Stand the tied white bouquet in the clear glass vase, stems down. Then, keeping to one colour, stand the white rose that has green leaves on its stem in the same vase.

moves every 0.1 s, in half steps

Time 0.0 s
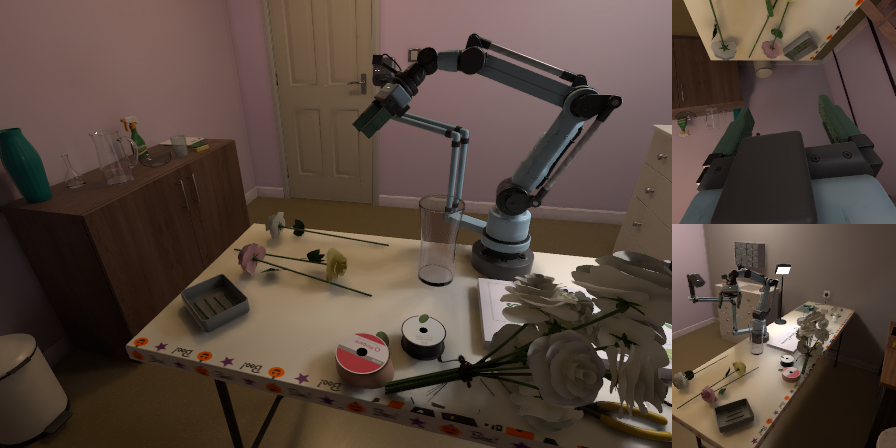C528 R512553475426566483516493402094

R500500500500500500460
R496504501506498501460
R489510498511494502460
R480516499519490504500
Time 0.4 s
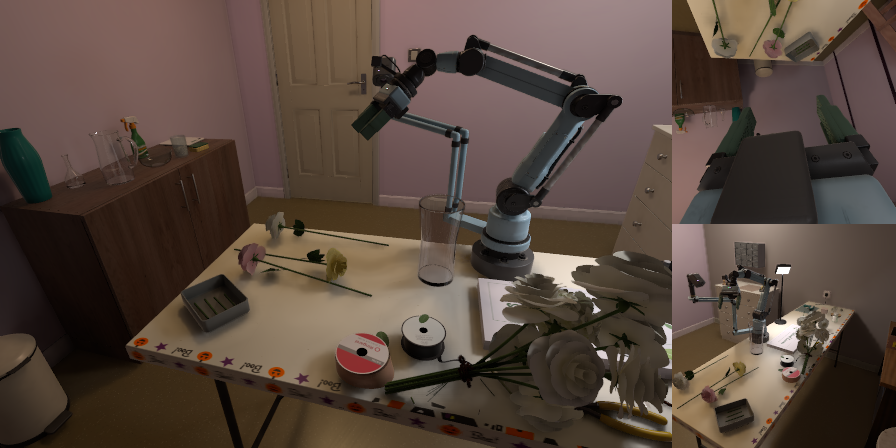C528 R511554475426566484518497402081

R473520499526486506460
R468524500532484508460
R467526501536482507464
R466528504539480507500
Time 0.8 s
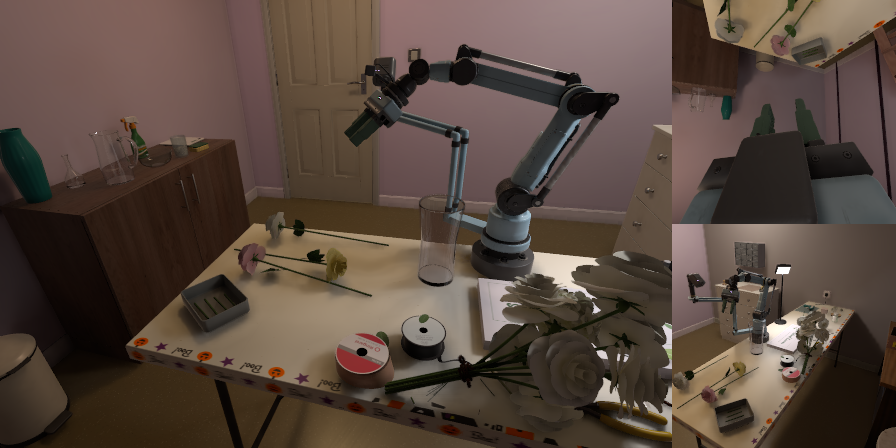C528 R505559475425565490528518406026

R466528506539480507500
R465528509538478506500
R468528510537478504500
R469528511538480503500
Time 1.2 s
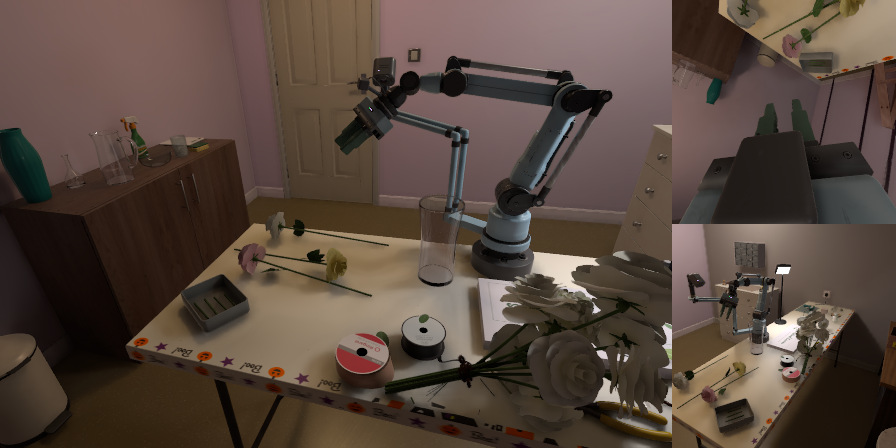C528 R499564477423564495540541418024

R470528516538480503500
R471528517538480503500
R472530519537480501500
R472532519539480500500
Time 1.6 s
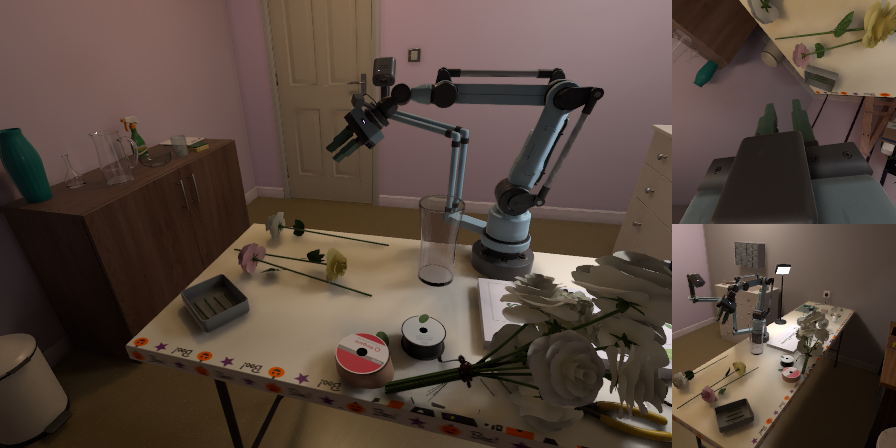C528 R493570480422563501548560437024

R471532522540480499500
R472532524539480497500
R474532522539480497500
R474532522538480496500
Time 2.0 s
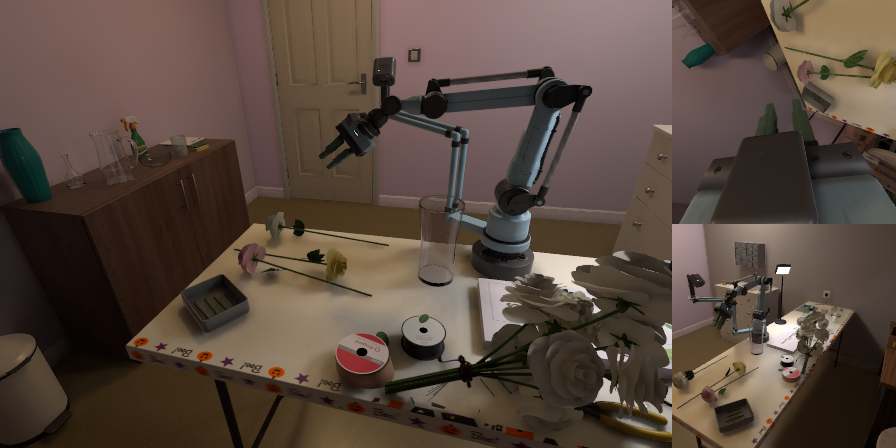C528 R488576484423563507556573461024

R474534522538480496500
R474534522538480496500
R474534522538480496500
R473534521538480496500
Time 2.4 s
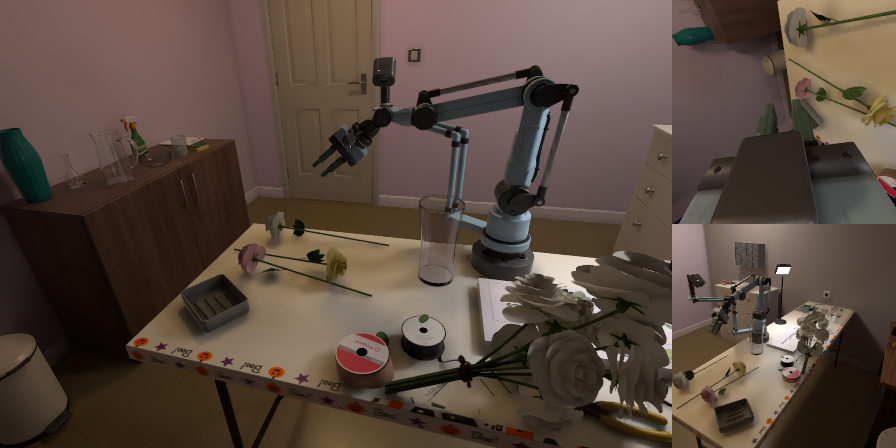C528 R483582488423562513561578488024

R474534518537482494500
R474534518539482493500
R475534517538480491500
R475534517538480491500
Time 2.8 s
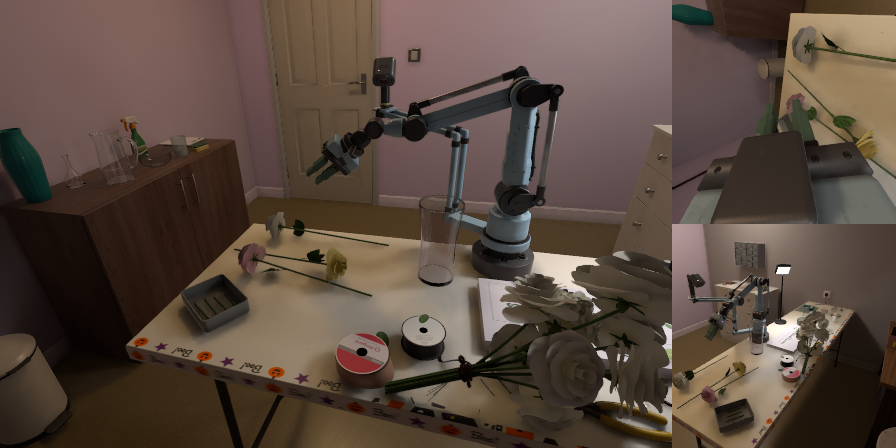C528 R478589492424562518564575515024

R475534517537480490500
R474534515538480489500
R474532515537480487500
R474532515537480487500
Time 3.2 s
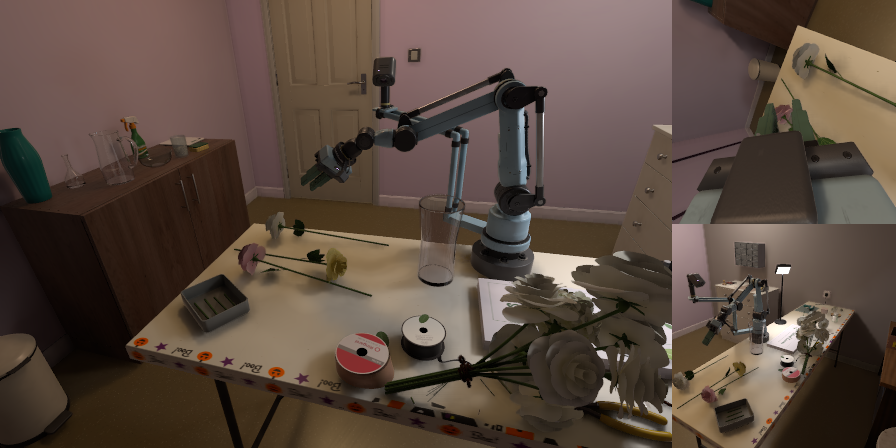C528 R473595495425562524566563541024

R474532515534480486500
R476534514535480484500
R476534514534480482500
R476534514534480482500
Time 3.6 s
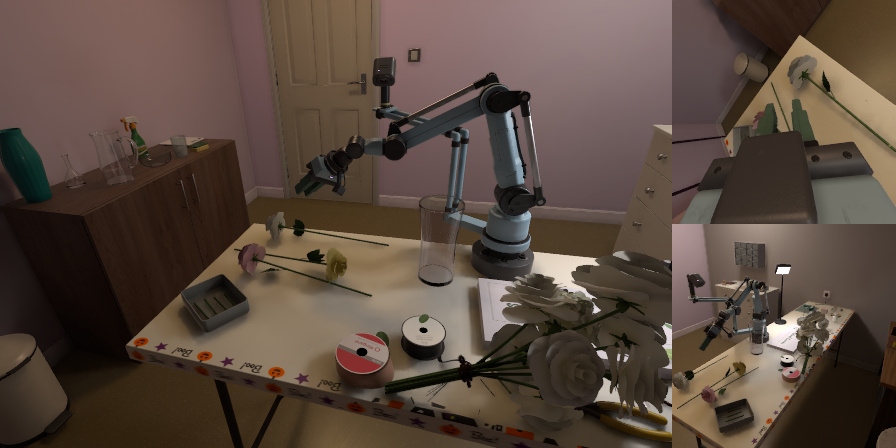C528 R469601497429564528565545562024

R474534515534480482500
R477534516533480480500
R477534516531480479500
R480536516530480477500
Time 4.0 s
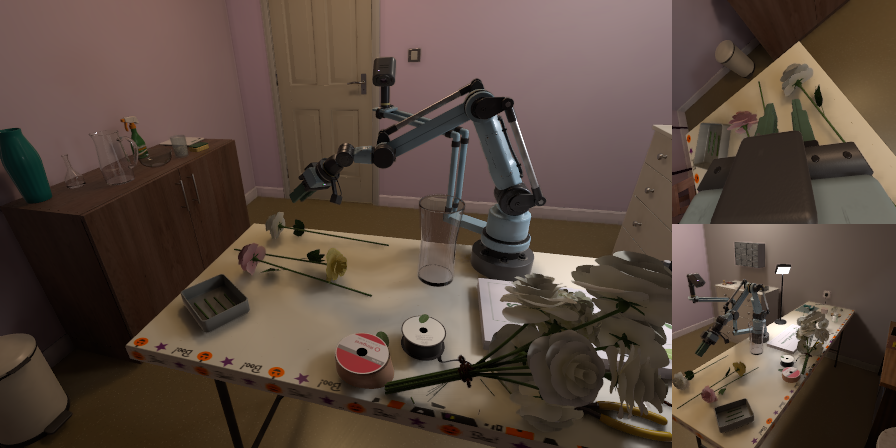C528 R464608500433566533560522577024

R480536516532480476500
R480536516531480474500
R480536516529478475500
R481538518528478474500
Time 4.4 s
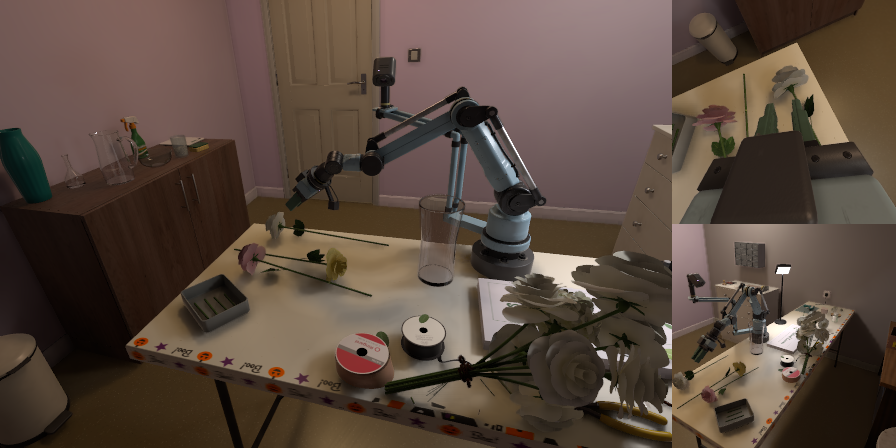C528 R460615503439570538550497587024

R482540520528480474500
R484540518526480475500
R485542517524480474500
R485540517520482477500
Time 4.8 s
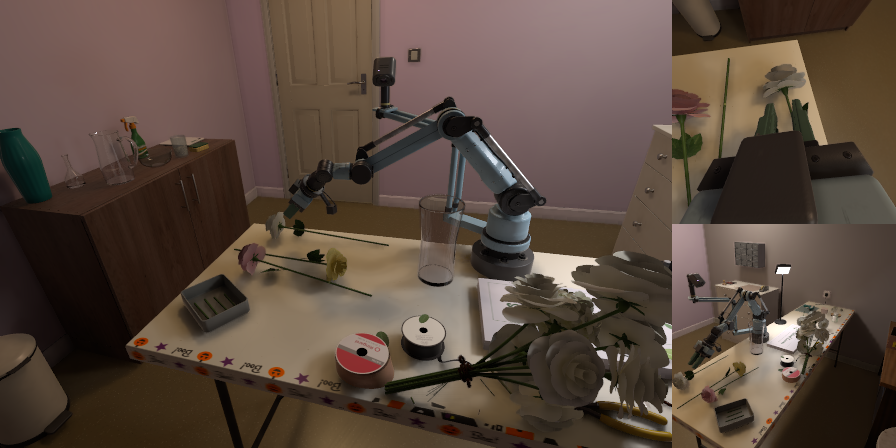C528 R457622507446573542535474590024

R488538518519486478500
R491534516513490484500
R493530512509492489500
R494522509505496494500
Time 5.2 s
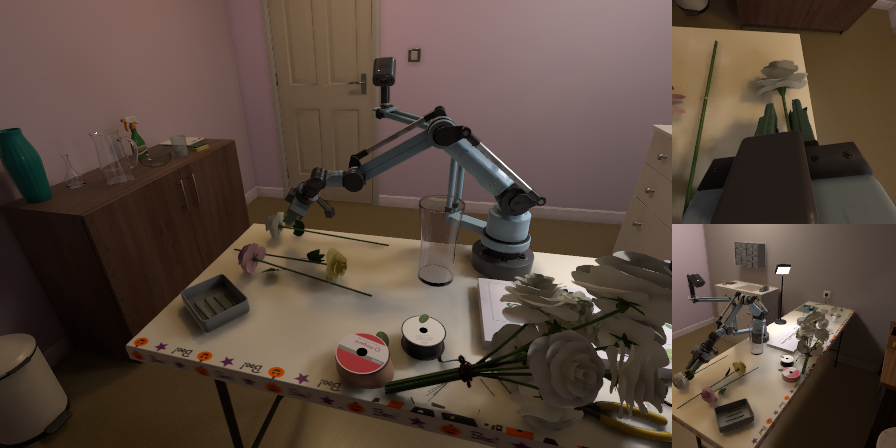C528 R455629510450574545526464589024

hold
hold
hold
R496516508500498500500
R490534514
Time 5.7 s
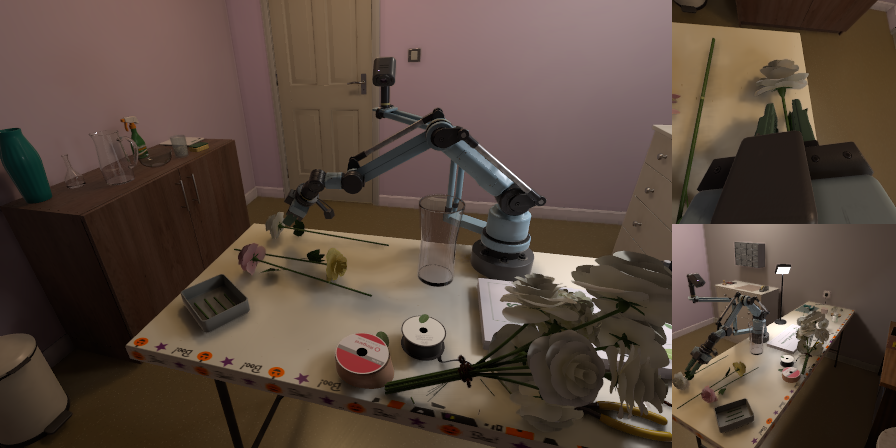C528 R455630510450574545525463589024

R487546521
R489546520
R492540517
R493530512
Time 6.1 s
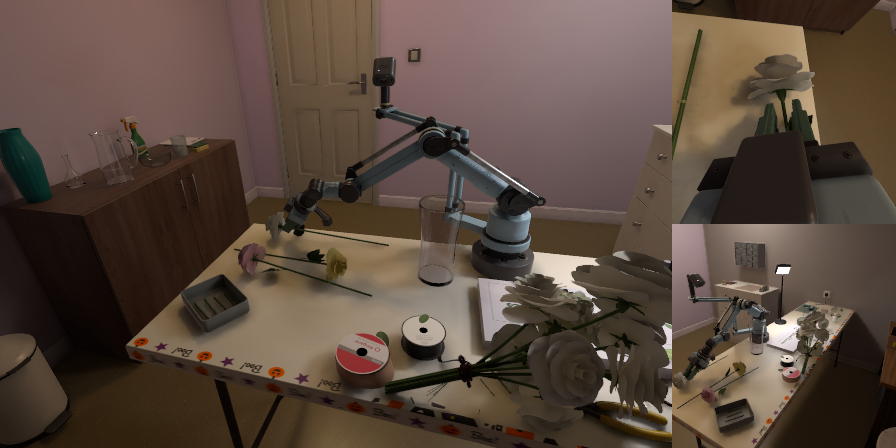C528 R453639514450574545525463589024

R495518506
hold
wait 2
R500498500500500500494
hold
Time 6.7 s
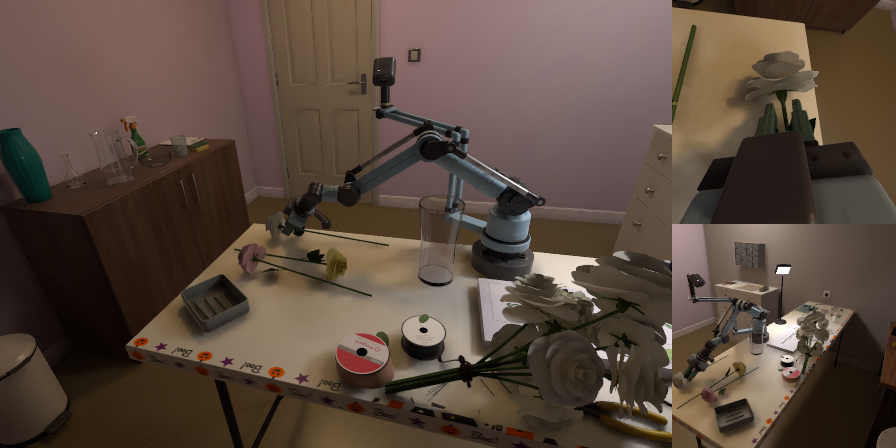C528 R452641515450574545525463589024

R500500500
hold
R500500500500500500494
hold
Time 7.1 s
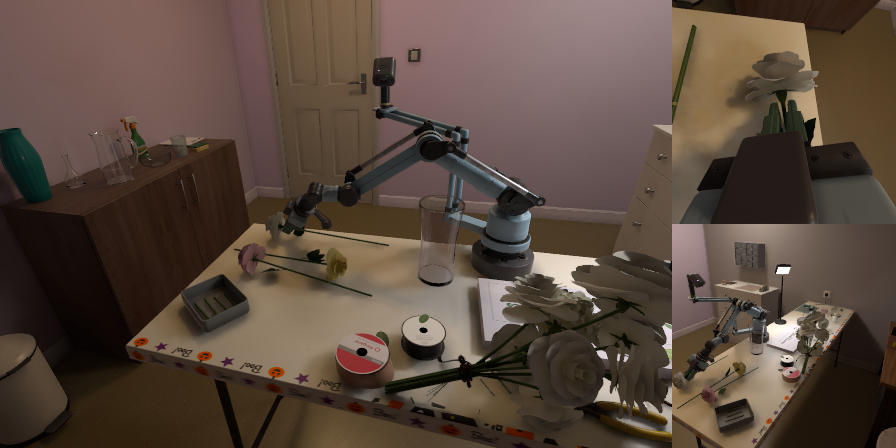C528 R452641515450574545525463589012

R500500500500500500496
hold
R500500500500500500497
hold
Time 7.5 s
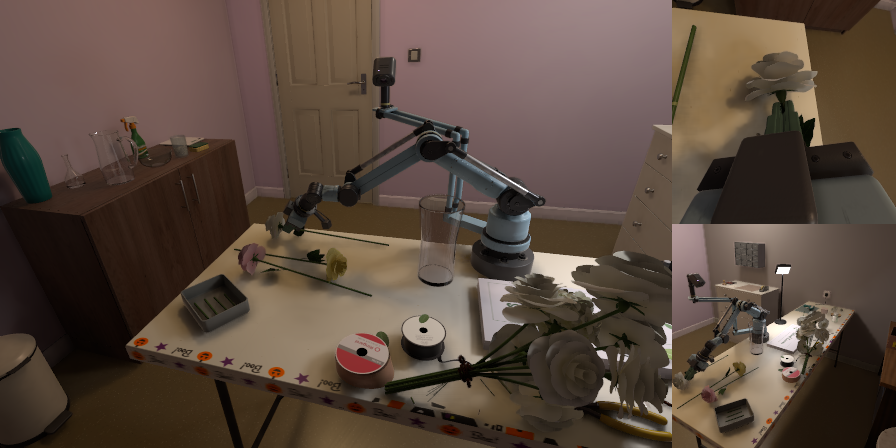C528 R452641515450574545525463589004

hold
hold
R499478496
R498456489500502500504
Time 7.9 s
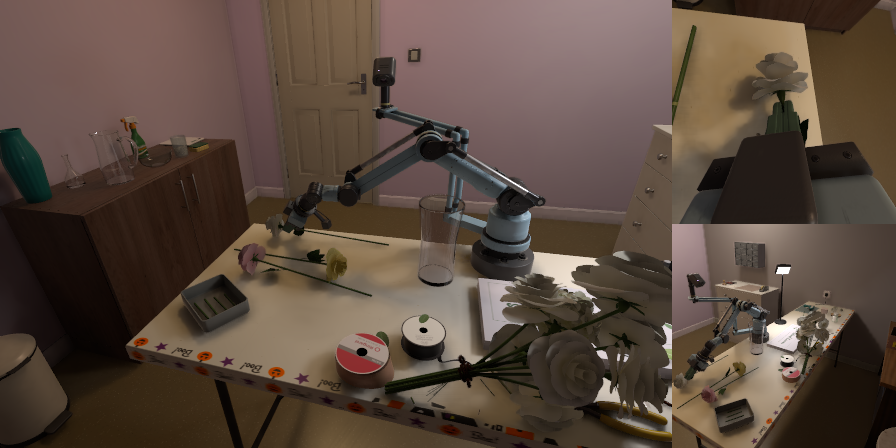C528 R452640515450574545525463589003

R497432471501504502500
R498422451499508503500
R503422426501512504500
R506426409501514504504
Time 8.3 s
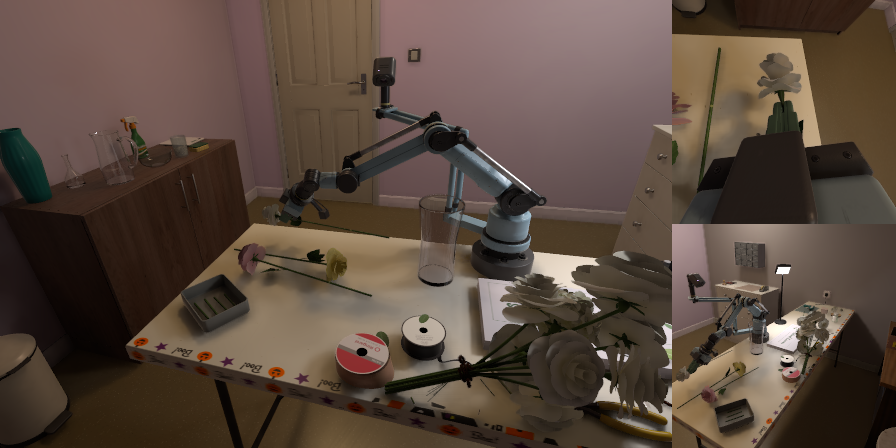C528 R452626506451574547529463588002

R511434398503514505500
R517440394504512507500
R527450394503510508500
R536456393503508508500
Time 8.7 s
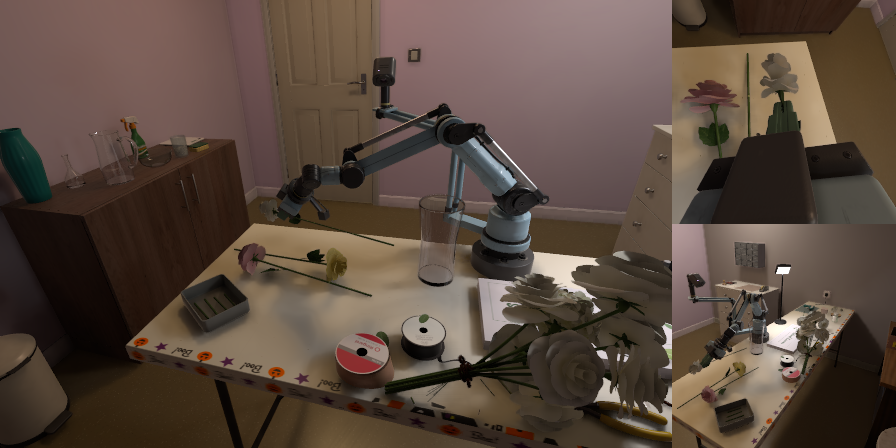C528 R455615487452570553538463585002

R547464395502506506500
R556470394503502505500
R567480399
R574488406503498501500
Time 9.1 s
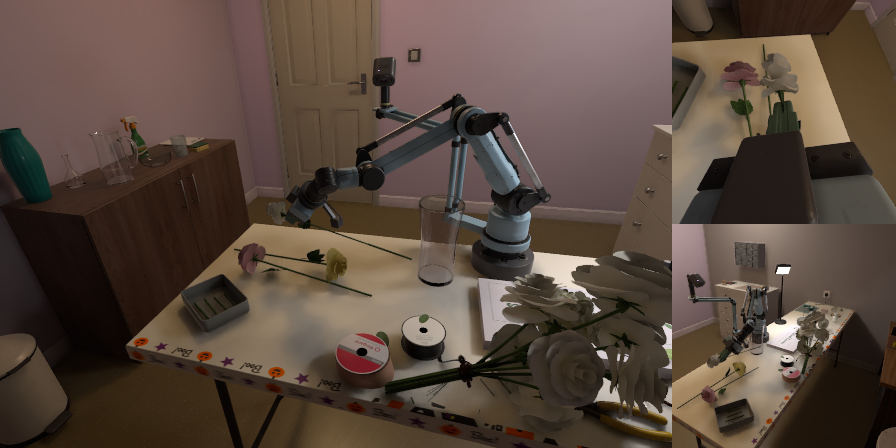C528 R465609467451568555541463583002

R583496412502494499500
R591500417503492498500
R597508422503490498500
R600512430505490497500
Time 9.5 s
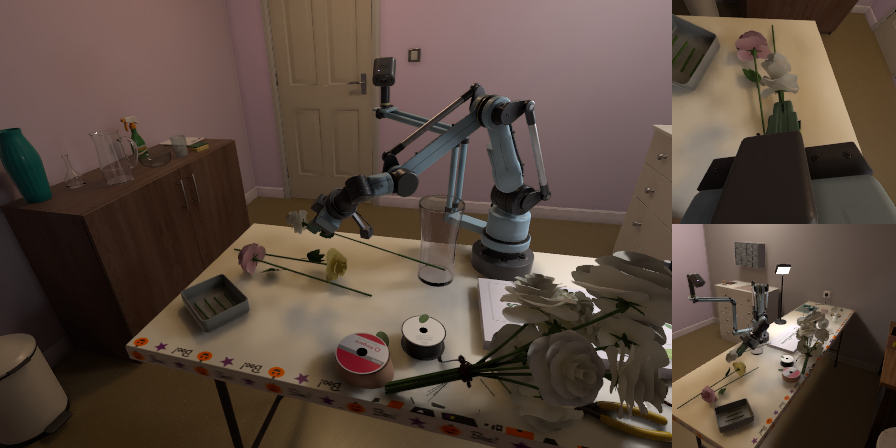C528 R482608451449567554538461584002

R604518436505488497500
R608520441504486495500
R610522445502484496500
R609524448501484494500
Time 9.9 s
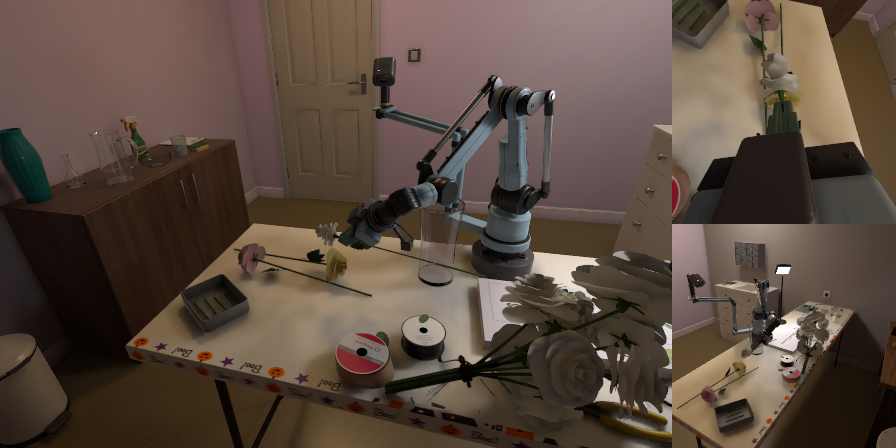C528 R502612440445566551529458586002

R609528448499484496500
R611530449498486494500
R611530449494486492500
R611530449493484490500
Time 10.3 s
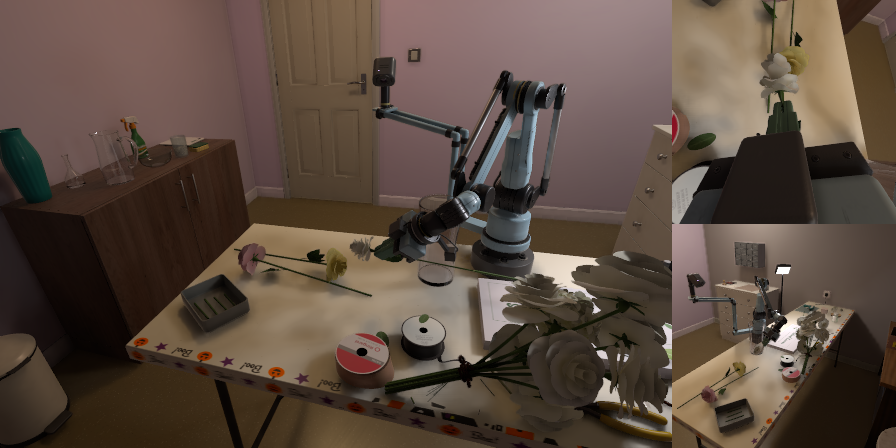C528 R522617431442568545520458589002

R612534451492484488500
R611538454494484487500
R607546459494486487500
R601554463495488486500
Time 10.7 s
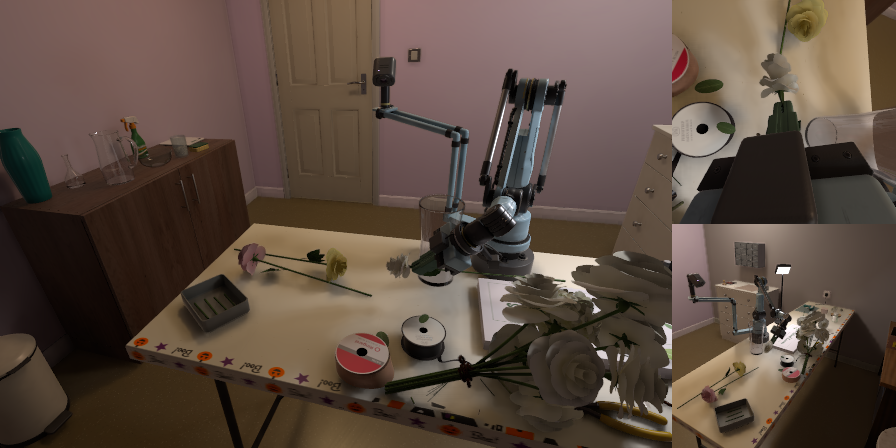C528 R543623422442573536508461592002

R585560472497490488500
R564560481498492489500
R544556490497494492500
R525548495
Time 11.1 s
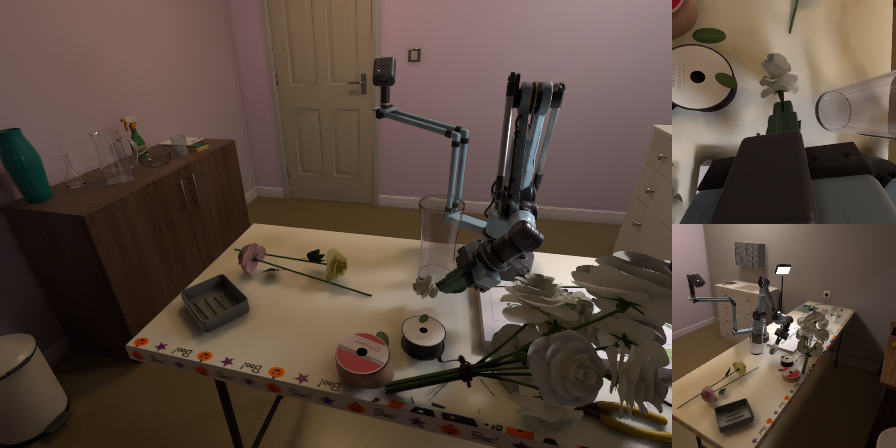C528 R556634418445577532501462593002

R513540498
R506530501
R504518502
R501506502
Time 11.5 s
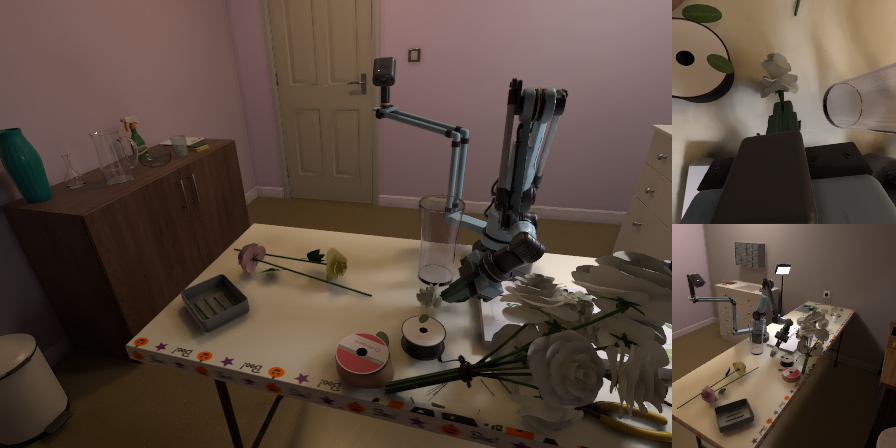C528 R558640418446578531500463593002

hold
hold
R500500500500500500516
hold
hold
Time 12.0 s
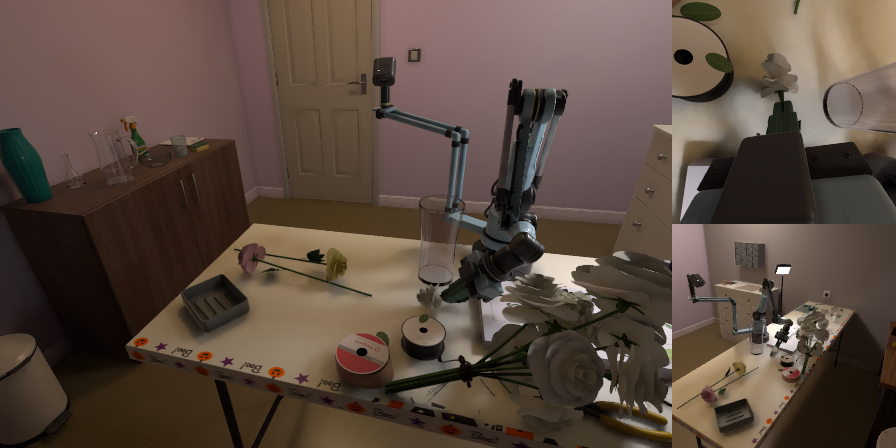C528 R558640419446578531500463593008

hold
hold
hold
hold
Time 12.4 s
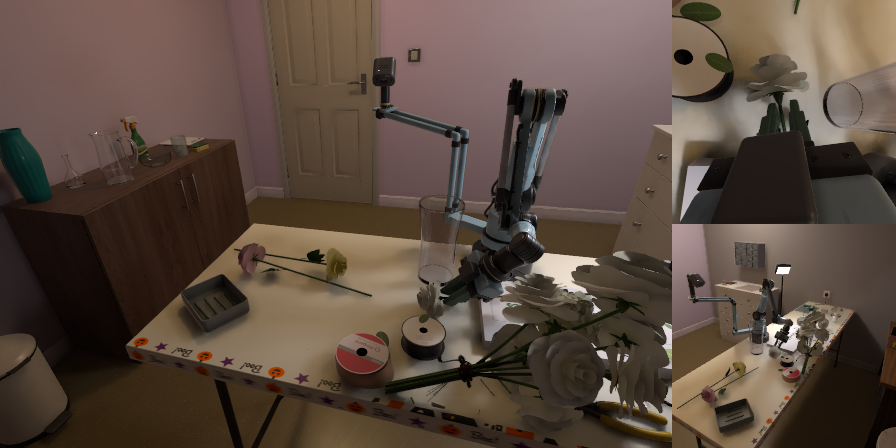C528 R558640419446578531500463593018

hold
hold
hold
hold
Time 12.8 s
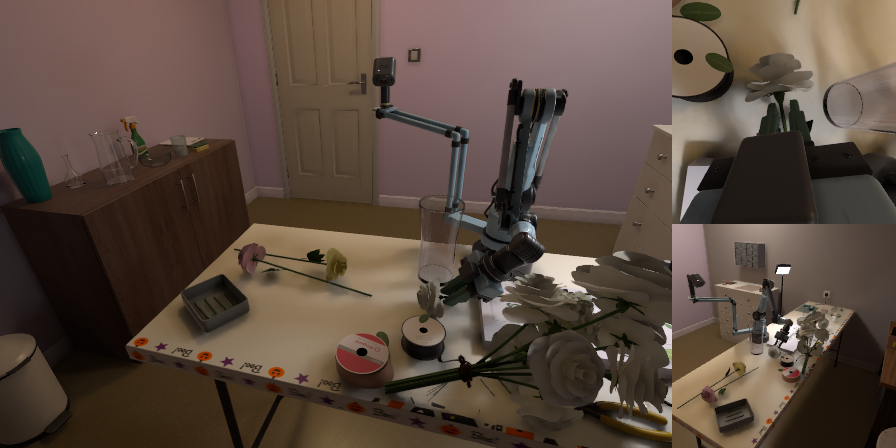C528 R558640419446578531500463593018

R506480491500500500514
R512458482
R521432474502498499500
R524418474504494495500
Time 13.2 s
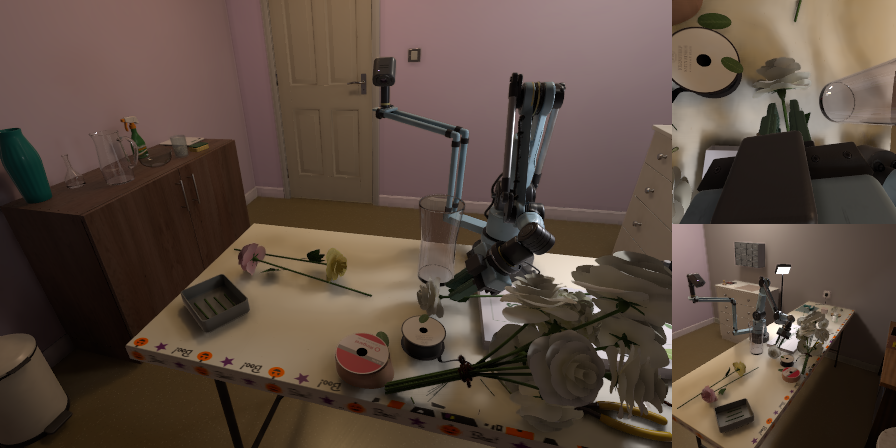C528 R561631415446578531499462593024

R525412483509488489500
R521412495516482482500
R514426507520476477500
R510438515522474475500
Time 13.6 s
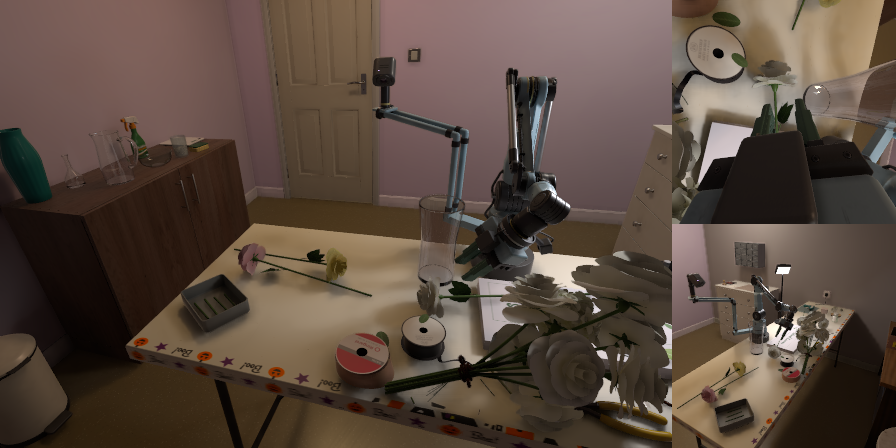C528 R564616414452581533483454587032

R506450520521472474500
R506454523521472474500
R505458525518474473500
R506460527518474473500
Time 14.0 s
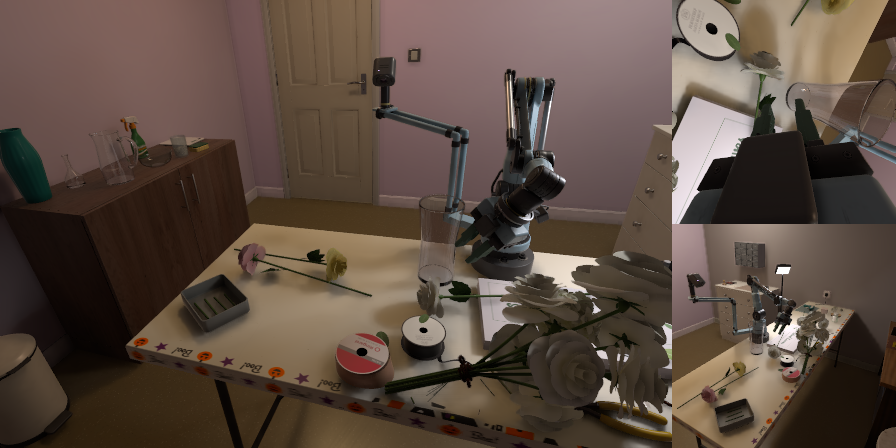C528 R565608419460584536460449576032

R510458529517474472500
R510458529517472472500
R511456531515472473500
R512456533515474473500
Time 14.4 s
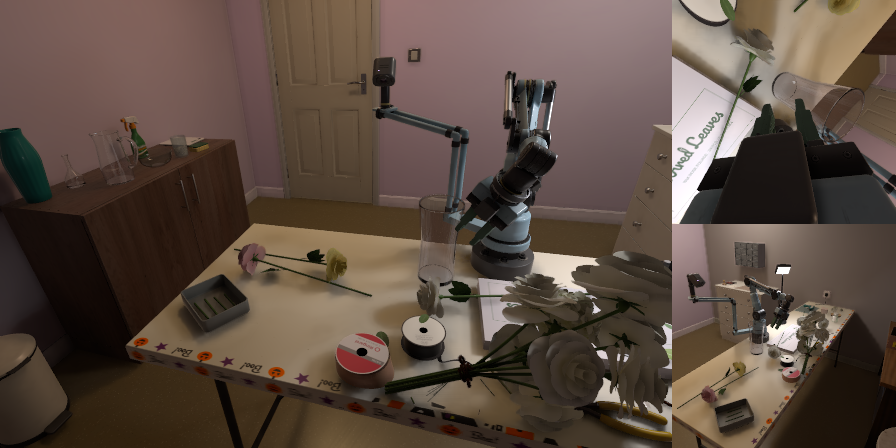C528 R567600424469587538438451562032

R513454537517474472500
R511456541516474470500
R510460547516474470500
R508464550516474470500
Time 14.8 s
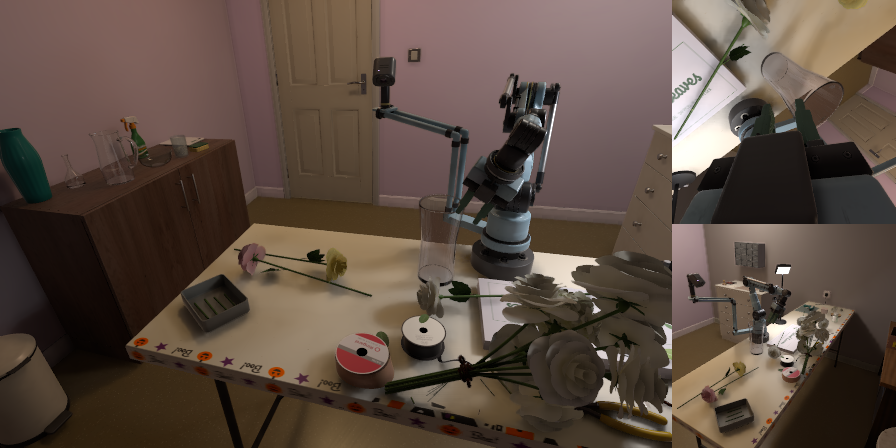C528 R570592432479588543421459545032

R507468556517474472500
R507474560514474471500
R507480563513474472500
R507486560513476472500
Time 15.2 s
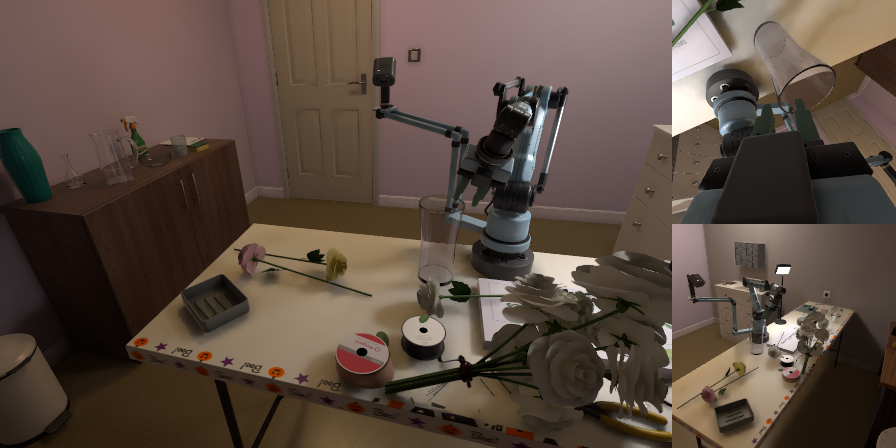C528 R571587443488587547408472528032

R507494553510478476500
R509500545508482480500
R505508533504488485500
R504512524505492489500
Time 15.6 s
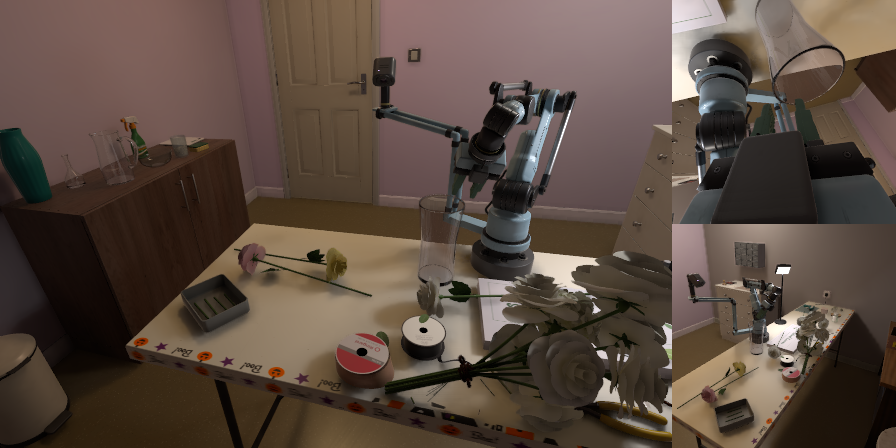C528 R572587451494586550403483517032

R502512511
hold
R500502500
R500500500500500500500
hold
R500508500
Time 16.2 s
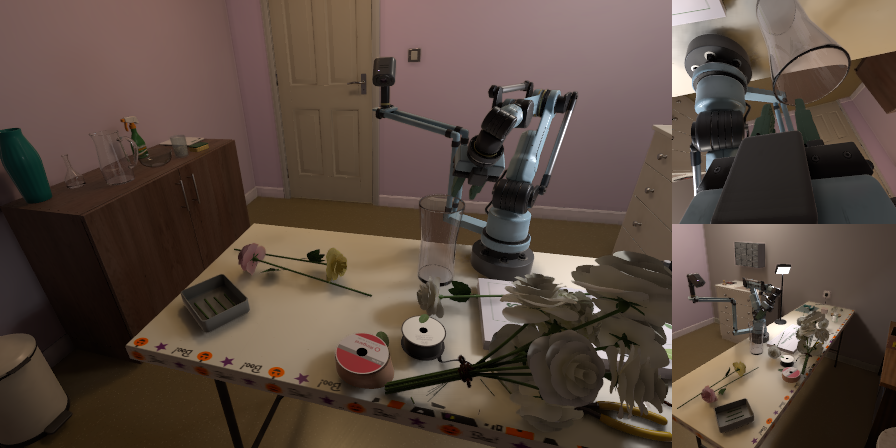C528 R572588452494586551402485515032

R501526502
R502542503
R502548503
R502544503
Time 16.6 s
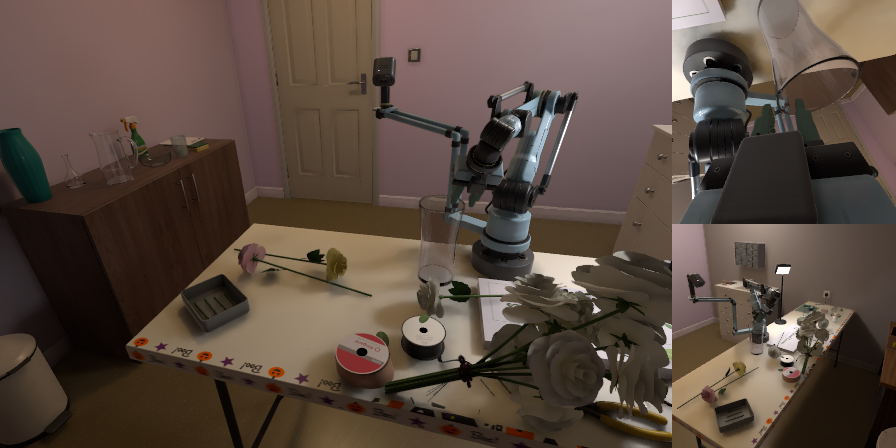C528 R573595453494586551402485515032

R501536504
R499526503
hold
R500504500
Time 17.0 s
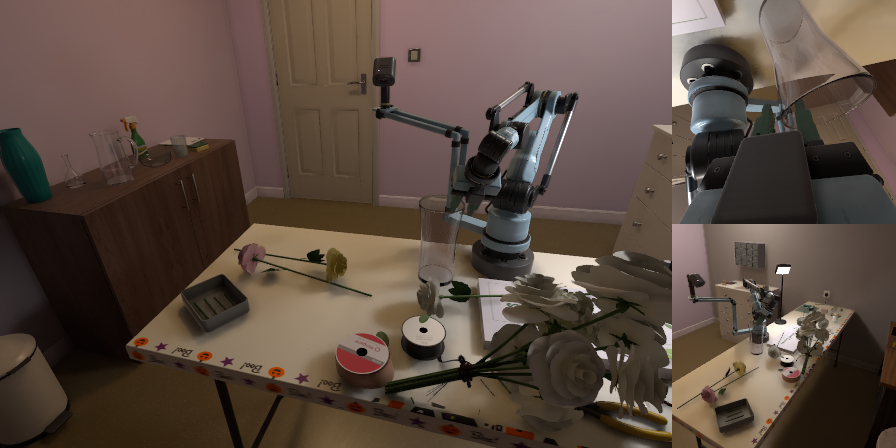C528 R573600453494586551402485515032

hold
hold
R500500500500500500495
hold
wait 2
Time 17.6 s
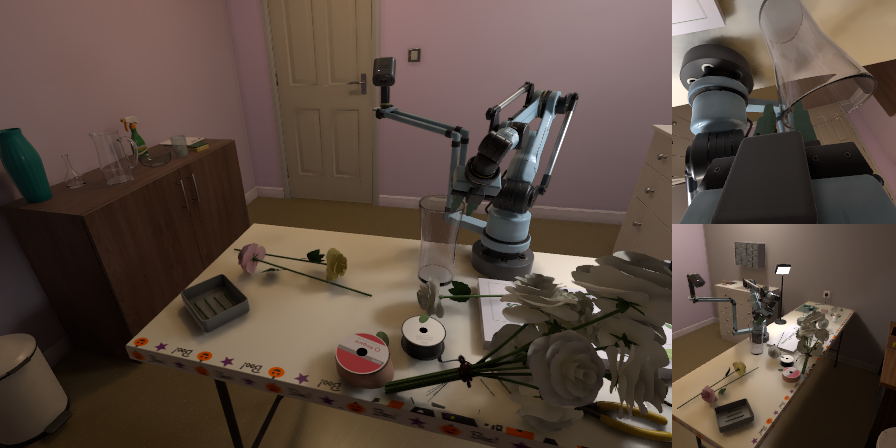C528 R573600453494586551402485515027

R500500500500500500495
hold
R500500500500500500495
hold
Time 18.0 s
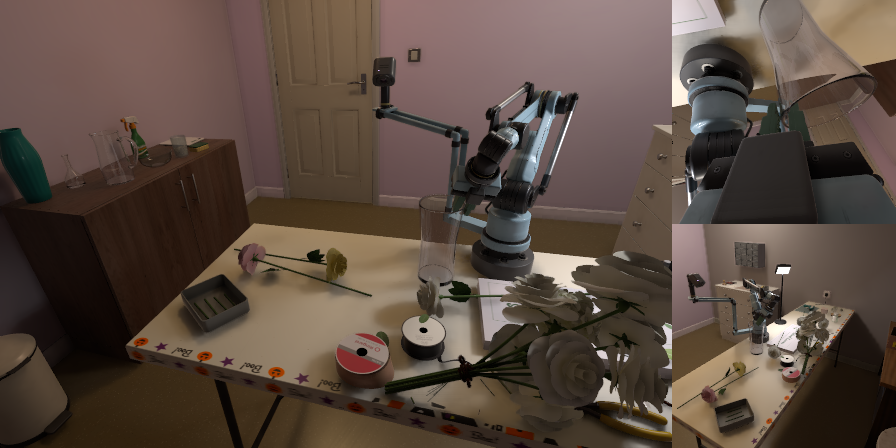C528 R573600453494586551402485515017

R500500500500500500495
hold
R500500500500500500497
hold
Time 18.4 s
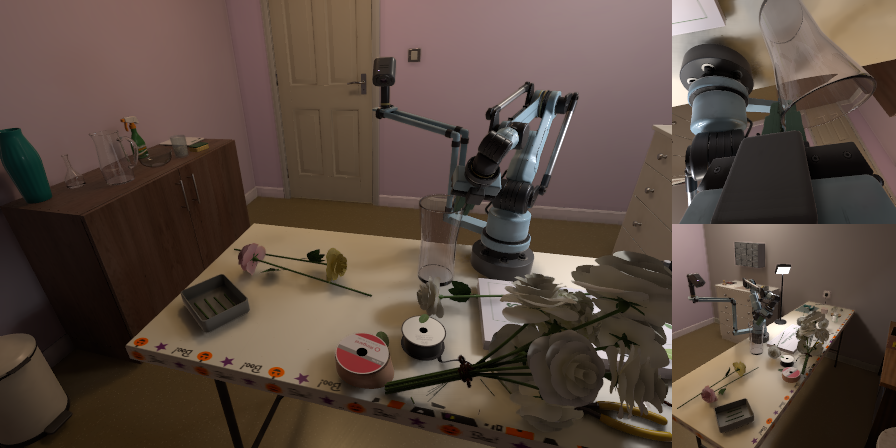C528 R573600453495586551402485515010

R500500500500500500497
hold
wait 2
R493496497
R486492497
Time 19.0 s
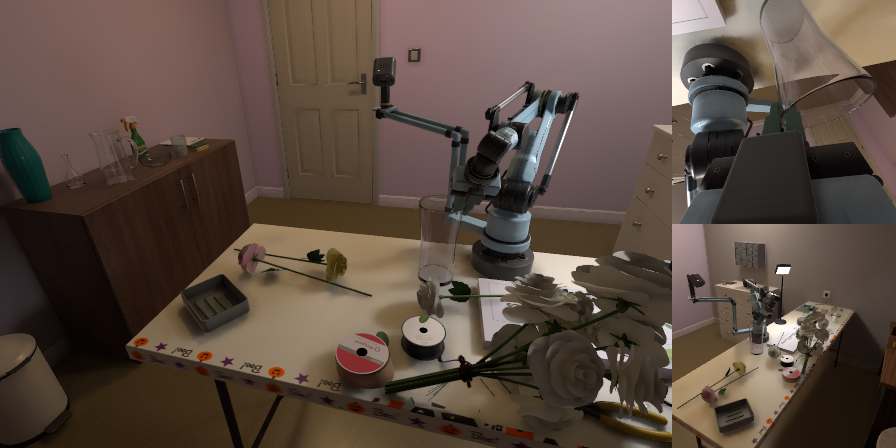C528 R572600453495586551402486515010

R475488495
R467488494
R463492491
R463494491
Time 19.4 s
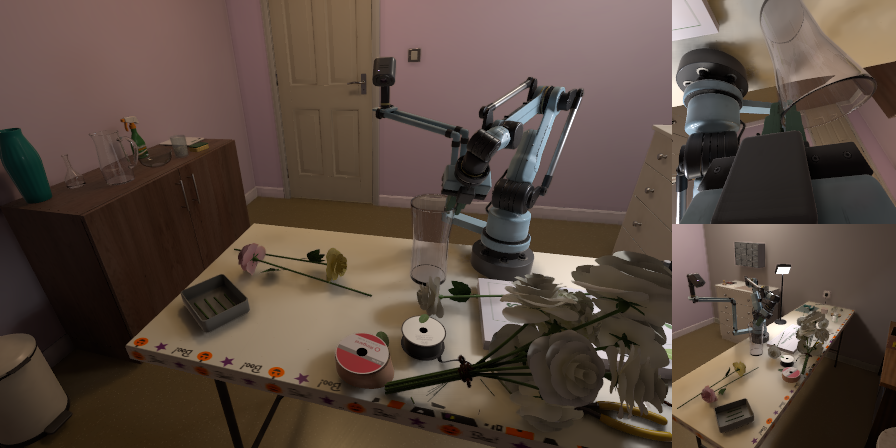C528 R566599452495586551402486515010

R467496494
R472498495
R481502496
R488504496
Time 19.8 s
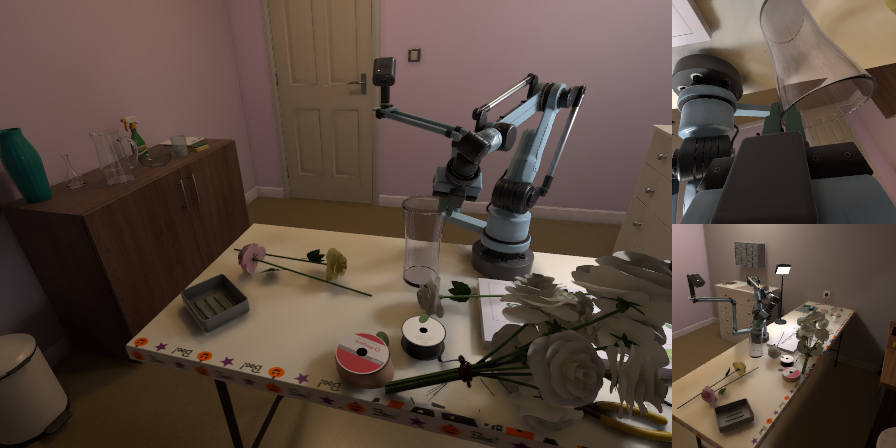C528 R562599451495586551402486515010

R493504497501500504500
hold
hold
hold
R500500500500500500526
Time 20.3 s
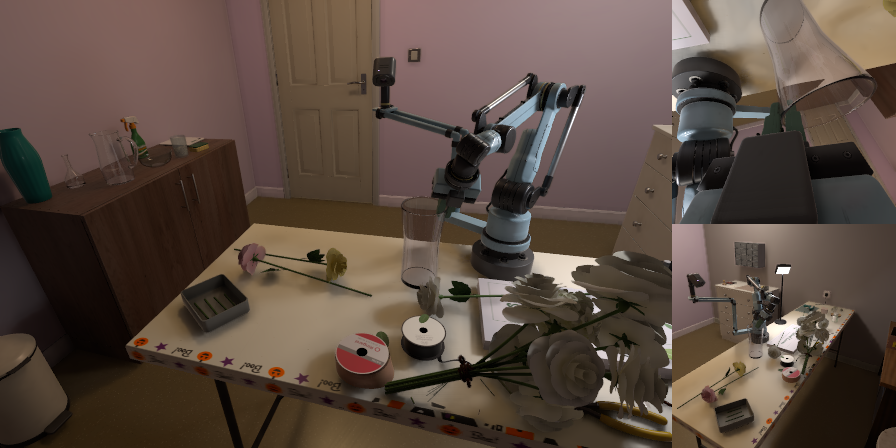C528 R561600451495586551402485515010

hold
R501502502
hold
hold
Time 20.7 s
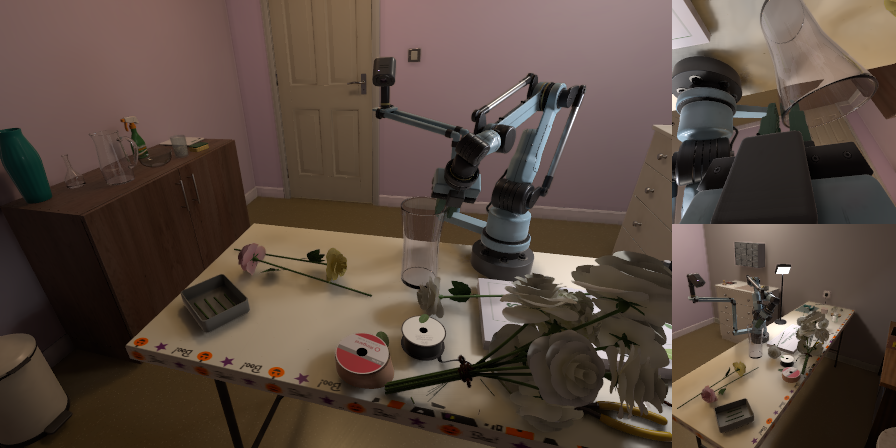C528 R561600451495586551402485515025

hold
hold
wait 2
R500476500500500500540
R499450498
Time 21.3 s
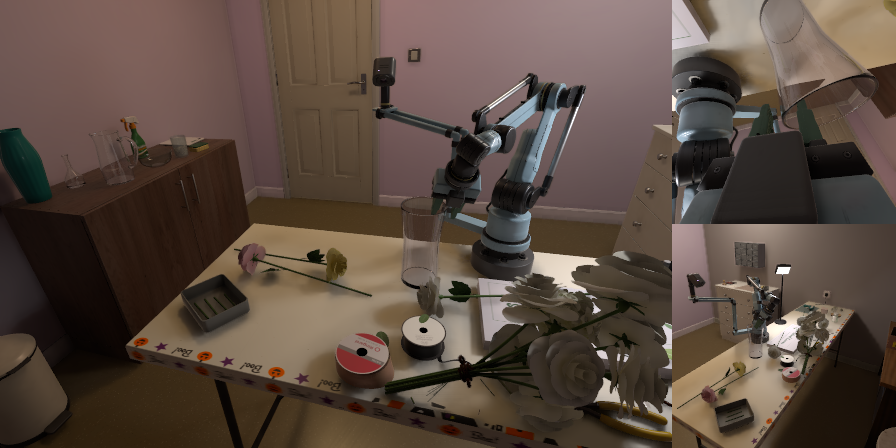C528 R561599451495586551402485515036

R492422496503496501500
R484414491504490499500
R468430481509478496500
R453458469513468491500
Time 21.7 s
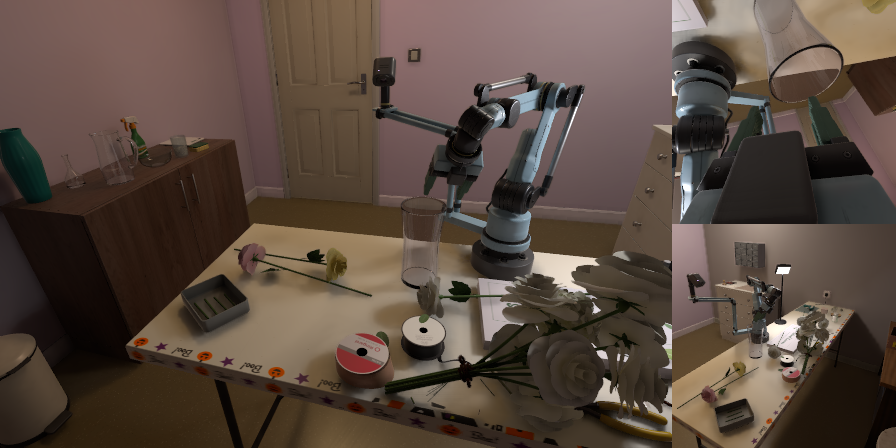C528 R559585449492584553401485509074

R445484458515462487500
R445498448515460483500
R451508439510462479500
R460516430506466474500
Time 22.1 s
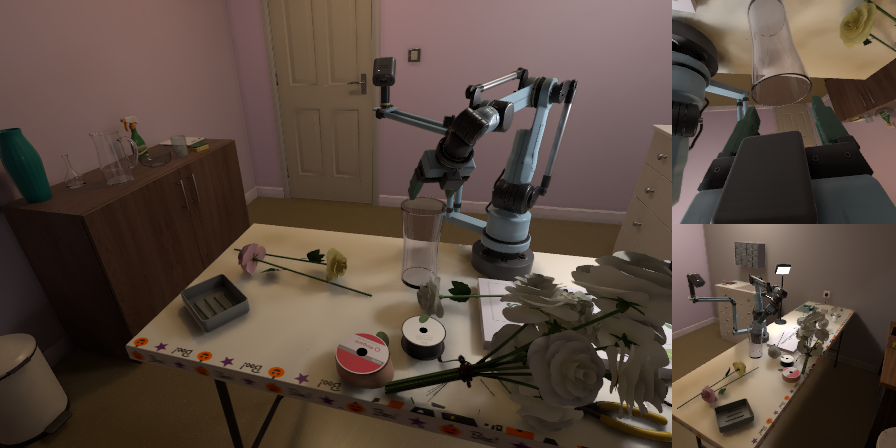C528 R549583440487580558401496483076

R471520425499470470500
R482524423494474466500
R492526424485478464500
R498528422483482464500
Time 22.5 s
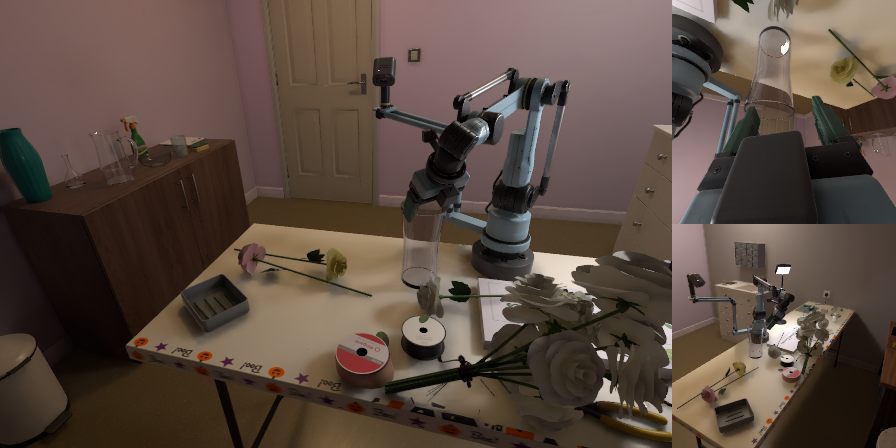C528 R545587426495584554407516466076

R503530423478484464500
R507530421475486464500
R509530421472486466500
R510528423471486469500
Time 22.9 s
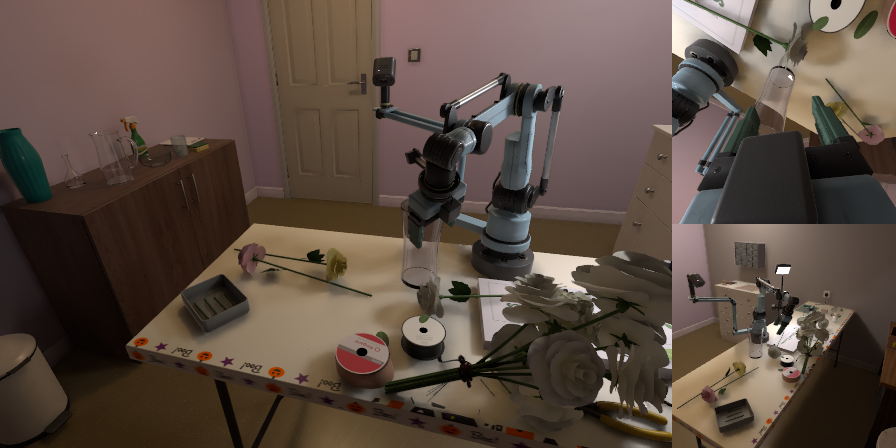C528 R546593411511590541417531454076

R510528423468488471500
R510526423466488472500
R508526422465490473500
R508524422464488476500
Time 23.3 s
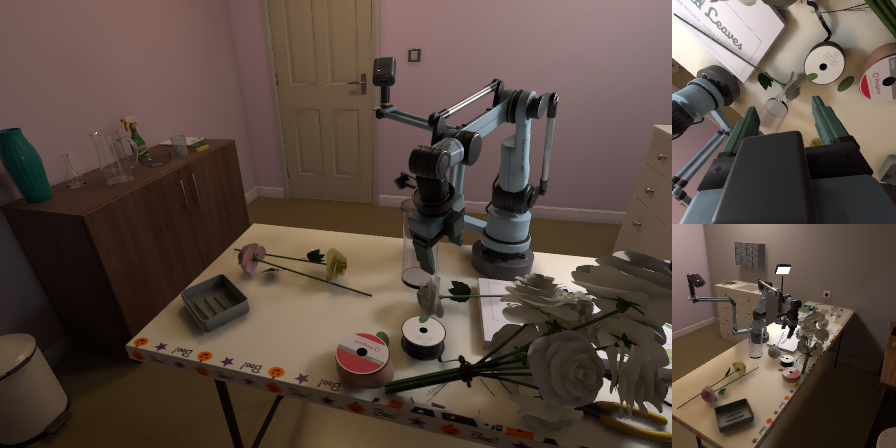C528 R548598397525594523428535440076

R507524421464488476500
R507522418463488477500
R504522417461488478500
R503520418460486481500
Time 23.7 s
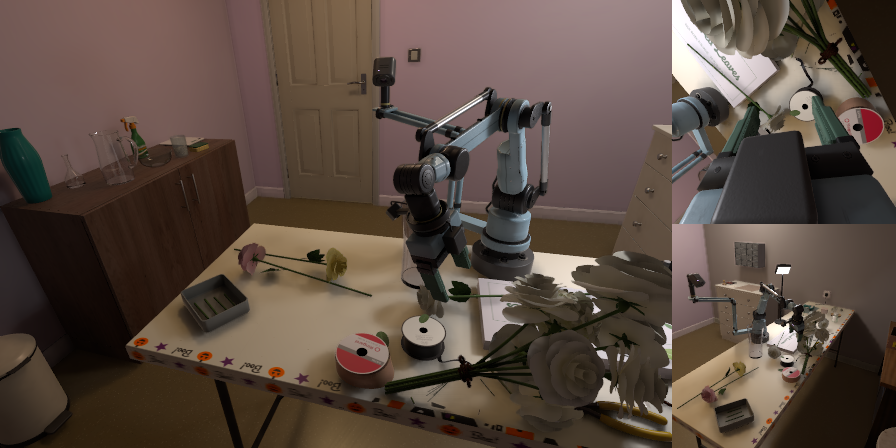C528 R549602381539592504438529427076

R498520419462484483500
R495520421463482484500
R491526426467476486500
R489532435472470490500
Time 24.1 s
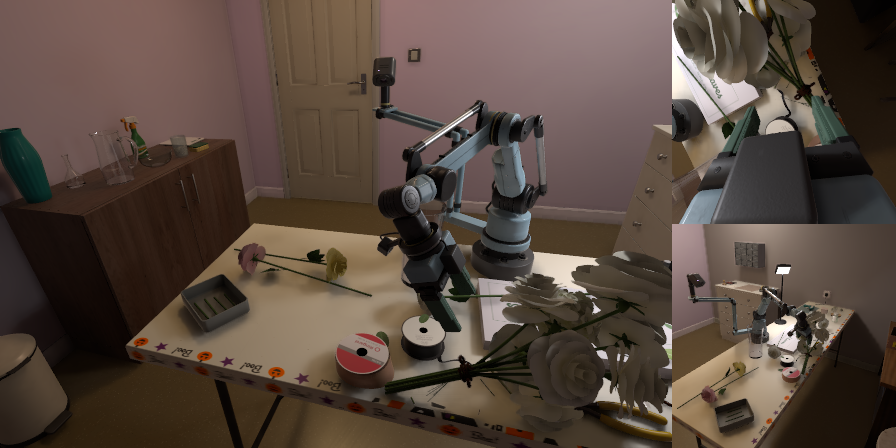C528 R548606367549586488450516415076

R488538447478462493500
R489544462486458497500
R491548477494458499500
R497550488500460500500
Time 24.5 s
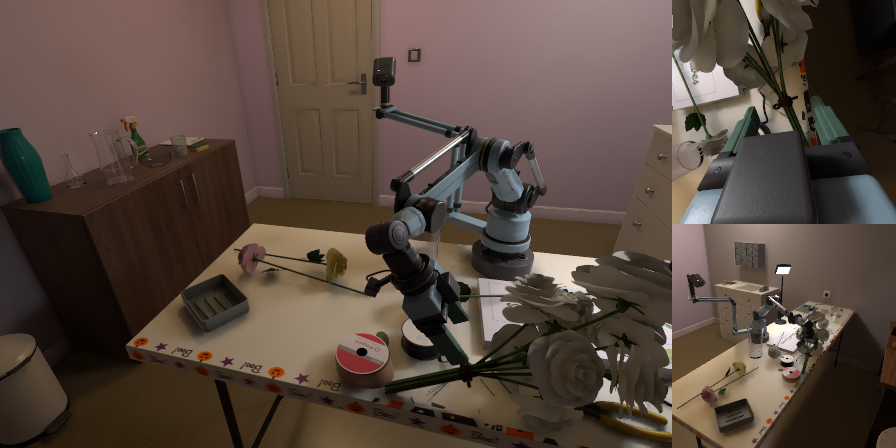C528 R546614359554584493474509404076

R501546497503464501500
R506544501504470499500
R511536505504478499500
R513530505503486501500
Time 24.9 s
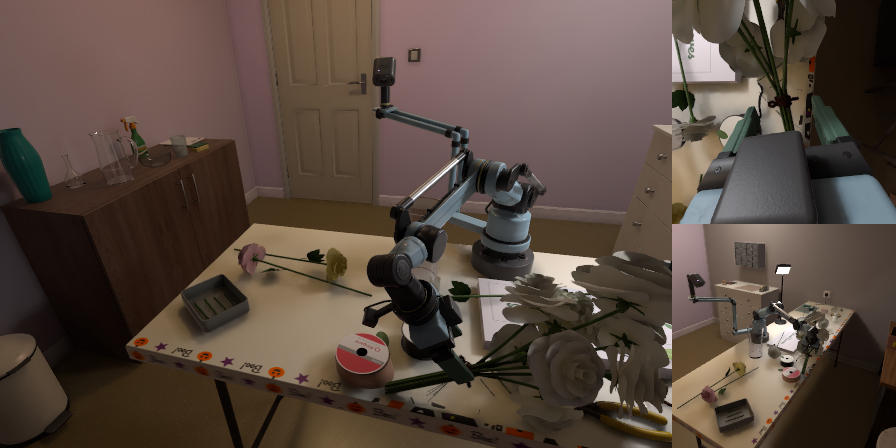C528 R547622359555583506494511401076

R511518505
hold
hold
hold
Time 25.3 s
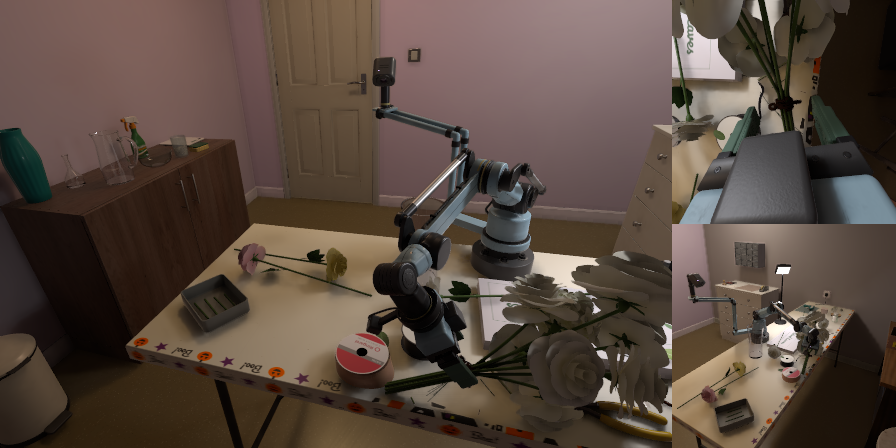C528 R548625359554584508497511401076

R513514501502500499500
R528530503503500498500
R541542504
R539542505504500499500
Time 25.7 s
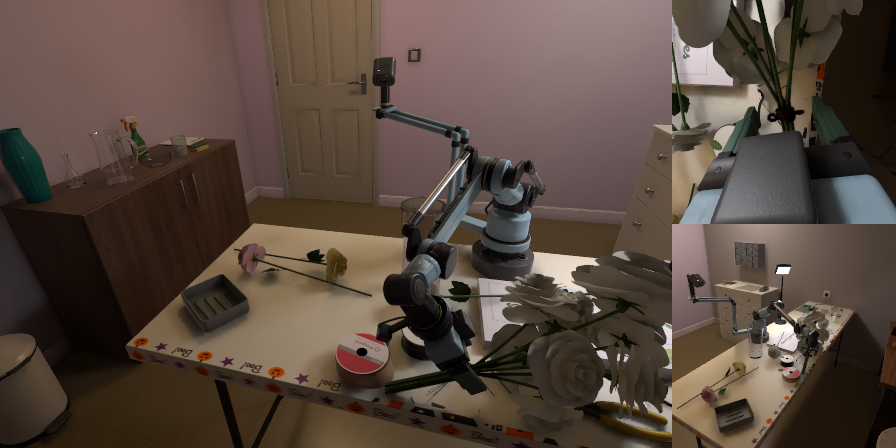C528 R554630360555583509497513401076

R534536504
R525526505
R515514504
hold
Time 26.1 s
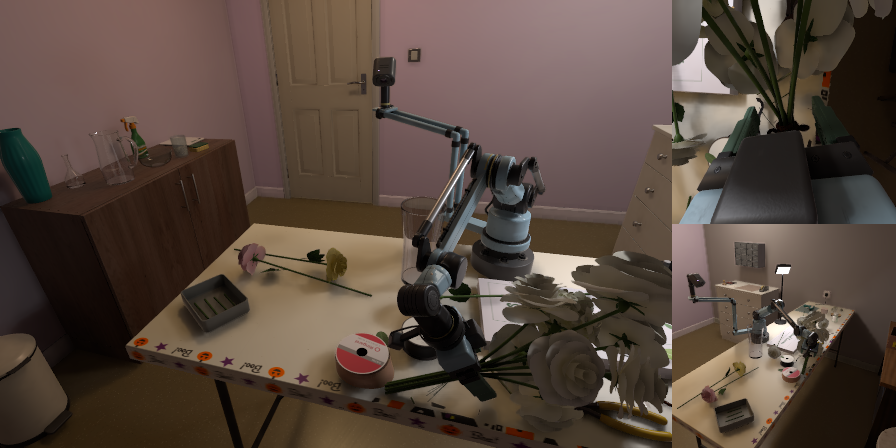C528 R558635360555583510497514401076

hold
hold
R499500498500500500493
hold
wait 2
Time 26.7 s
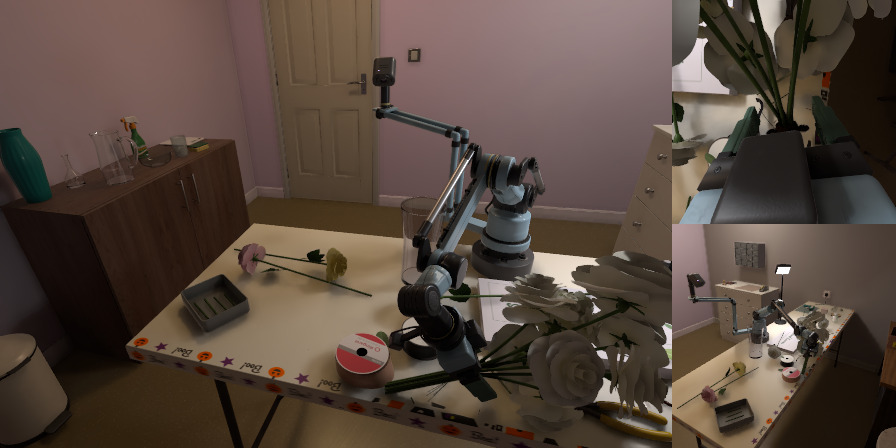C528 R558635360555583510497514401072

R500500500500500500493
R500500500500500500493
R500500500500500500493
R500500500500500500493
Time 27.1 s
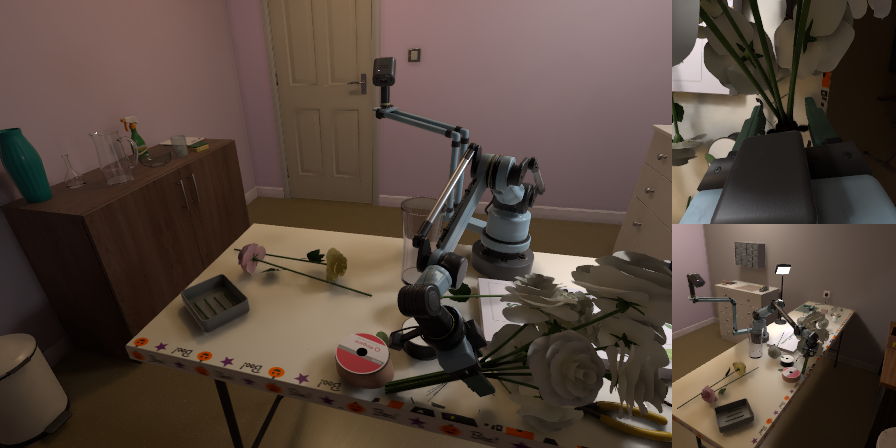C528 R558635360555583510497514401058

R500500500500500500493
R500500500500500500493
R500500500500500500493
R500500500500500500493
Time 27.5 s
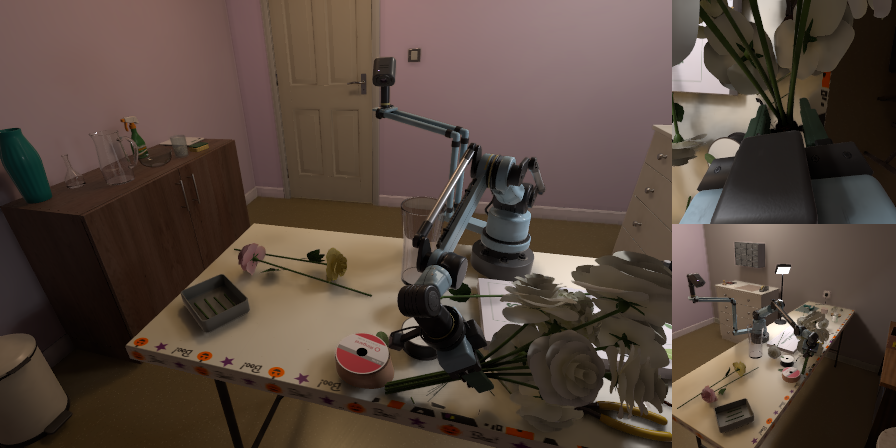C528 R558635360555583510497514401044

R500500500500500500493
R500500500500500500493
R500500500500500500493
R500500500500500500493
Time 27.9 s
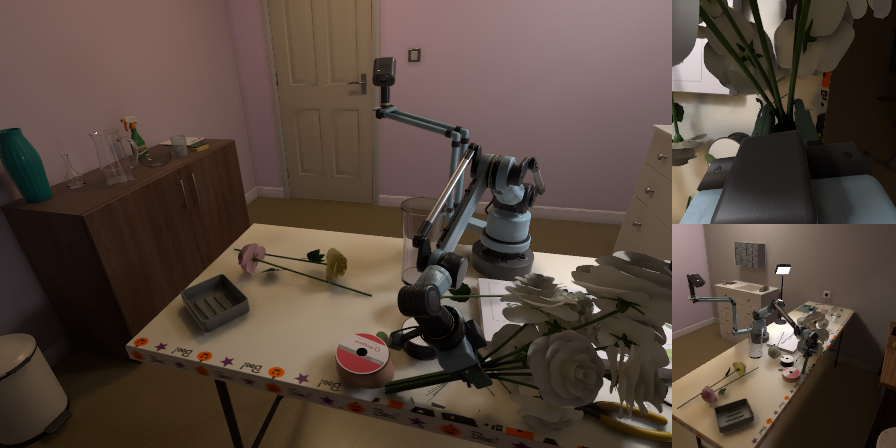C528 R558635360555583510497514401030

R500500500500500500493
hold
hold
R500500500500500500493
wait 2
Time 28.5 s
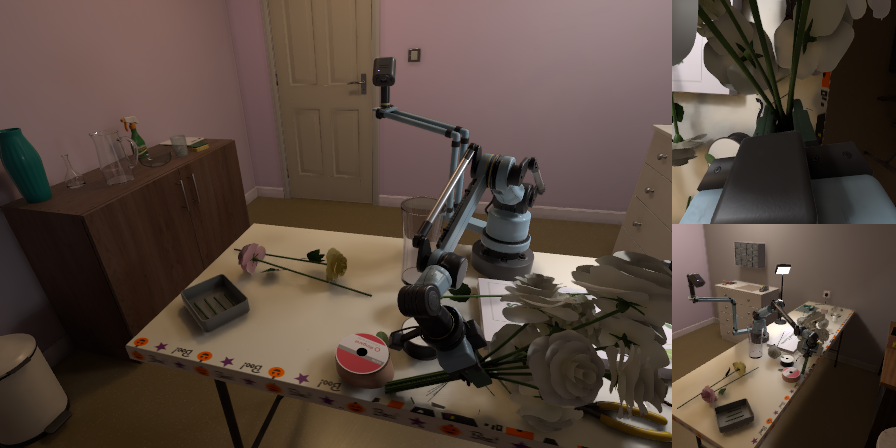C528 R558635360555583510497514401026

R501478497496504498500
R501456494492510498500
R502440489485520496500
R504440485481526493500
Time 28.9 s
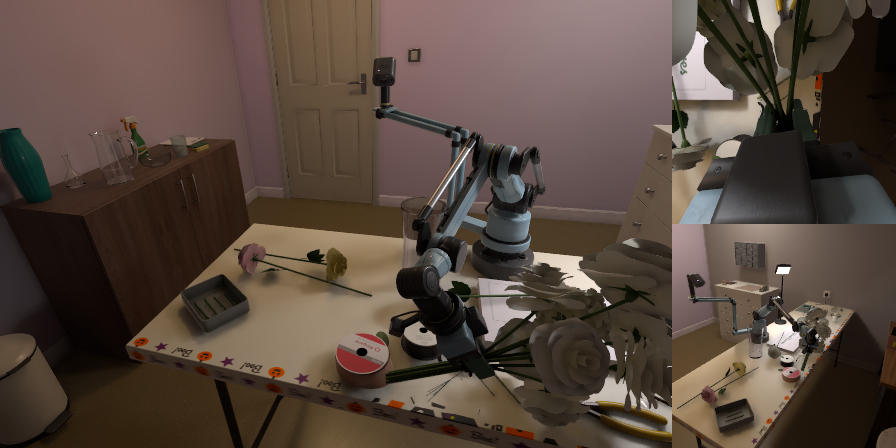C528 R558627359556583500489508401026

R505444482478532493500
R507448481476536492500
R503454483476538492504
R502456484477538491500
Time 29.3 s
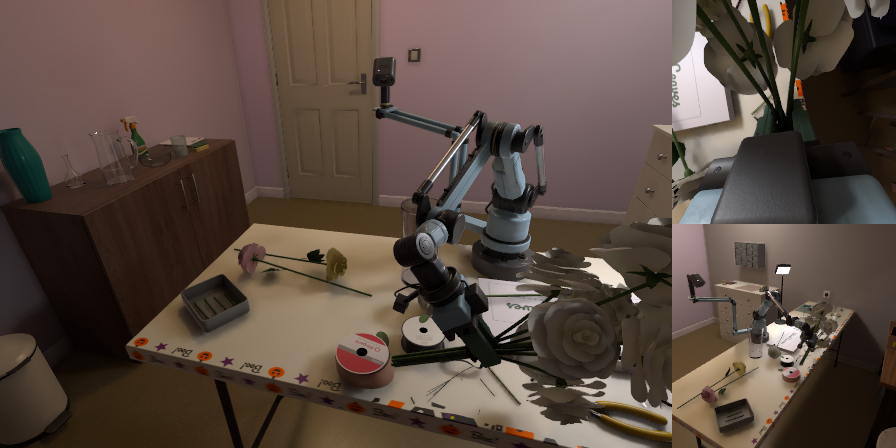C528 R559618355556579475466494406026

R499456488478538493500
R498458489480540492500
R497458492482540491500
R496460493482540491500
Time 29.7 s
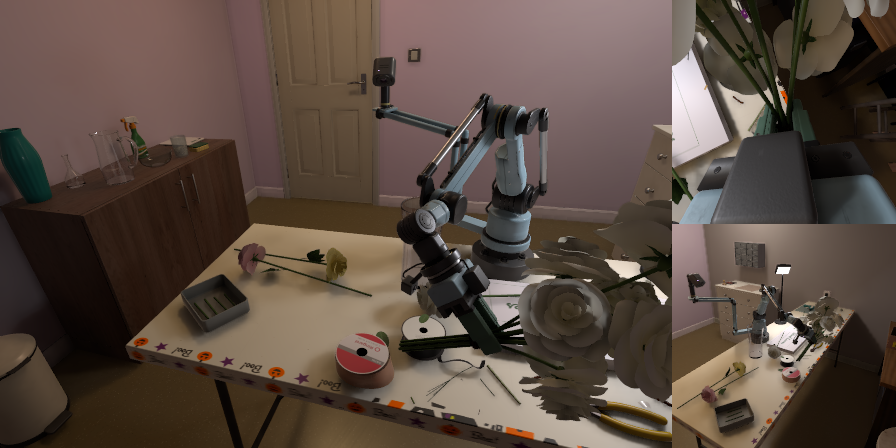C528 R558610354550571451443485419025

R493460497483540492500
R491460501484540491500
R489460505486540490500
R487462506486542490500
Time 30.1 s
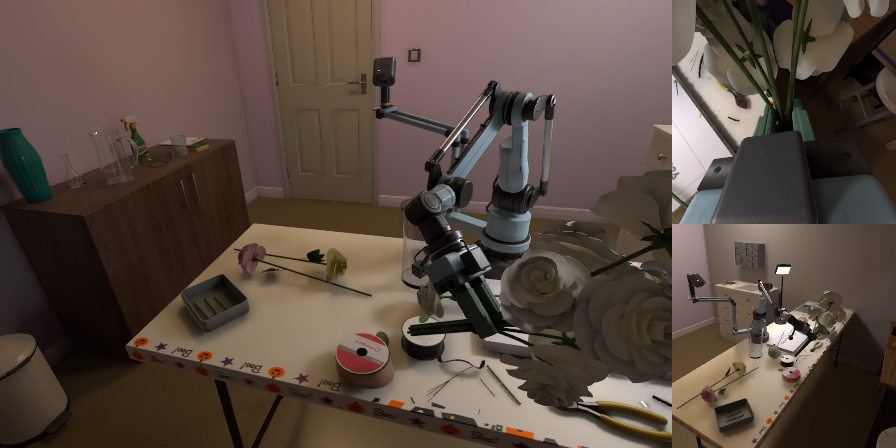C528 R557603354538563433423482439025

R486464507487542492500
R483464511489542491500
R481464515490542492500
R479466519492542491500
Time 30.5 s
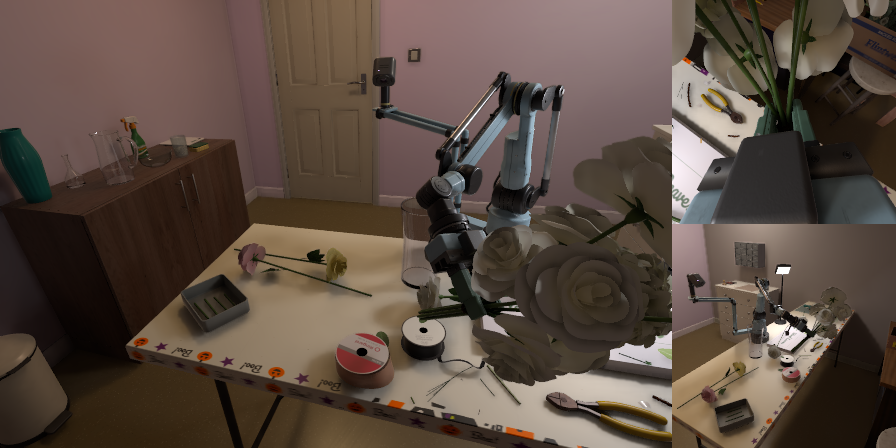C528 R554596356520557420408483464025

R477466520493544493500
R475468524494544495500
R473468528495544496500
R471468532496544498500
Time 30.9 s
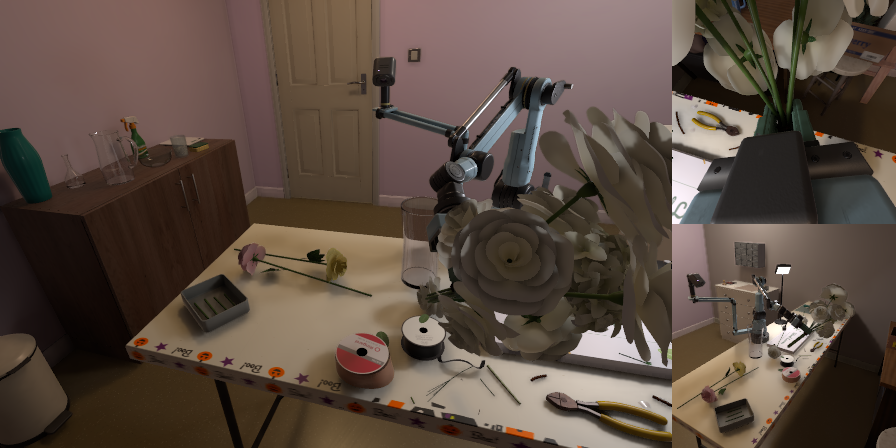C528 R549591361498554416401486493025

R470468535497544499500
R468466539498544501500
R467462544497544502500
R467458547496544505500
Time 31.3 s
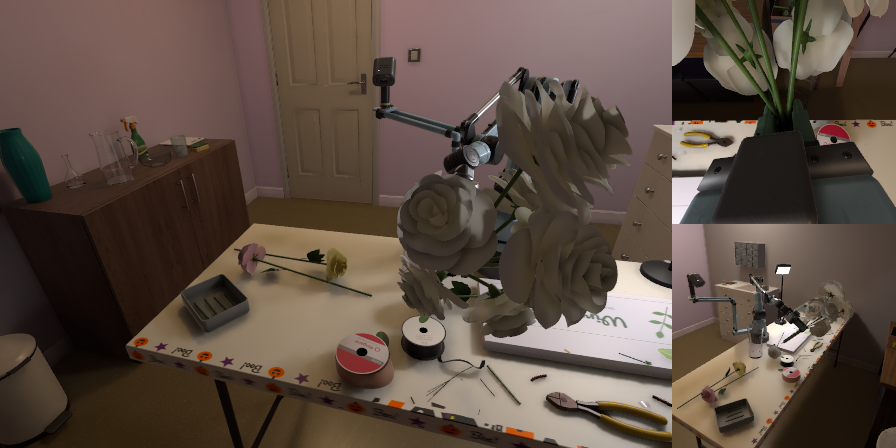C528 R543584368474553419403486522025

R464454551495544506500
R464450554496544508500
R464448561494544509500
R463446564494542509500
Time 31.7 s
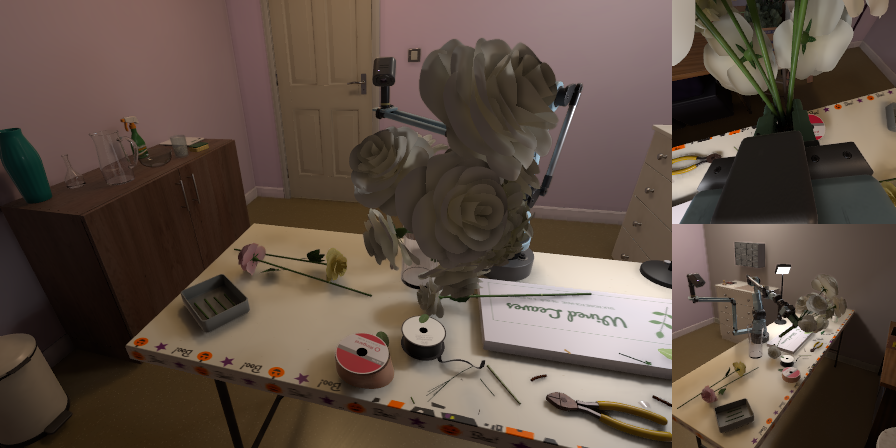C528 R536575379449549429414482549025

R462446569491542508500
R460446573491544508500
R461450577491544508500
R460452580491544508500
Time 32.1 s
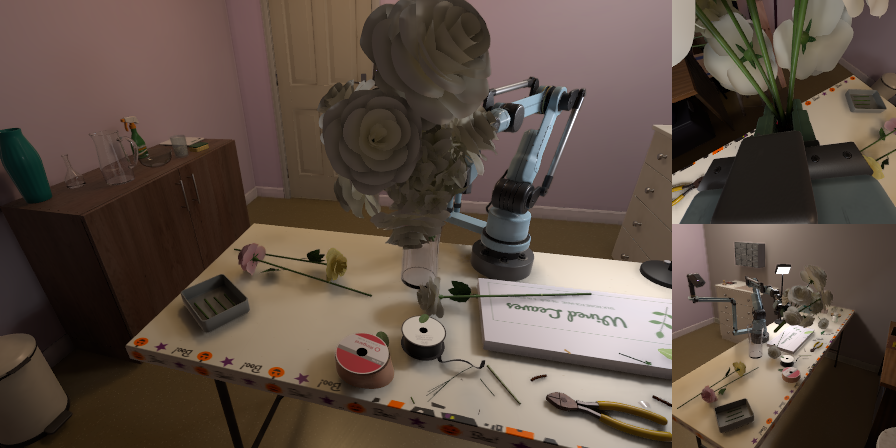C528 R528565393429543444432481571025

R461456582491544508500
R463460581491546508500
R464464582494546509500
R467466583494544509500
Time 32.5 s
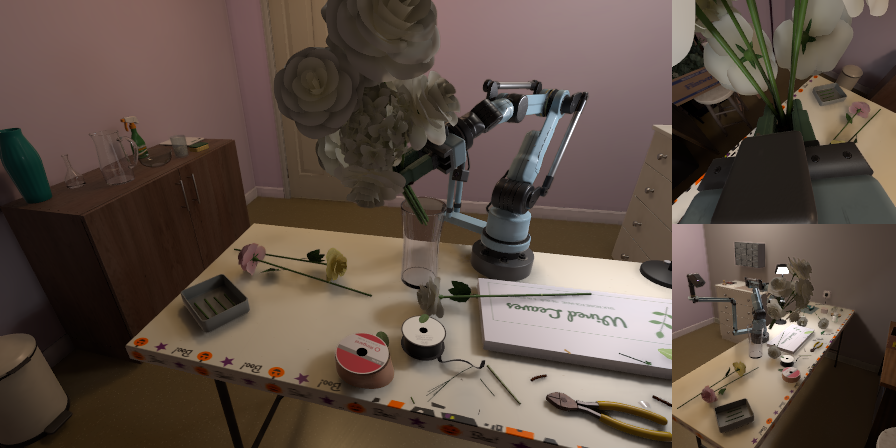C528 R522558408414537464456482588025

R470466583495544511500
R474468583495544511500
R479468579495546513500
R483468579495546513500
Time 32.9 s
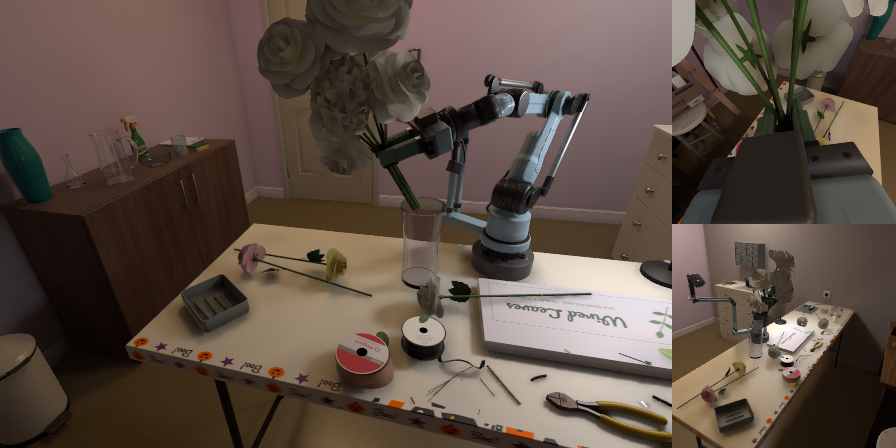C528 R517552423405529489483484597025

R490468577496544515500
R495468574497544514500
R502470571498544516504
R507472568498544516500
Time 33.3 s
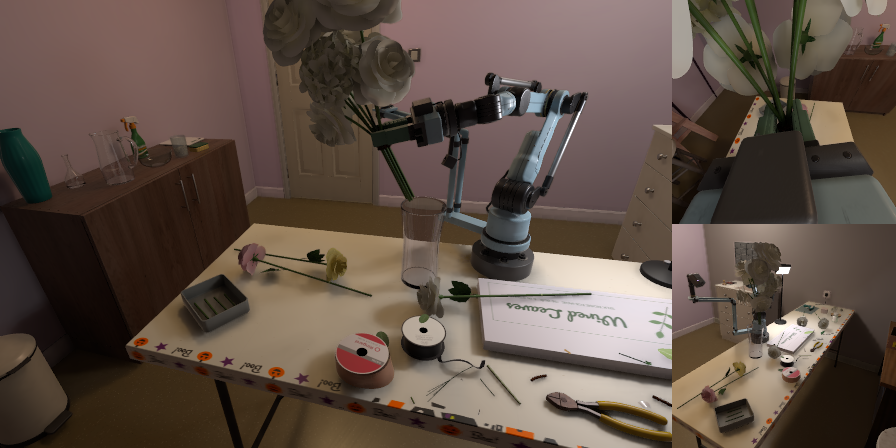C528 R517546436403520515513486598025

R514474568497542517500
R521476566497542517500
R527478561498542516500
R534480557501544516500
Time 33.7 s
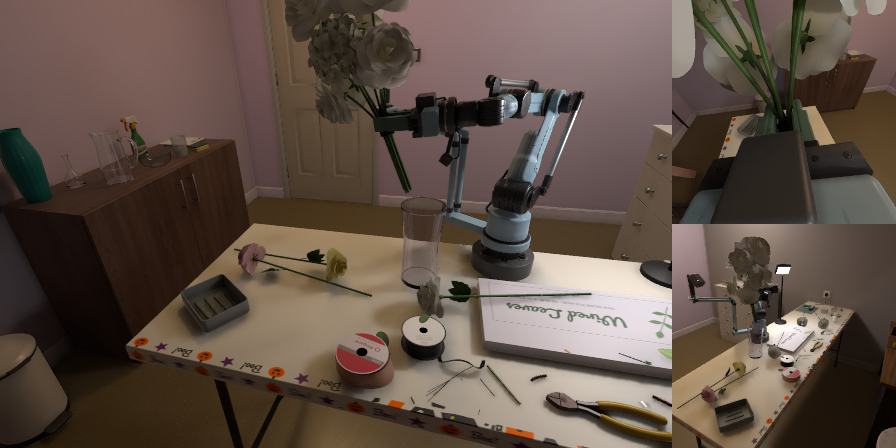C528 R521542448409511541540490591024

R540484552500544514500
R545488549500542514504
R549496544499542513500
R555504538499540513500
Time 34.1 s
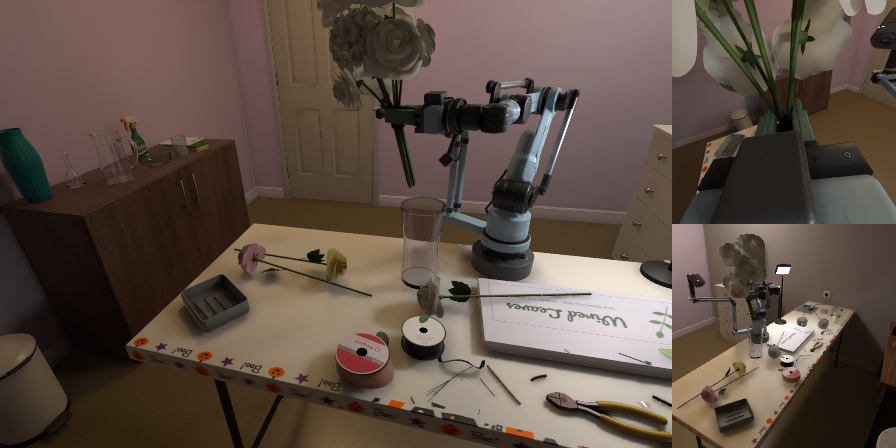C528 R529540457424503564564496577024

R553512529500536510500
R549518522500530507500
R538524513501522504500
R526526506501514502500
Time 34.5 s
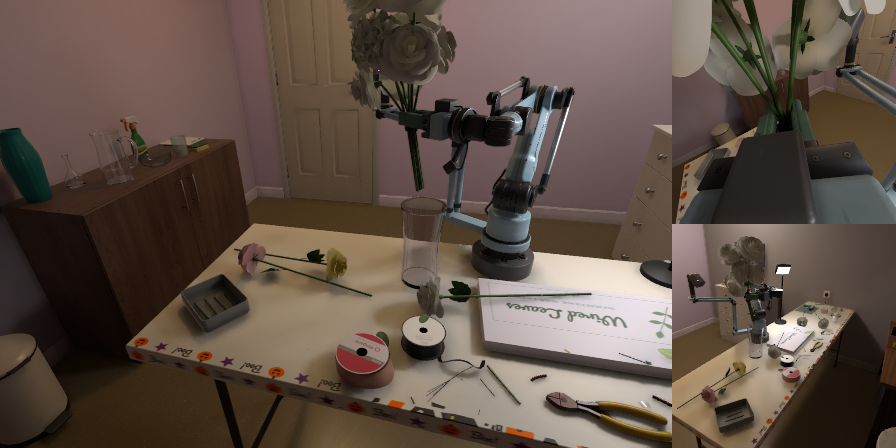C528 R538543461436500577577499564023

R514520503500506500500
hold
hold
hold
R503520493501500502500
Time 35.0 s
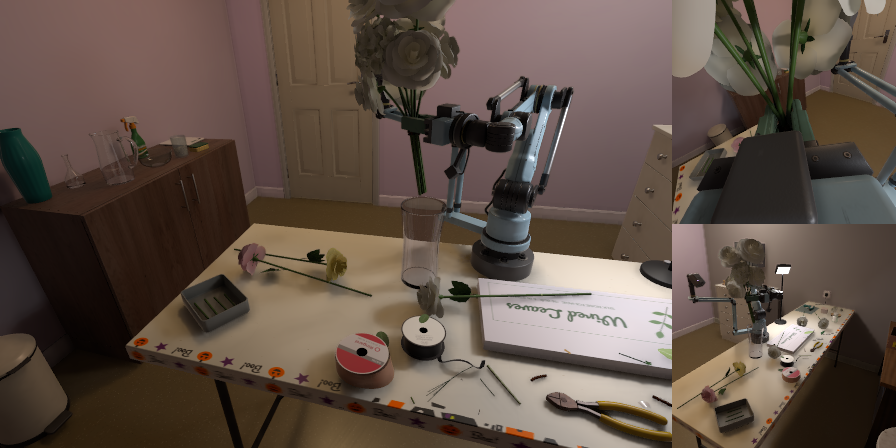C528 R539545461437500578578499563023

R505544487502500503500
R511574480502498503500
R513594479502498503500
R514606478
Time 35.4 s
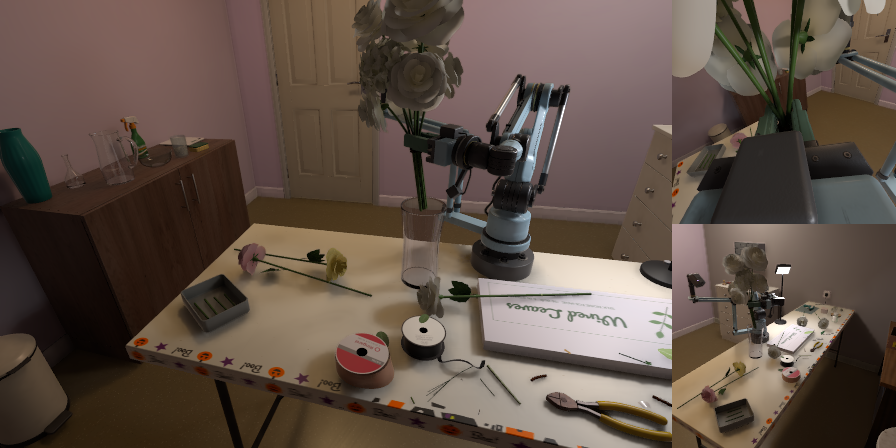C528 R541557458437497577578500563023

R514608481
R514600485
R514588488
R512572492
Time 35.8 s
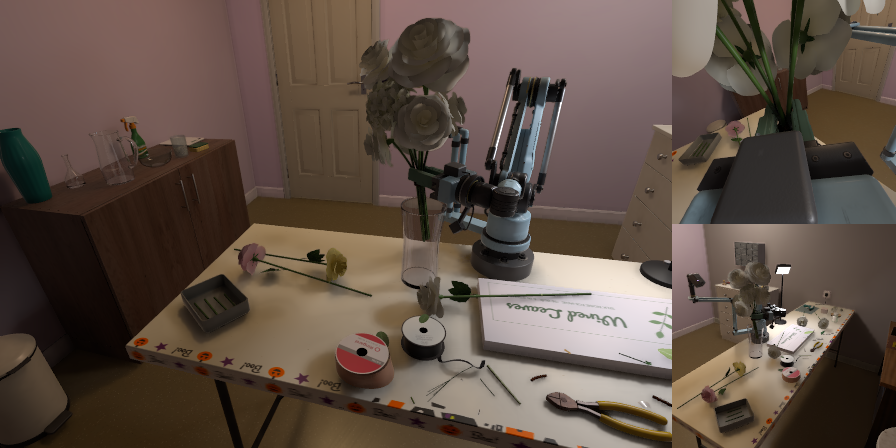C528 R544576455437497577577500563023

R510560493
R508548497
R508540497
R506532498
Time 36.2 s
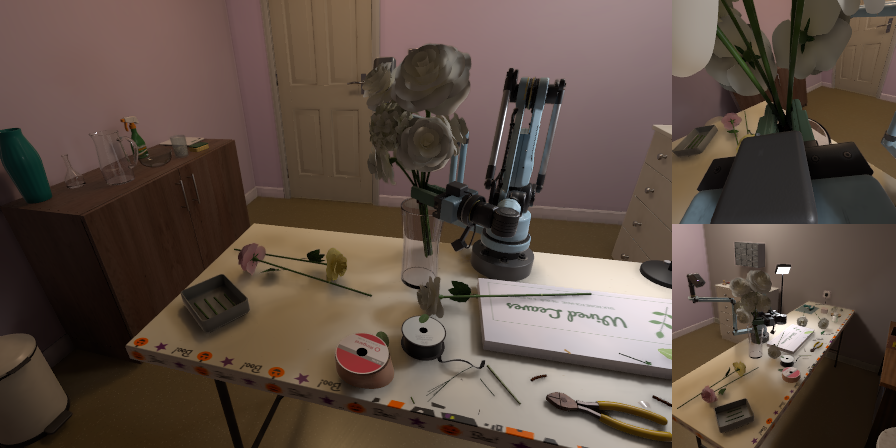C528 R545586454437497577577500563023

R506526498
hold
hold
R500500500
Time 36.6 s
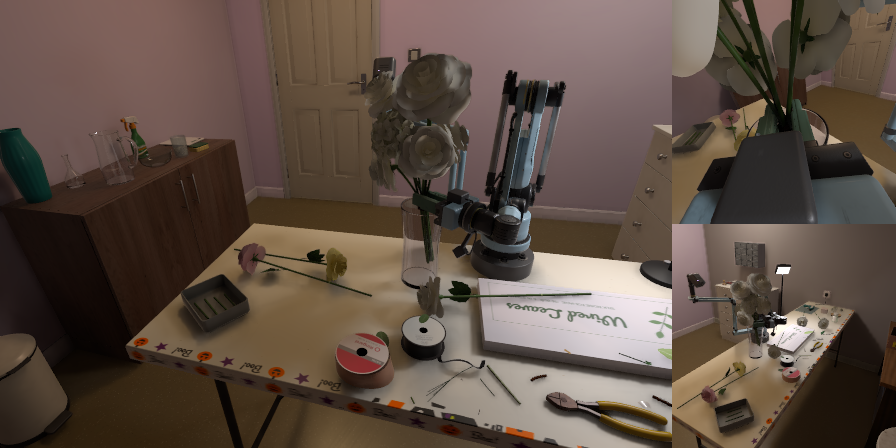C528 R546589454437497577577500563023

R500500500500500500504
hold
hold
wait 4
R497500499500500500514
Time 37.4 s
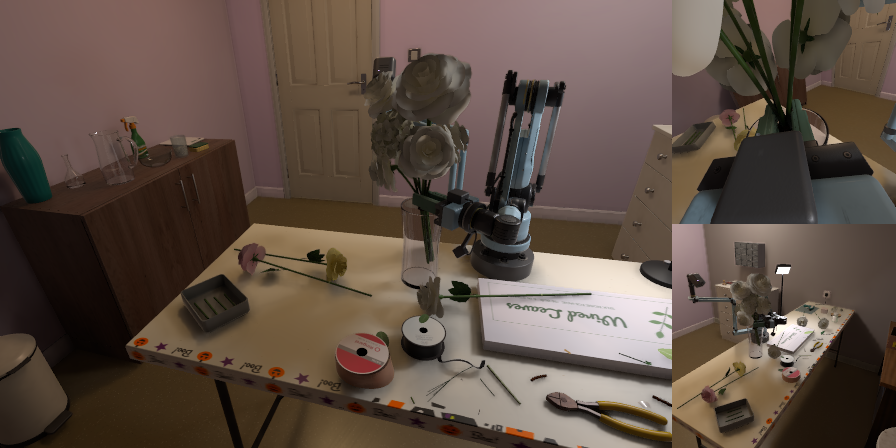C528 R546589454437498577577500563023

hold
hold
hold
hold
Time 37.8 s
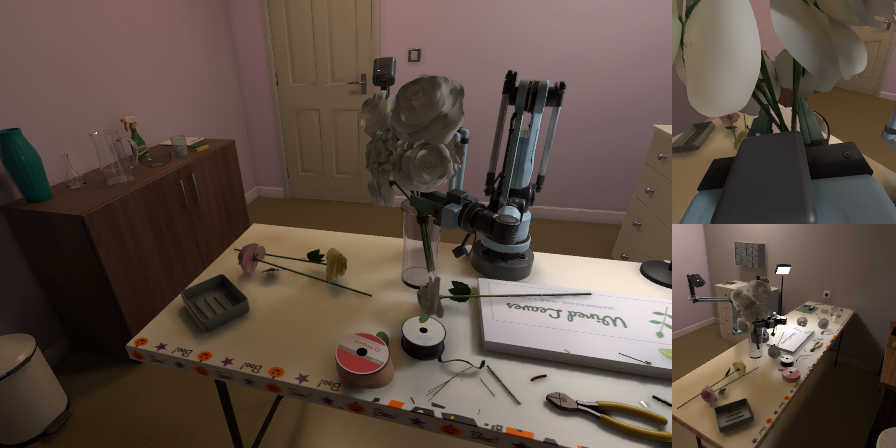C528 R546590454437498577578500563038

hold
hold
hold
R500500500500500500509
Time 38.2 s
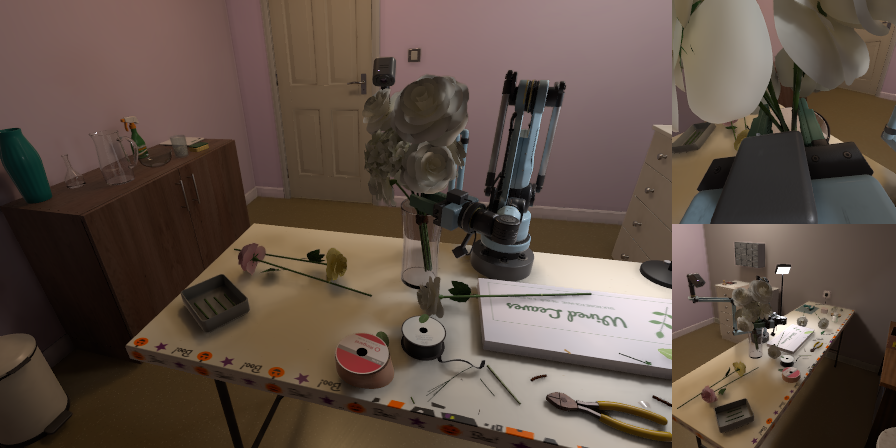C528 R546589454437498577577500563039

hold
hold
hold
hold
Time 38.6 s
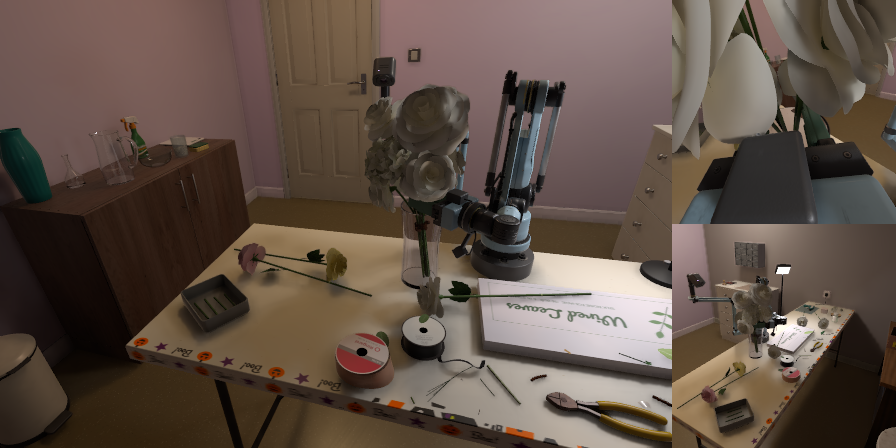C528 R546590454437498577577500563047

hold
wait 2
R500500500500500500540
R500500500500500500540
R502500499500500500540
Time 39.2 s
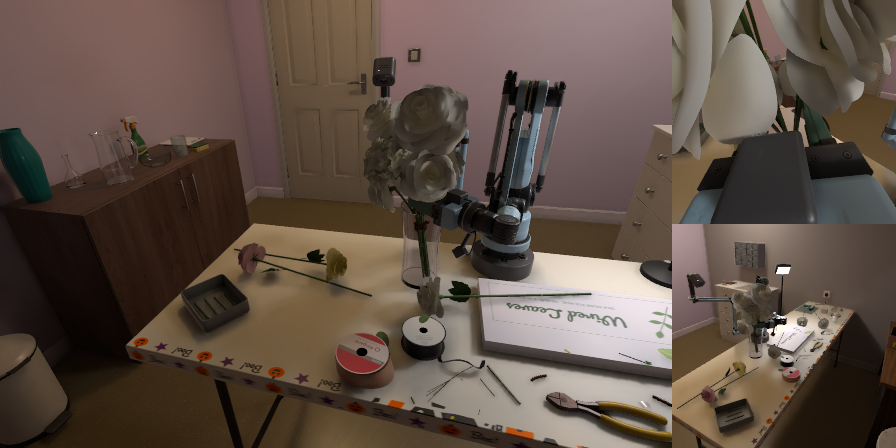C528 R546589454437498577577500563057

R502500499500500500540
hold
hold
hold
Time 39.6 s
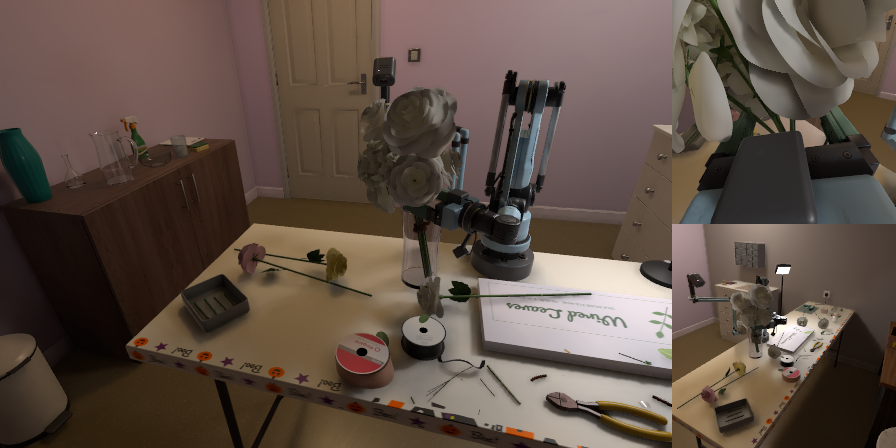C528 R546589454437498577577500563090

hold
hold
hold
R501500502498496504500
R503498505495490506500
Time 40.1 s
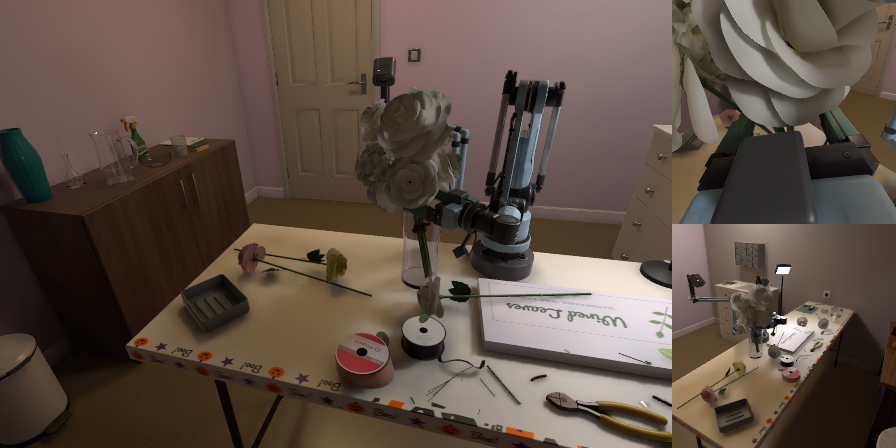C528 R546589454436498577577500564090

R506498505495488506500
R509500506497488502500
R508500504500488500500
R509500503502486499500
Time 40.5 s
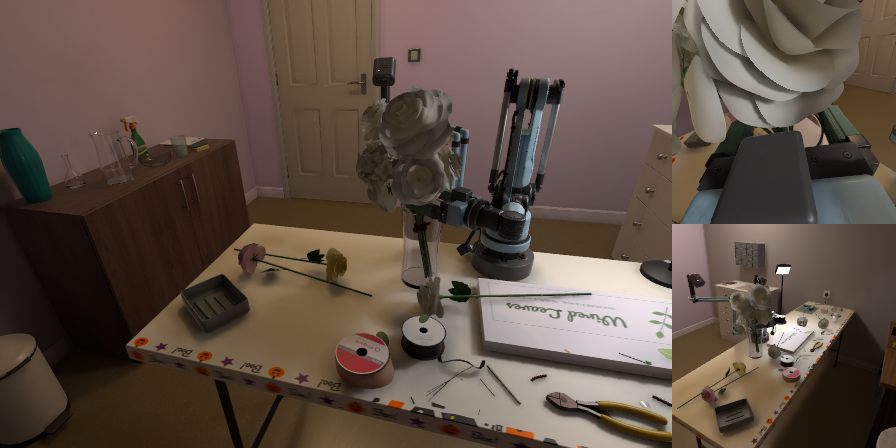C528 R547589455431498572572504570090

R509500499502488499500
R507502496501488497500
R505502494502490496500
R503500491503490498500
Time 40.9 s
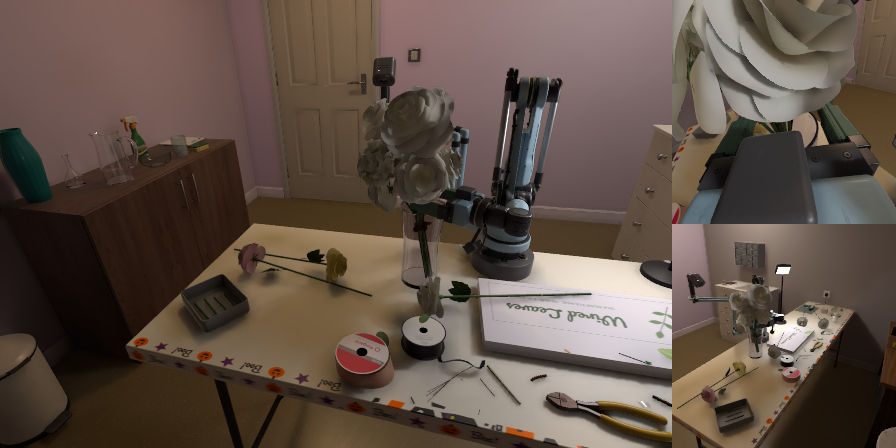C528 R549590454425498566566502575090

R502498489503492498500
R498498487503494498500
R494500487503494498500
R491500487504496499500
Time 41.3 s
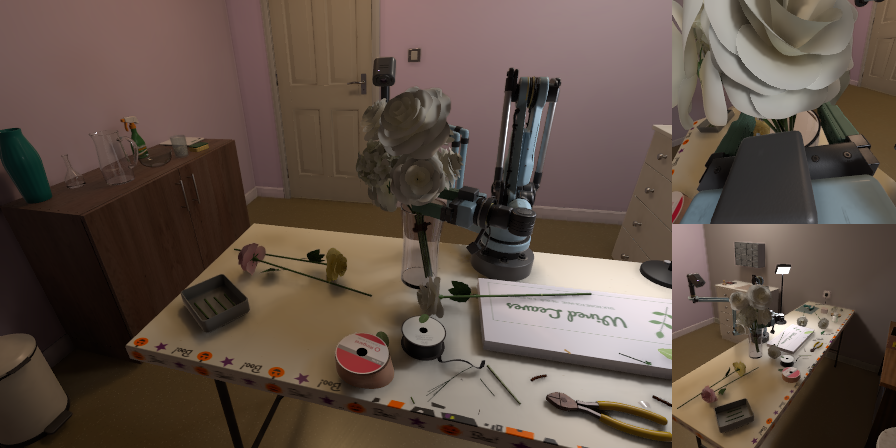C528 R548589452422498562562499578090

R487500487
R485500488
R482500488502500499500
R482500488
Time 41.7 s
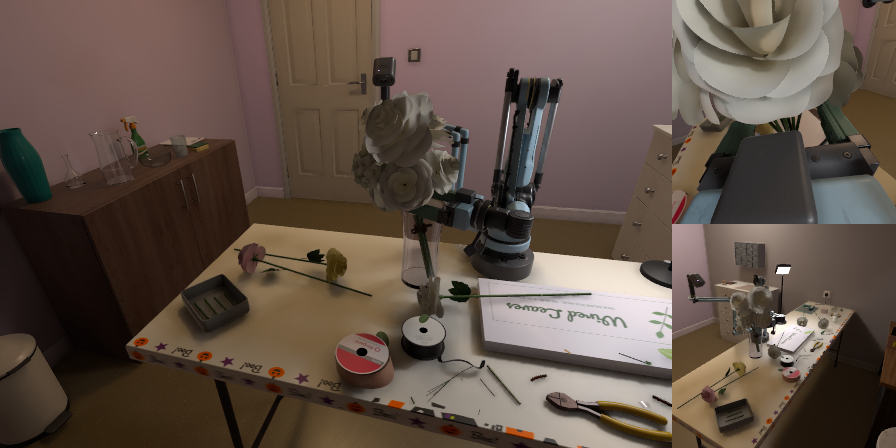C528 R546589450421497562562498579090

R483502490503500498500
R486502490505502497500
R492502488505502494500
R497502488506502491500
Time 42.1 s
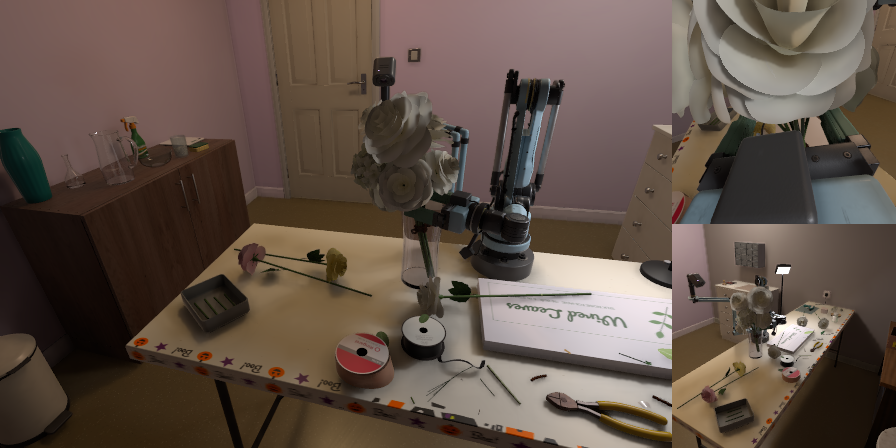C528 R543590448422497562562494578090

hold
hold
hold
R502498499
R502498496
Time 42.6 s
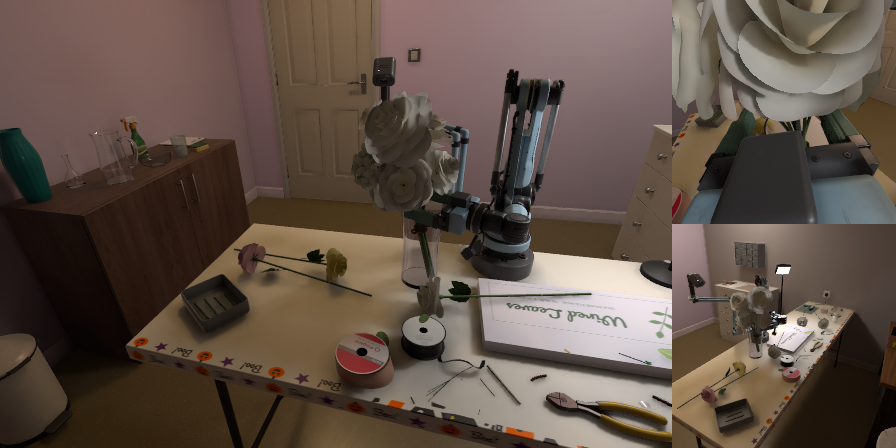C528 R543590447422498563563491577090

R504500495
R505500494
R507500493
R505500494
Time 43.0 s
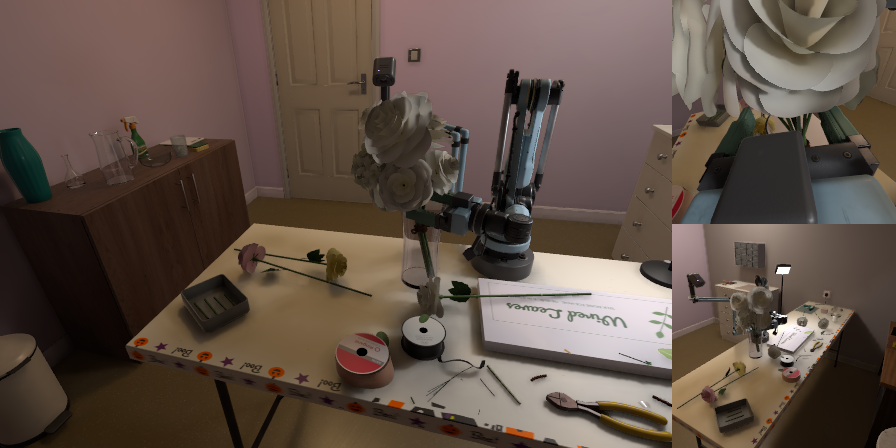C528 R544590446422498563562491578090

hold
R502500499
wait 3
R498500501500500500497
R497500502
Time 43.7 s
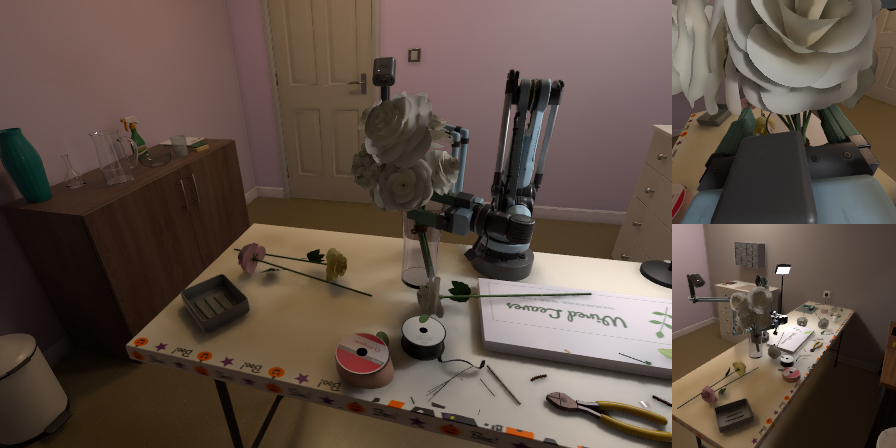C528 R545590445422498563563491578090

R495500503
R495500503500500500497
R494500499
R493500497500500500497
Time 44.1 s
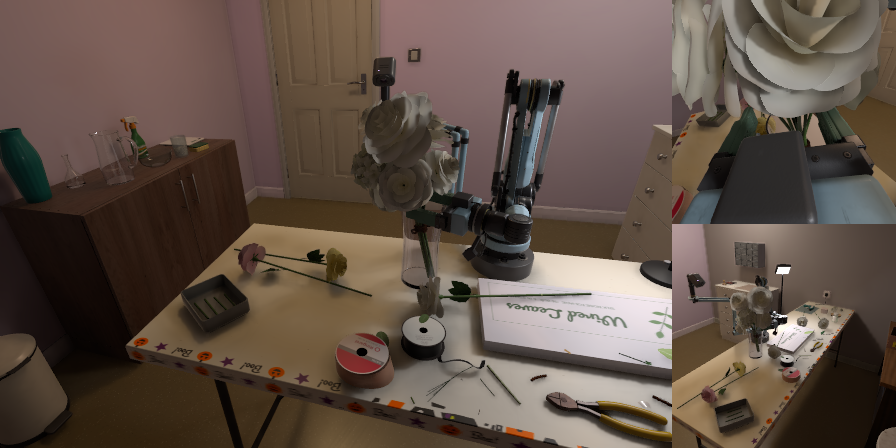C528 R544590446422498563563491578084

R493500493
R490500492500500500497
R489500491
R488500489500500500497
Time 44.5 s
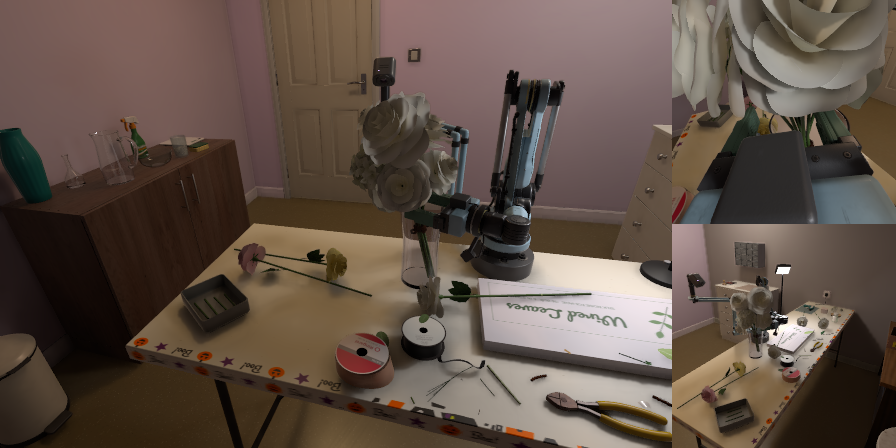C528 R542590444422498563563491577078

R489500491
R490500490500500500497
R493500493
R494500495500498500497
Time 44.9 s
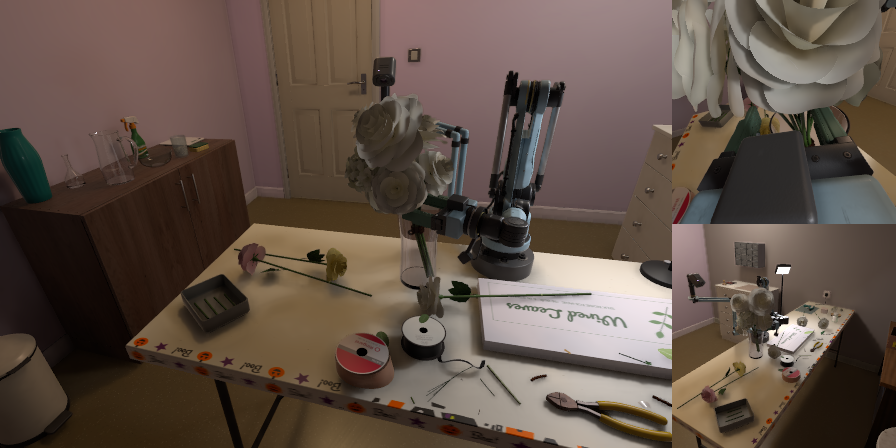C528 R540590443422498563563491577072

R496500498
R499500498500500500497
hold
R500500500500500500497
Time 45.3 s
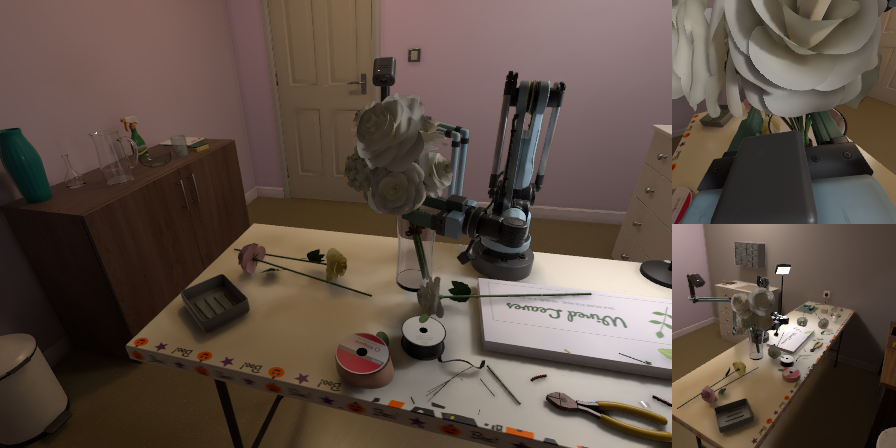C528 R540590442422498563563491577066

hold
R500500500500500500497
hold
R500500500500500500497
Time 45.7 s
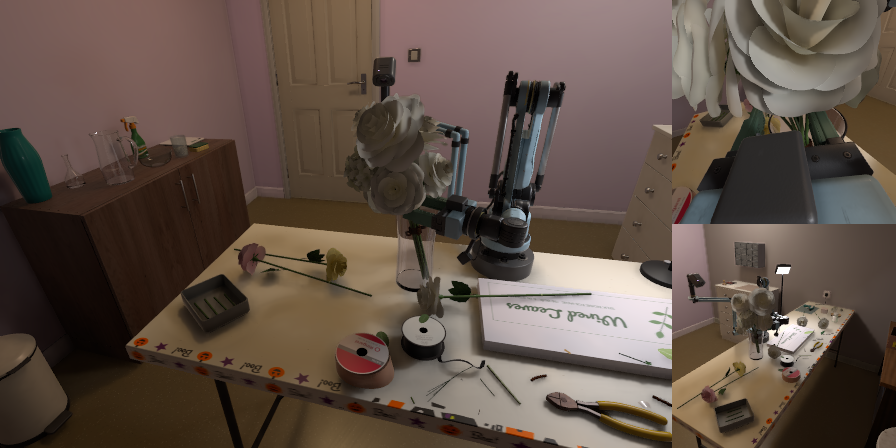C528 R540590442422498563563491577060

hold
R500500500500500500497
hold
R500500500500500500497
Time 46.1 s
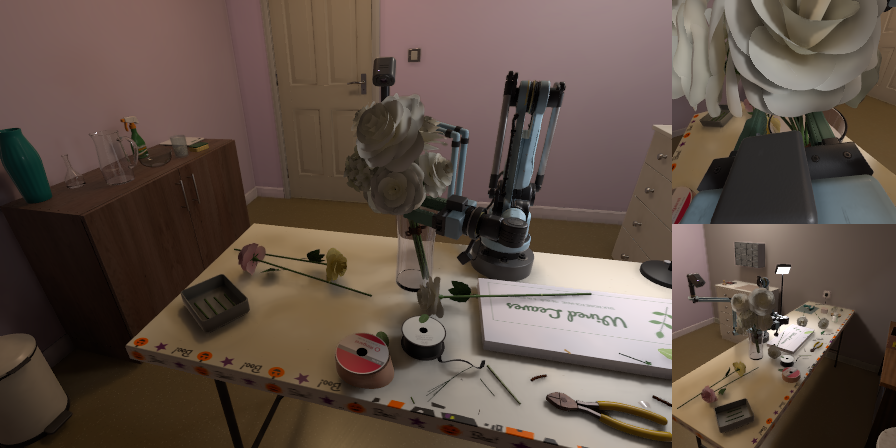C528 R540590442422498563563491577054

hold
R501500502500498500500
R504500502498498501500
R508500504498496501500
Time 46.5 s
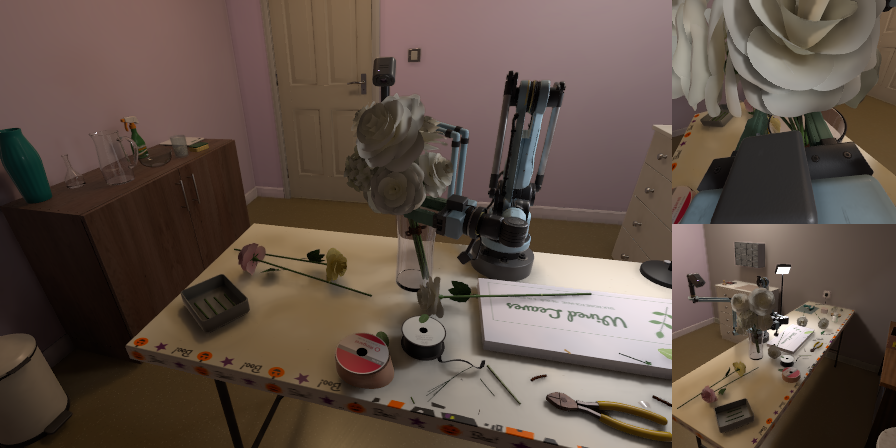C528 R540590442422498562562491578051

R509498506497496502500
R510498508497496502500
R510498508495496503500
R513498508495494503500
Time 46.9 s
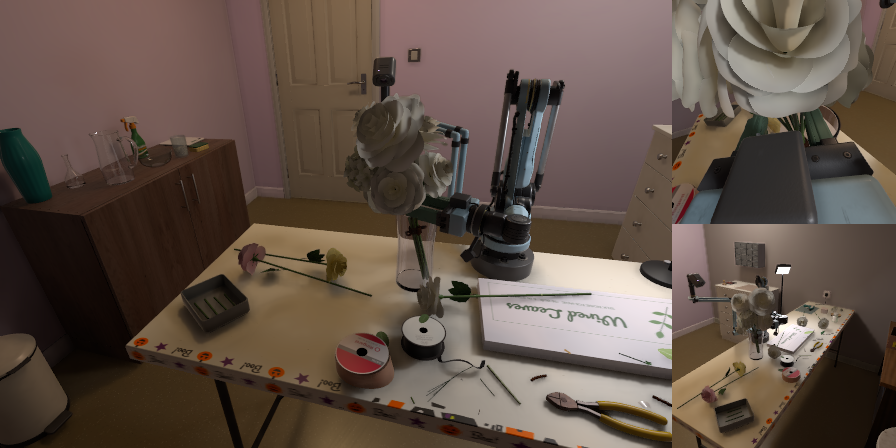C528 R542589444420498560560494580051

R514498510495494503500
R514498510495494503500
R514500510493494504500
R516500509493494504500
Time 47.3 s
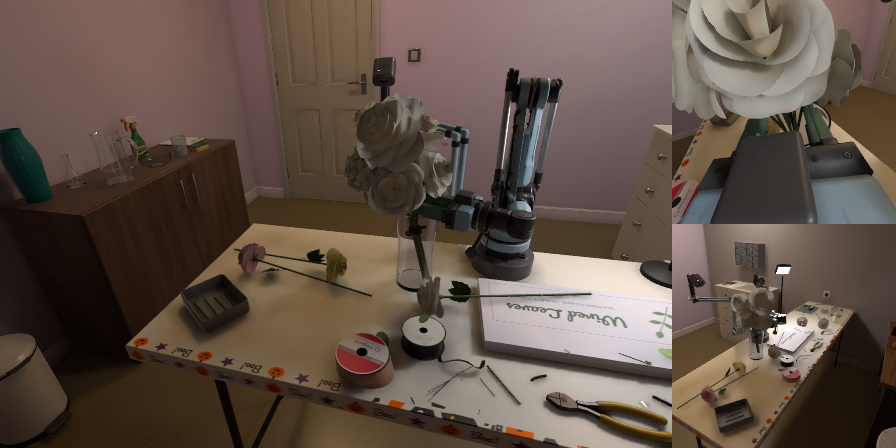C528 R544589445418499557557498582051

R516500509495494503500
R514498510495494503500
R514498510495494503500
R513498508495496503500
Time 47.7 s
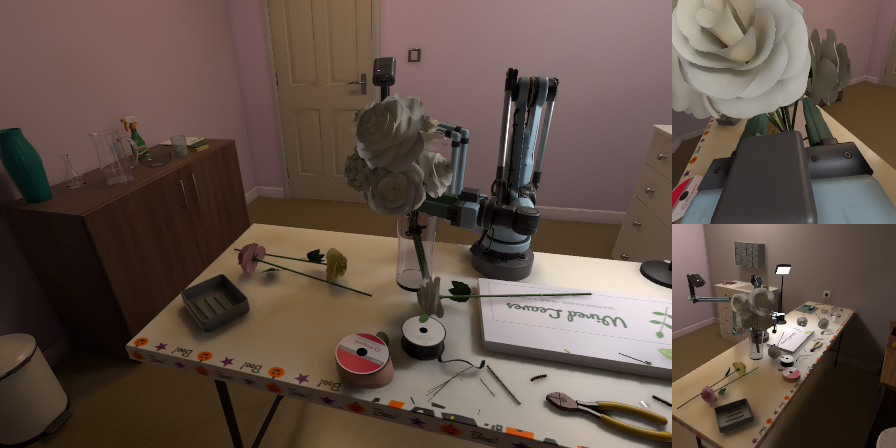C528 R547589447415499553553503585051

R509500506497496502500
R508500504497498502500
R505500504498498501500
R504498502498498501500
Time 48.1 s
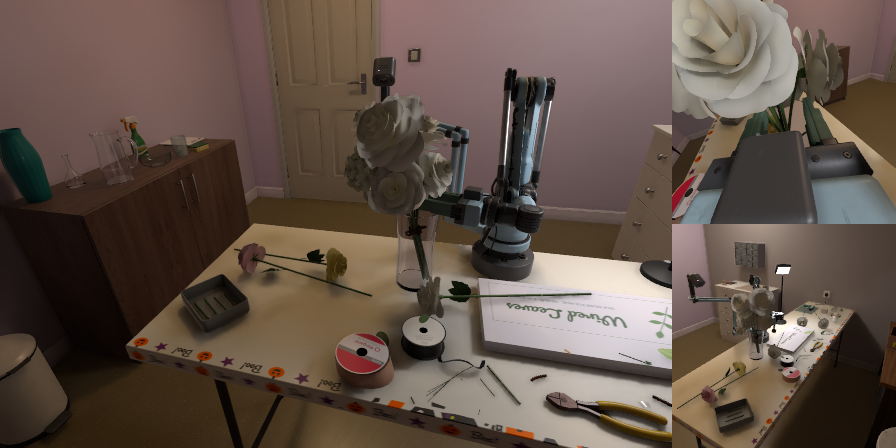C528 R549589448414499552552505585051

hold
hold
hold
R496502501501506497500
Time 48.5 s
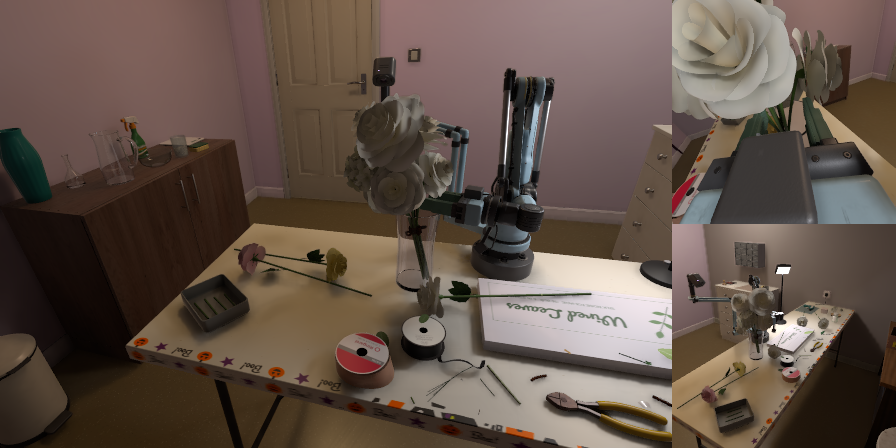C528 R549589448414499551551506586051

R491504501502512496500
R489504505502518496500
R490504510504520495500
R494502516504520495500
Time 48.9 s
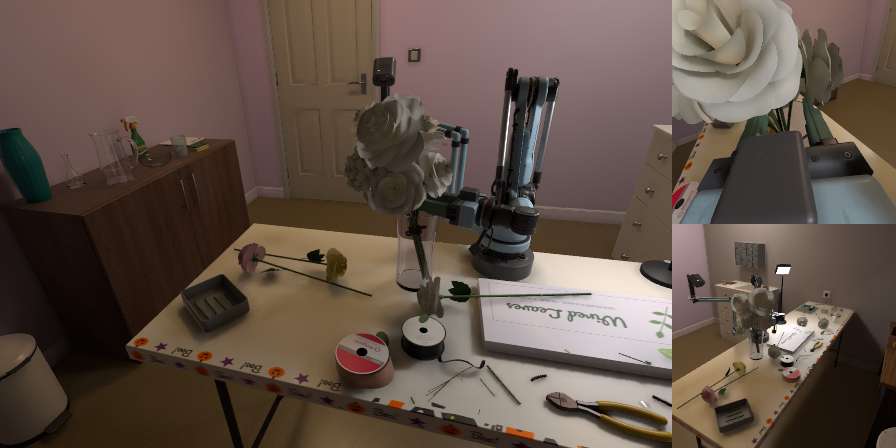C528 R547589449419500559559503581051

R501500519504516495500
R505500518502512499500
R508500519502510499500
R508500519
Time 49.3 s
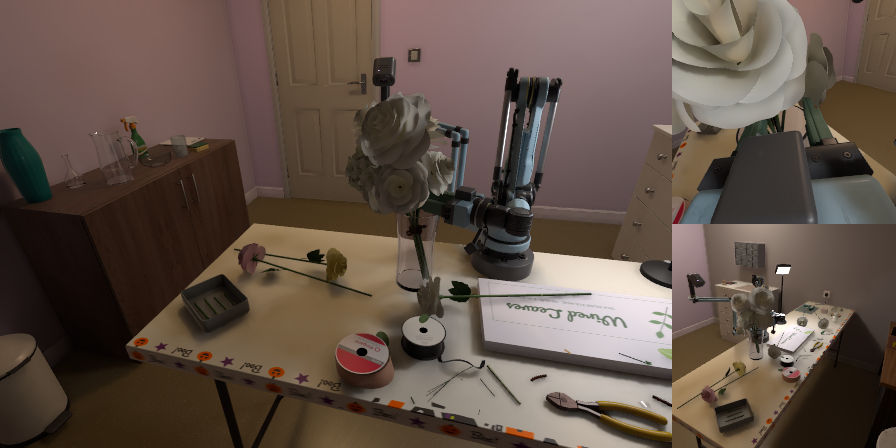C528 R548589453425500566566501575052

R508500516502506499500
R507500510
R503500505
hold
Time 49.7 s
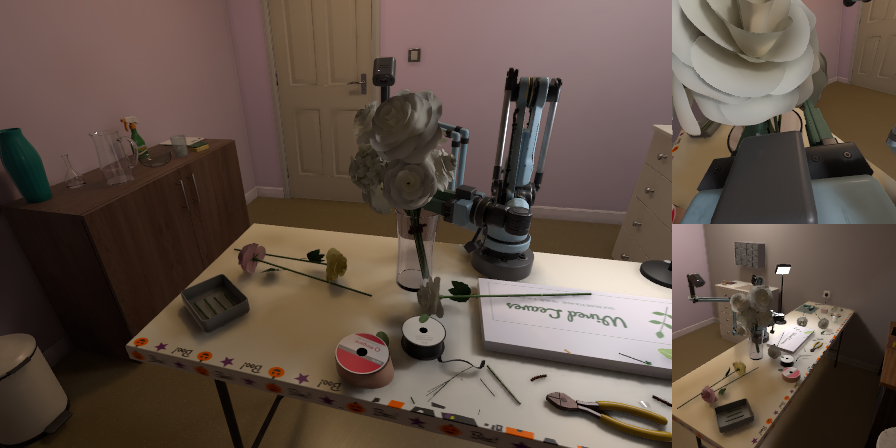C528 R549589455427500568568500573052

hold
hold
R501500504500496500500
R502500511500494500500
R502498518500492500500
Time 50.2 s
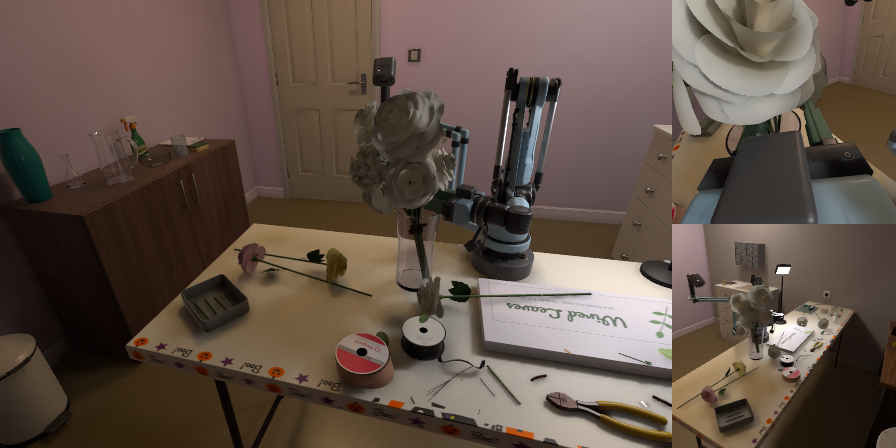C528 R549589456426500567567500574052

R502498518500490500500
R502500513500490500500
R502502511500492500500
R499502503
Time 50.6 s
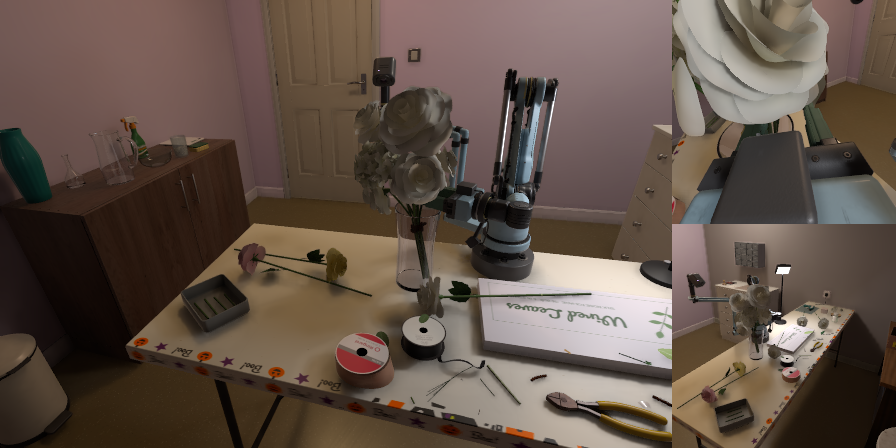C528 R549589458422500562562500578052

R499500498
R497500492
R499500491
hold
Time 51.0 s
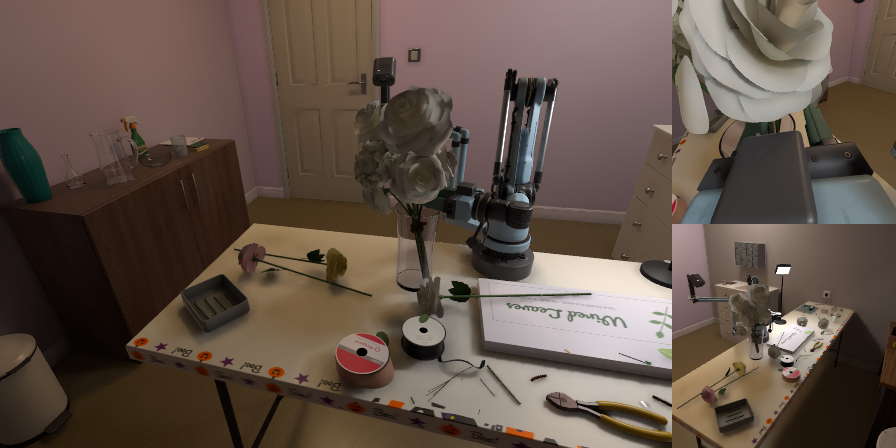C528 R549589457421500562562500579051

hold
hold
R501500504500498500500
R502500506
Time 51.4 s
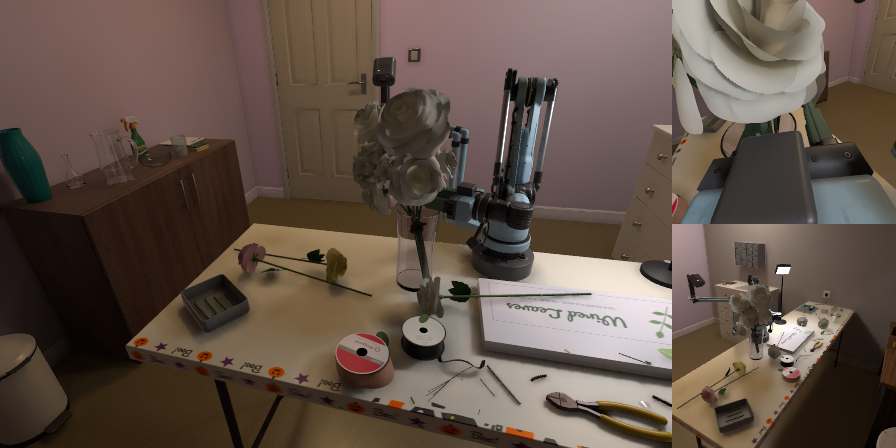C528 R549589457421500562562500579052

R502500506
hold
hold
R502498506500504500500
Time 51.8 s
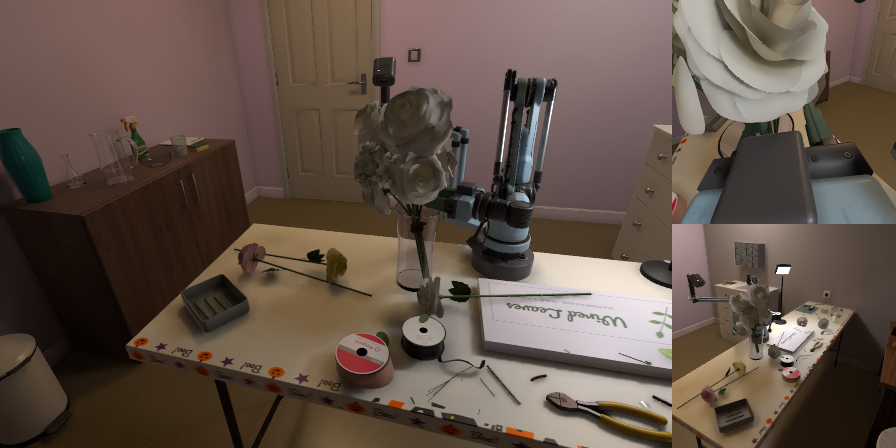C528 R549589458421500561561500579052

R504498509500506500500
R503500512500508500500
R503500512500508500500
R503500512500508500500
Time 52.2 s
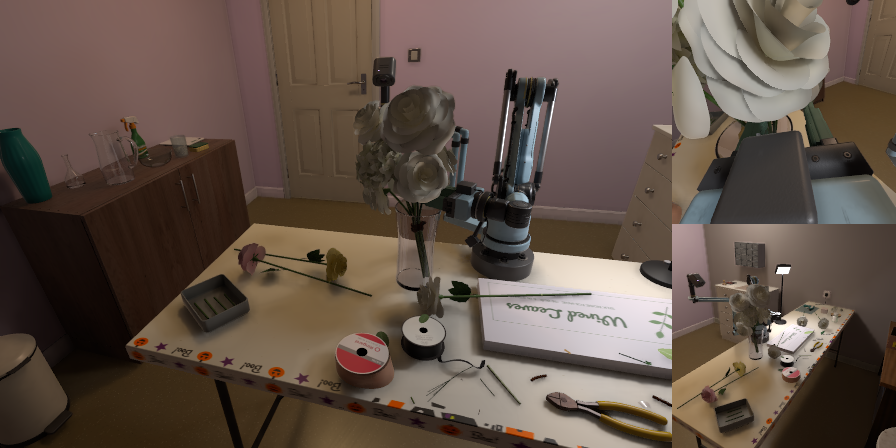C528 R550589460424500564564500576052

R503500512500508500500
R502500506
hold
R498500497
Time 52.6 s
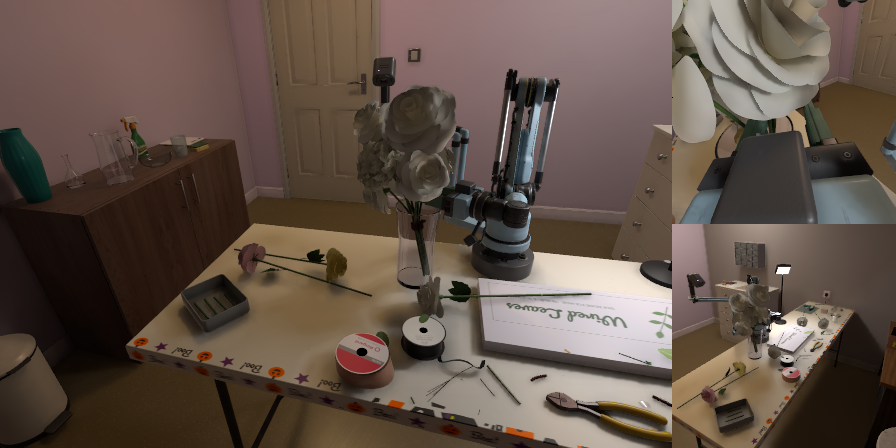C528 R550589461426500567567500574051

R496500493
R496500491
R499500488
hold
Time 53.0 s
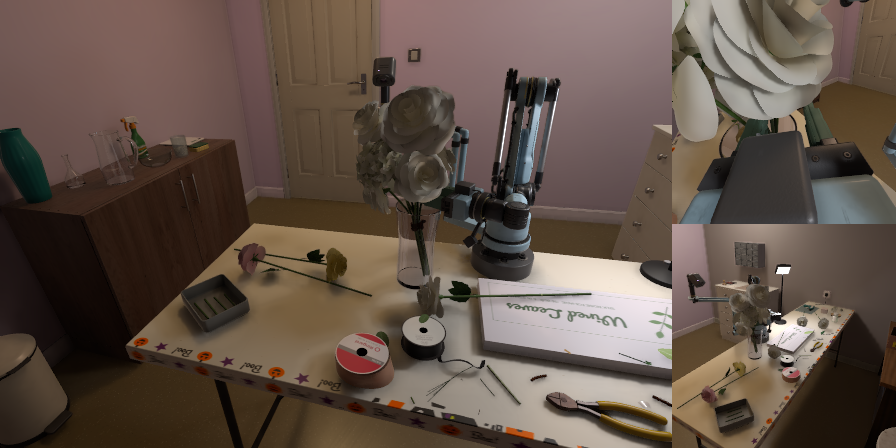C528 R550589460426500567567500574051

R499500496
hold
hold
hold
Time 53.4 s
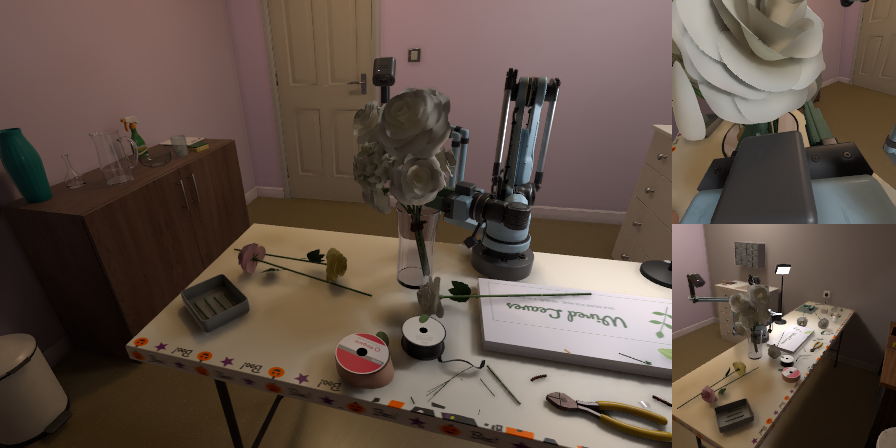C528 R550589459426500567567500574051

R497500492497496499497
R492500484492492498500
R487500477489488498500
R486500476486486497500
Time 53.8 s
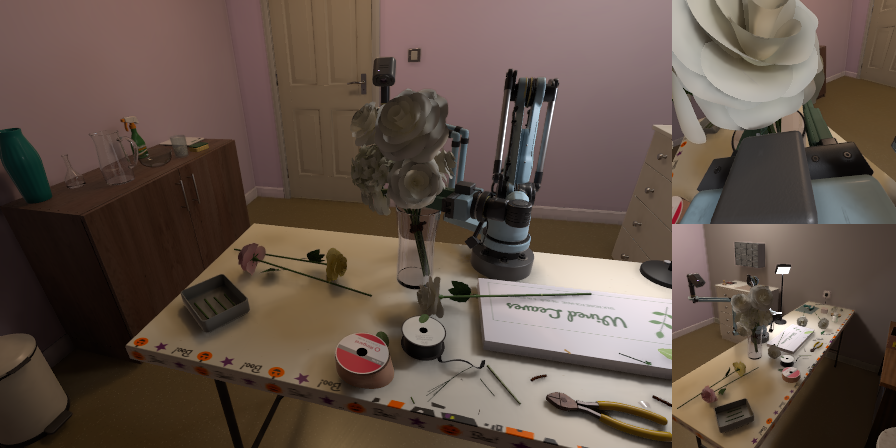C528 R548589456423504563563503577048

R488500475486486497500
R491500480489488498497
R494500487493492500500
R497500495497496499497
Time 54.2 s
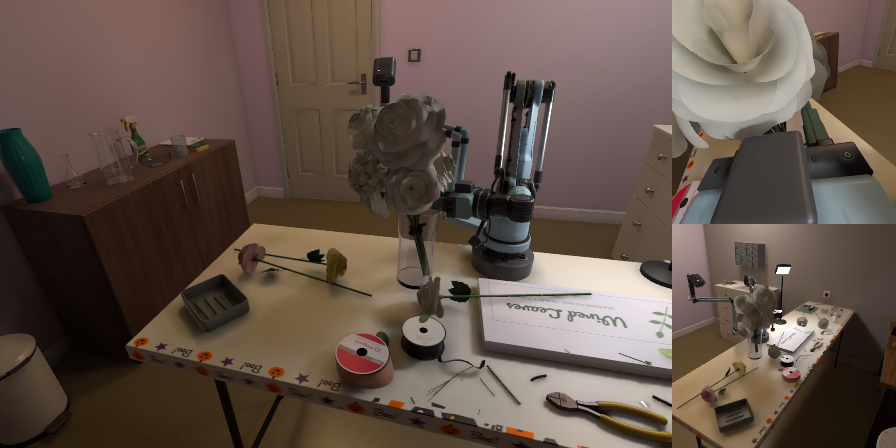C528 R547589453418509557558508581043

R499500498
R500500500500500500497
hold
R500500500500500500497
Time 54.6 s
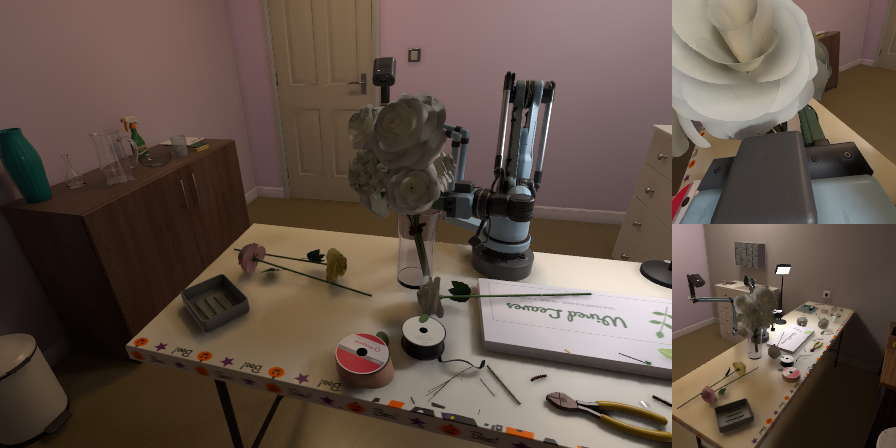C528 R547589453418509557558508581037

hold
R500500500500500500497
hold
R500500500500500500497
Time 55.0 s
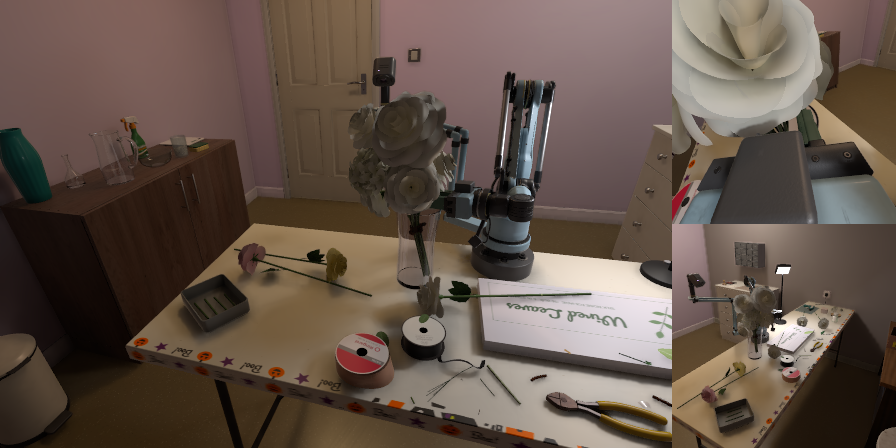C528 R546589453418509557558508581031

hold
R500500500500500500497
hold
R500500500500500500497
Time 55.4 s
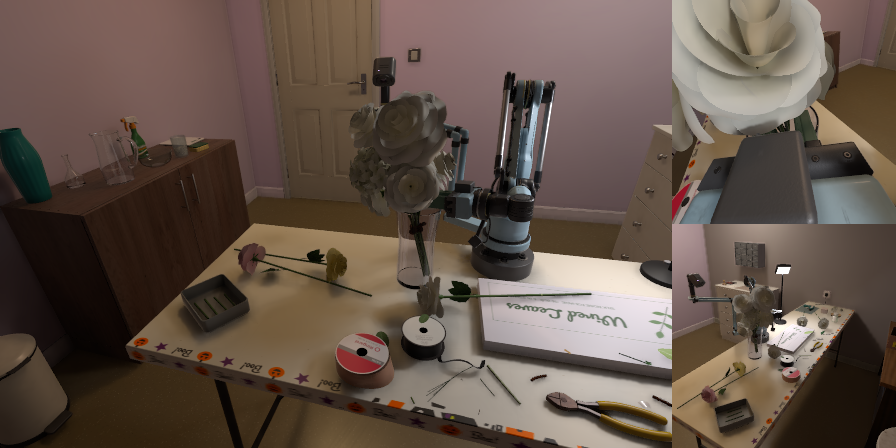C528 R546589453418509557558508581025

hold
R500500500500500500497
hold
R500500500500500500497
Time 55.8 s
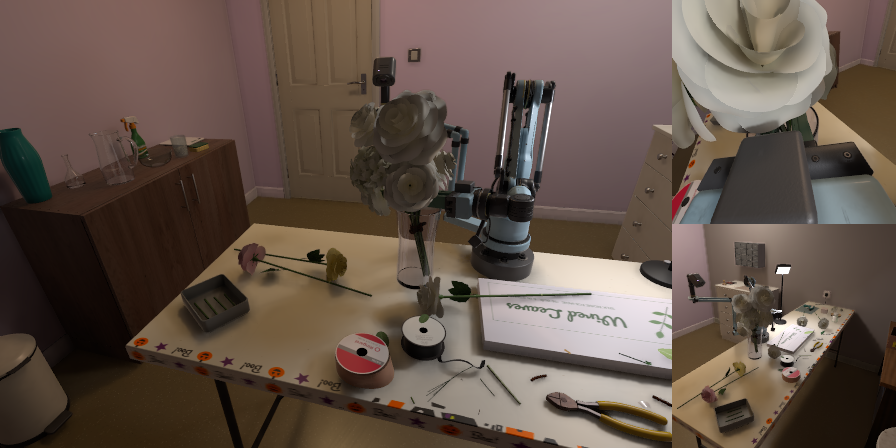C528 R546589453418509557558508581019

hold
R500500500500500500497
hold
R500500500500500500497
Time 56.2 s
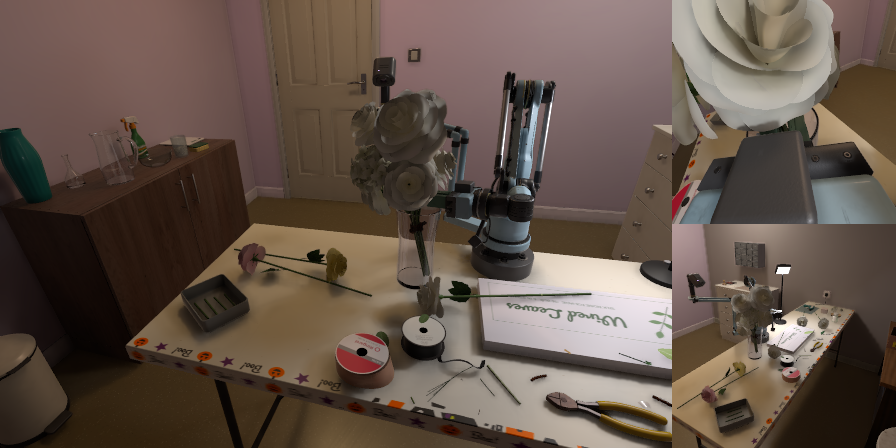C528 R546589453418509557558508581013

hold
R500500500500500500497
hold
R500500500500500500497
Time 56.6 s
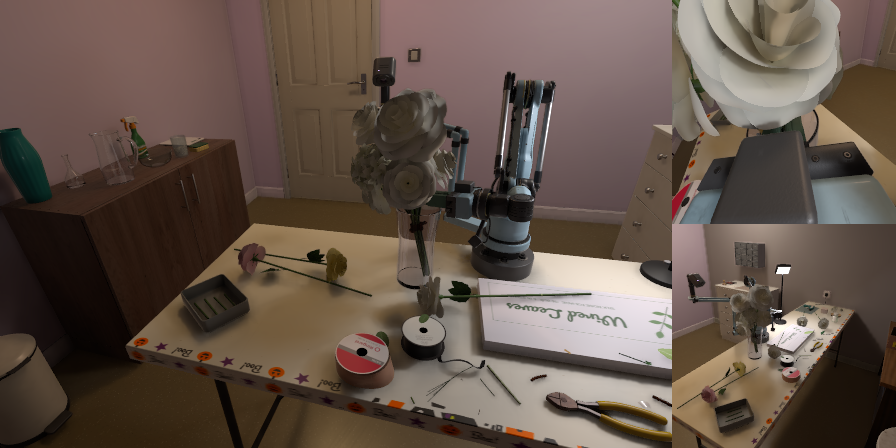C528 R546589453418509557558508581004

hold
R500500500500500500497
hold
R500498500
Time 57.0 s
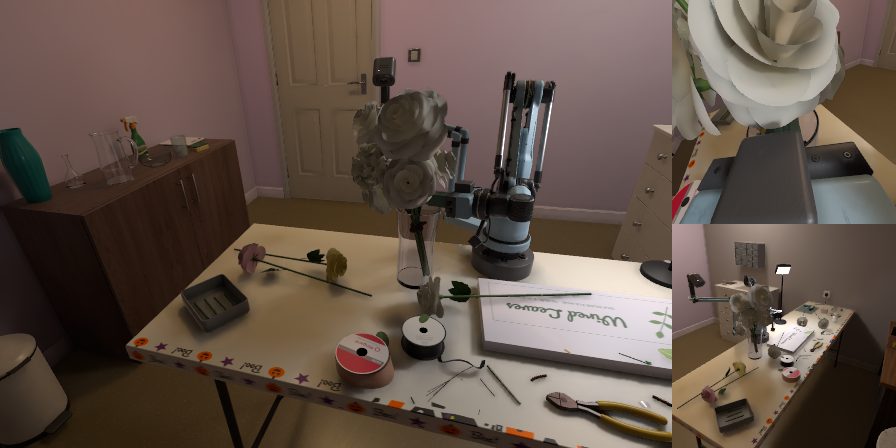C528 R546589453418509557558508581004

R502496499500500500507
R503494501
R506494501
R508496502
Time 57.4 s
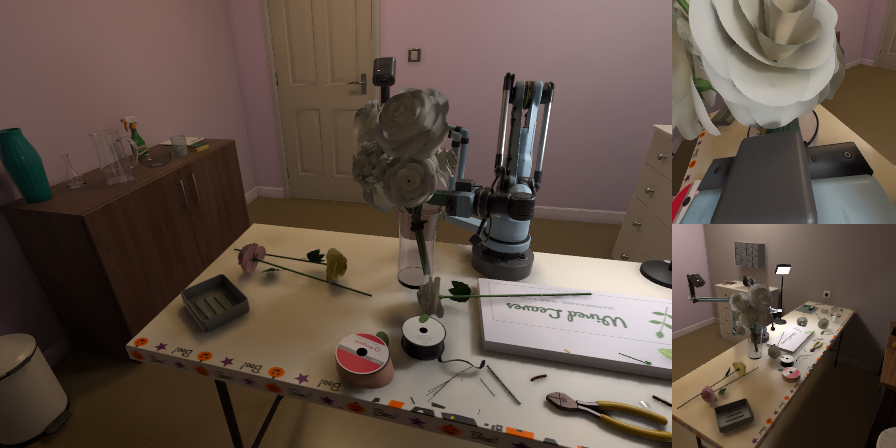C528 R547588453418509557558508581004

R513498501
R513500501
R514500503
R510498500
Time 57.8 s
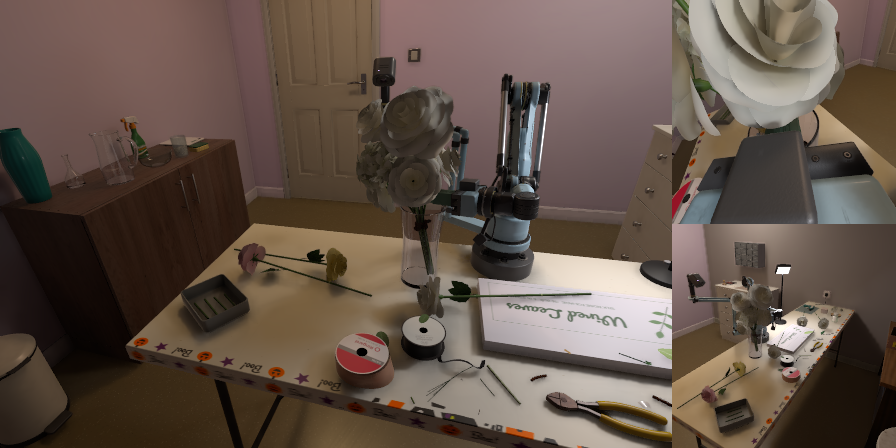C528 R549588453418509557558508581004

R508498502
hold
hold
hold
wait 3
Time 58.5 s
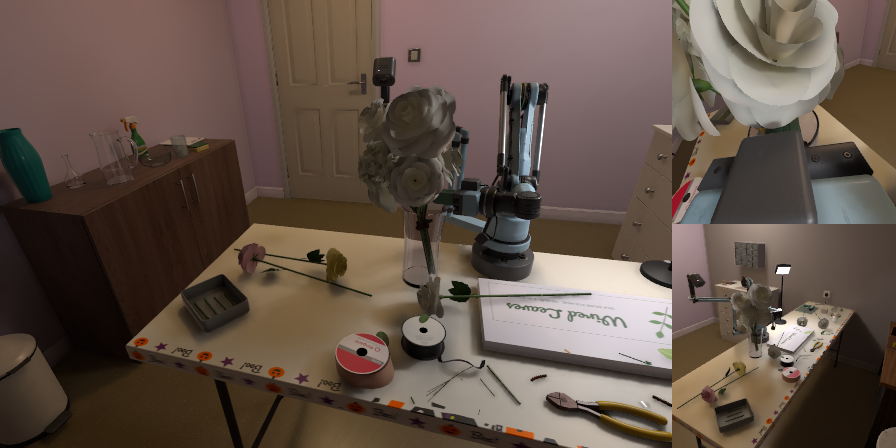C528 R550588453418509557558508581004

hold
R503500501
R504500502498502501500
R505500504495502503500
R506500505493504504500
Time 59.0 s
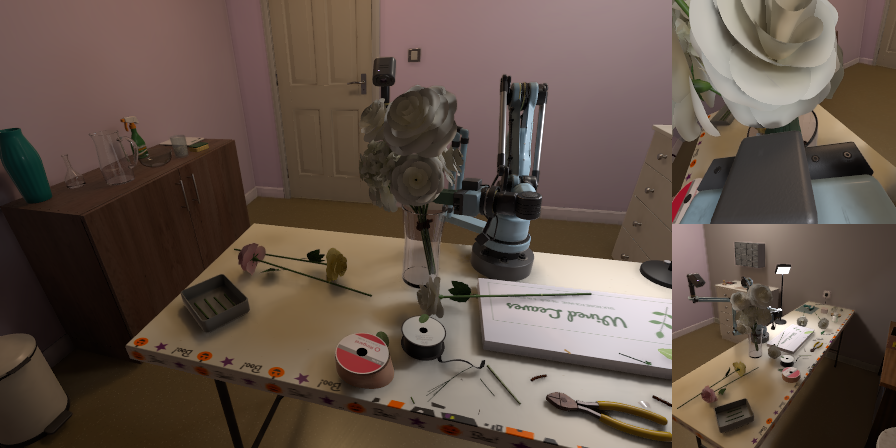C528 R551588454419509558558510581004

R507500507492504506500
R508500509490504507500
R508500509488504508500
R508502509488504508500
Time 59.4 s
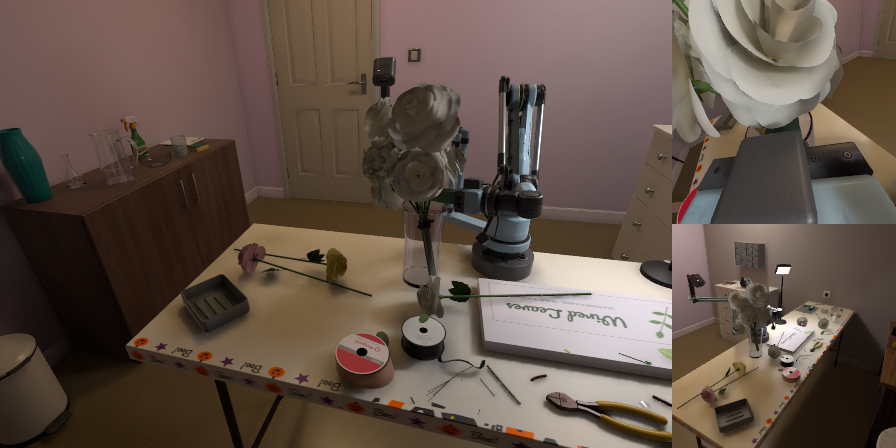C528 R552589455420510559560518578004

R508502509491504508500
R508502509493504507500
R506502505493502504500
R505502504495502503500
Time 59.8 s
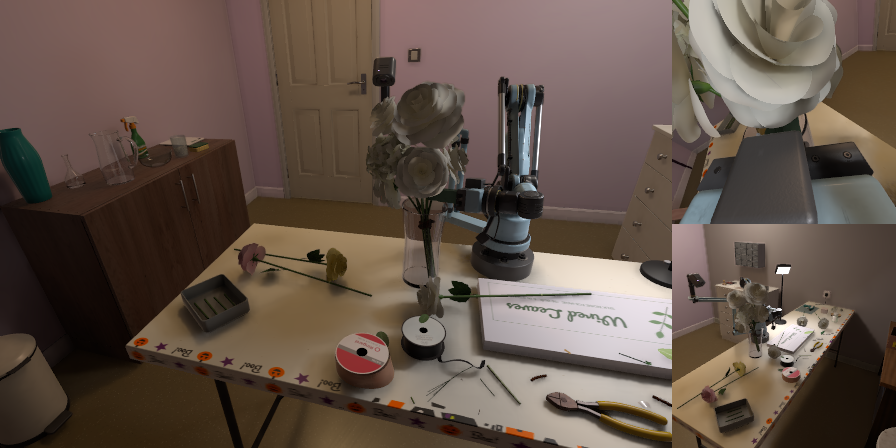C528 R554589457421510560561524576004

hold
hold
hold
hold
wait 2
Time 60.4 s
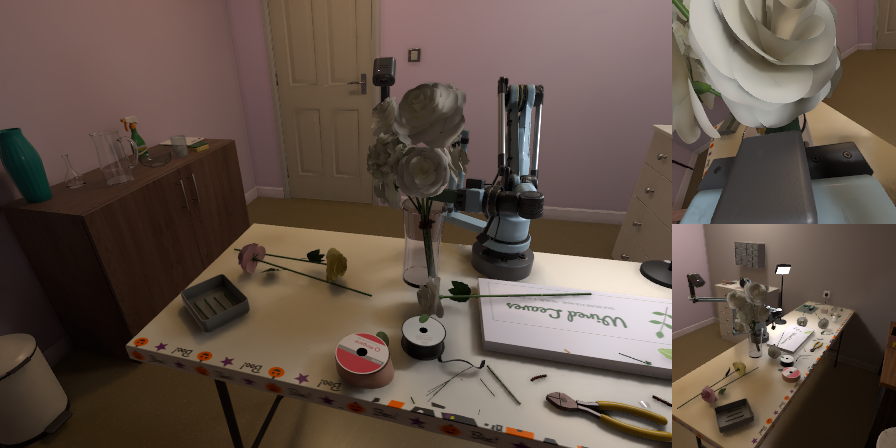C528 R554589457421510560561525575004

hold
hold
R500500500500500500510
hold
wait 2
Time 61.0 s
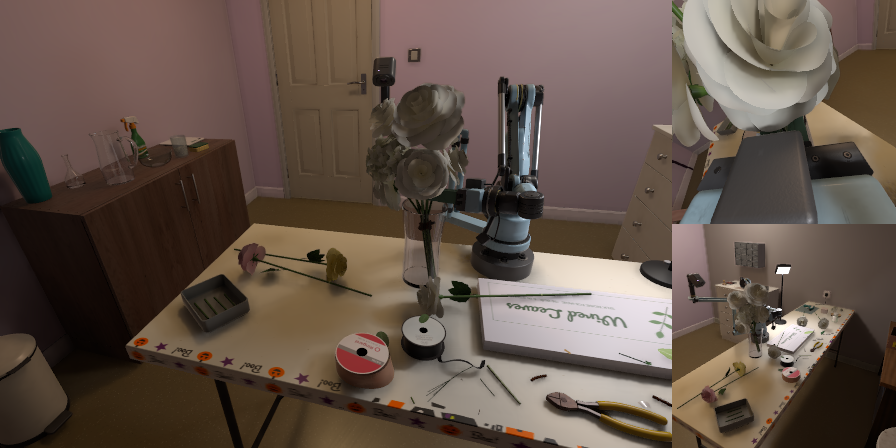C528 R554589457421510561561525575014

hold
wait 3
R499500498
R496498498
R496498498
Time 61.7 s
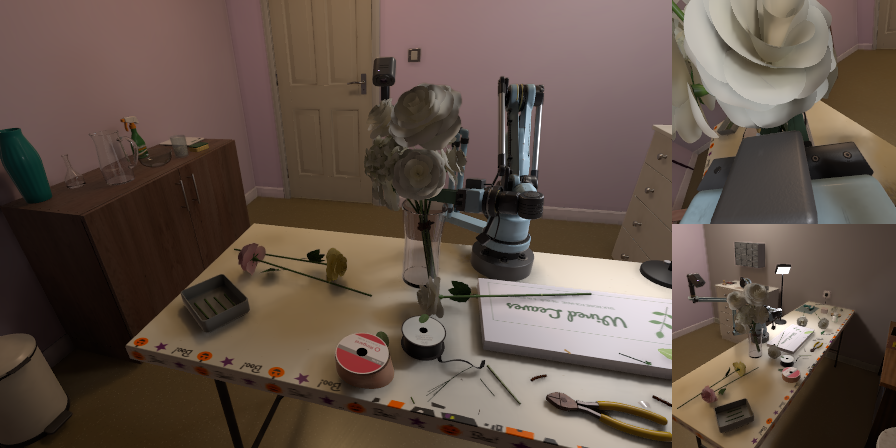C528 R554589457421510560561525575014

R498498497
hold
R499500498
hold
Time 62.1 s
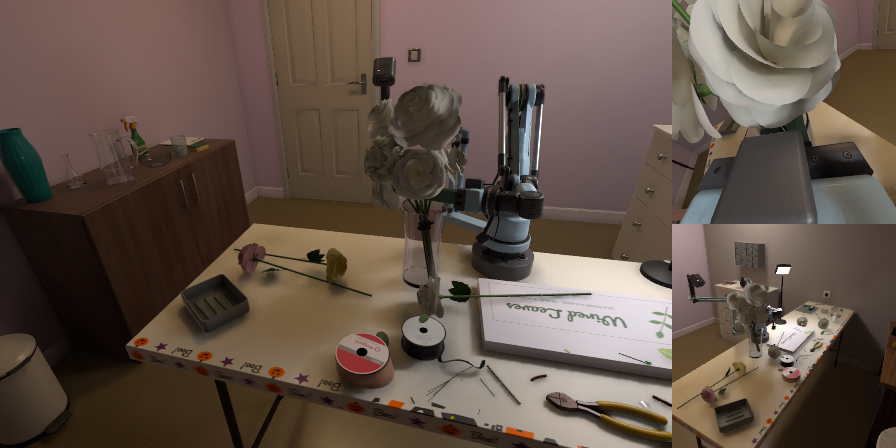C528 R553589456421510560561525575014

hold
hold
R502500499493504500500
R502500496484506498500
R505500494476510500500
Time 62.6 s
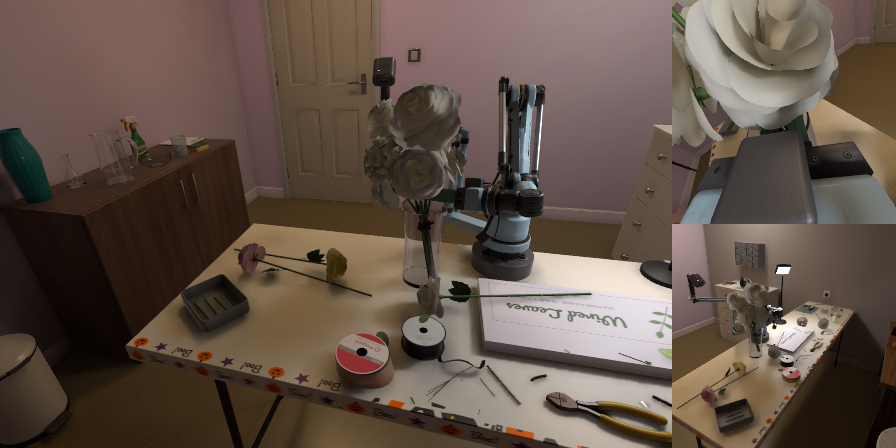C528 R554589456423514562563529572014

R506502491470512499500
R508502487466514499500
R509500484462514501500
R508498480465510505500
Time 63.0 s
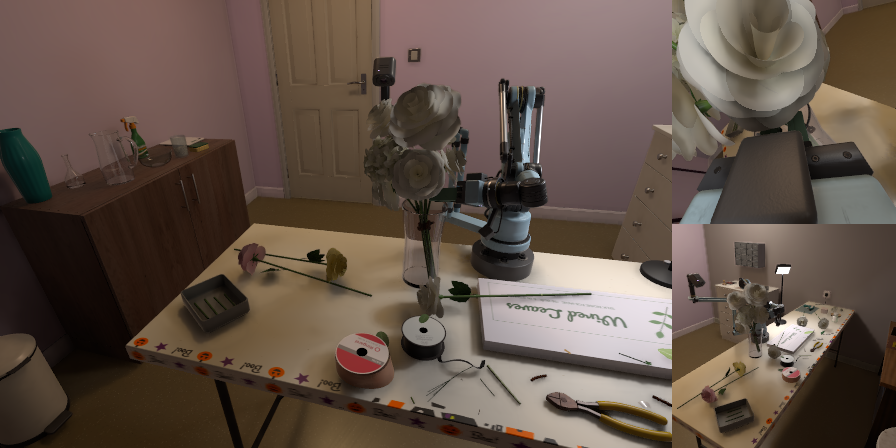C528 R555589454428528563569544558014

R506496477470504509500
R500494476488494511500
R496494476505484511500
R494496480520478508500
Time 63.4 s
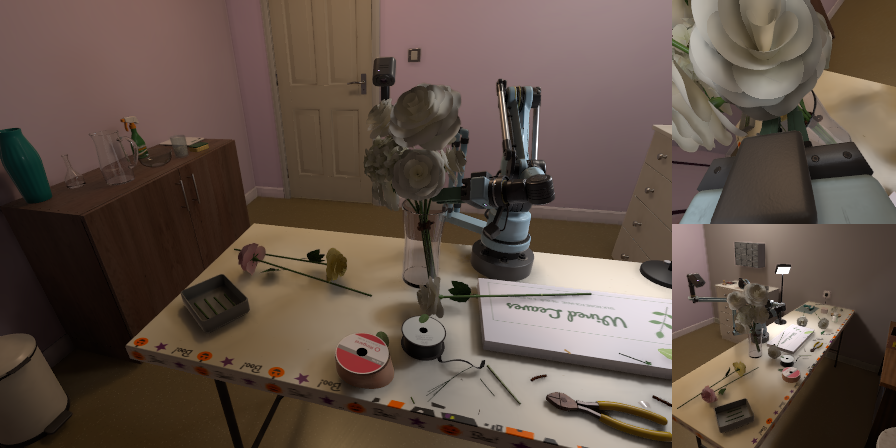C528 R555588449423527558563551559014

R495496482528474503500
R498494479533474499500
R503492472534474496500
R510494464528474491500
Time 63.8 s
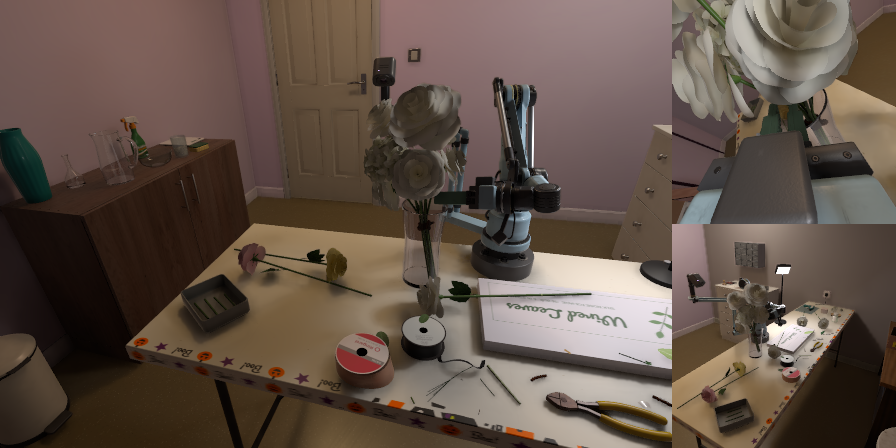C528 R555587445414517549551537577014

R513498462522476483500
R515504465515480473500
R515506475510486469500
R516506484506490469500
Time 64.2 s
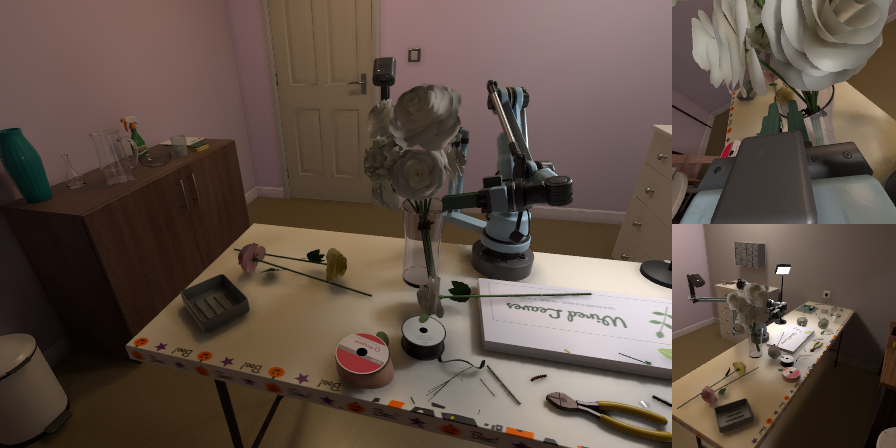C528 R558588439413527540546521586014

R515504490504492473500
R513504494503494479500
R509502496502496484500
R503502498502498492500
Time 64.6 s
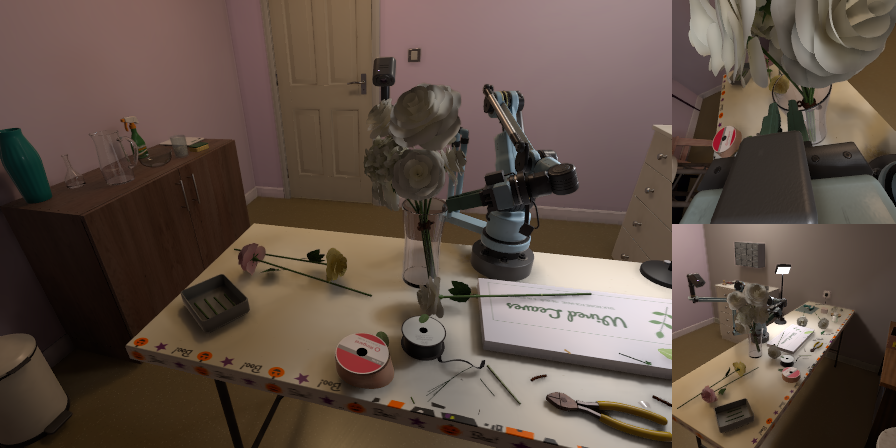C528 R560588438415538538545513588014

R502500499
hold
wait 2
R502504489501498494510
R503508476503496486500
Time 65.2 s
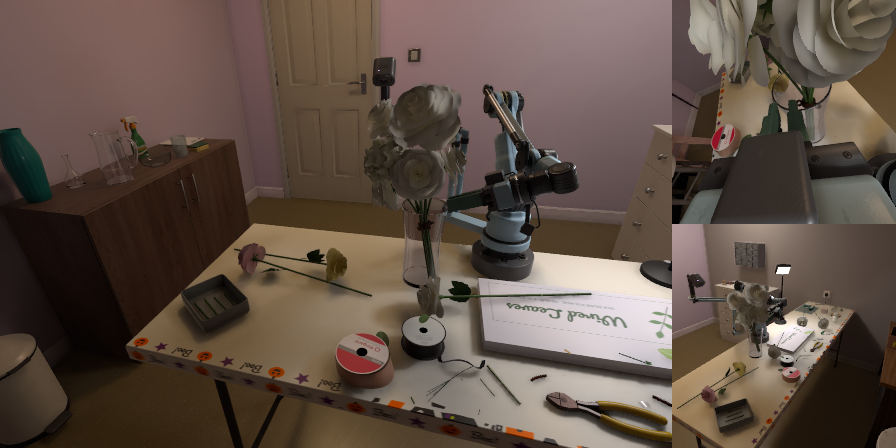C528 R560588437416539537545512589014

R505514465506494477500
R503522462507492471500
R497534461511490466500
R488546465515488465500
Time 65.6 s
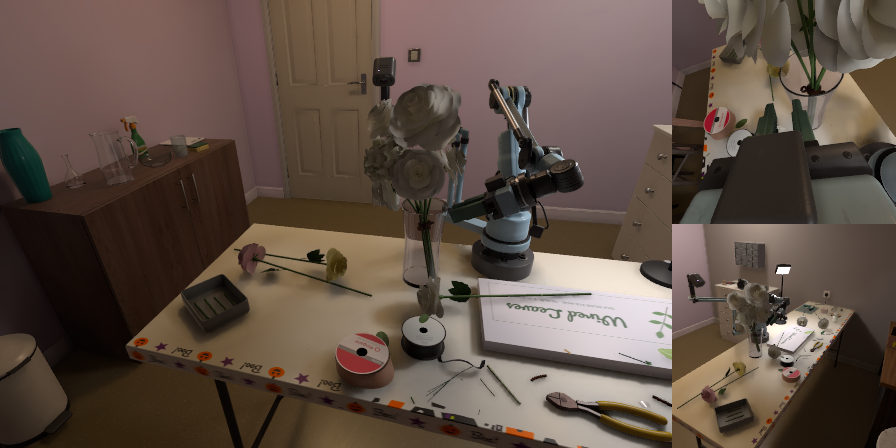C528 R561592430422551536542501591024

R478554467520482472500
R470558470523476480500
R472560476523474480500
R480562482518478473500
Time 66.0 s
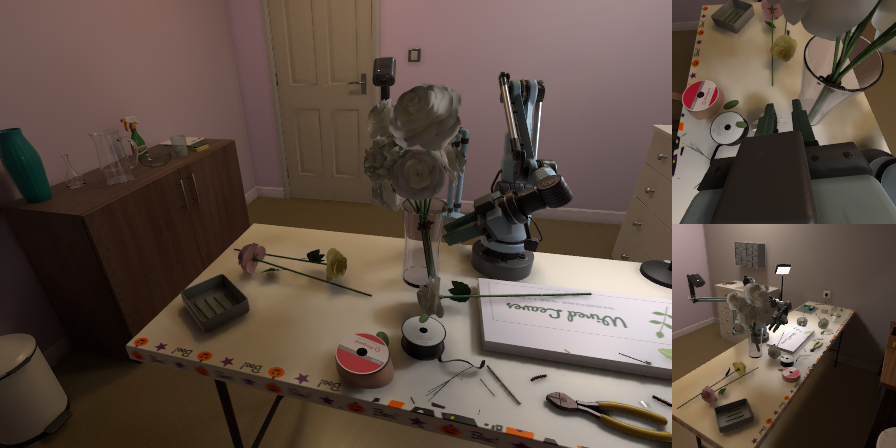C528 R556603425426558534528481594024

R493558486511484466500
R502554489506490462500
R509550489502494460500
R511546488498496458500
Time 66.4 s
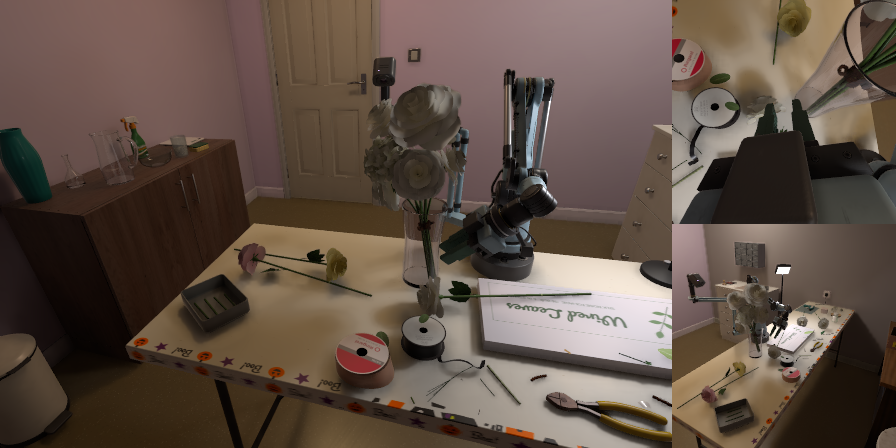C528 R556613422438572532515471595024

R514542485494496458500
R515540483492496460500
R516536482489496462500
R514534481488496465500
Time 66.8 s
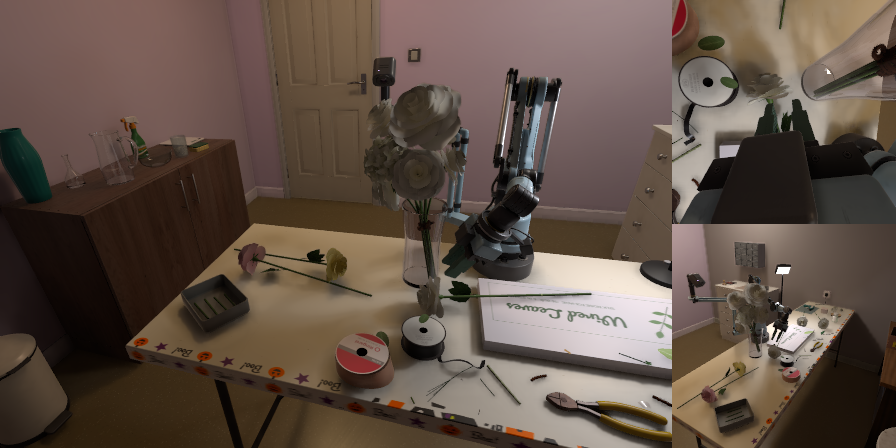C528 R558621419459587527505473596024

R512528482487498470500
R509526484489498476500
R507524488492498484500
R503524493493498490500
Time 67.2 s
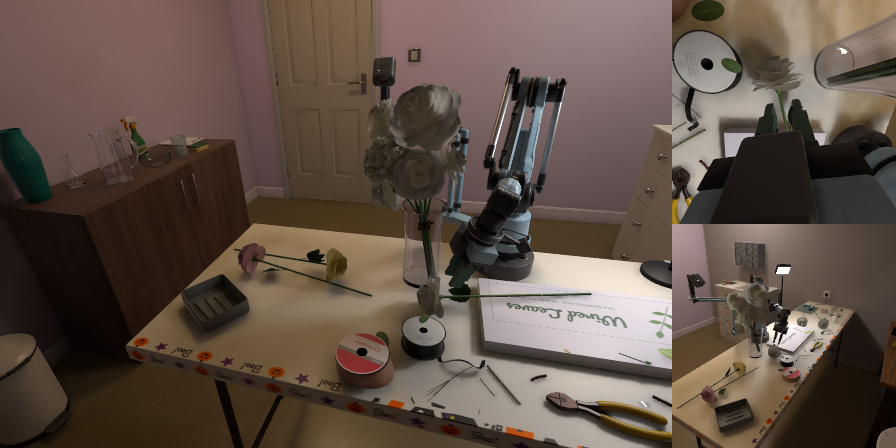C528 R560626416474594520499479598024

hold
R500508500
hold
hold
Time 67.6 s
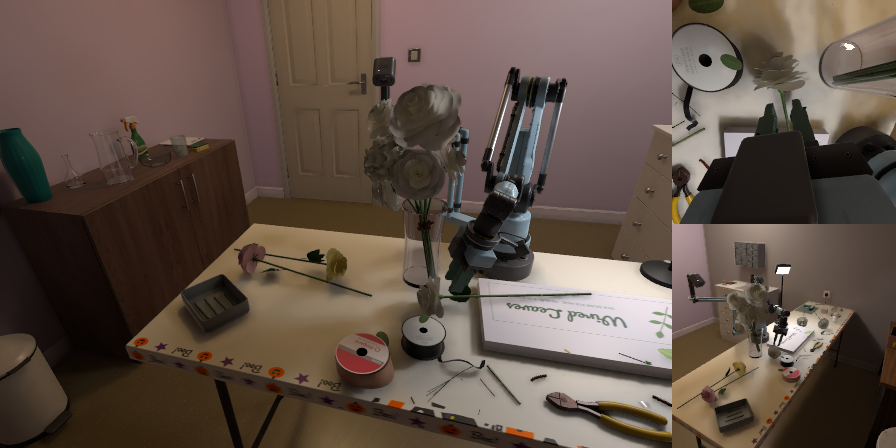C528 R560628416475595518499481598024

hold
R498518501501500497500
R497536502
R495550506
R495548506
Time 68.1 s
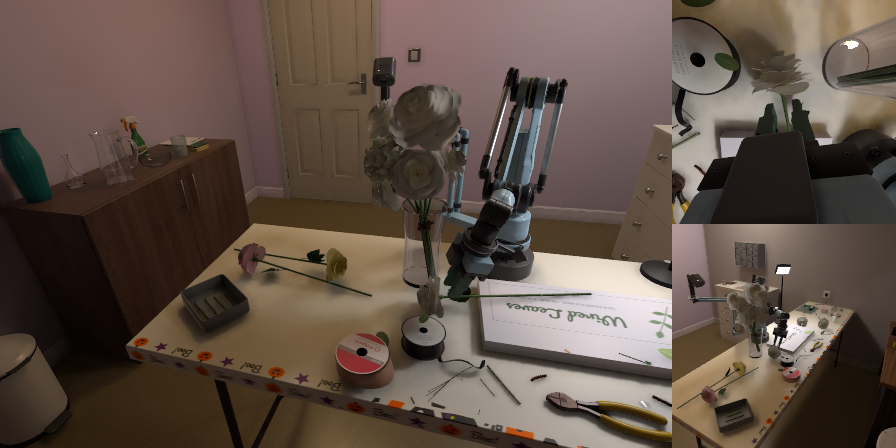C528 R560634417477595518498481598024

R496542508
R497532507
R499518506
hold
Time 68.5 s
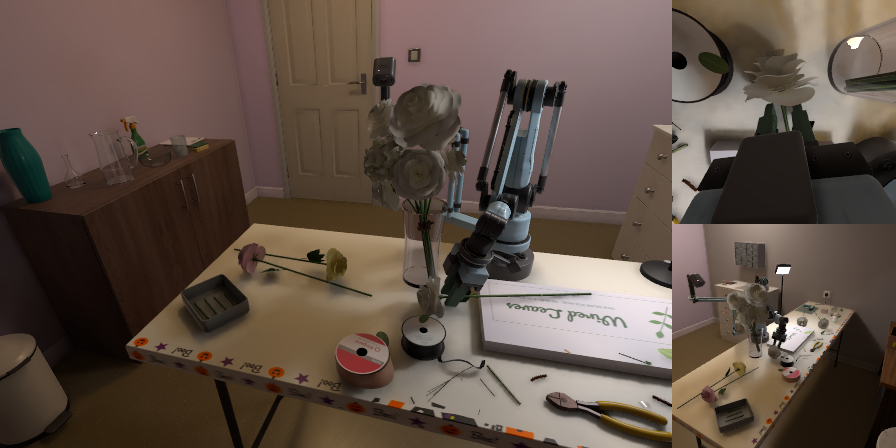C528 R559640418476595518498481598024

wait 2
R499500498500500500497
hold
R500500500500500500496
hold
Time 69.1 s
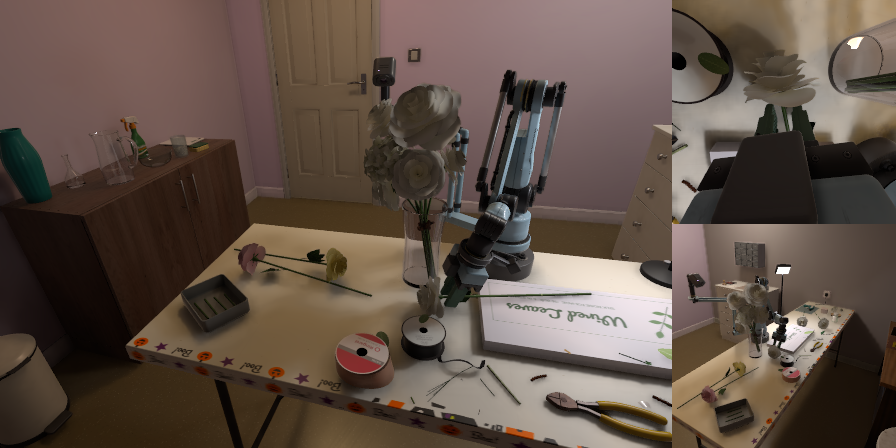C528 R559640418476595518498481598024

hold
hold
hold
hold
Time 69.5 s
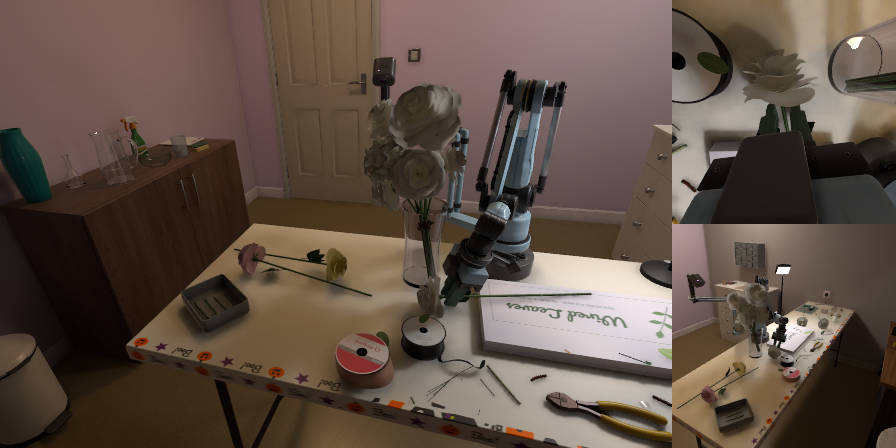C528 R559640418476595518498481598020

R500500500500500500497
hold
R500500500500500500497
hold
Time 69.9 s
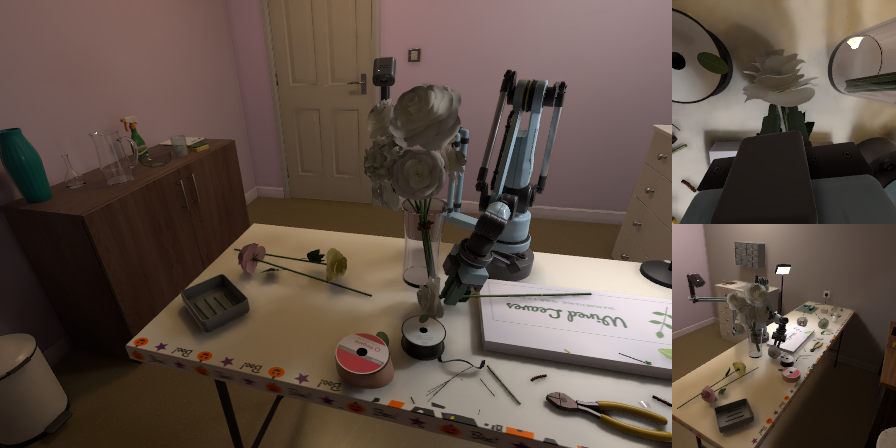C528 R559640418476595518498481598014

R500500500500500500497
hold
R500500500500500500497
hold
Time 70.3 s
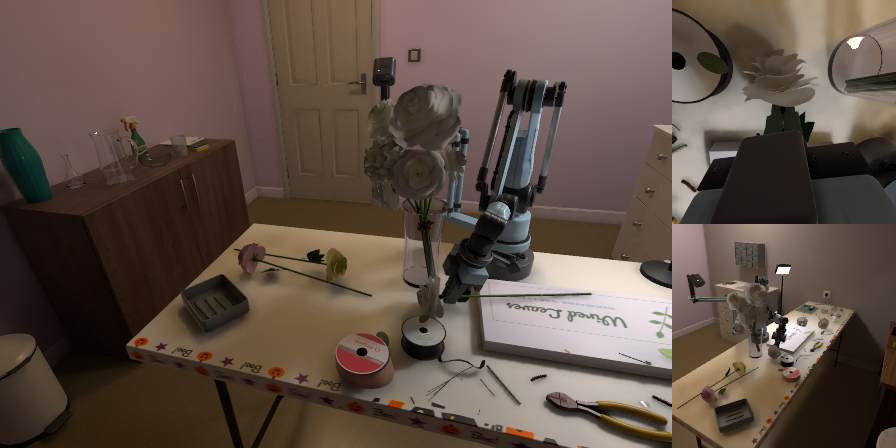C528 R559640418476595518498481598006

R500500500500500500497
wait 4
R500500500500500500508
hold
hold
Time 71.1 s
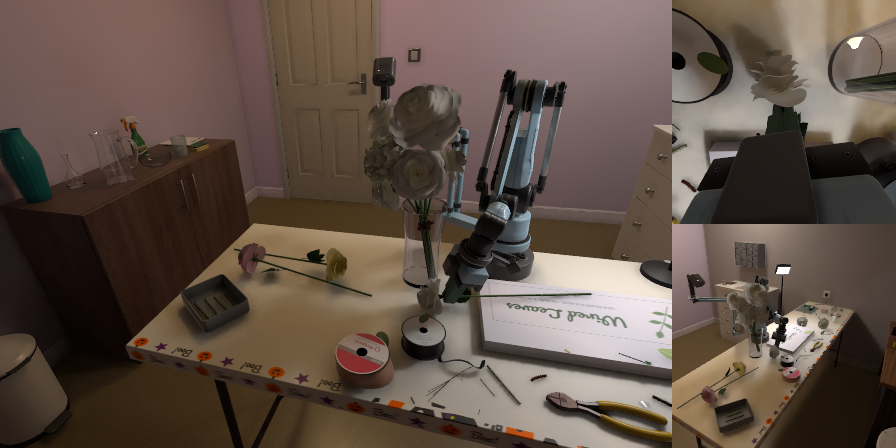C528 R559640418476595518498481598003

hold
hold
hold
R497478495
R493454493501500502500
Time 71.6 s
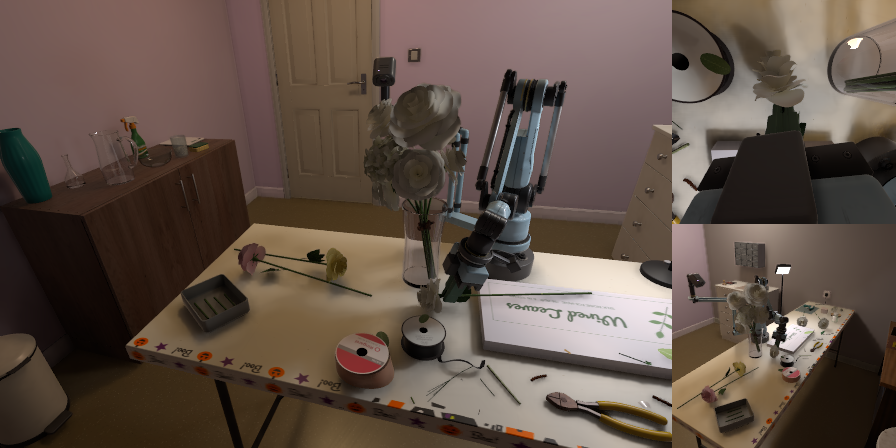C528 R559638417476595518498481598003

R486426490504498507500
R482412491506496513500
R479412490508494516500
R477422491508496519500
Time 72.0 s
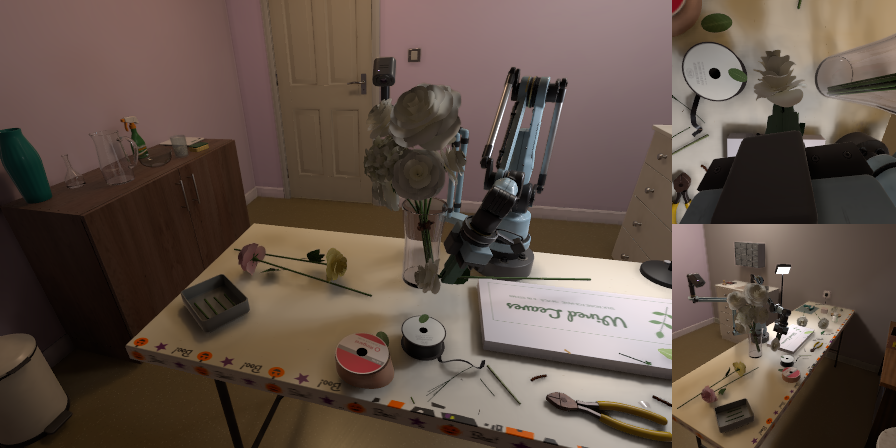C528 R556623416469593521497477597003

R480440492510496518500
R484458494507496514500
R492478496
hold
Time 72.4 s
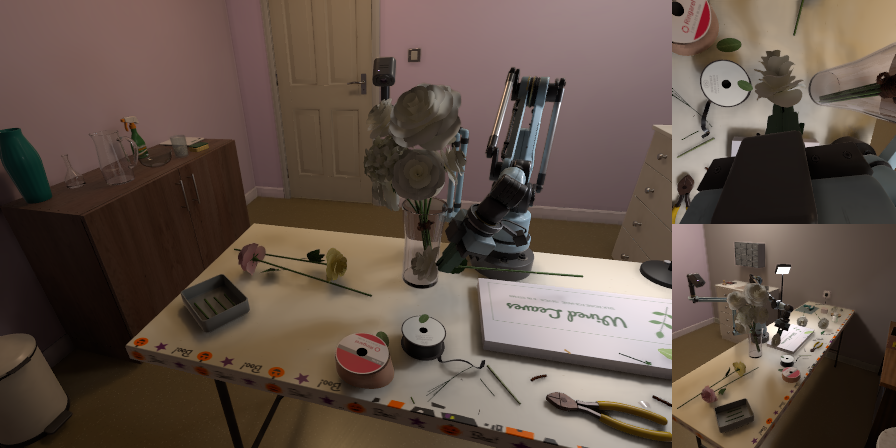C528 R553616414461589524497473596003

R500498500
hold
hold
R494482495503498508500
R486462490507496514500
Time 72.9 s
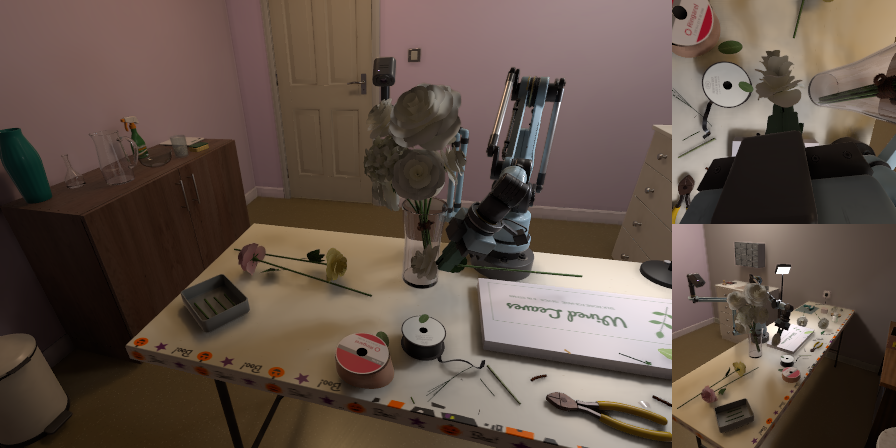C528 R552614414459588525498472596003

R480440482512494525500
R481428476514492532500
R486416468514492539500
R494408466514492539500
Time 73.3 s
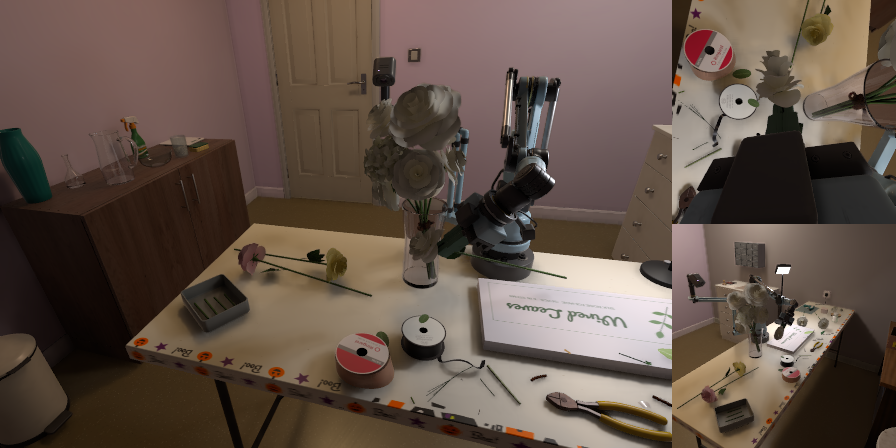C528 R549600409441575530500463593003

R504406466514492541500
R513406469514492541500
R520408469512492543500
R524410472512492543500
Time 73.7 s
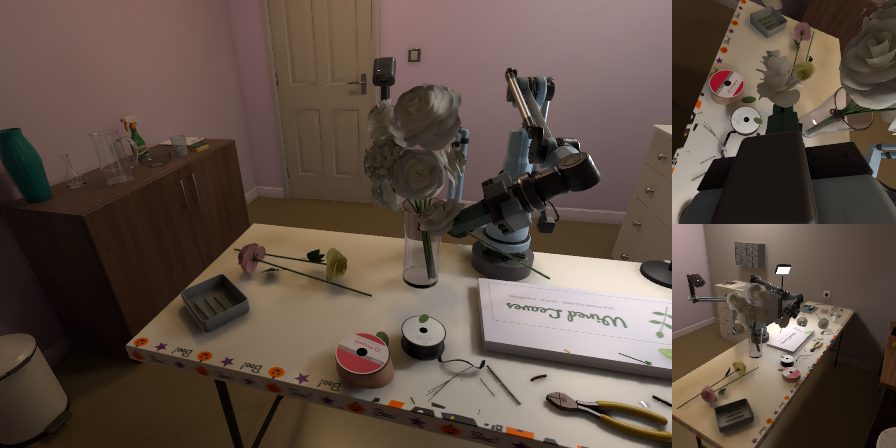C528 R552582403422554531506457590003

R527412472510492544500
R528416474510492544500
R526420475509494542500
R525424476509494542500
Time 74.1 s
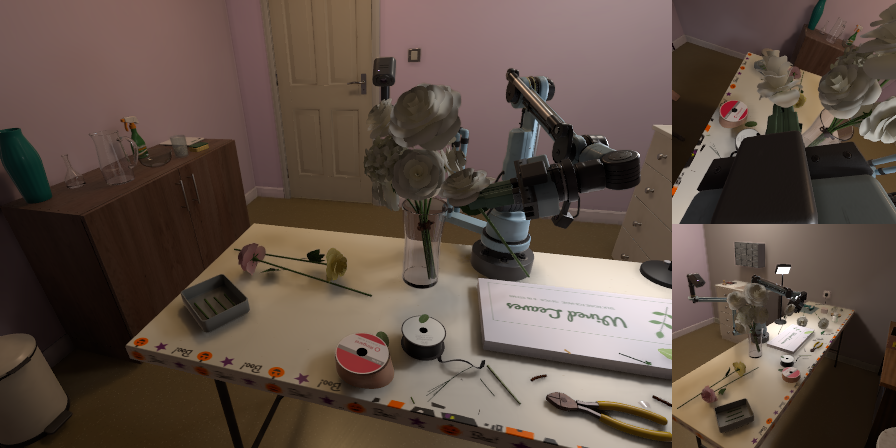C528 R557567399409528530514454588003

R525426473508494543500
R527428472509494545500
R530430473509494545500
R531430474509496545500
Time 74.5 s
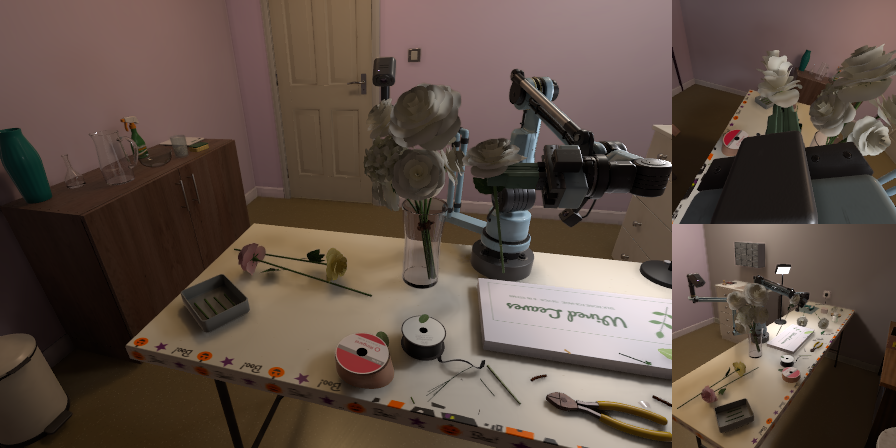C528 R563553393404500527524455586003

R533432473506496544500
R533432473506496544500
R537432473506496544500
R538432474506498544500
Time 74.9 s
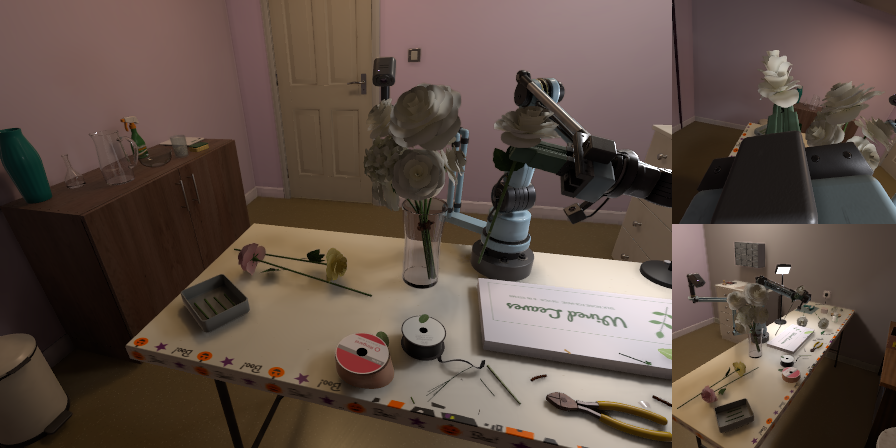C528 R569540389407472524534460585003

R544434480506498544500
R550436488506500544500
R556438501506502544500
R559442513505504543500
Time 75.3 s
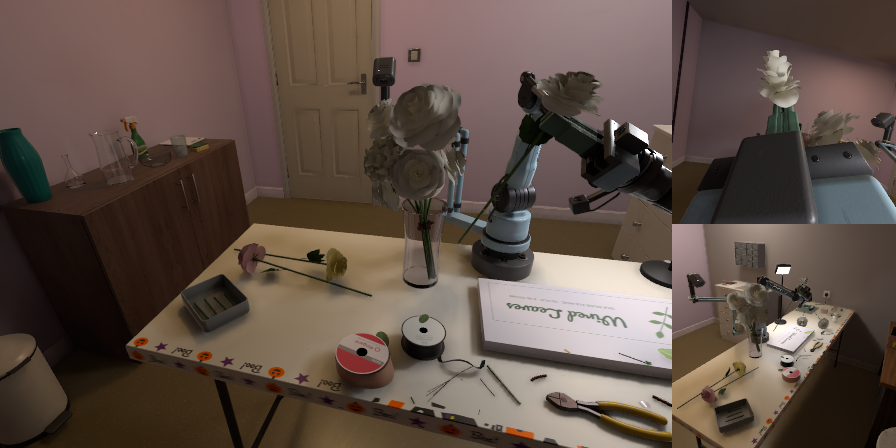C528 R579528387419446523545468584003

R561448526504504541500
R560458534502504535500
R553468539500506529500
R543476538499506523500
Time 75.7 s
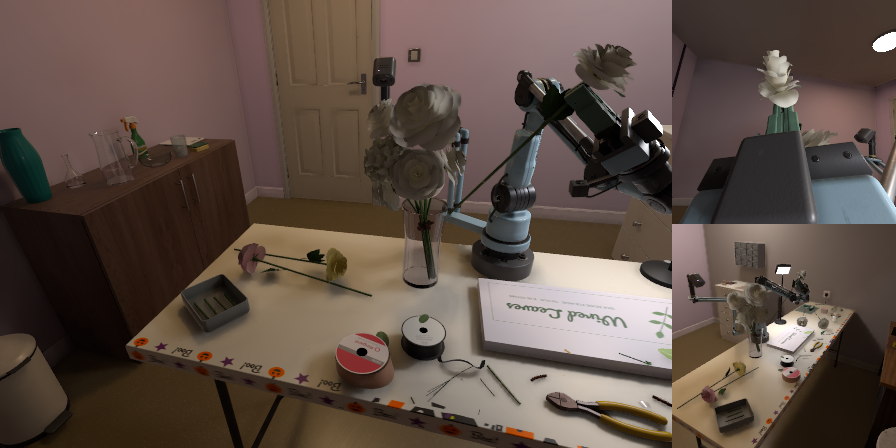C528 R589521393433430524553478582003

R532484534500504517500
R525490529499504513500
R514496517
R507498507
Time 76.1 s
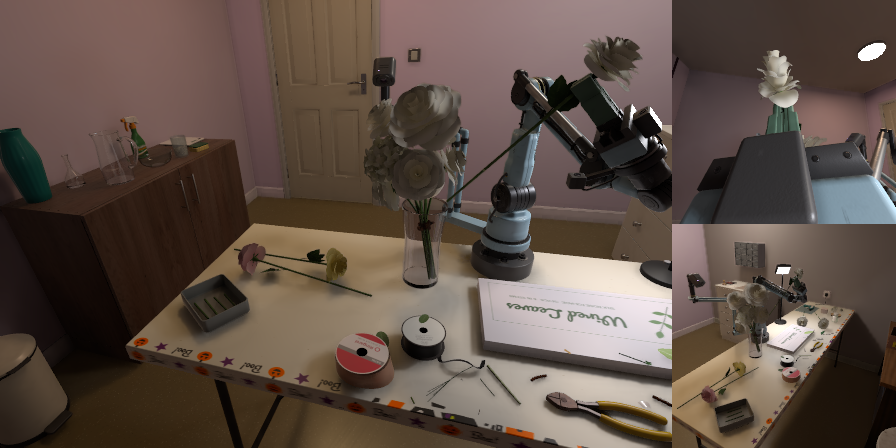C528 R593519398439425526556482581003

hold
hold
hold
R493504519498496501500
R489510537495492503500
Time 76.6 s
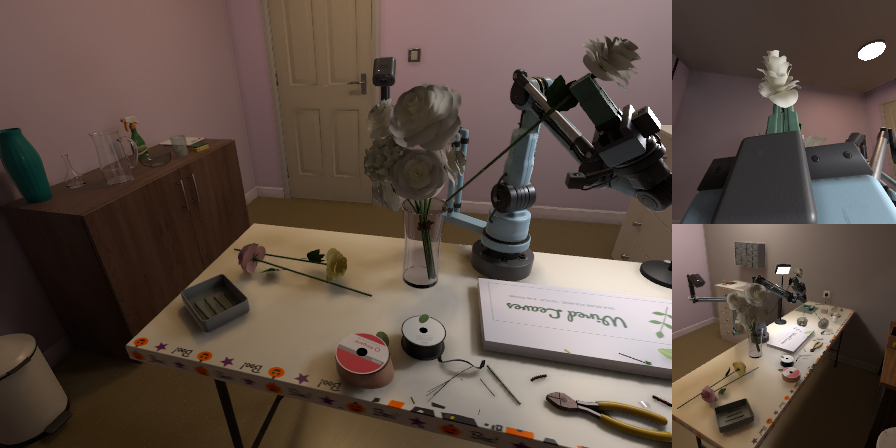C528 R593520400439425526555483582003

R483516550495488503500
R480518552493486500500
R478520553492486498500
R477522555491486494500
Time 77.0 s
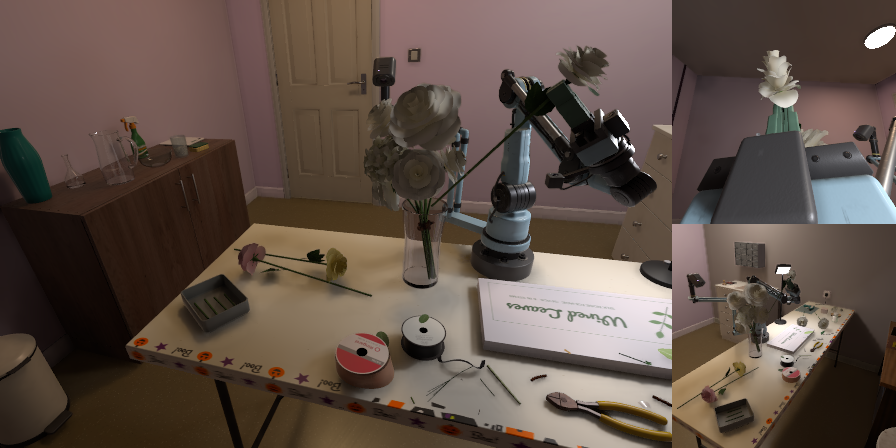C528 R589523409437426524548487587003

R474522551491486494500
R472522548490488492500
R474522540490490492500
R475522534493494493500
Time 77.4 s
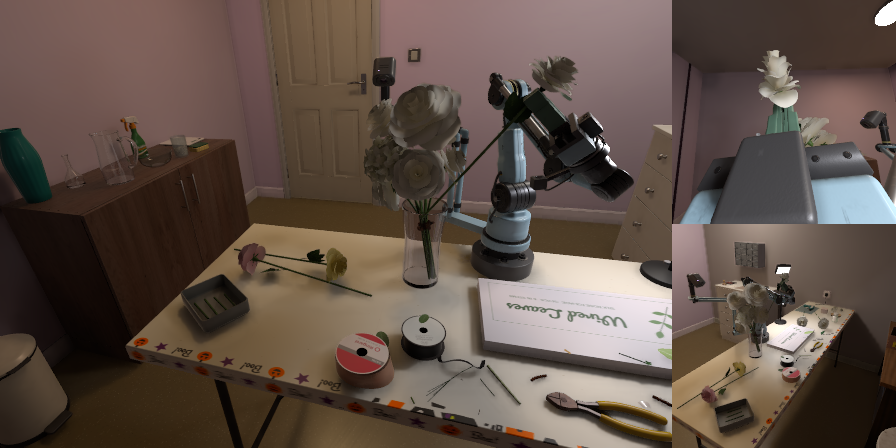C528 R584527418432431523540490591003

R480518528494496495500
R483516521495496496500
R490510514496498498500
hold
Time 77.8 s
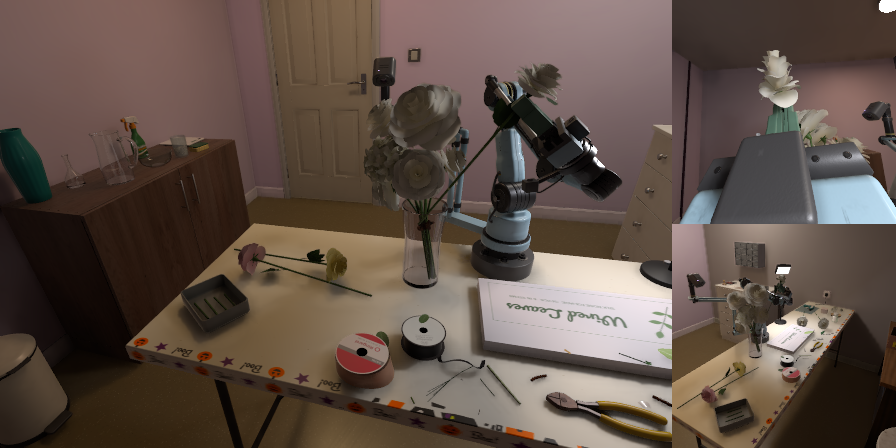C528 R581530422430433524538492592003

R498500501
hold
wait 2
R490512514495498496500
R479528529493496493500
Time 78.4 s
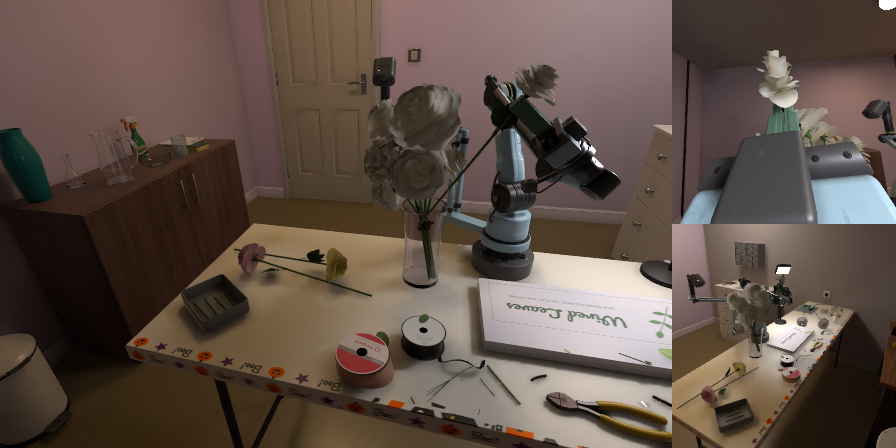C528 R580531423429434524538493592003

R471542539490496490500
R468548539490498490500
R470552535492500491500
R471556532493500493500
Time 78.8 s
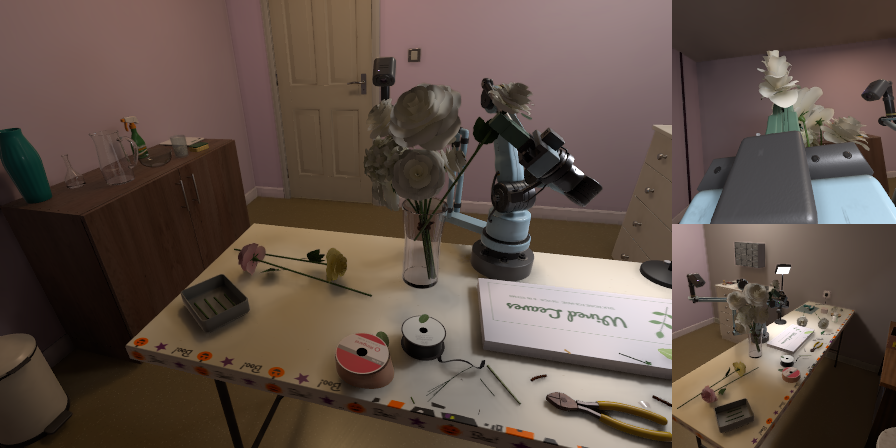C528 R575540430425440527536496593003

R475558527496502493500
R477560520497504495500
R480558516498508497500
R483554511499508496500
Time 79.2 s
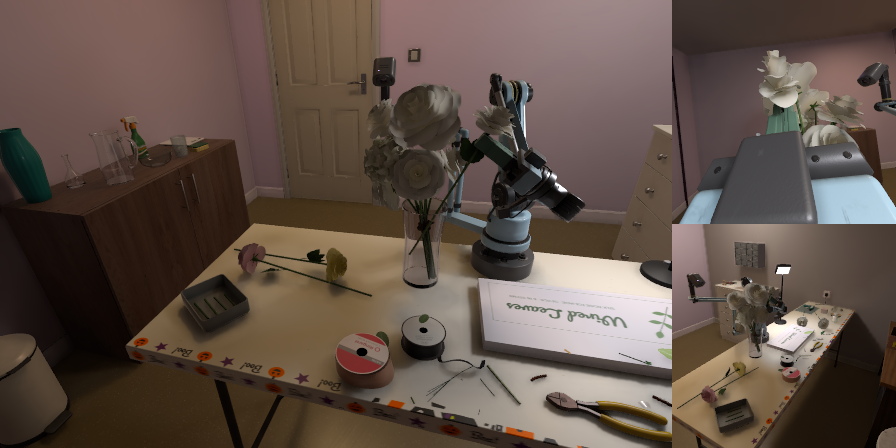C528 R570551434424442530539497592003

R486544507499508496500
R489536505501506497500
R492520503
hold
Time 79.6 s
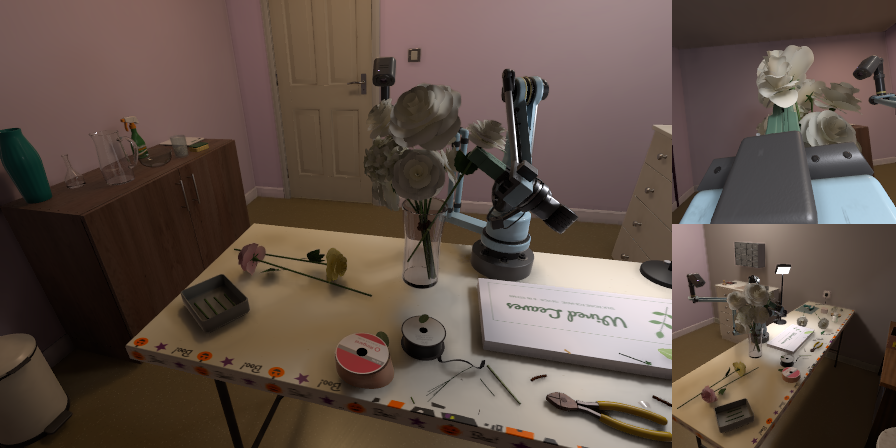C528 R569557435424443533542496591003

R498502501
hold
R500500500
R497506499502502499500
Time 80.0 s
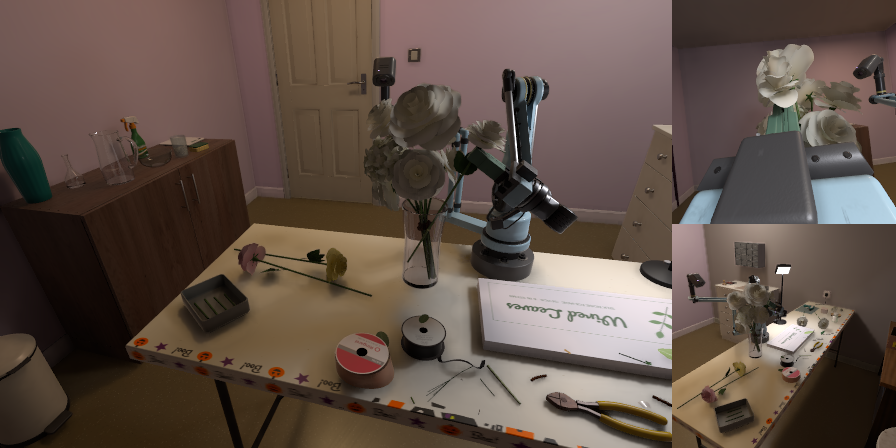C528 R568557435424443533542496591003

R491518501501504497500
R485528503502508496500
R482530502501508494500
R481528501501508494500
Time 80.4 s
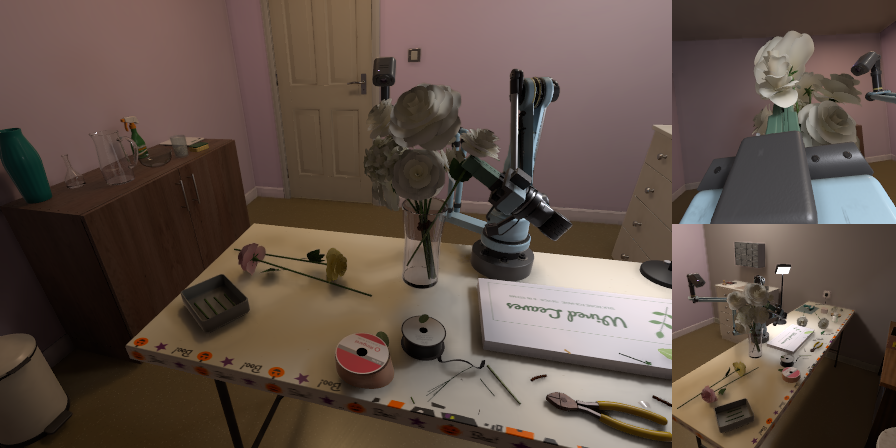C528 R566562435424445535546494589003

R483524500499506496500
R484520501499506496500
R486516500501504494500
R490512500501504494500
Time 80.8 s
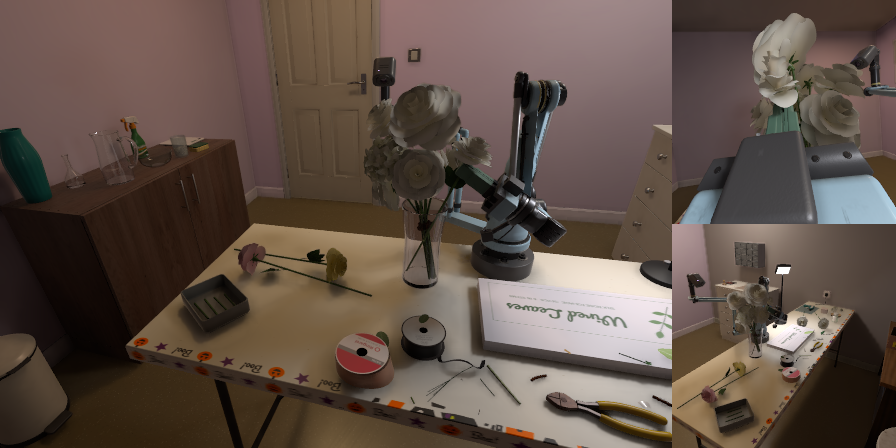C528 R563565435424447538549492587003

hold
hold
hold
R500500500498500501519
hold
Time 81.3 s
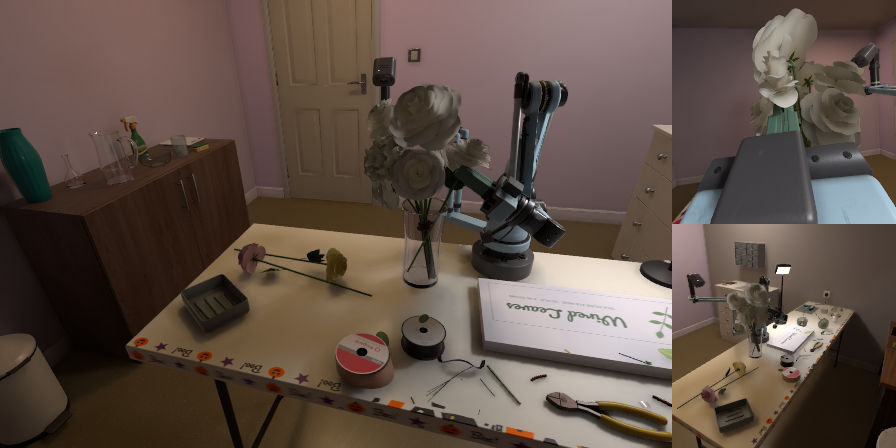C528 R563566435424448539550492587003

hold
hold
hold
hold
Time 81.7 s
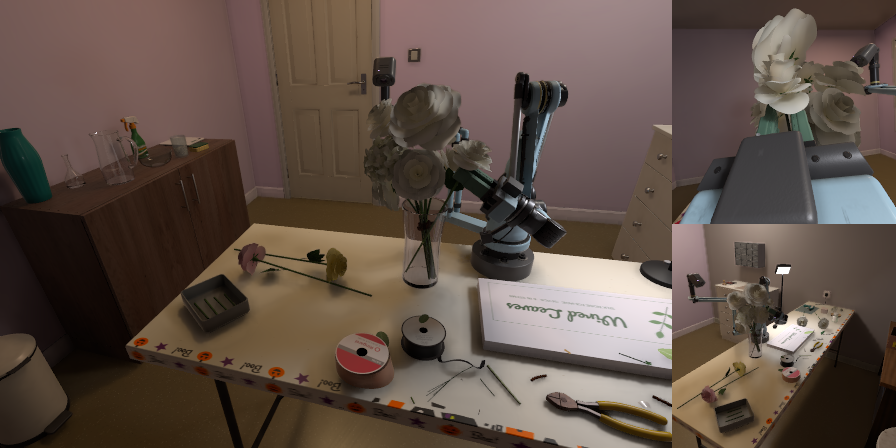C528 R563566435424448539550493587022

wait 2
R505504497502496496500
R508508494502492492500
R513514491504490488500
R515516490504490488500
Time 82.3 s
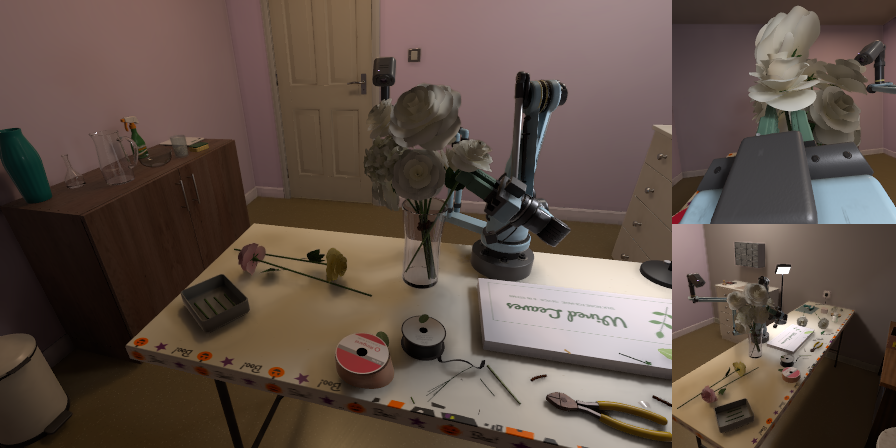C528 R564567434421451535546490588022

R517518486507488486500
R518518483507486486500
R519520475510486483500
R517518469514488485500
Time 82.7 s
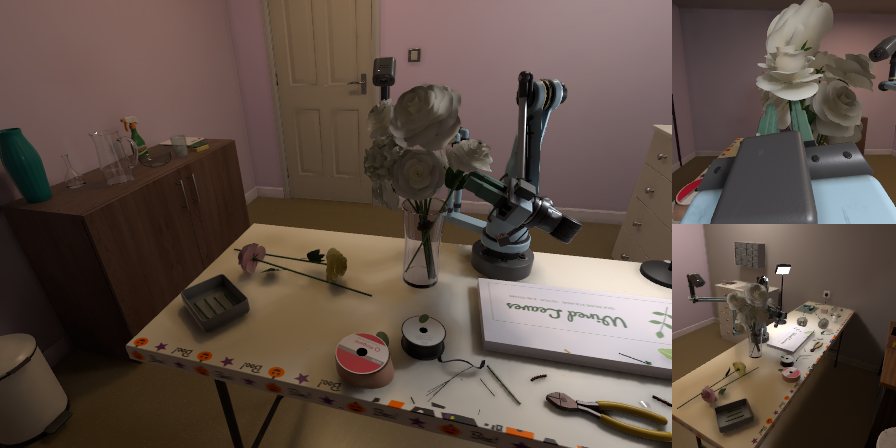C528 R567571431414457526537481591022

R515514458517490489500
R510510450519494492500
R503504444518500498500
R496500440518506502500
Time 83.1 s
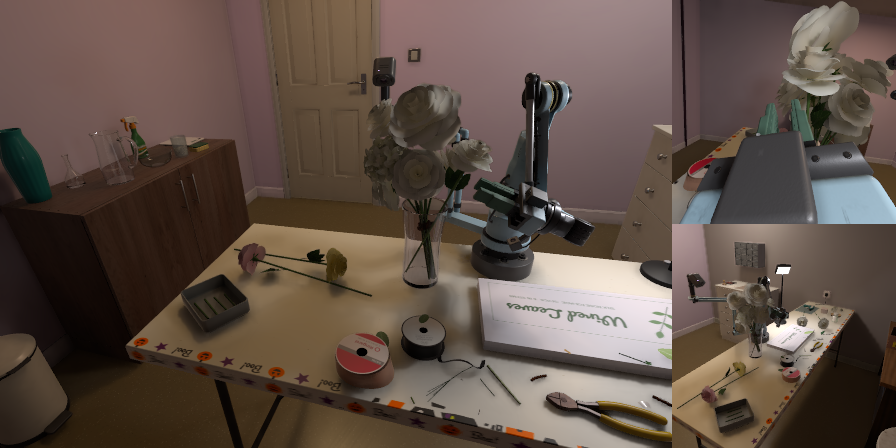C528 R569573422410460518532469590022

R486496437516510509500
R482494437515514514500
R493496447508516516500
R509500463503514515500
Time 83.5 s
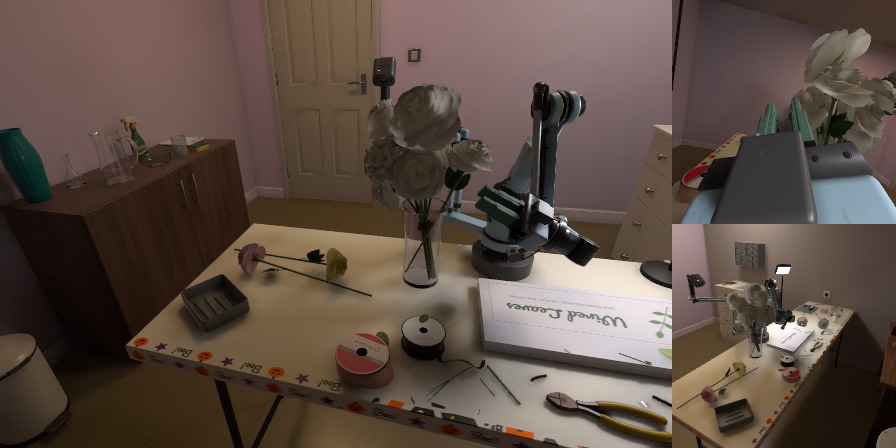C528 R567572411415451521542464583022

R524504481498508508500
R525504495495504503500
R518502502496500501500
R508500502
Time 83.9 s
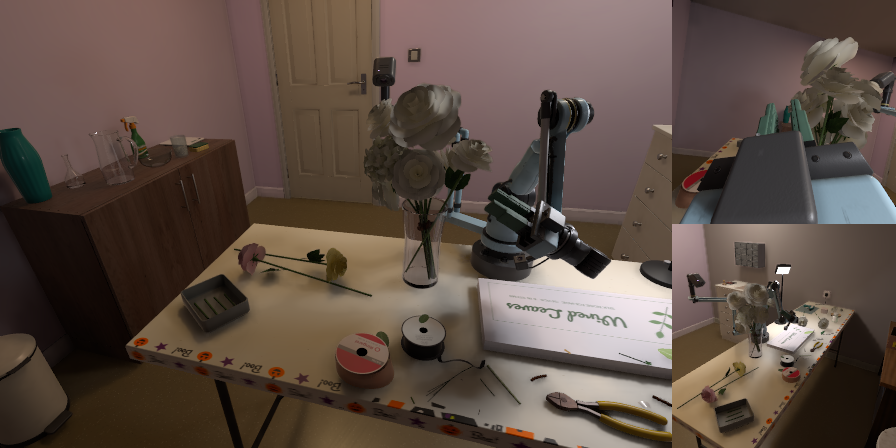C528 R571573409418449525546467582022

hold
hold
R496496483500500500540
R489494466500500500540
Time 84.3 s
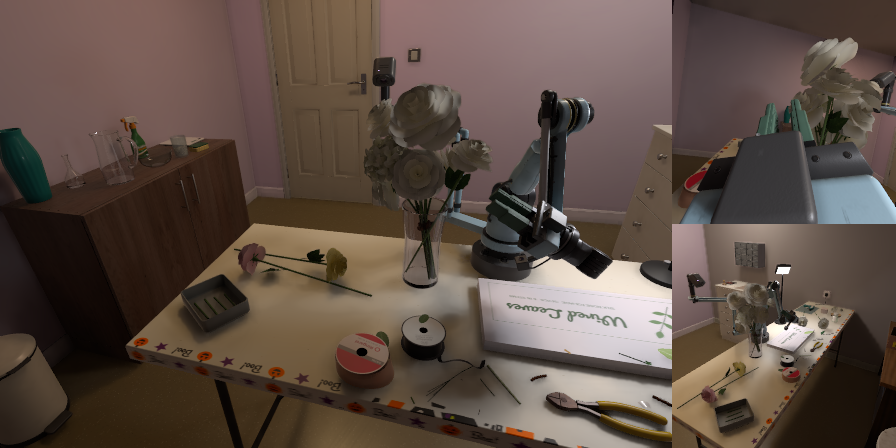C528 R571572407418449525546467583022

R485492452500500500540
R485492452500500500540
R487492460500500500540
R491494470500500500540
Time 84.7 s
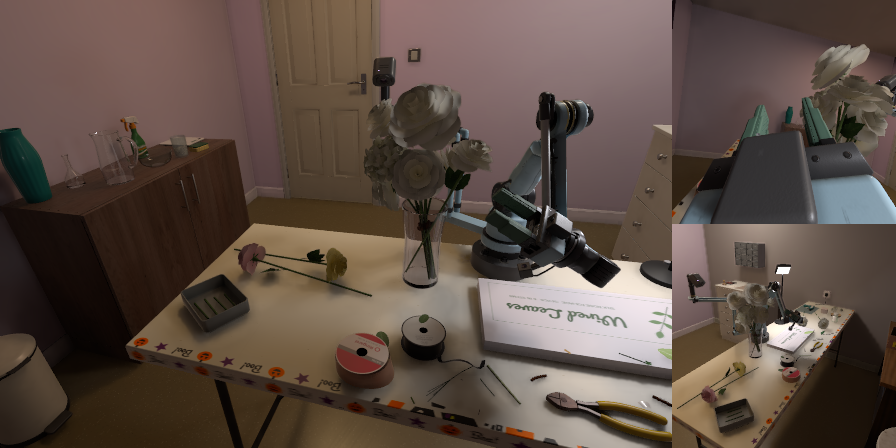C528 R568571399418449526546468582057

R495498482500498500540
R497500492500498500532
hold
hold
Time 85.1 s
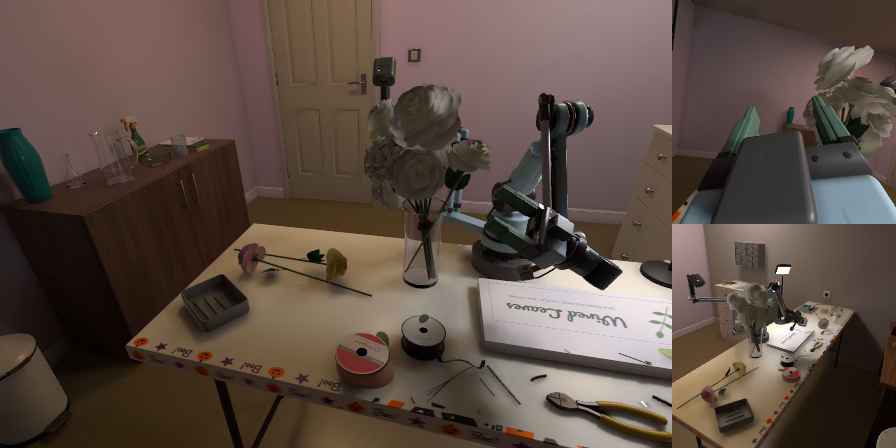C528 R568571398418449525546468583084

hold
hold
hold
hold
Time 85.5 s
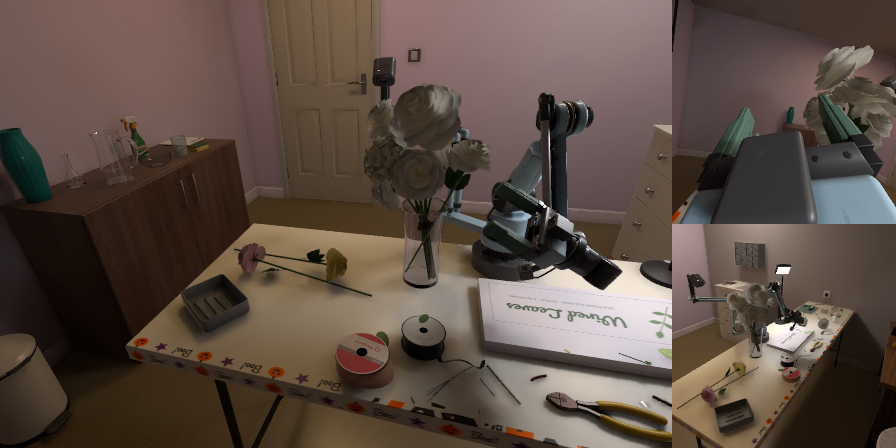C528 R568571398418449525546468583094

hold
hold
hold
hold
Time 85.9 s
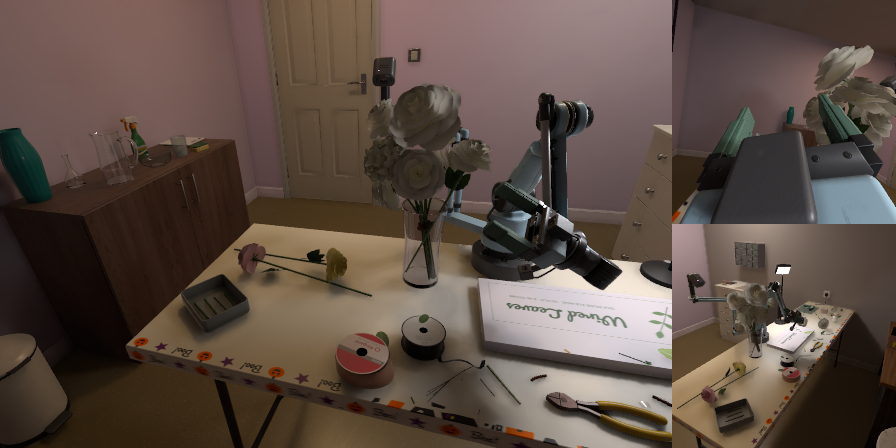C528 R568571398418449525546468583094

done
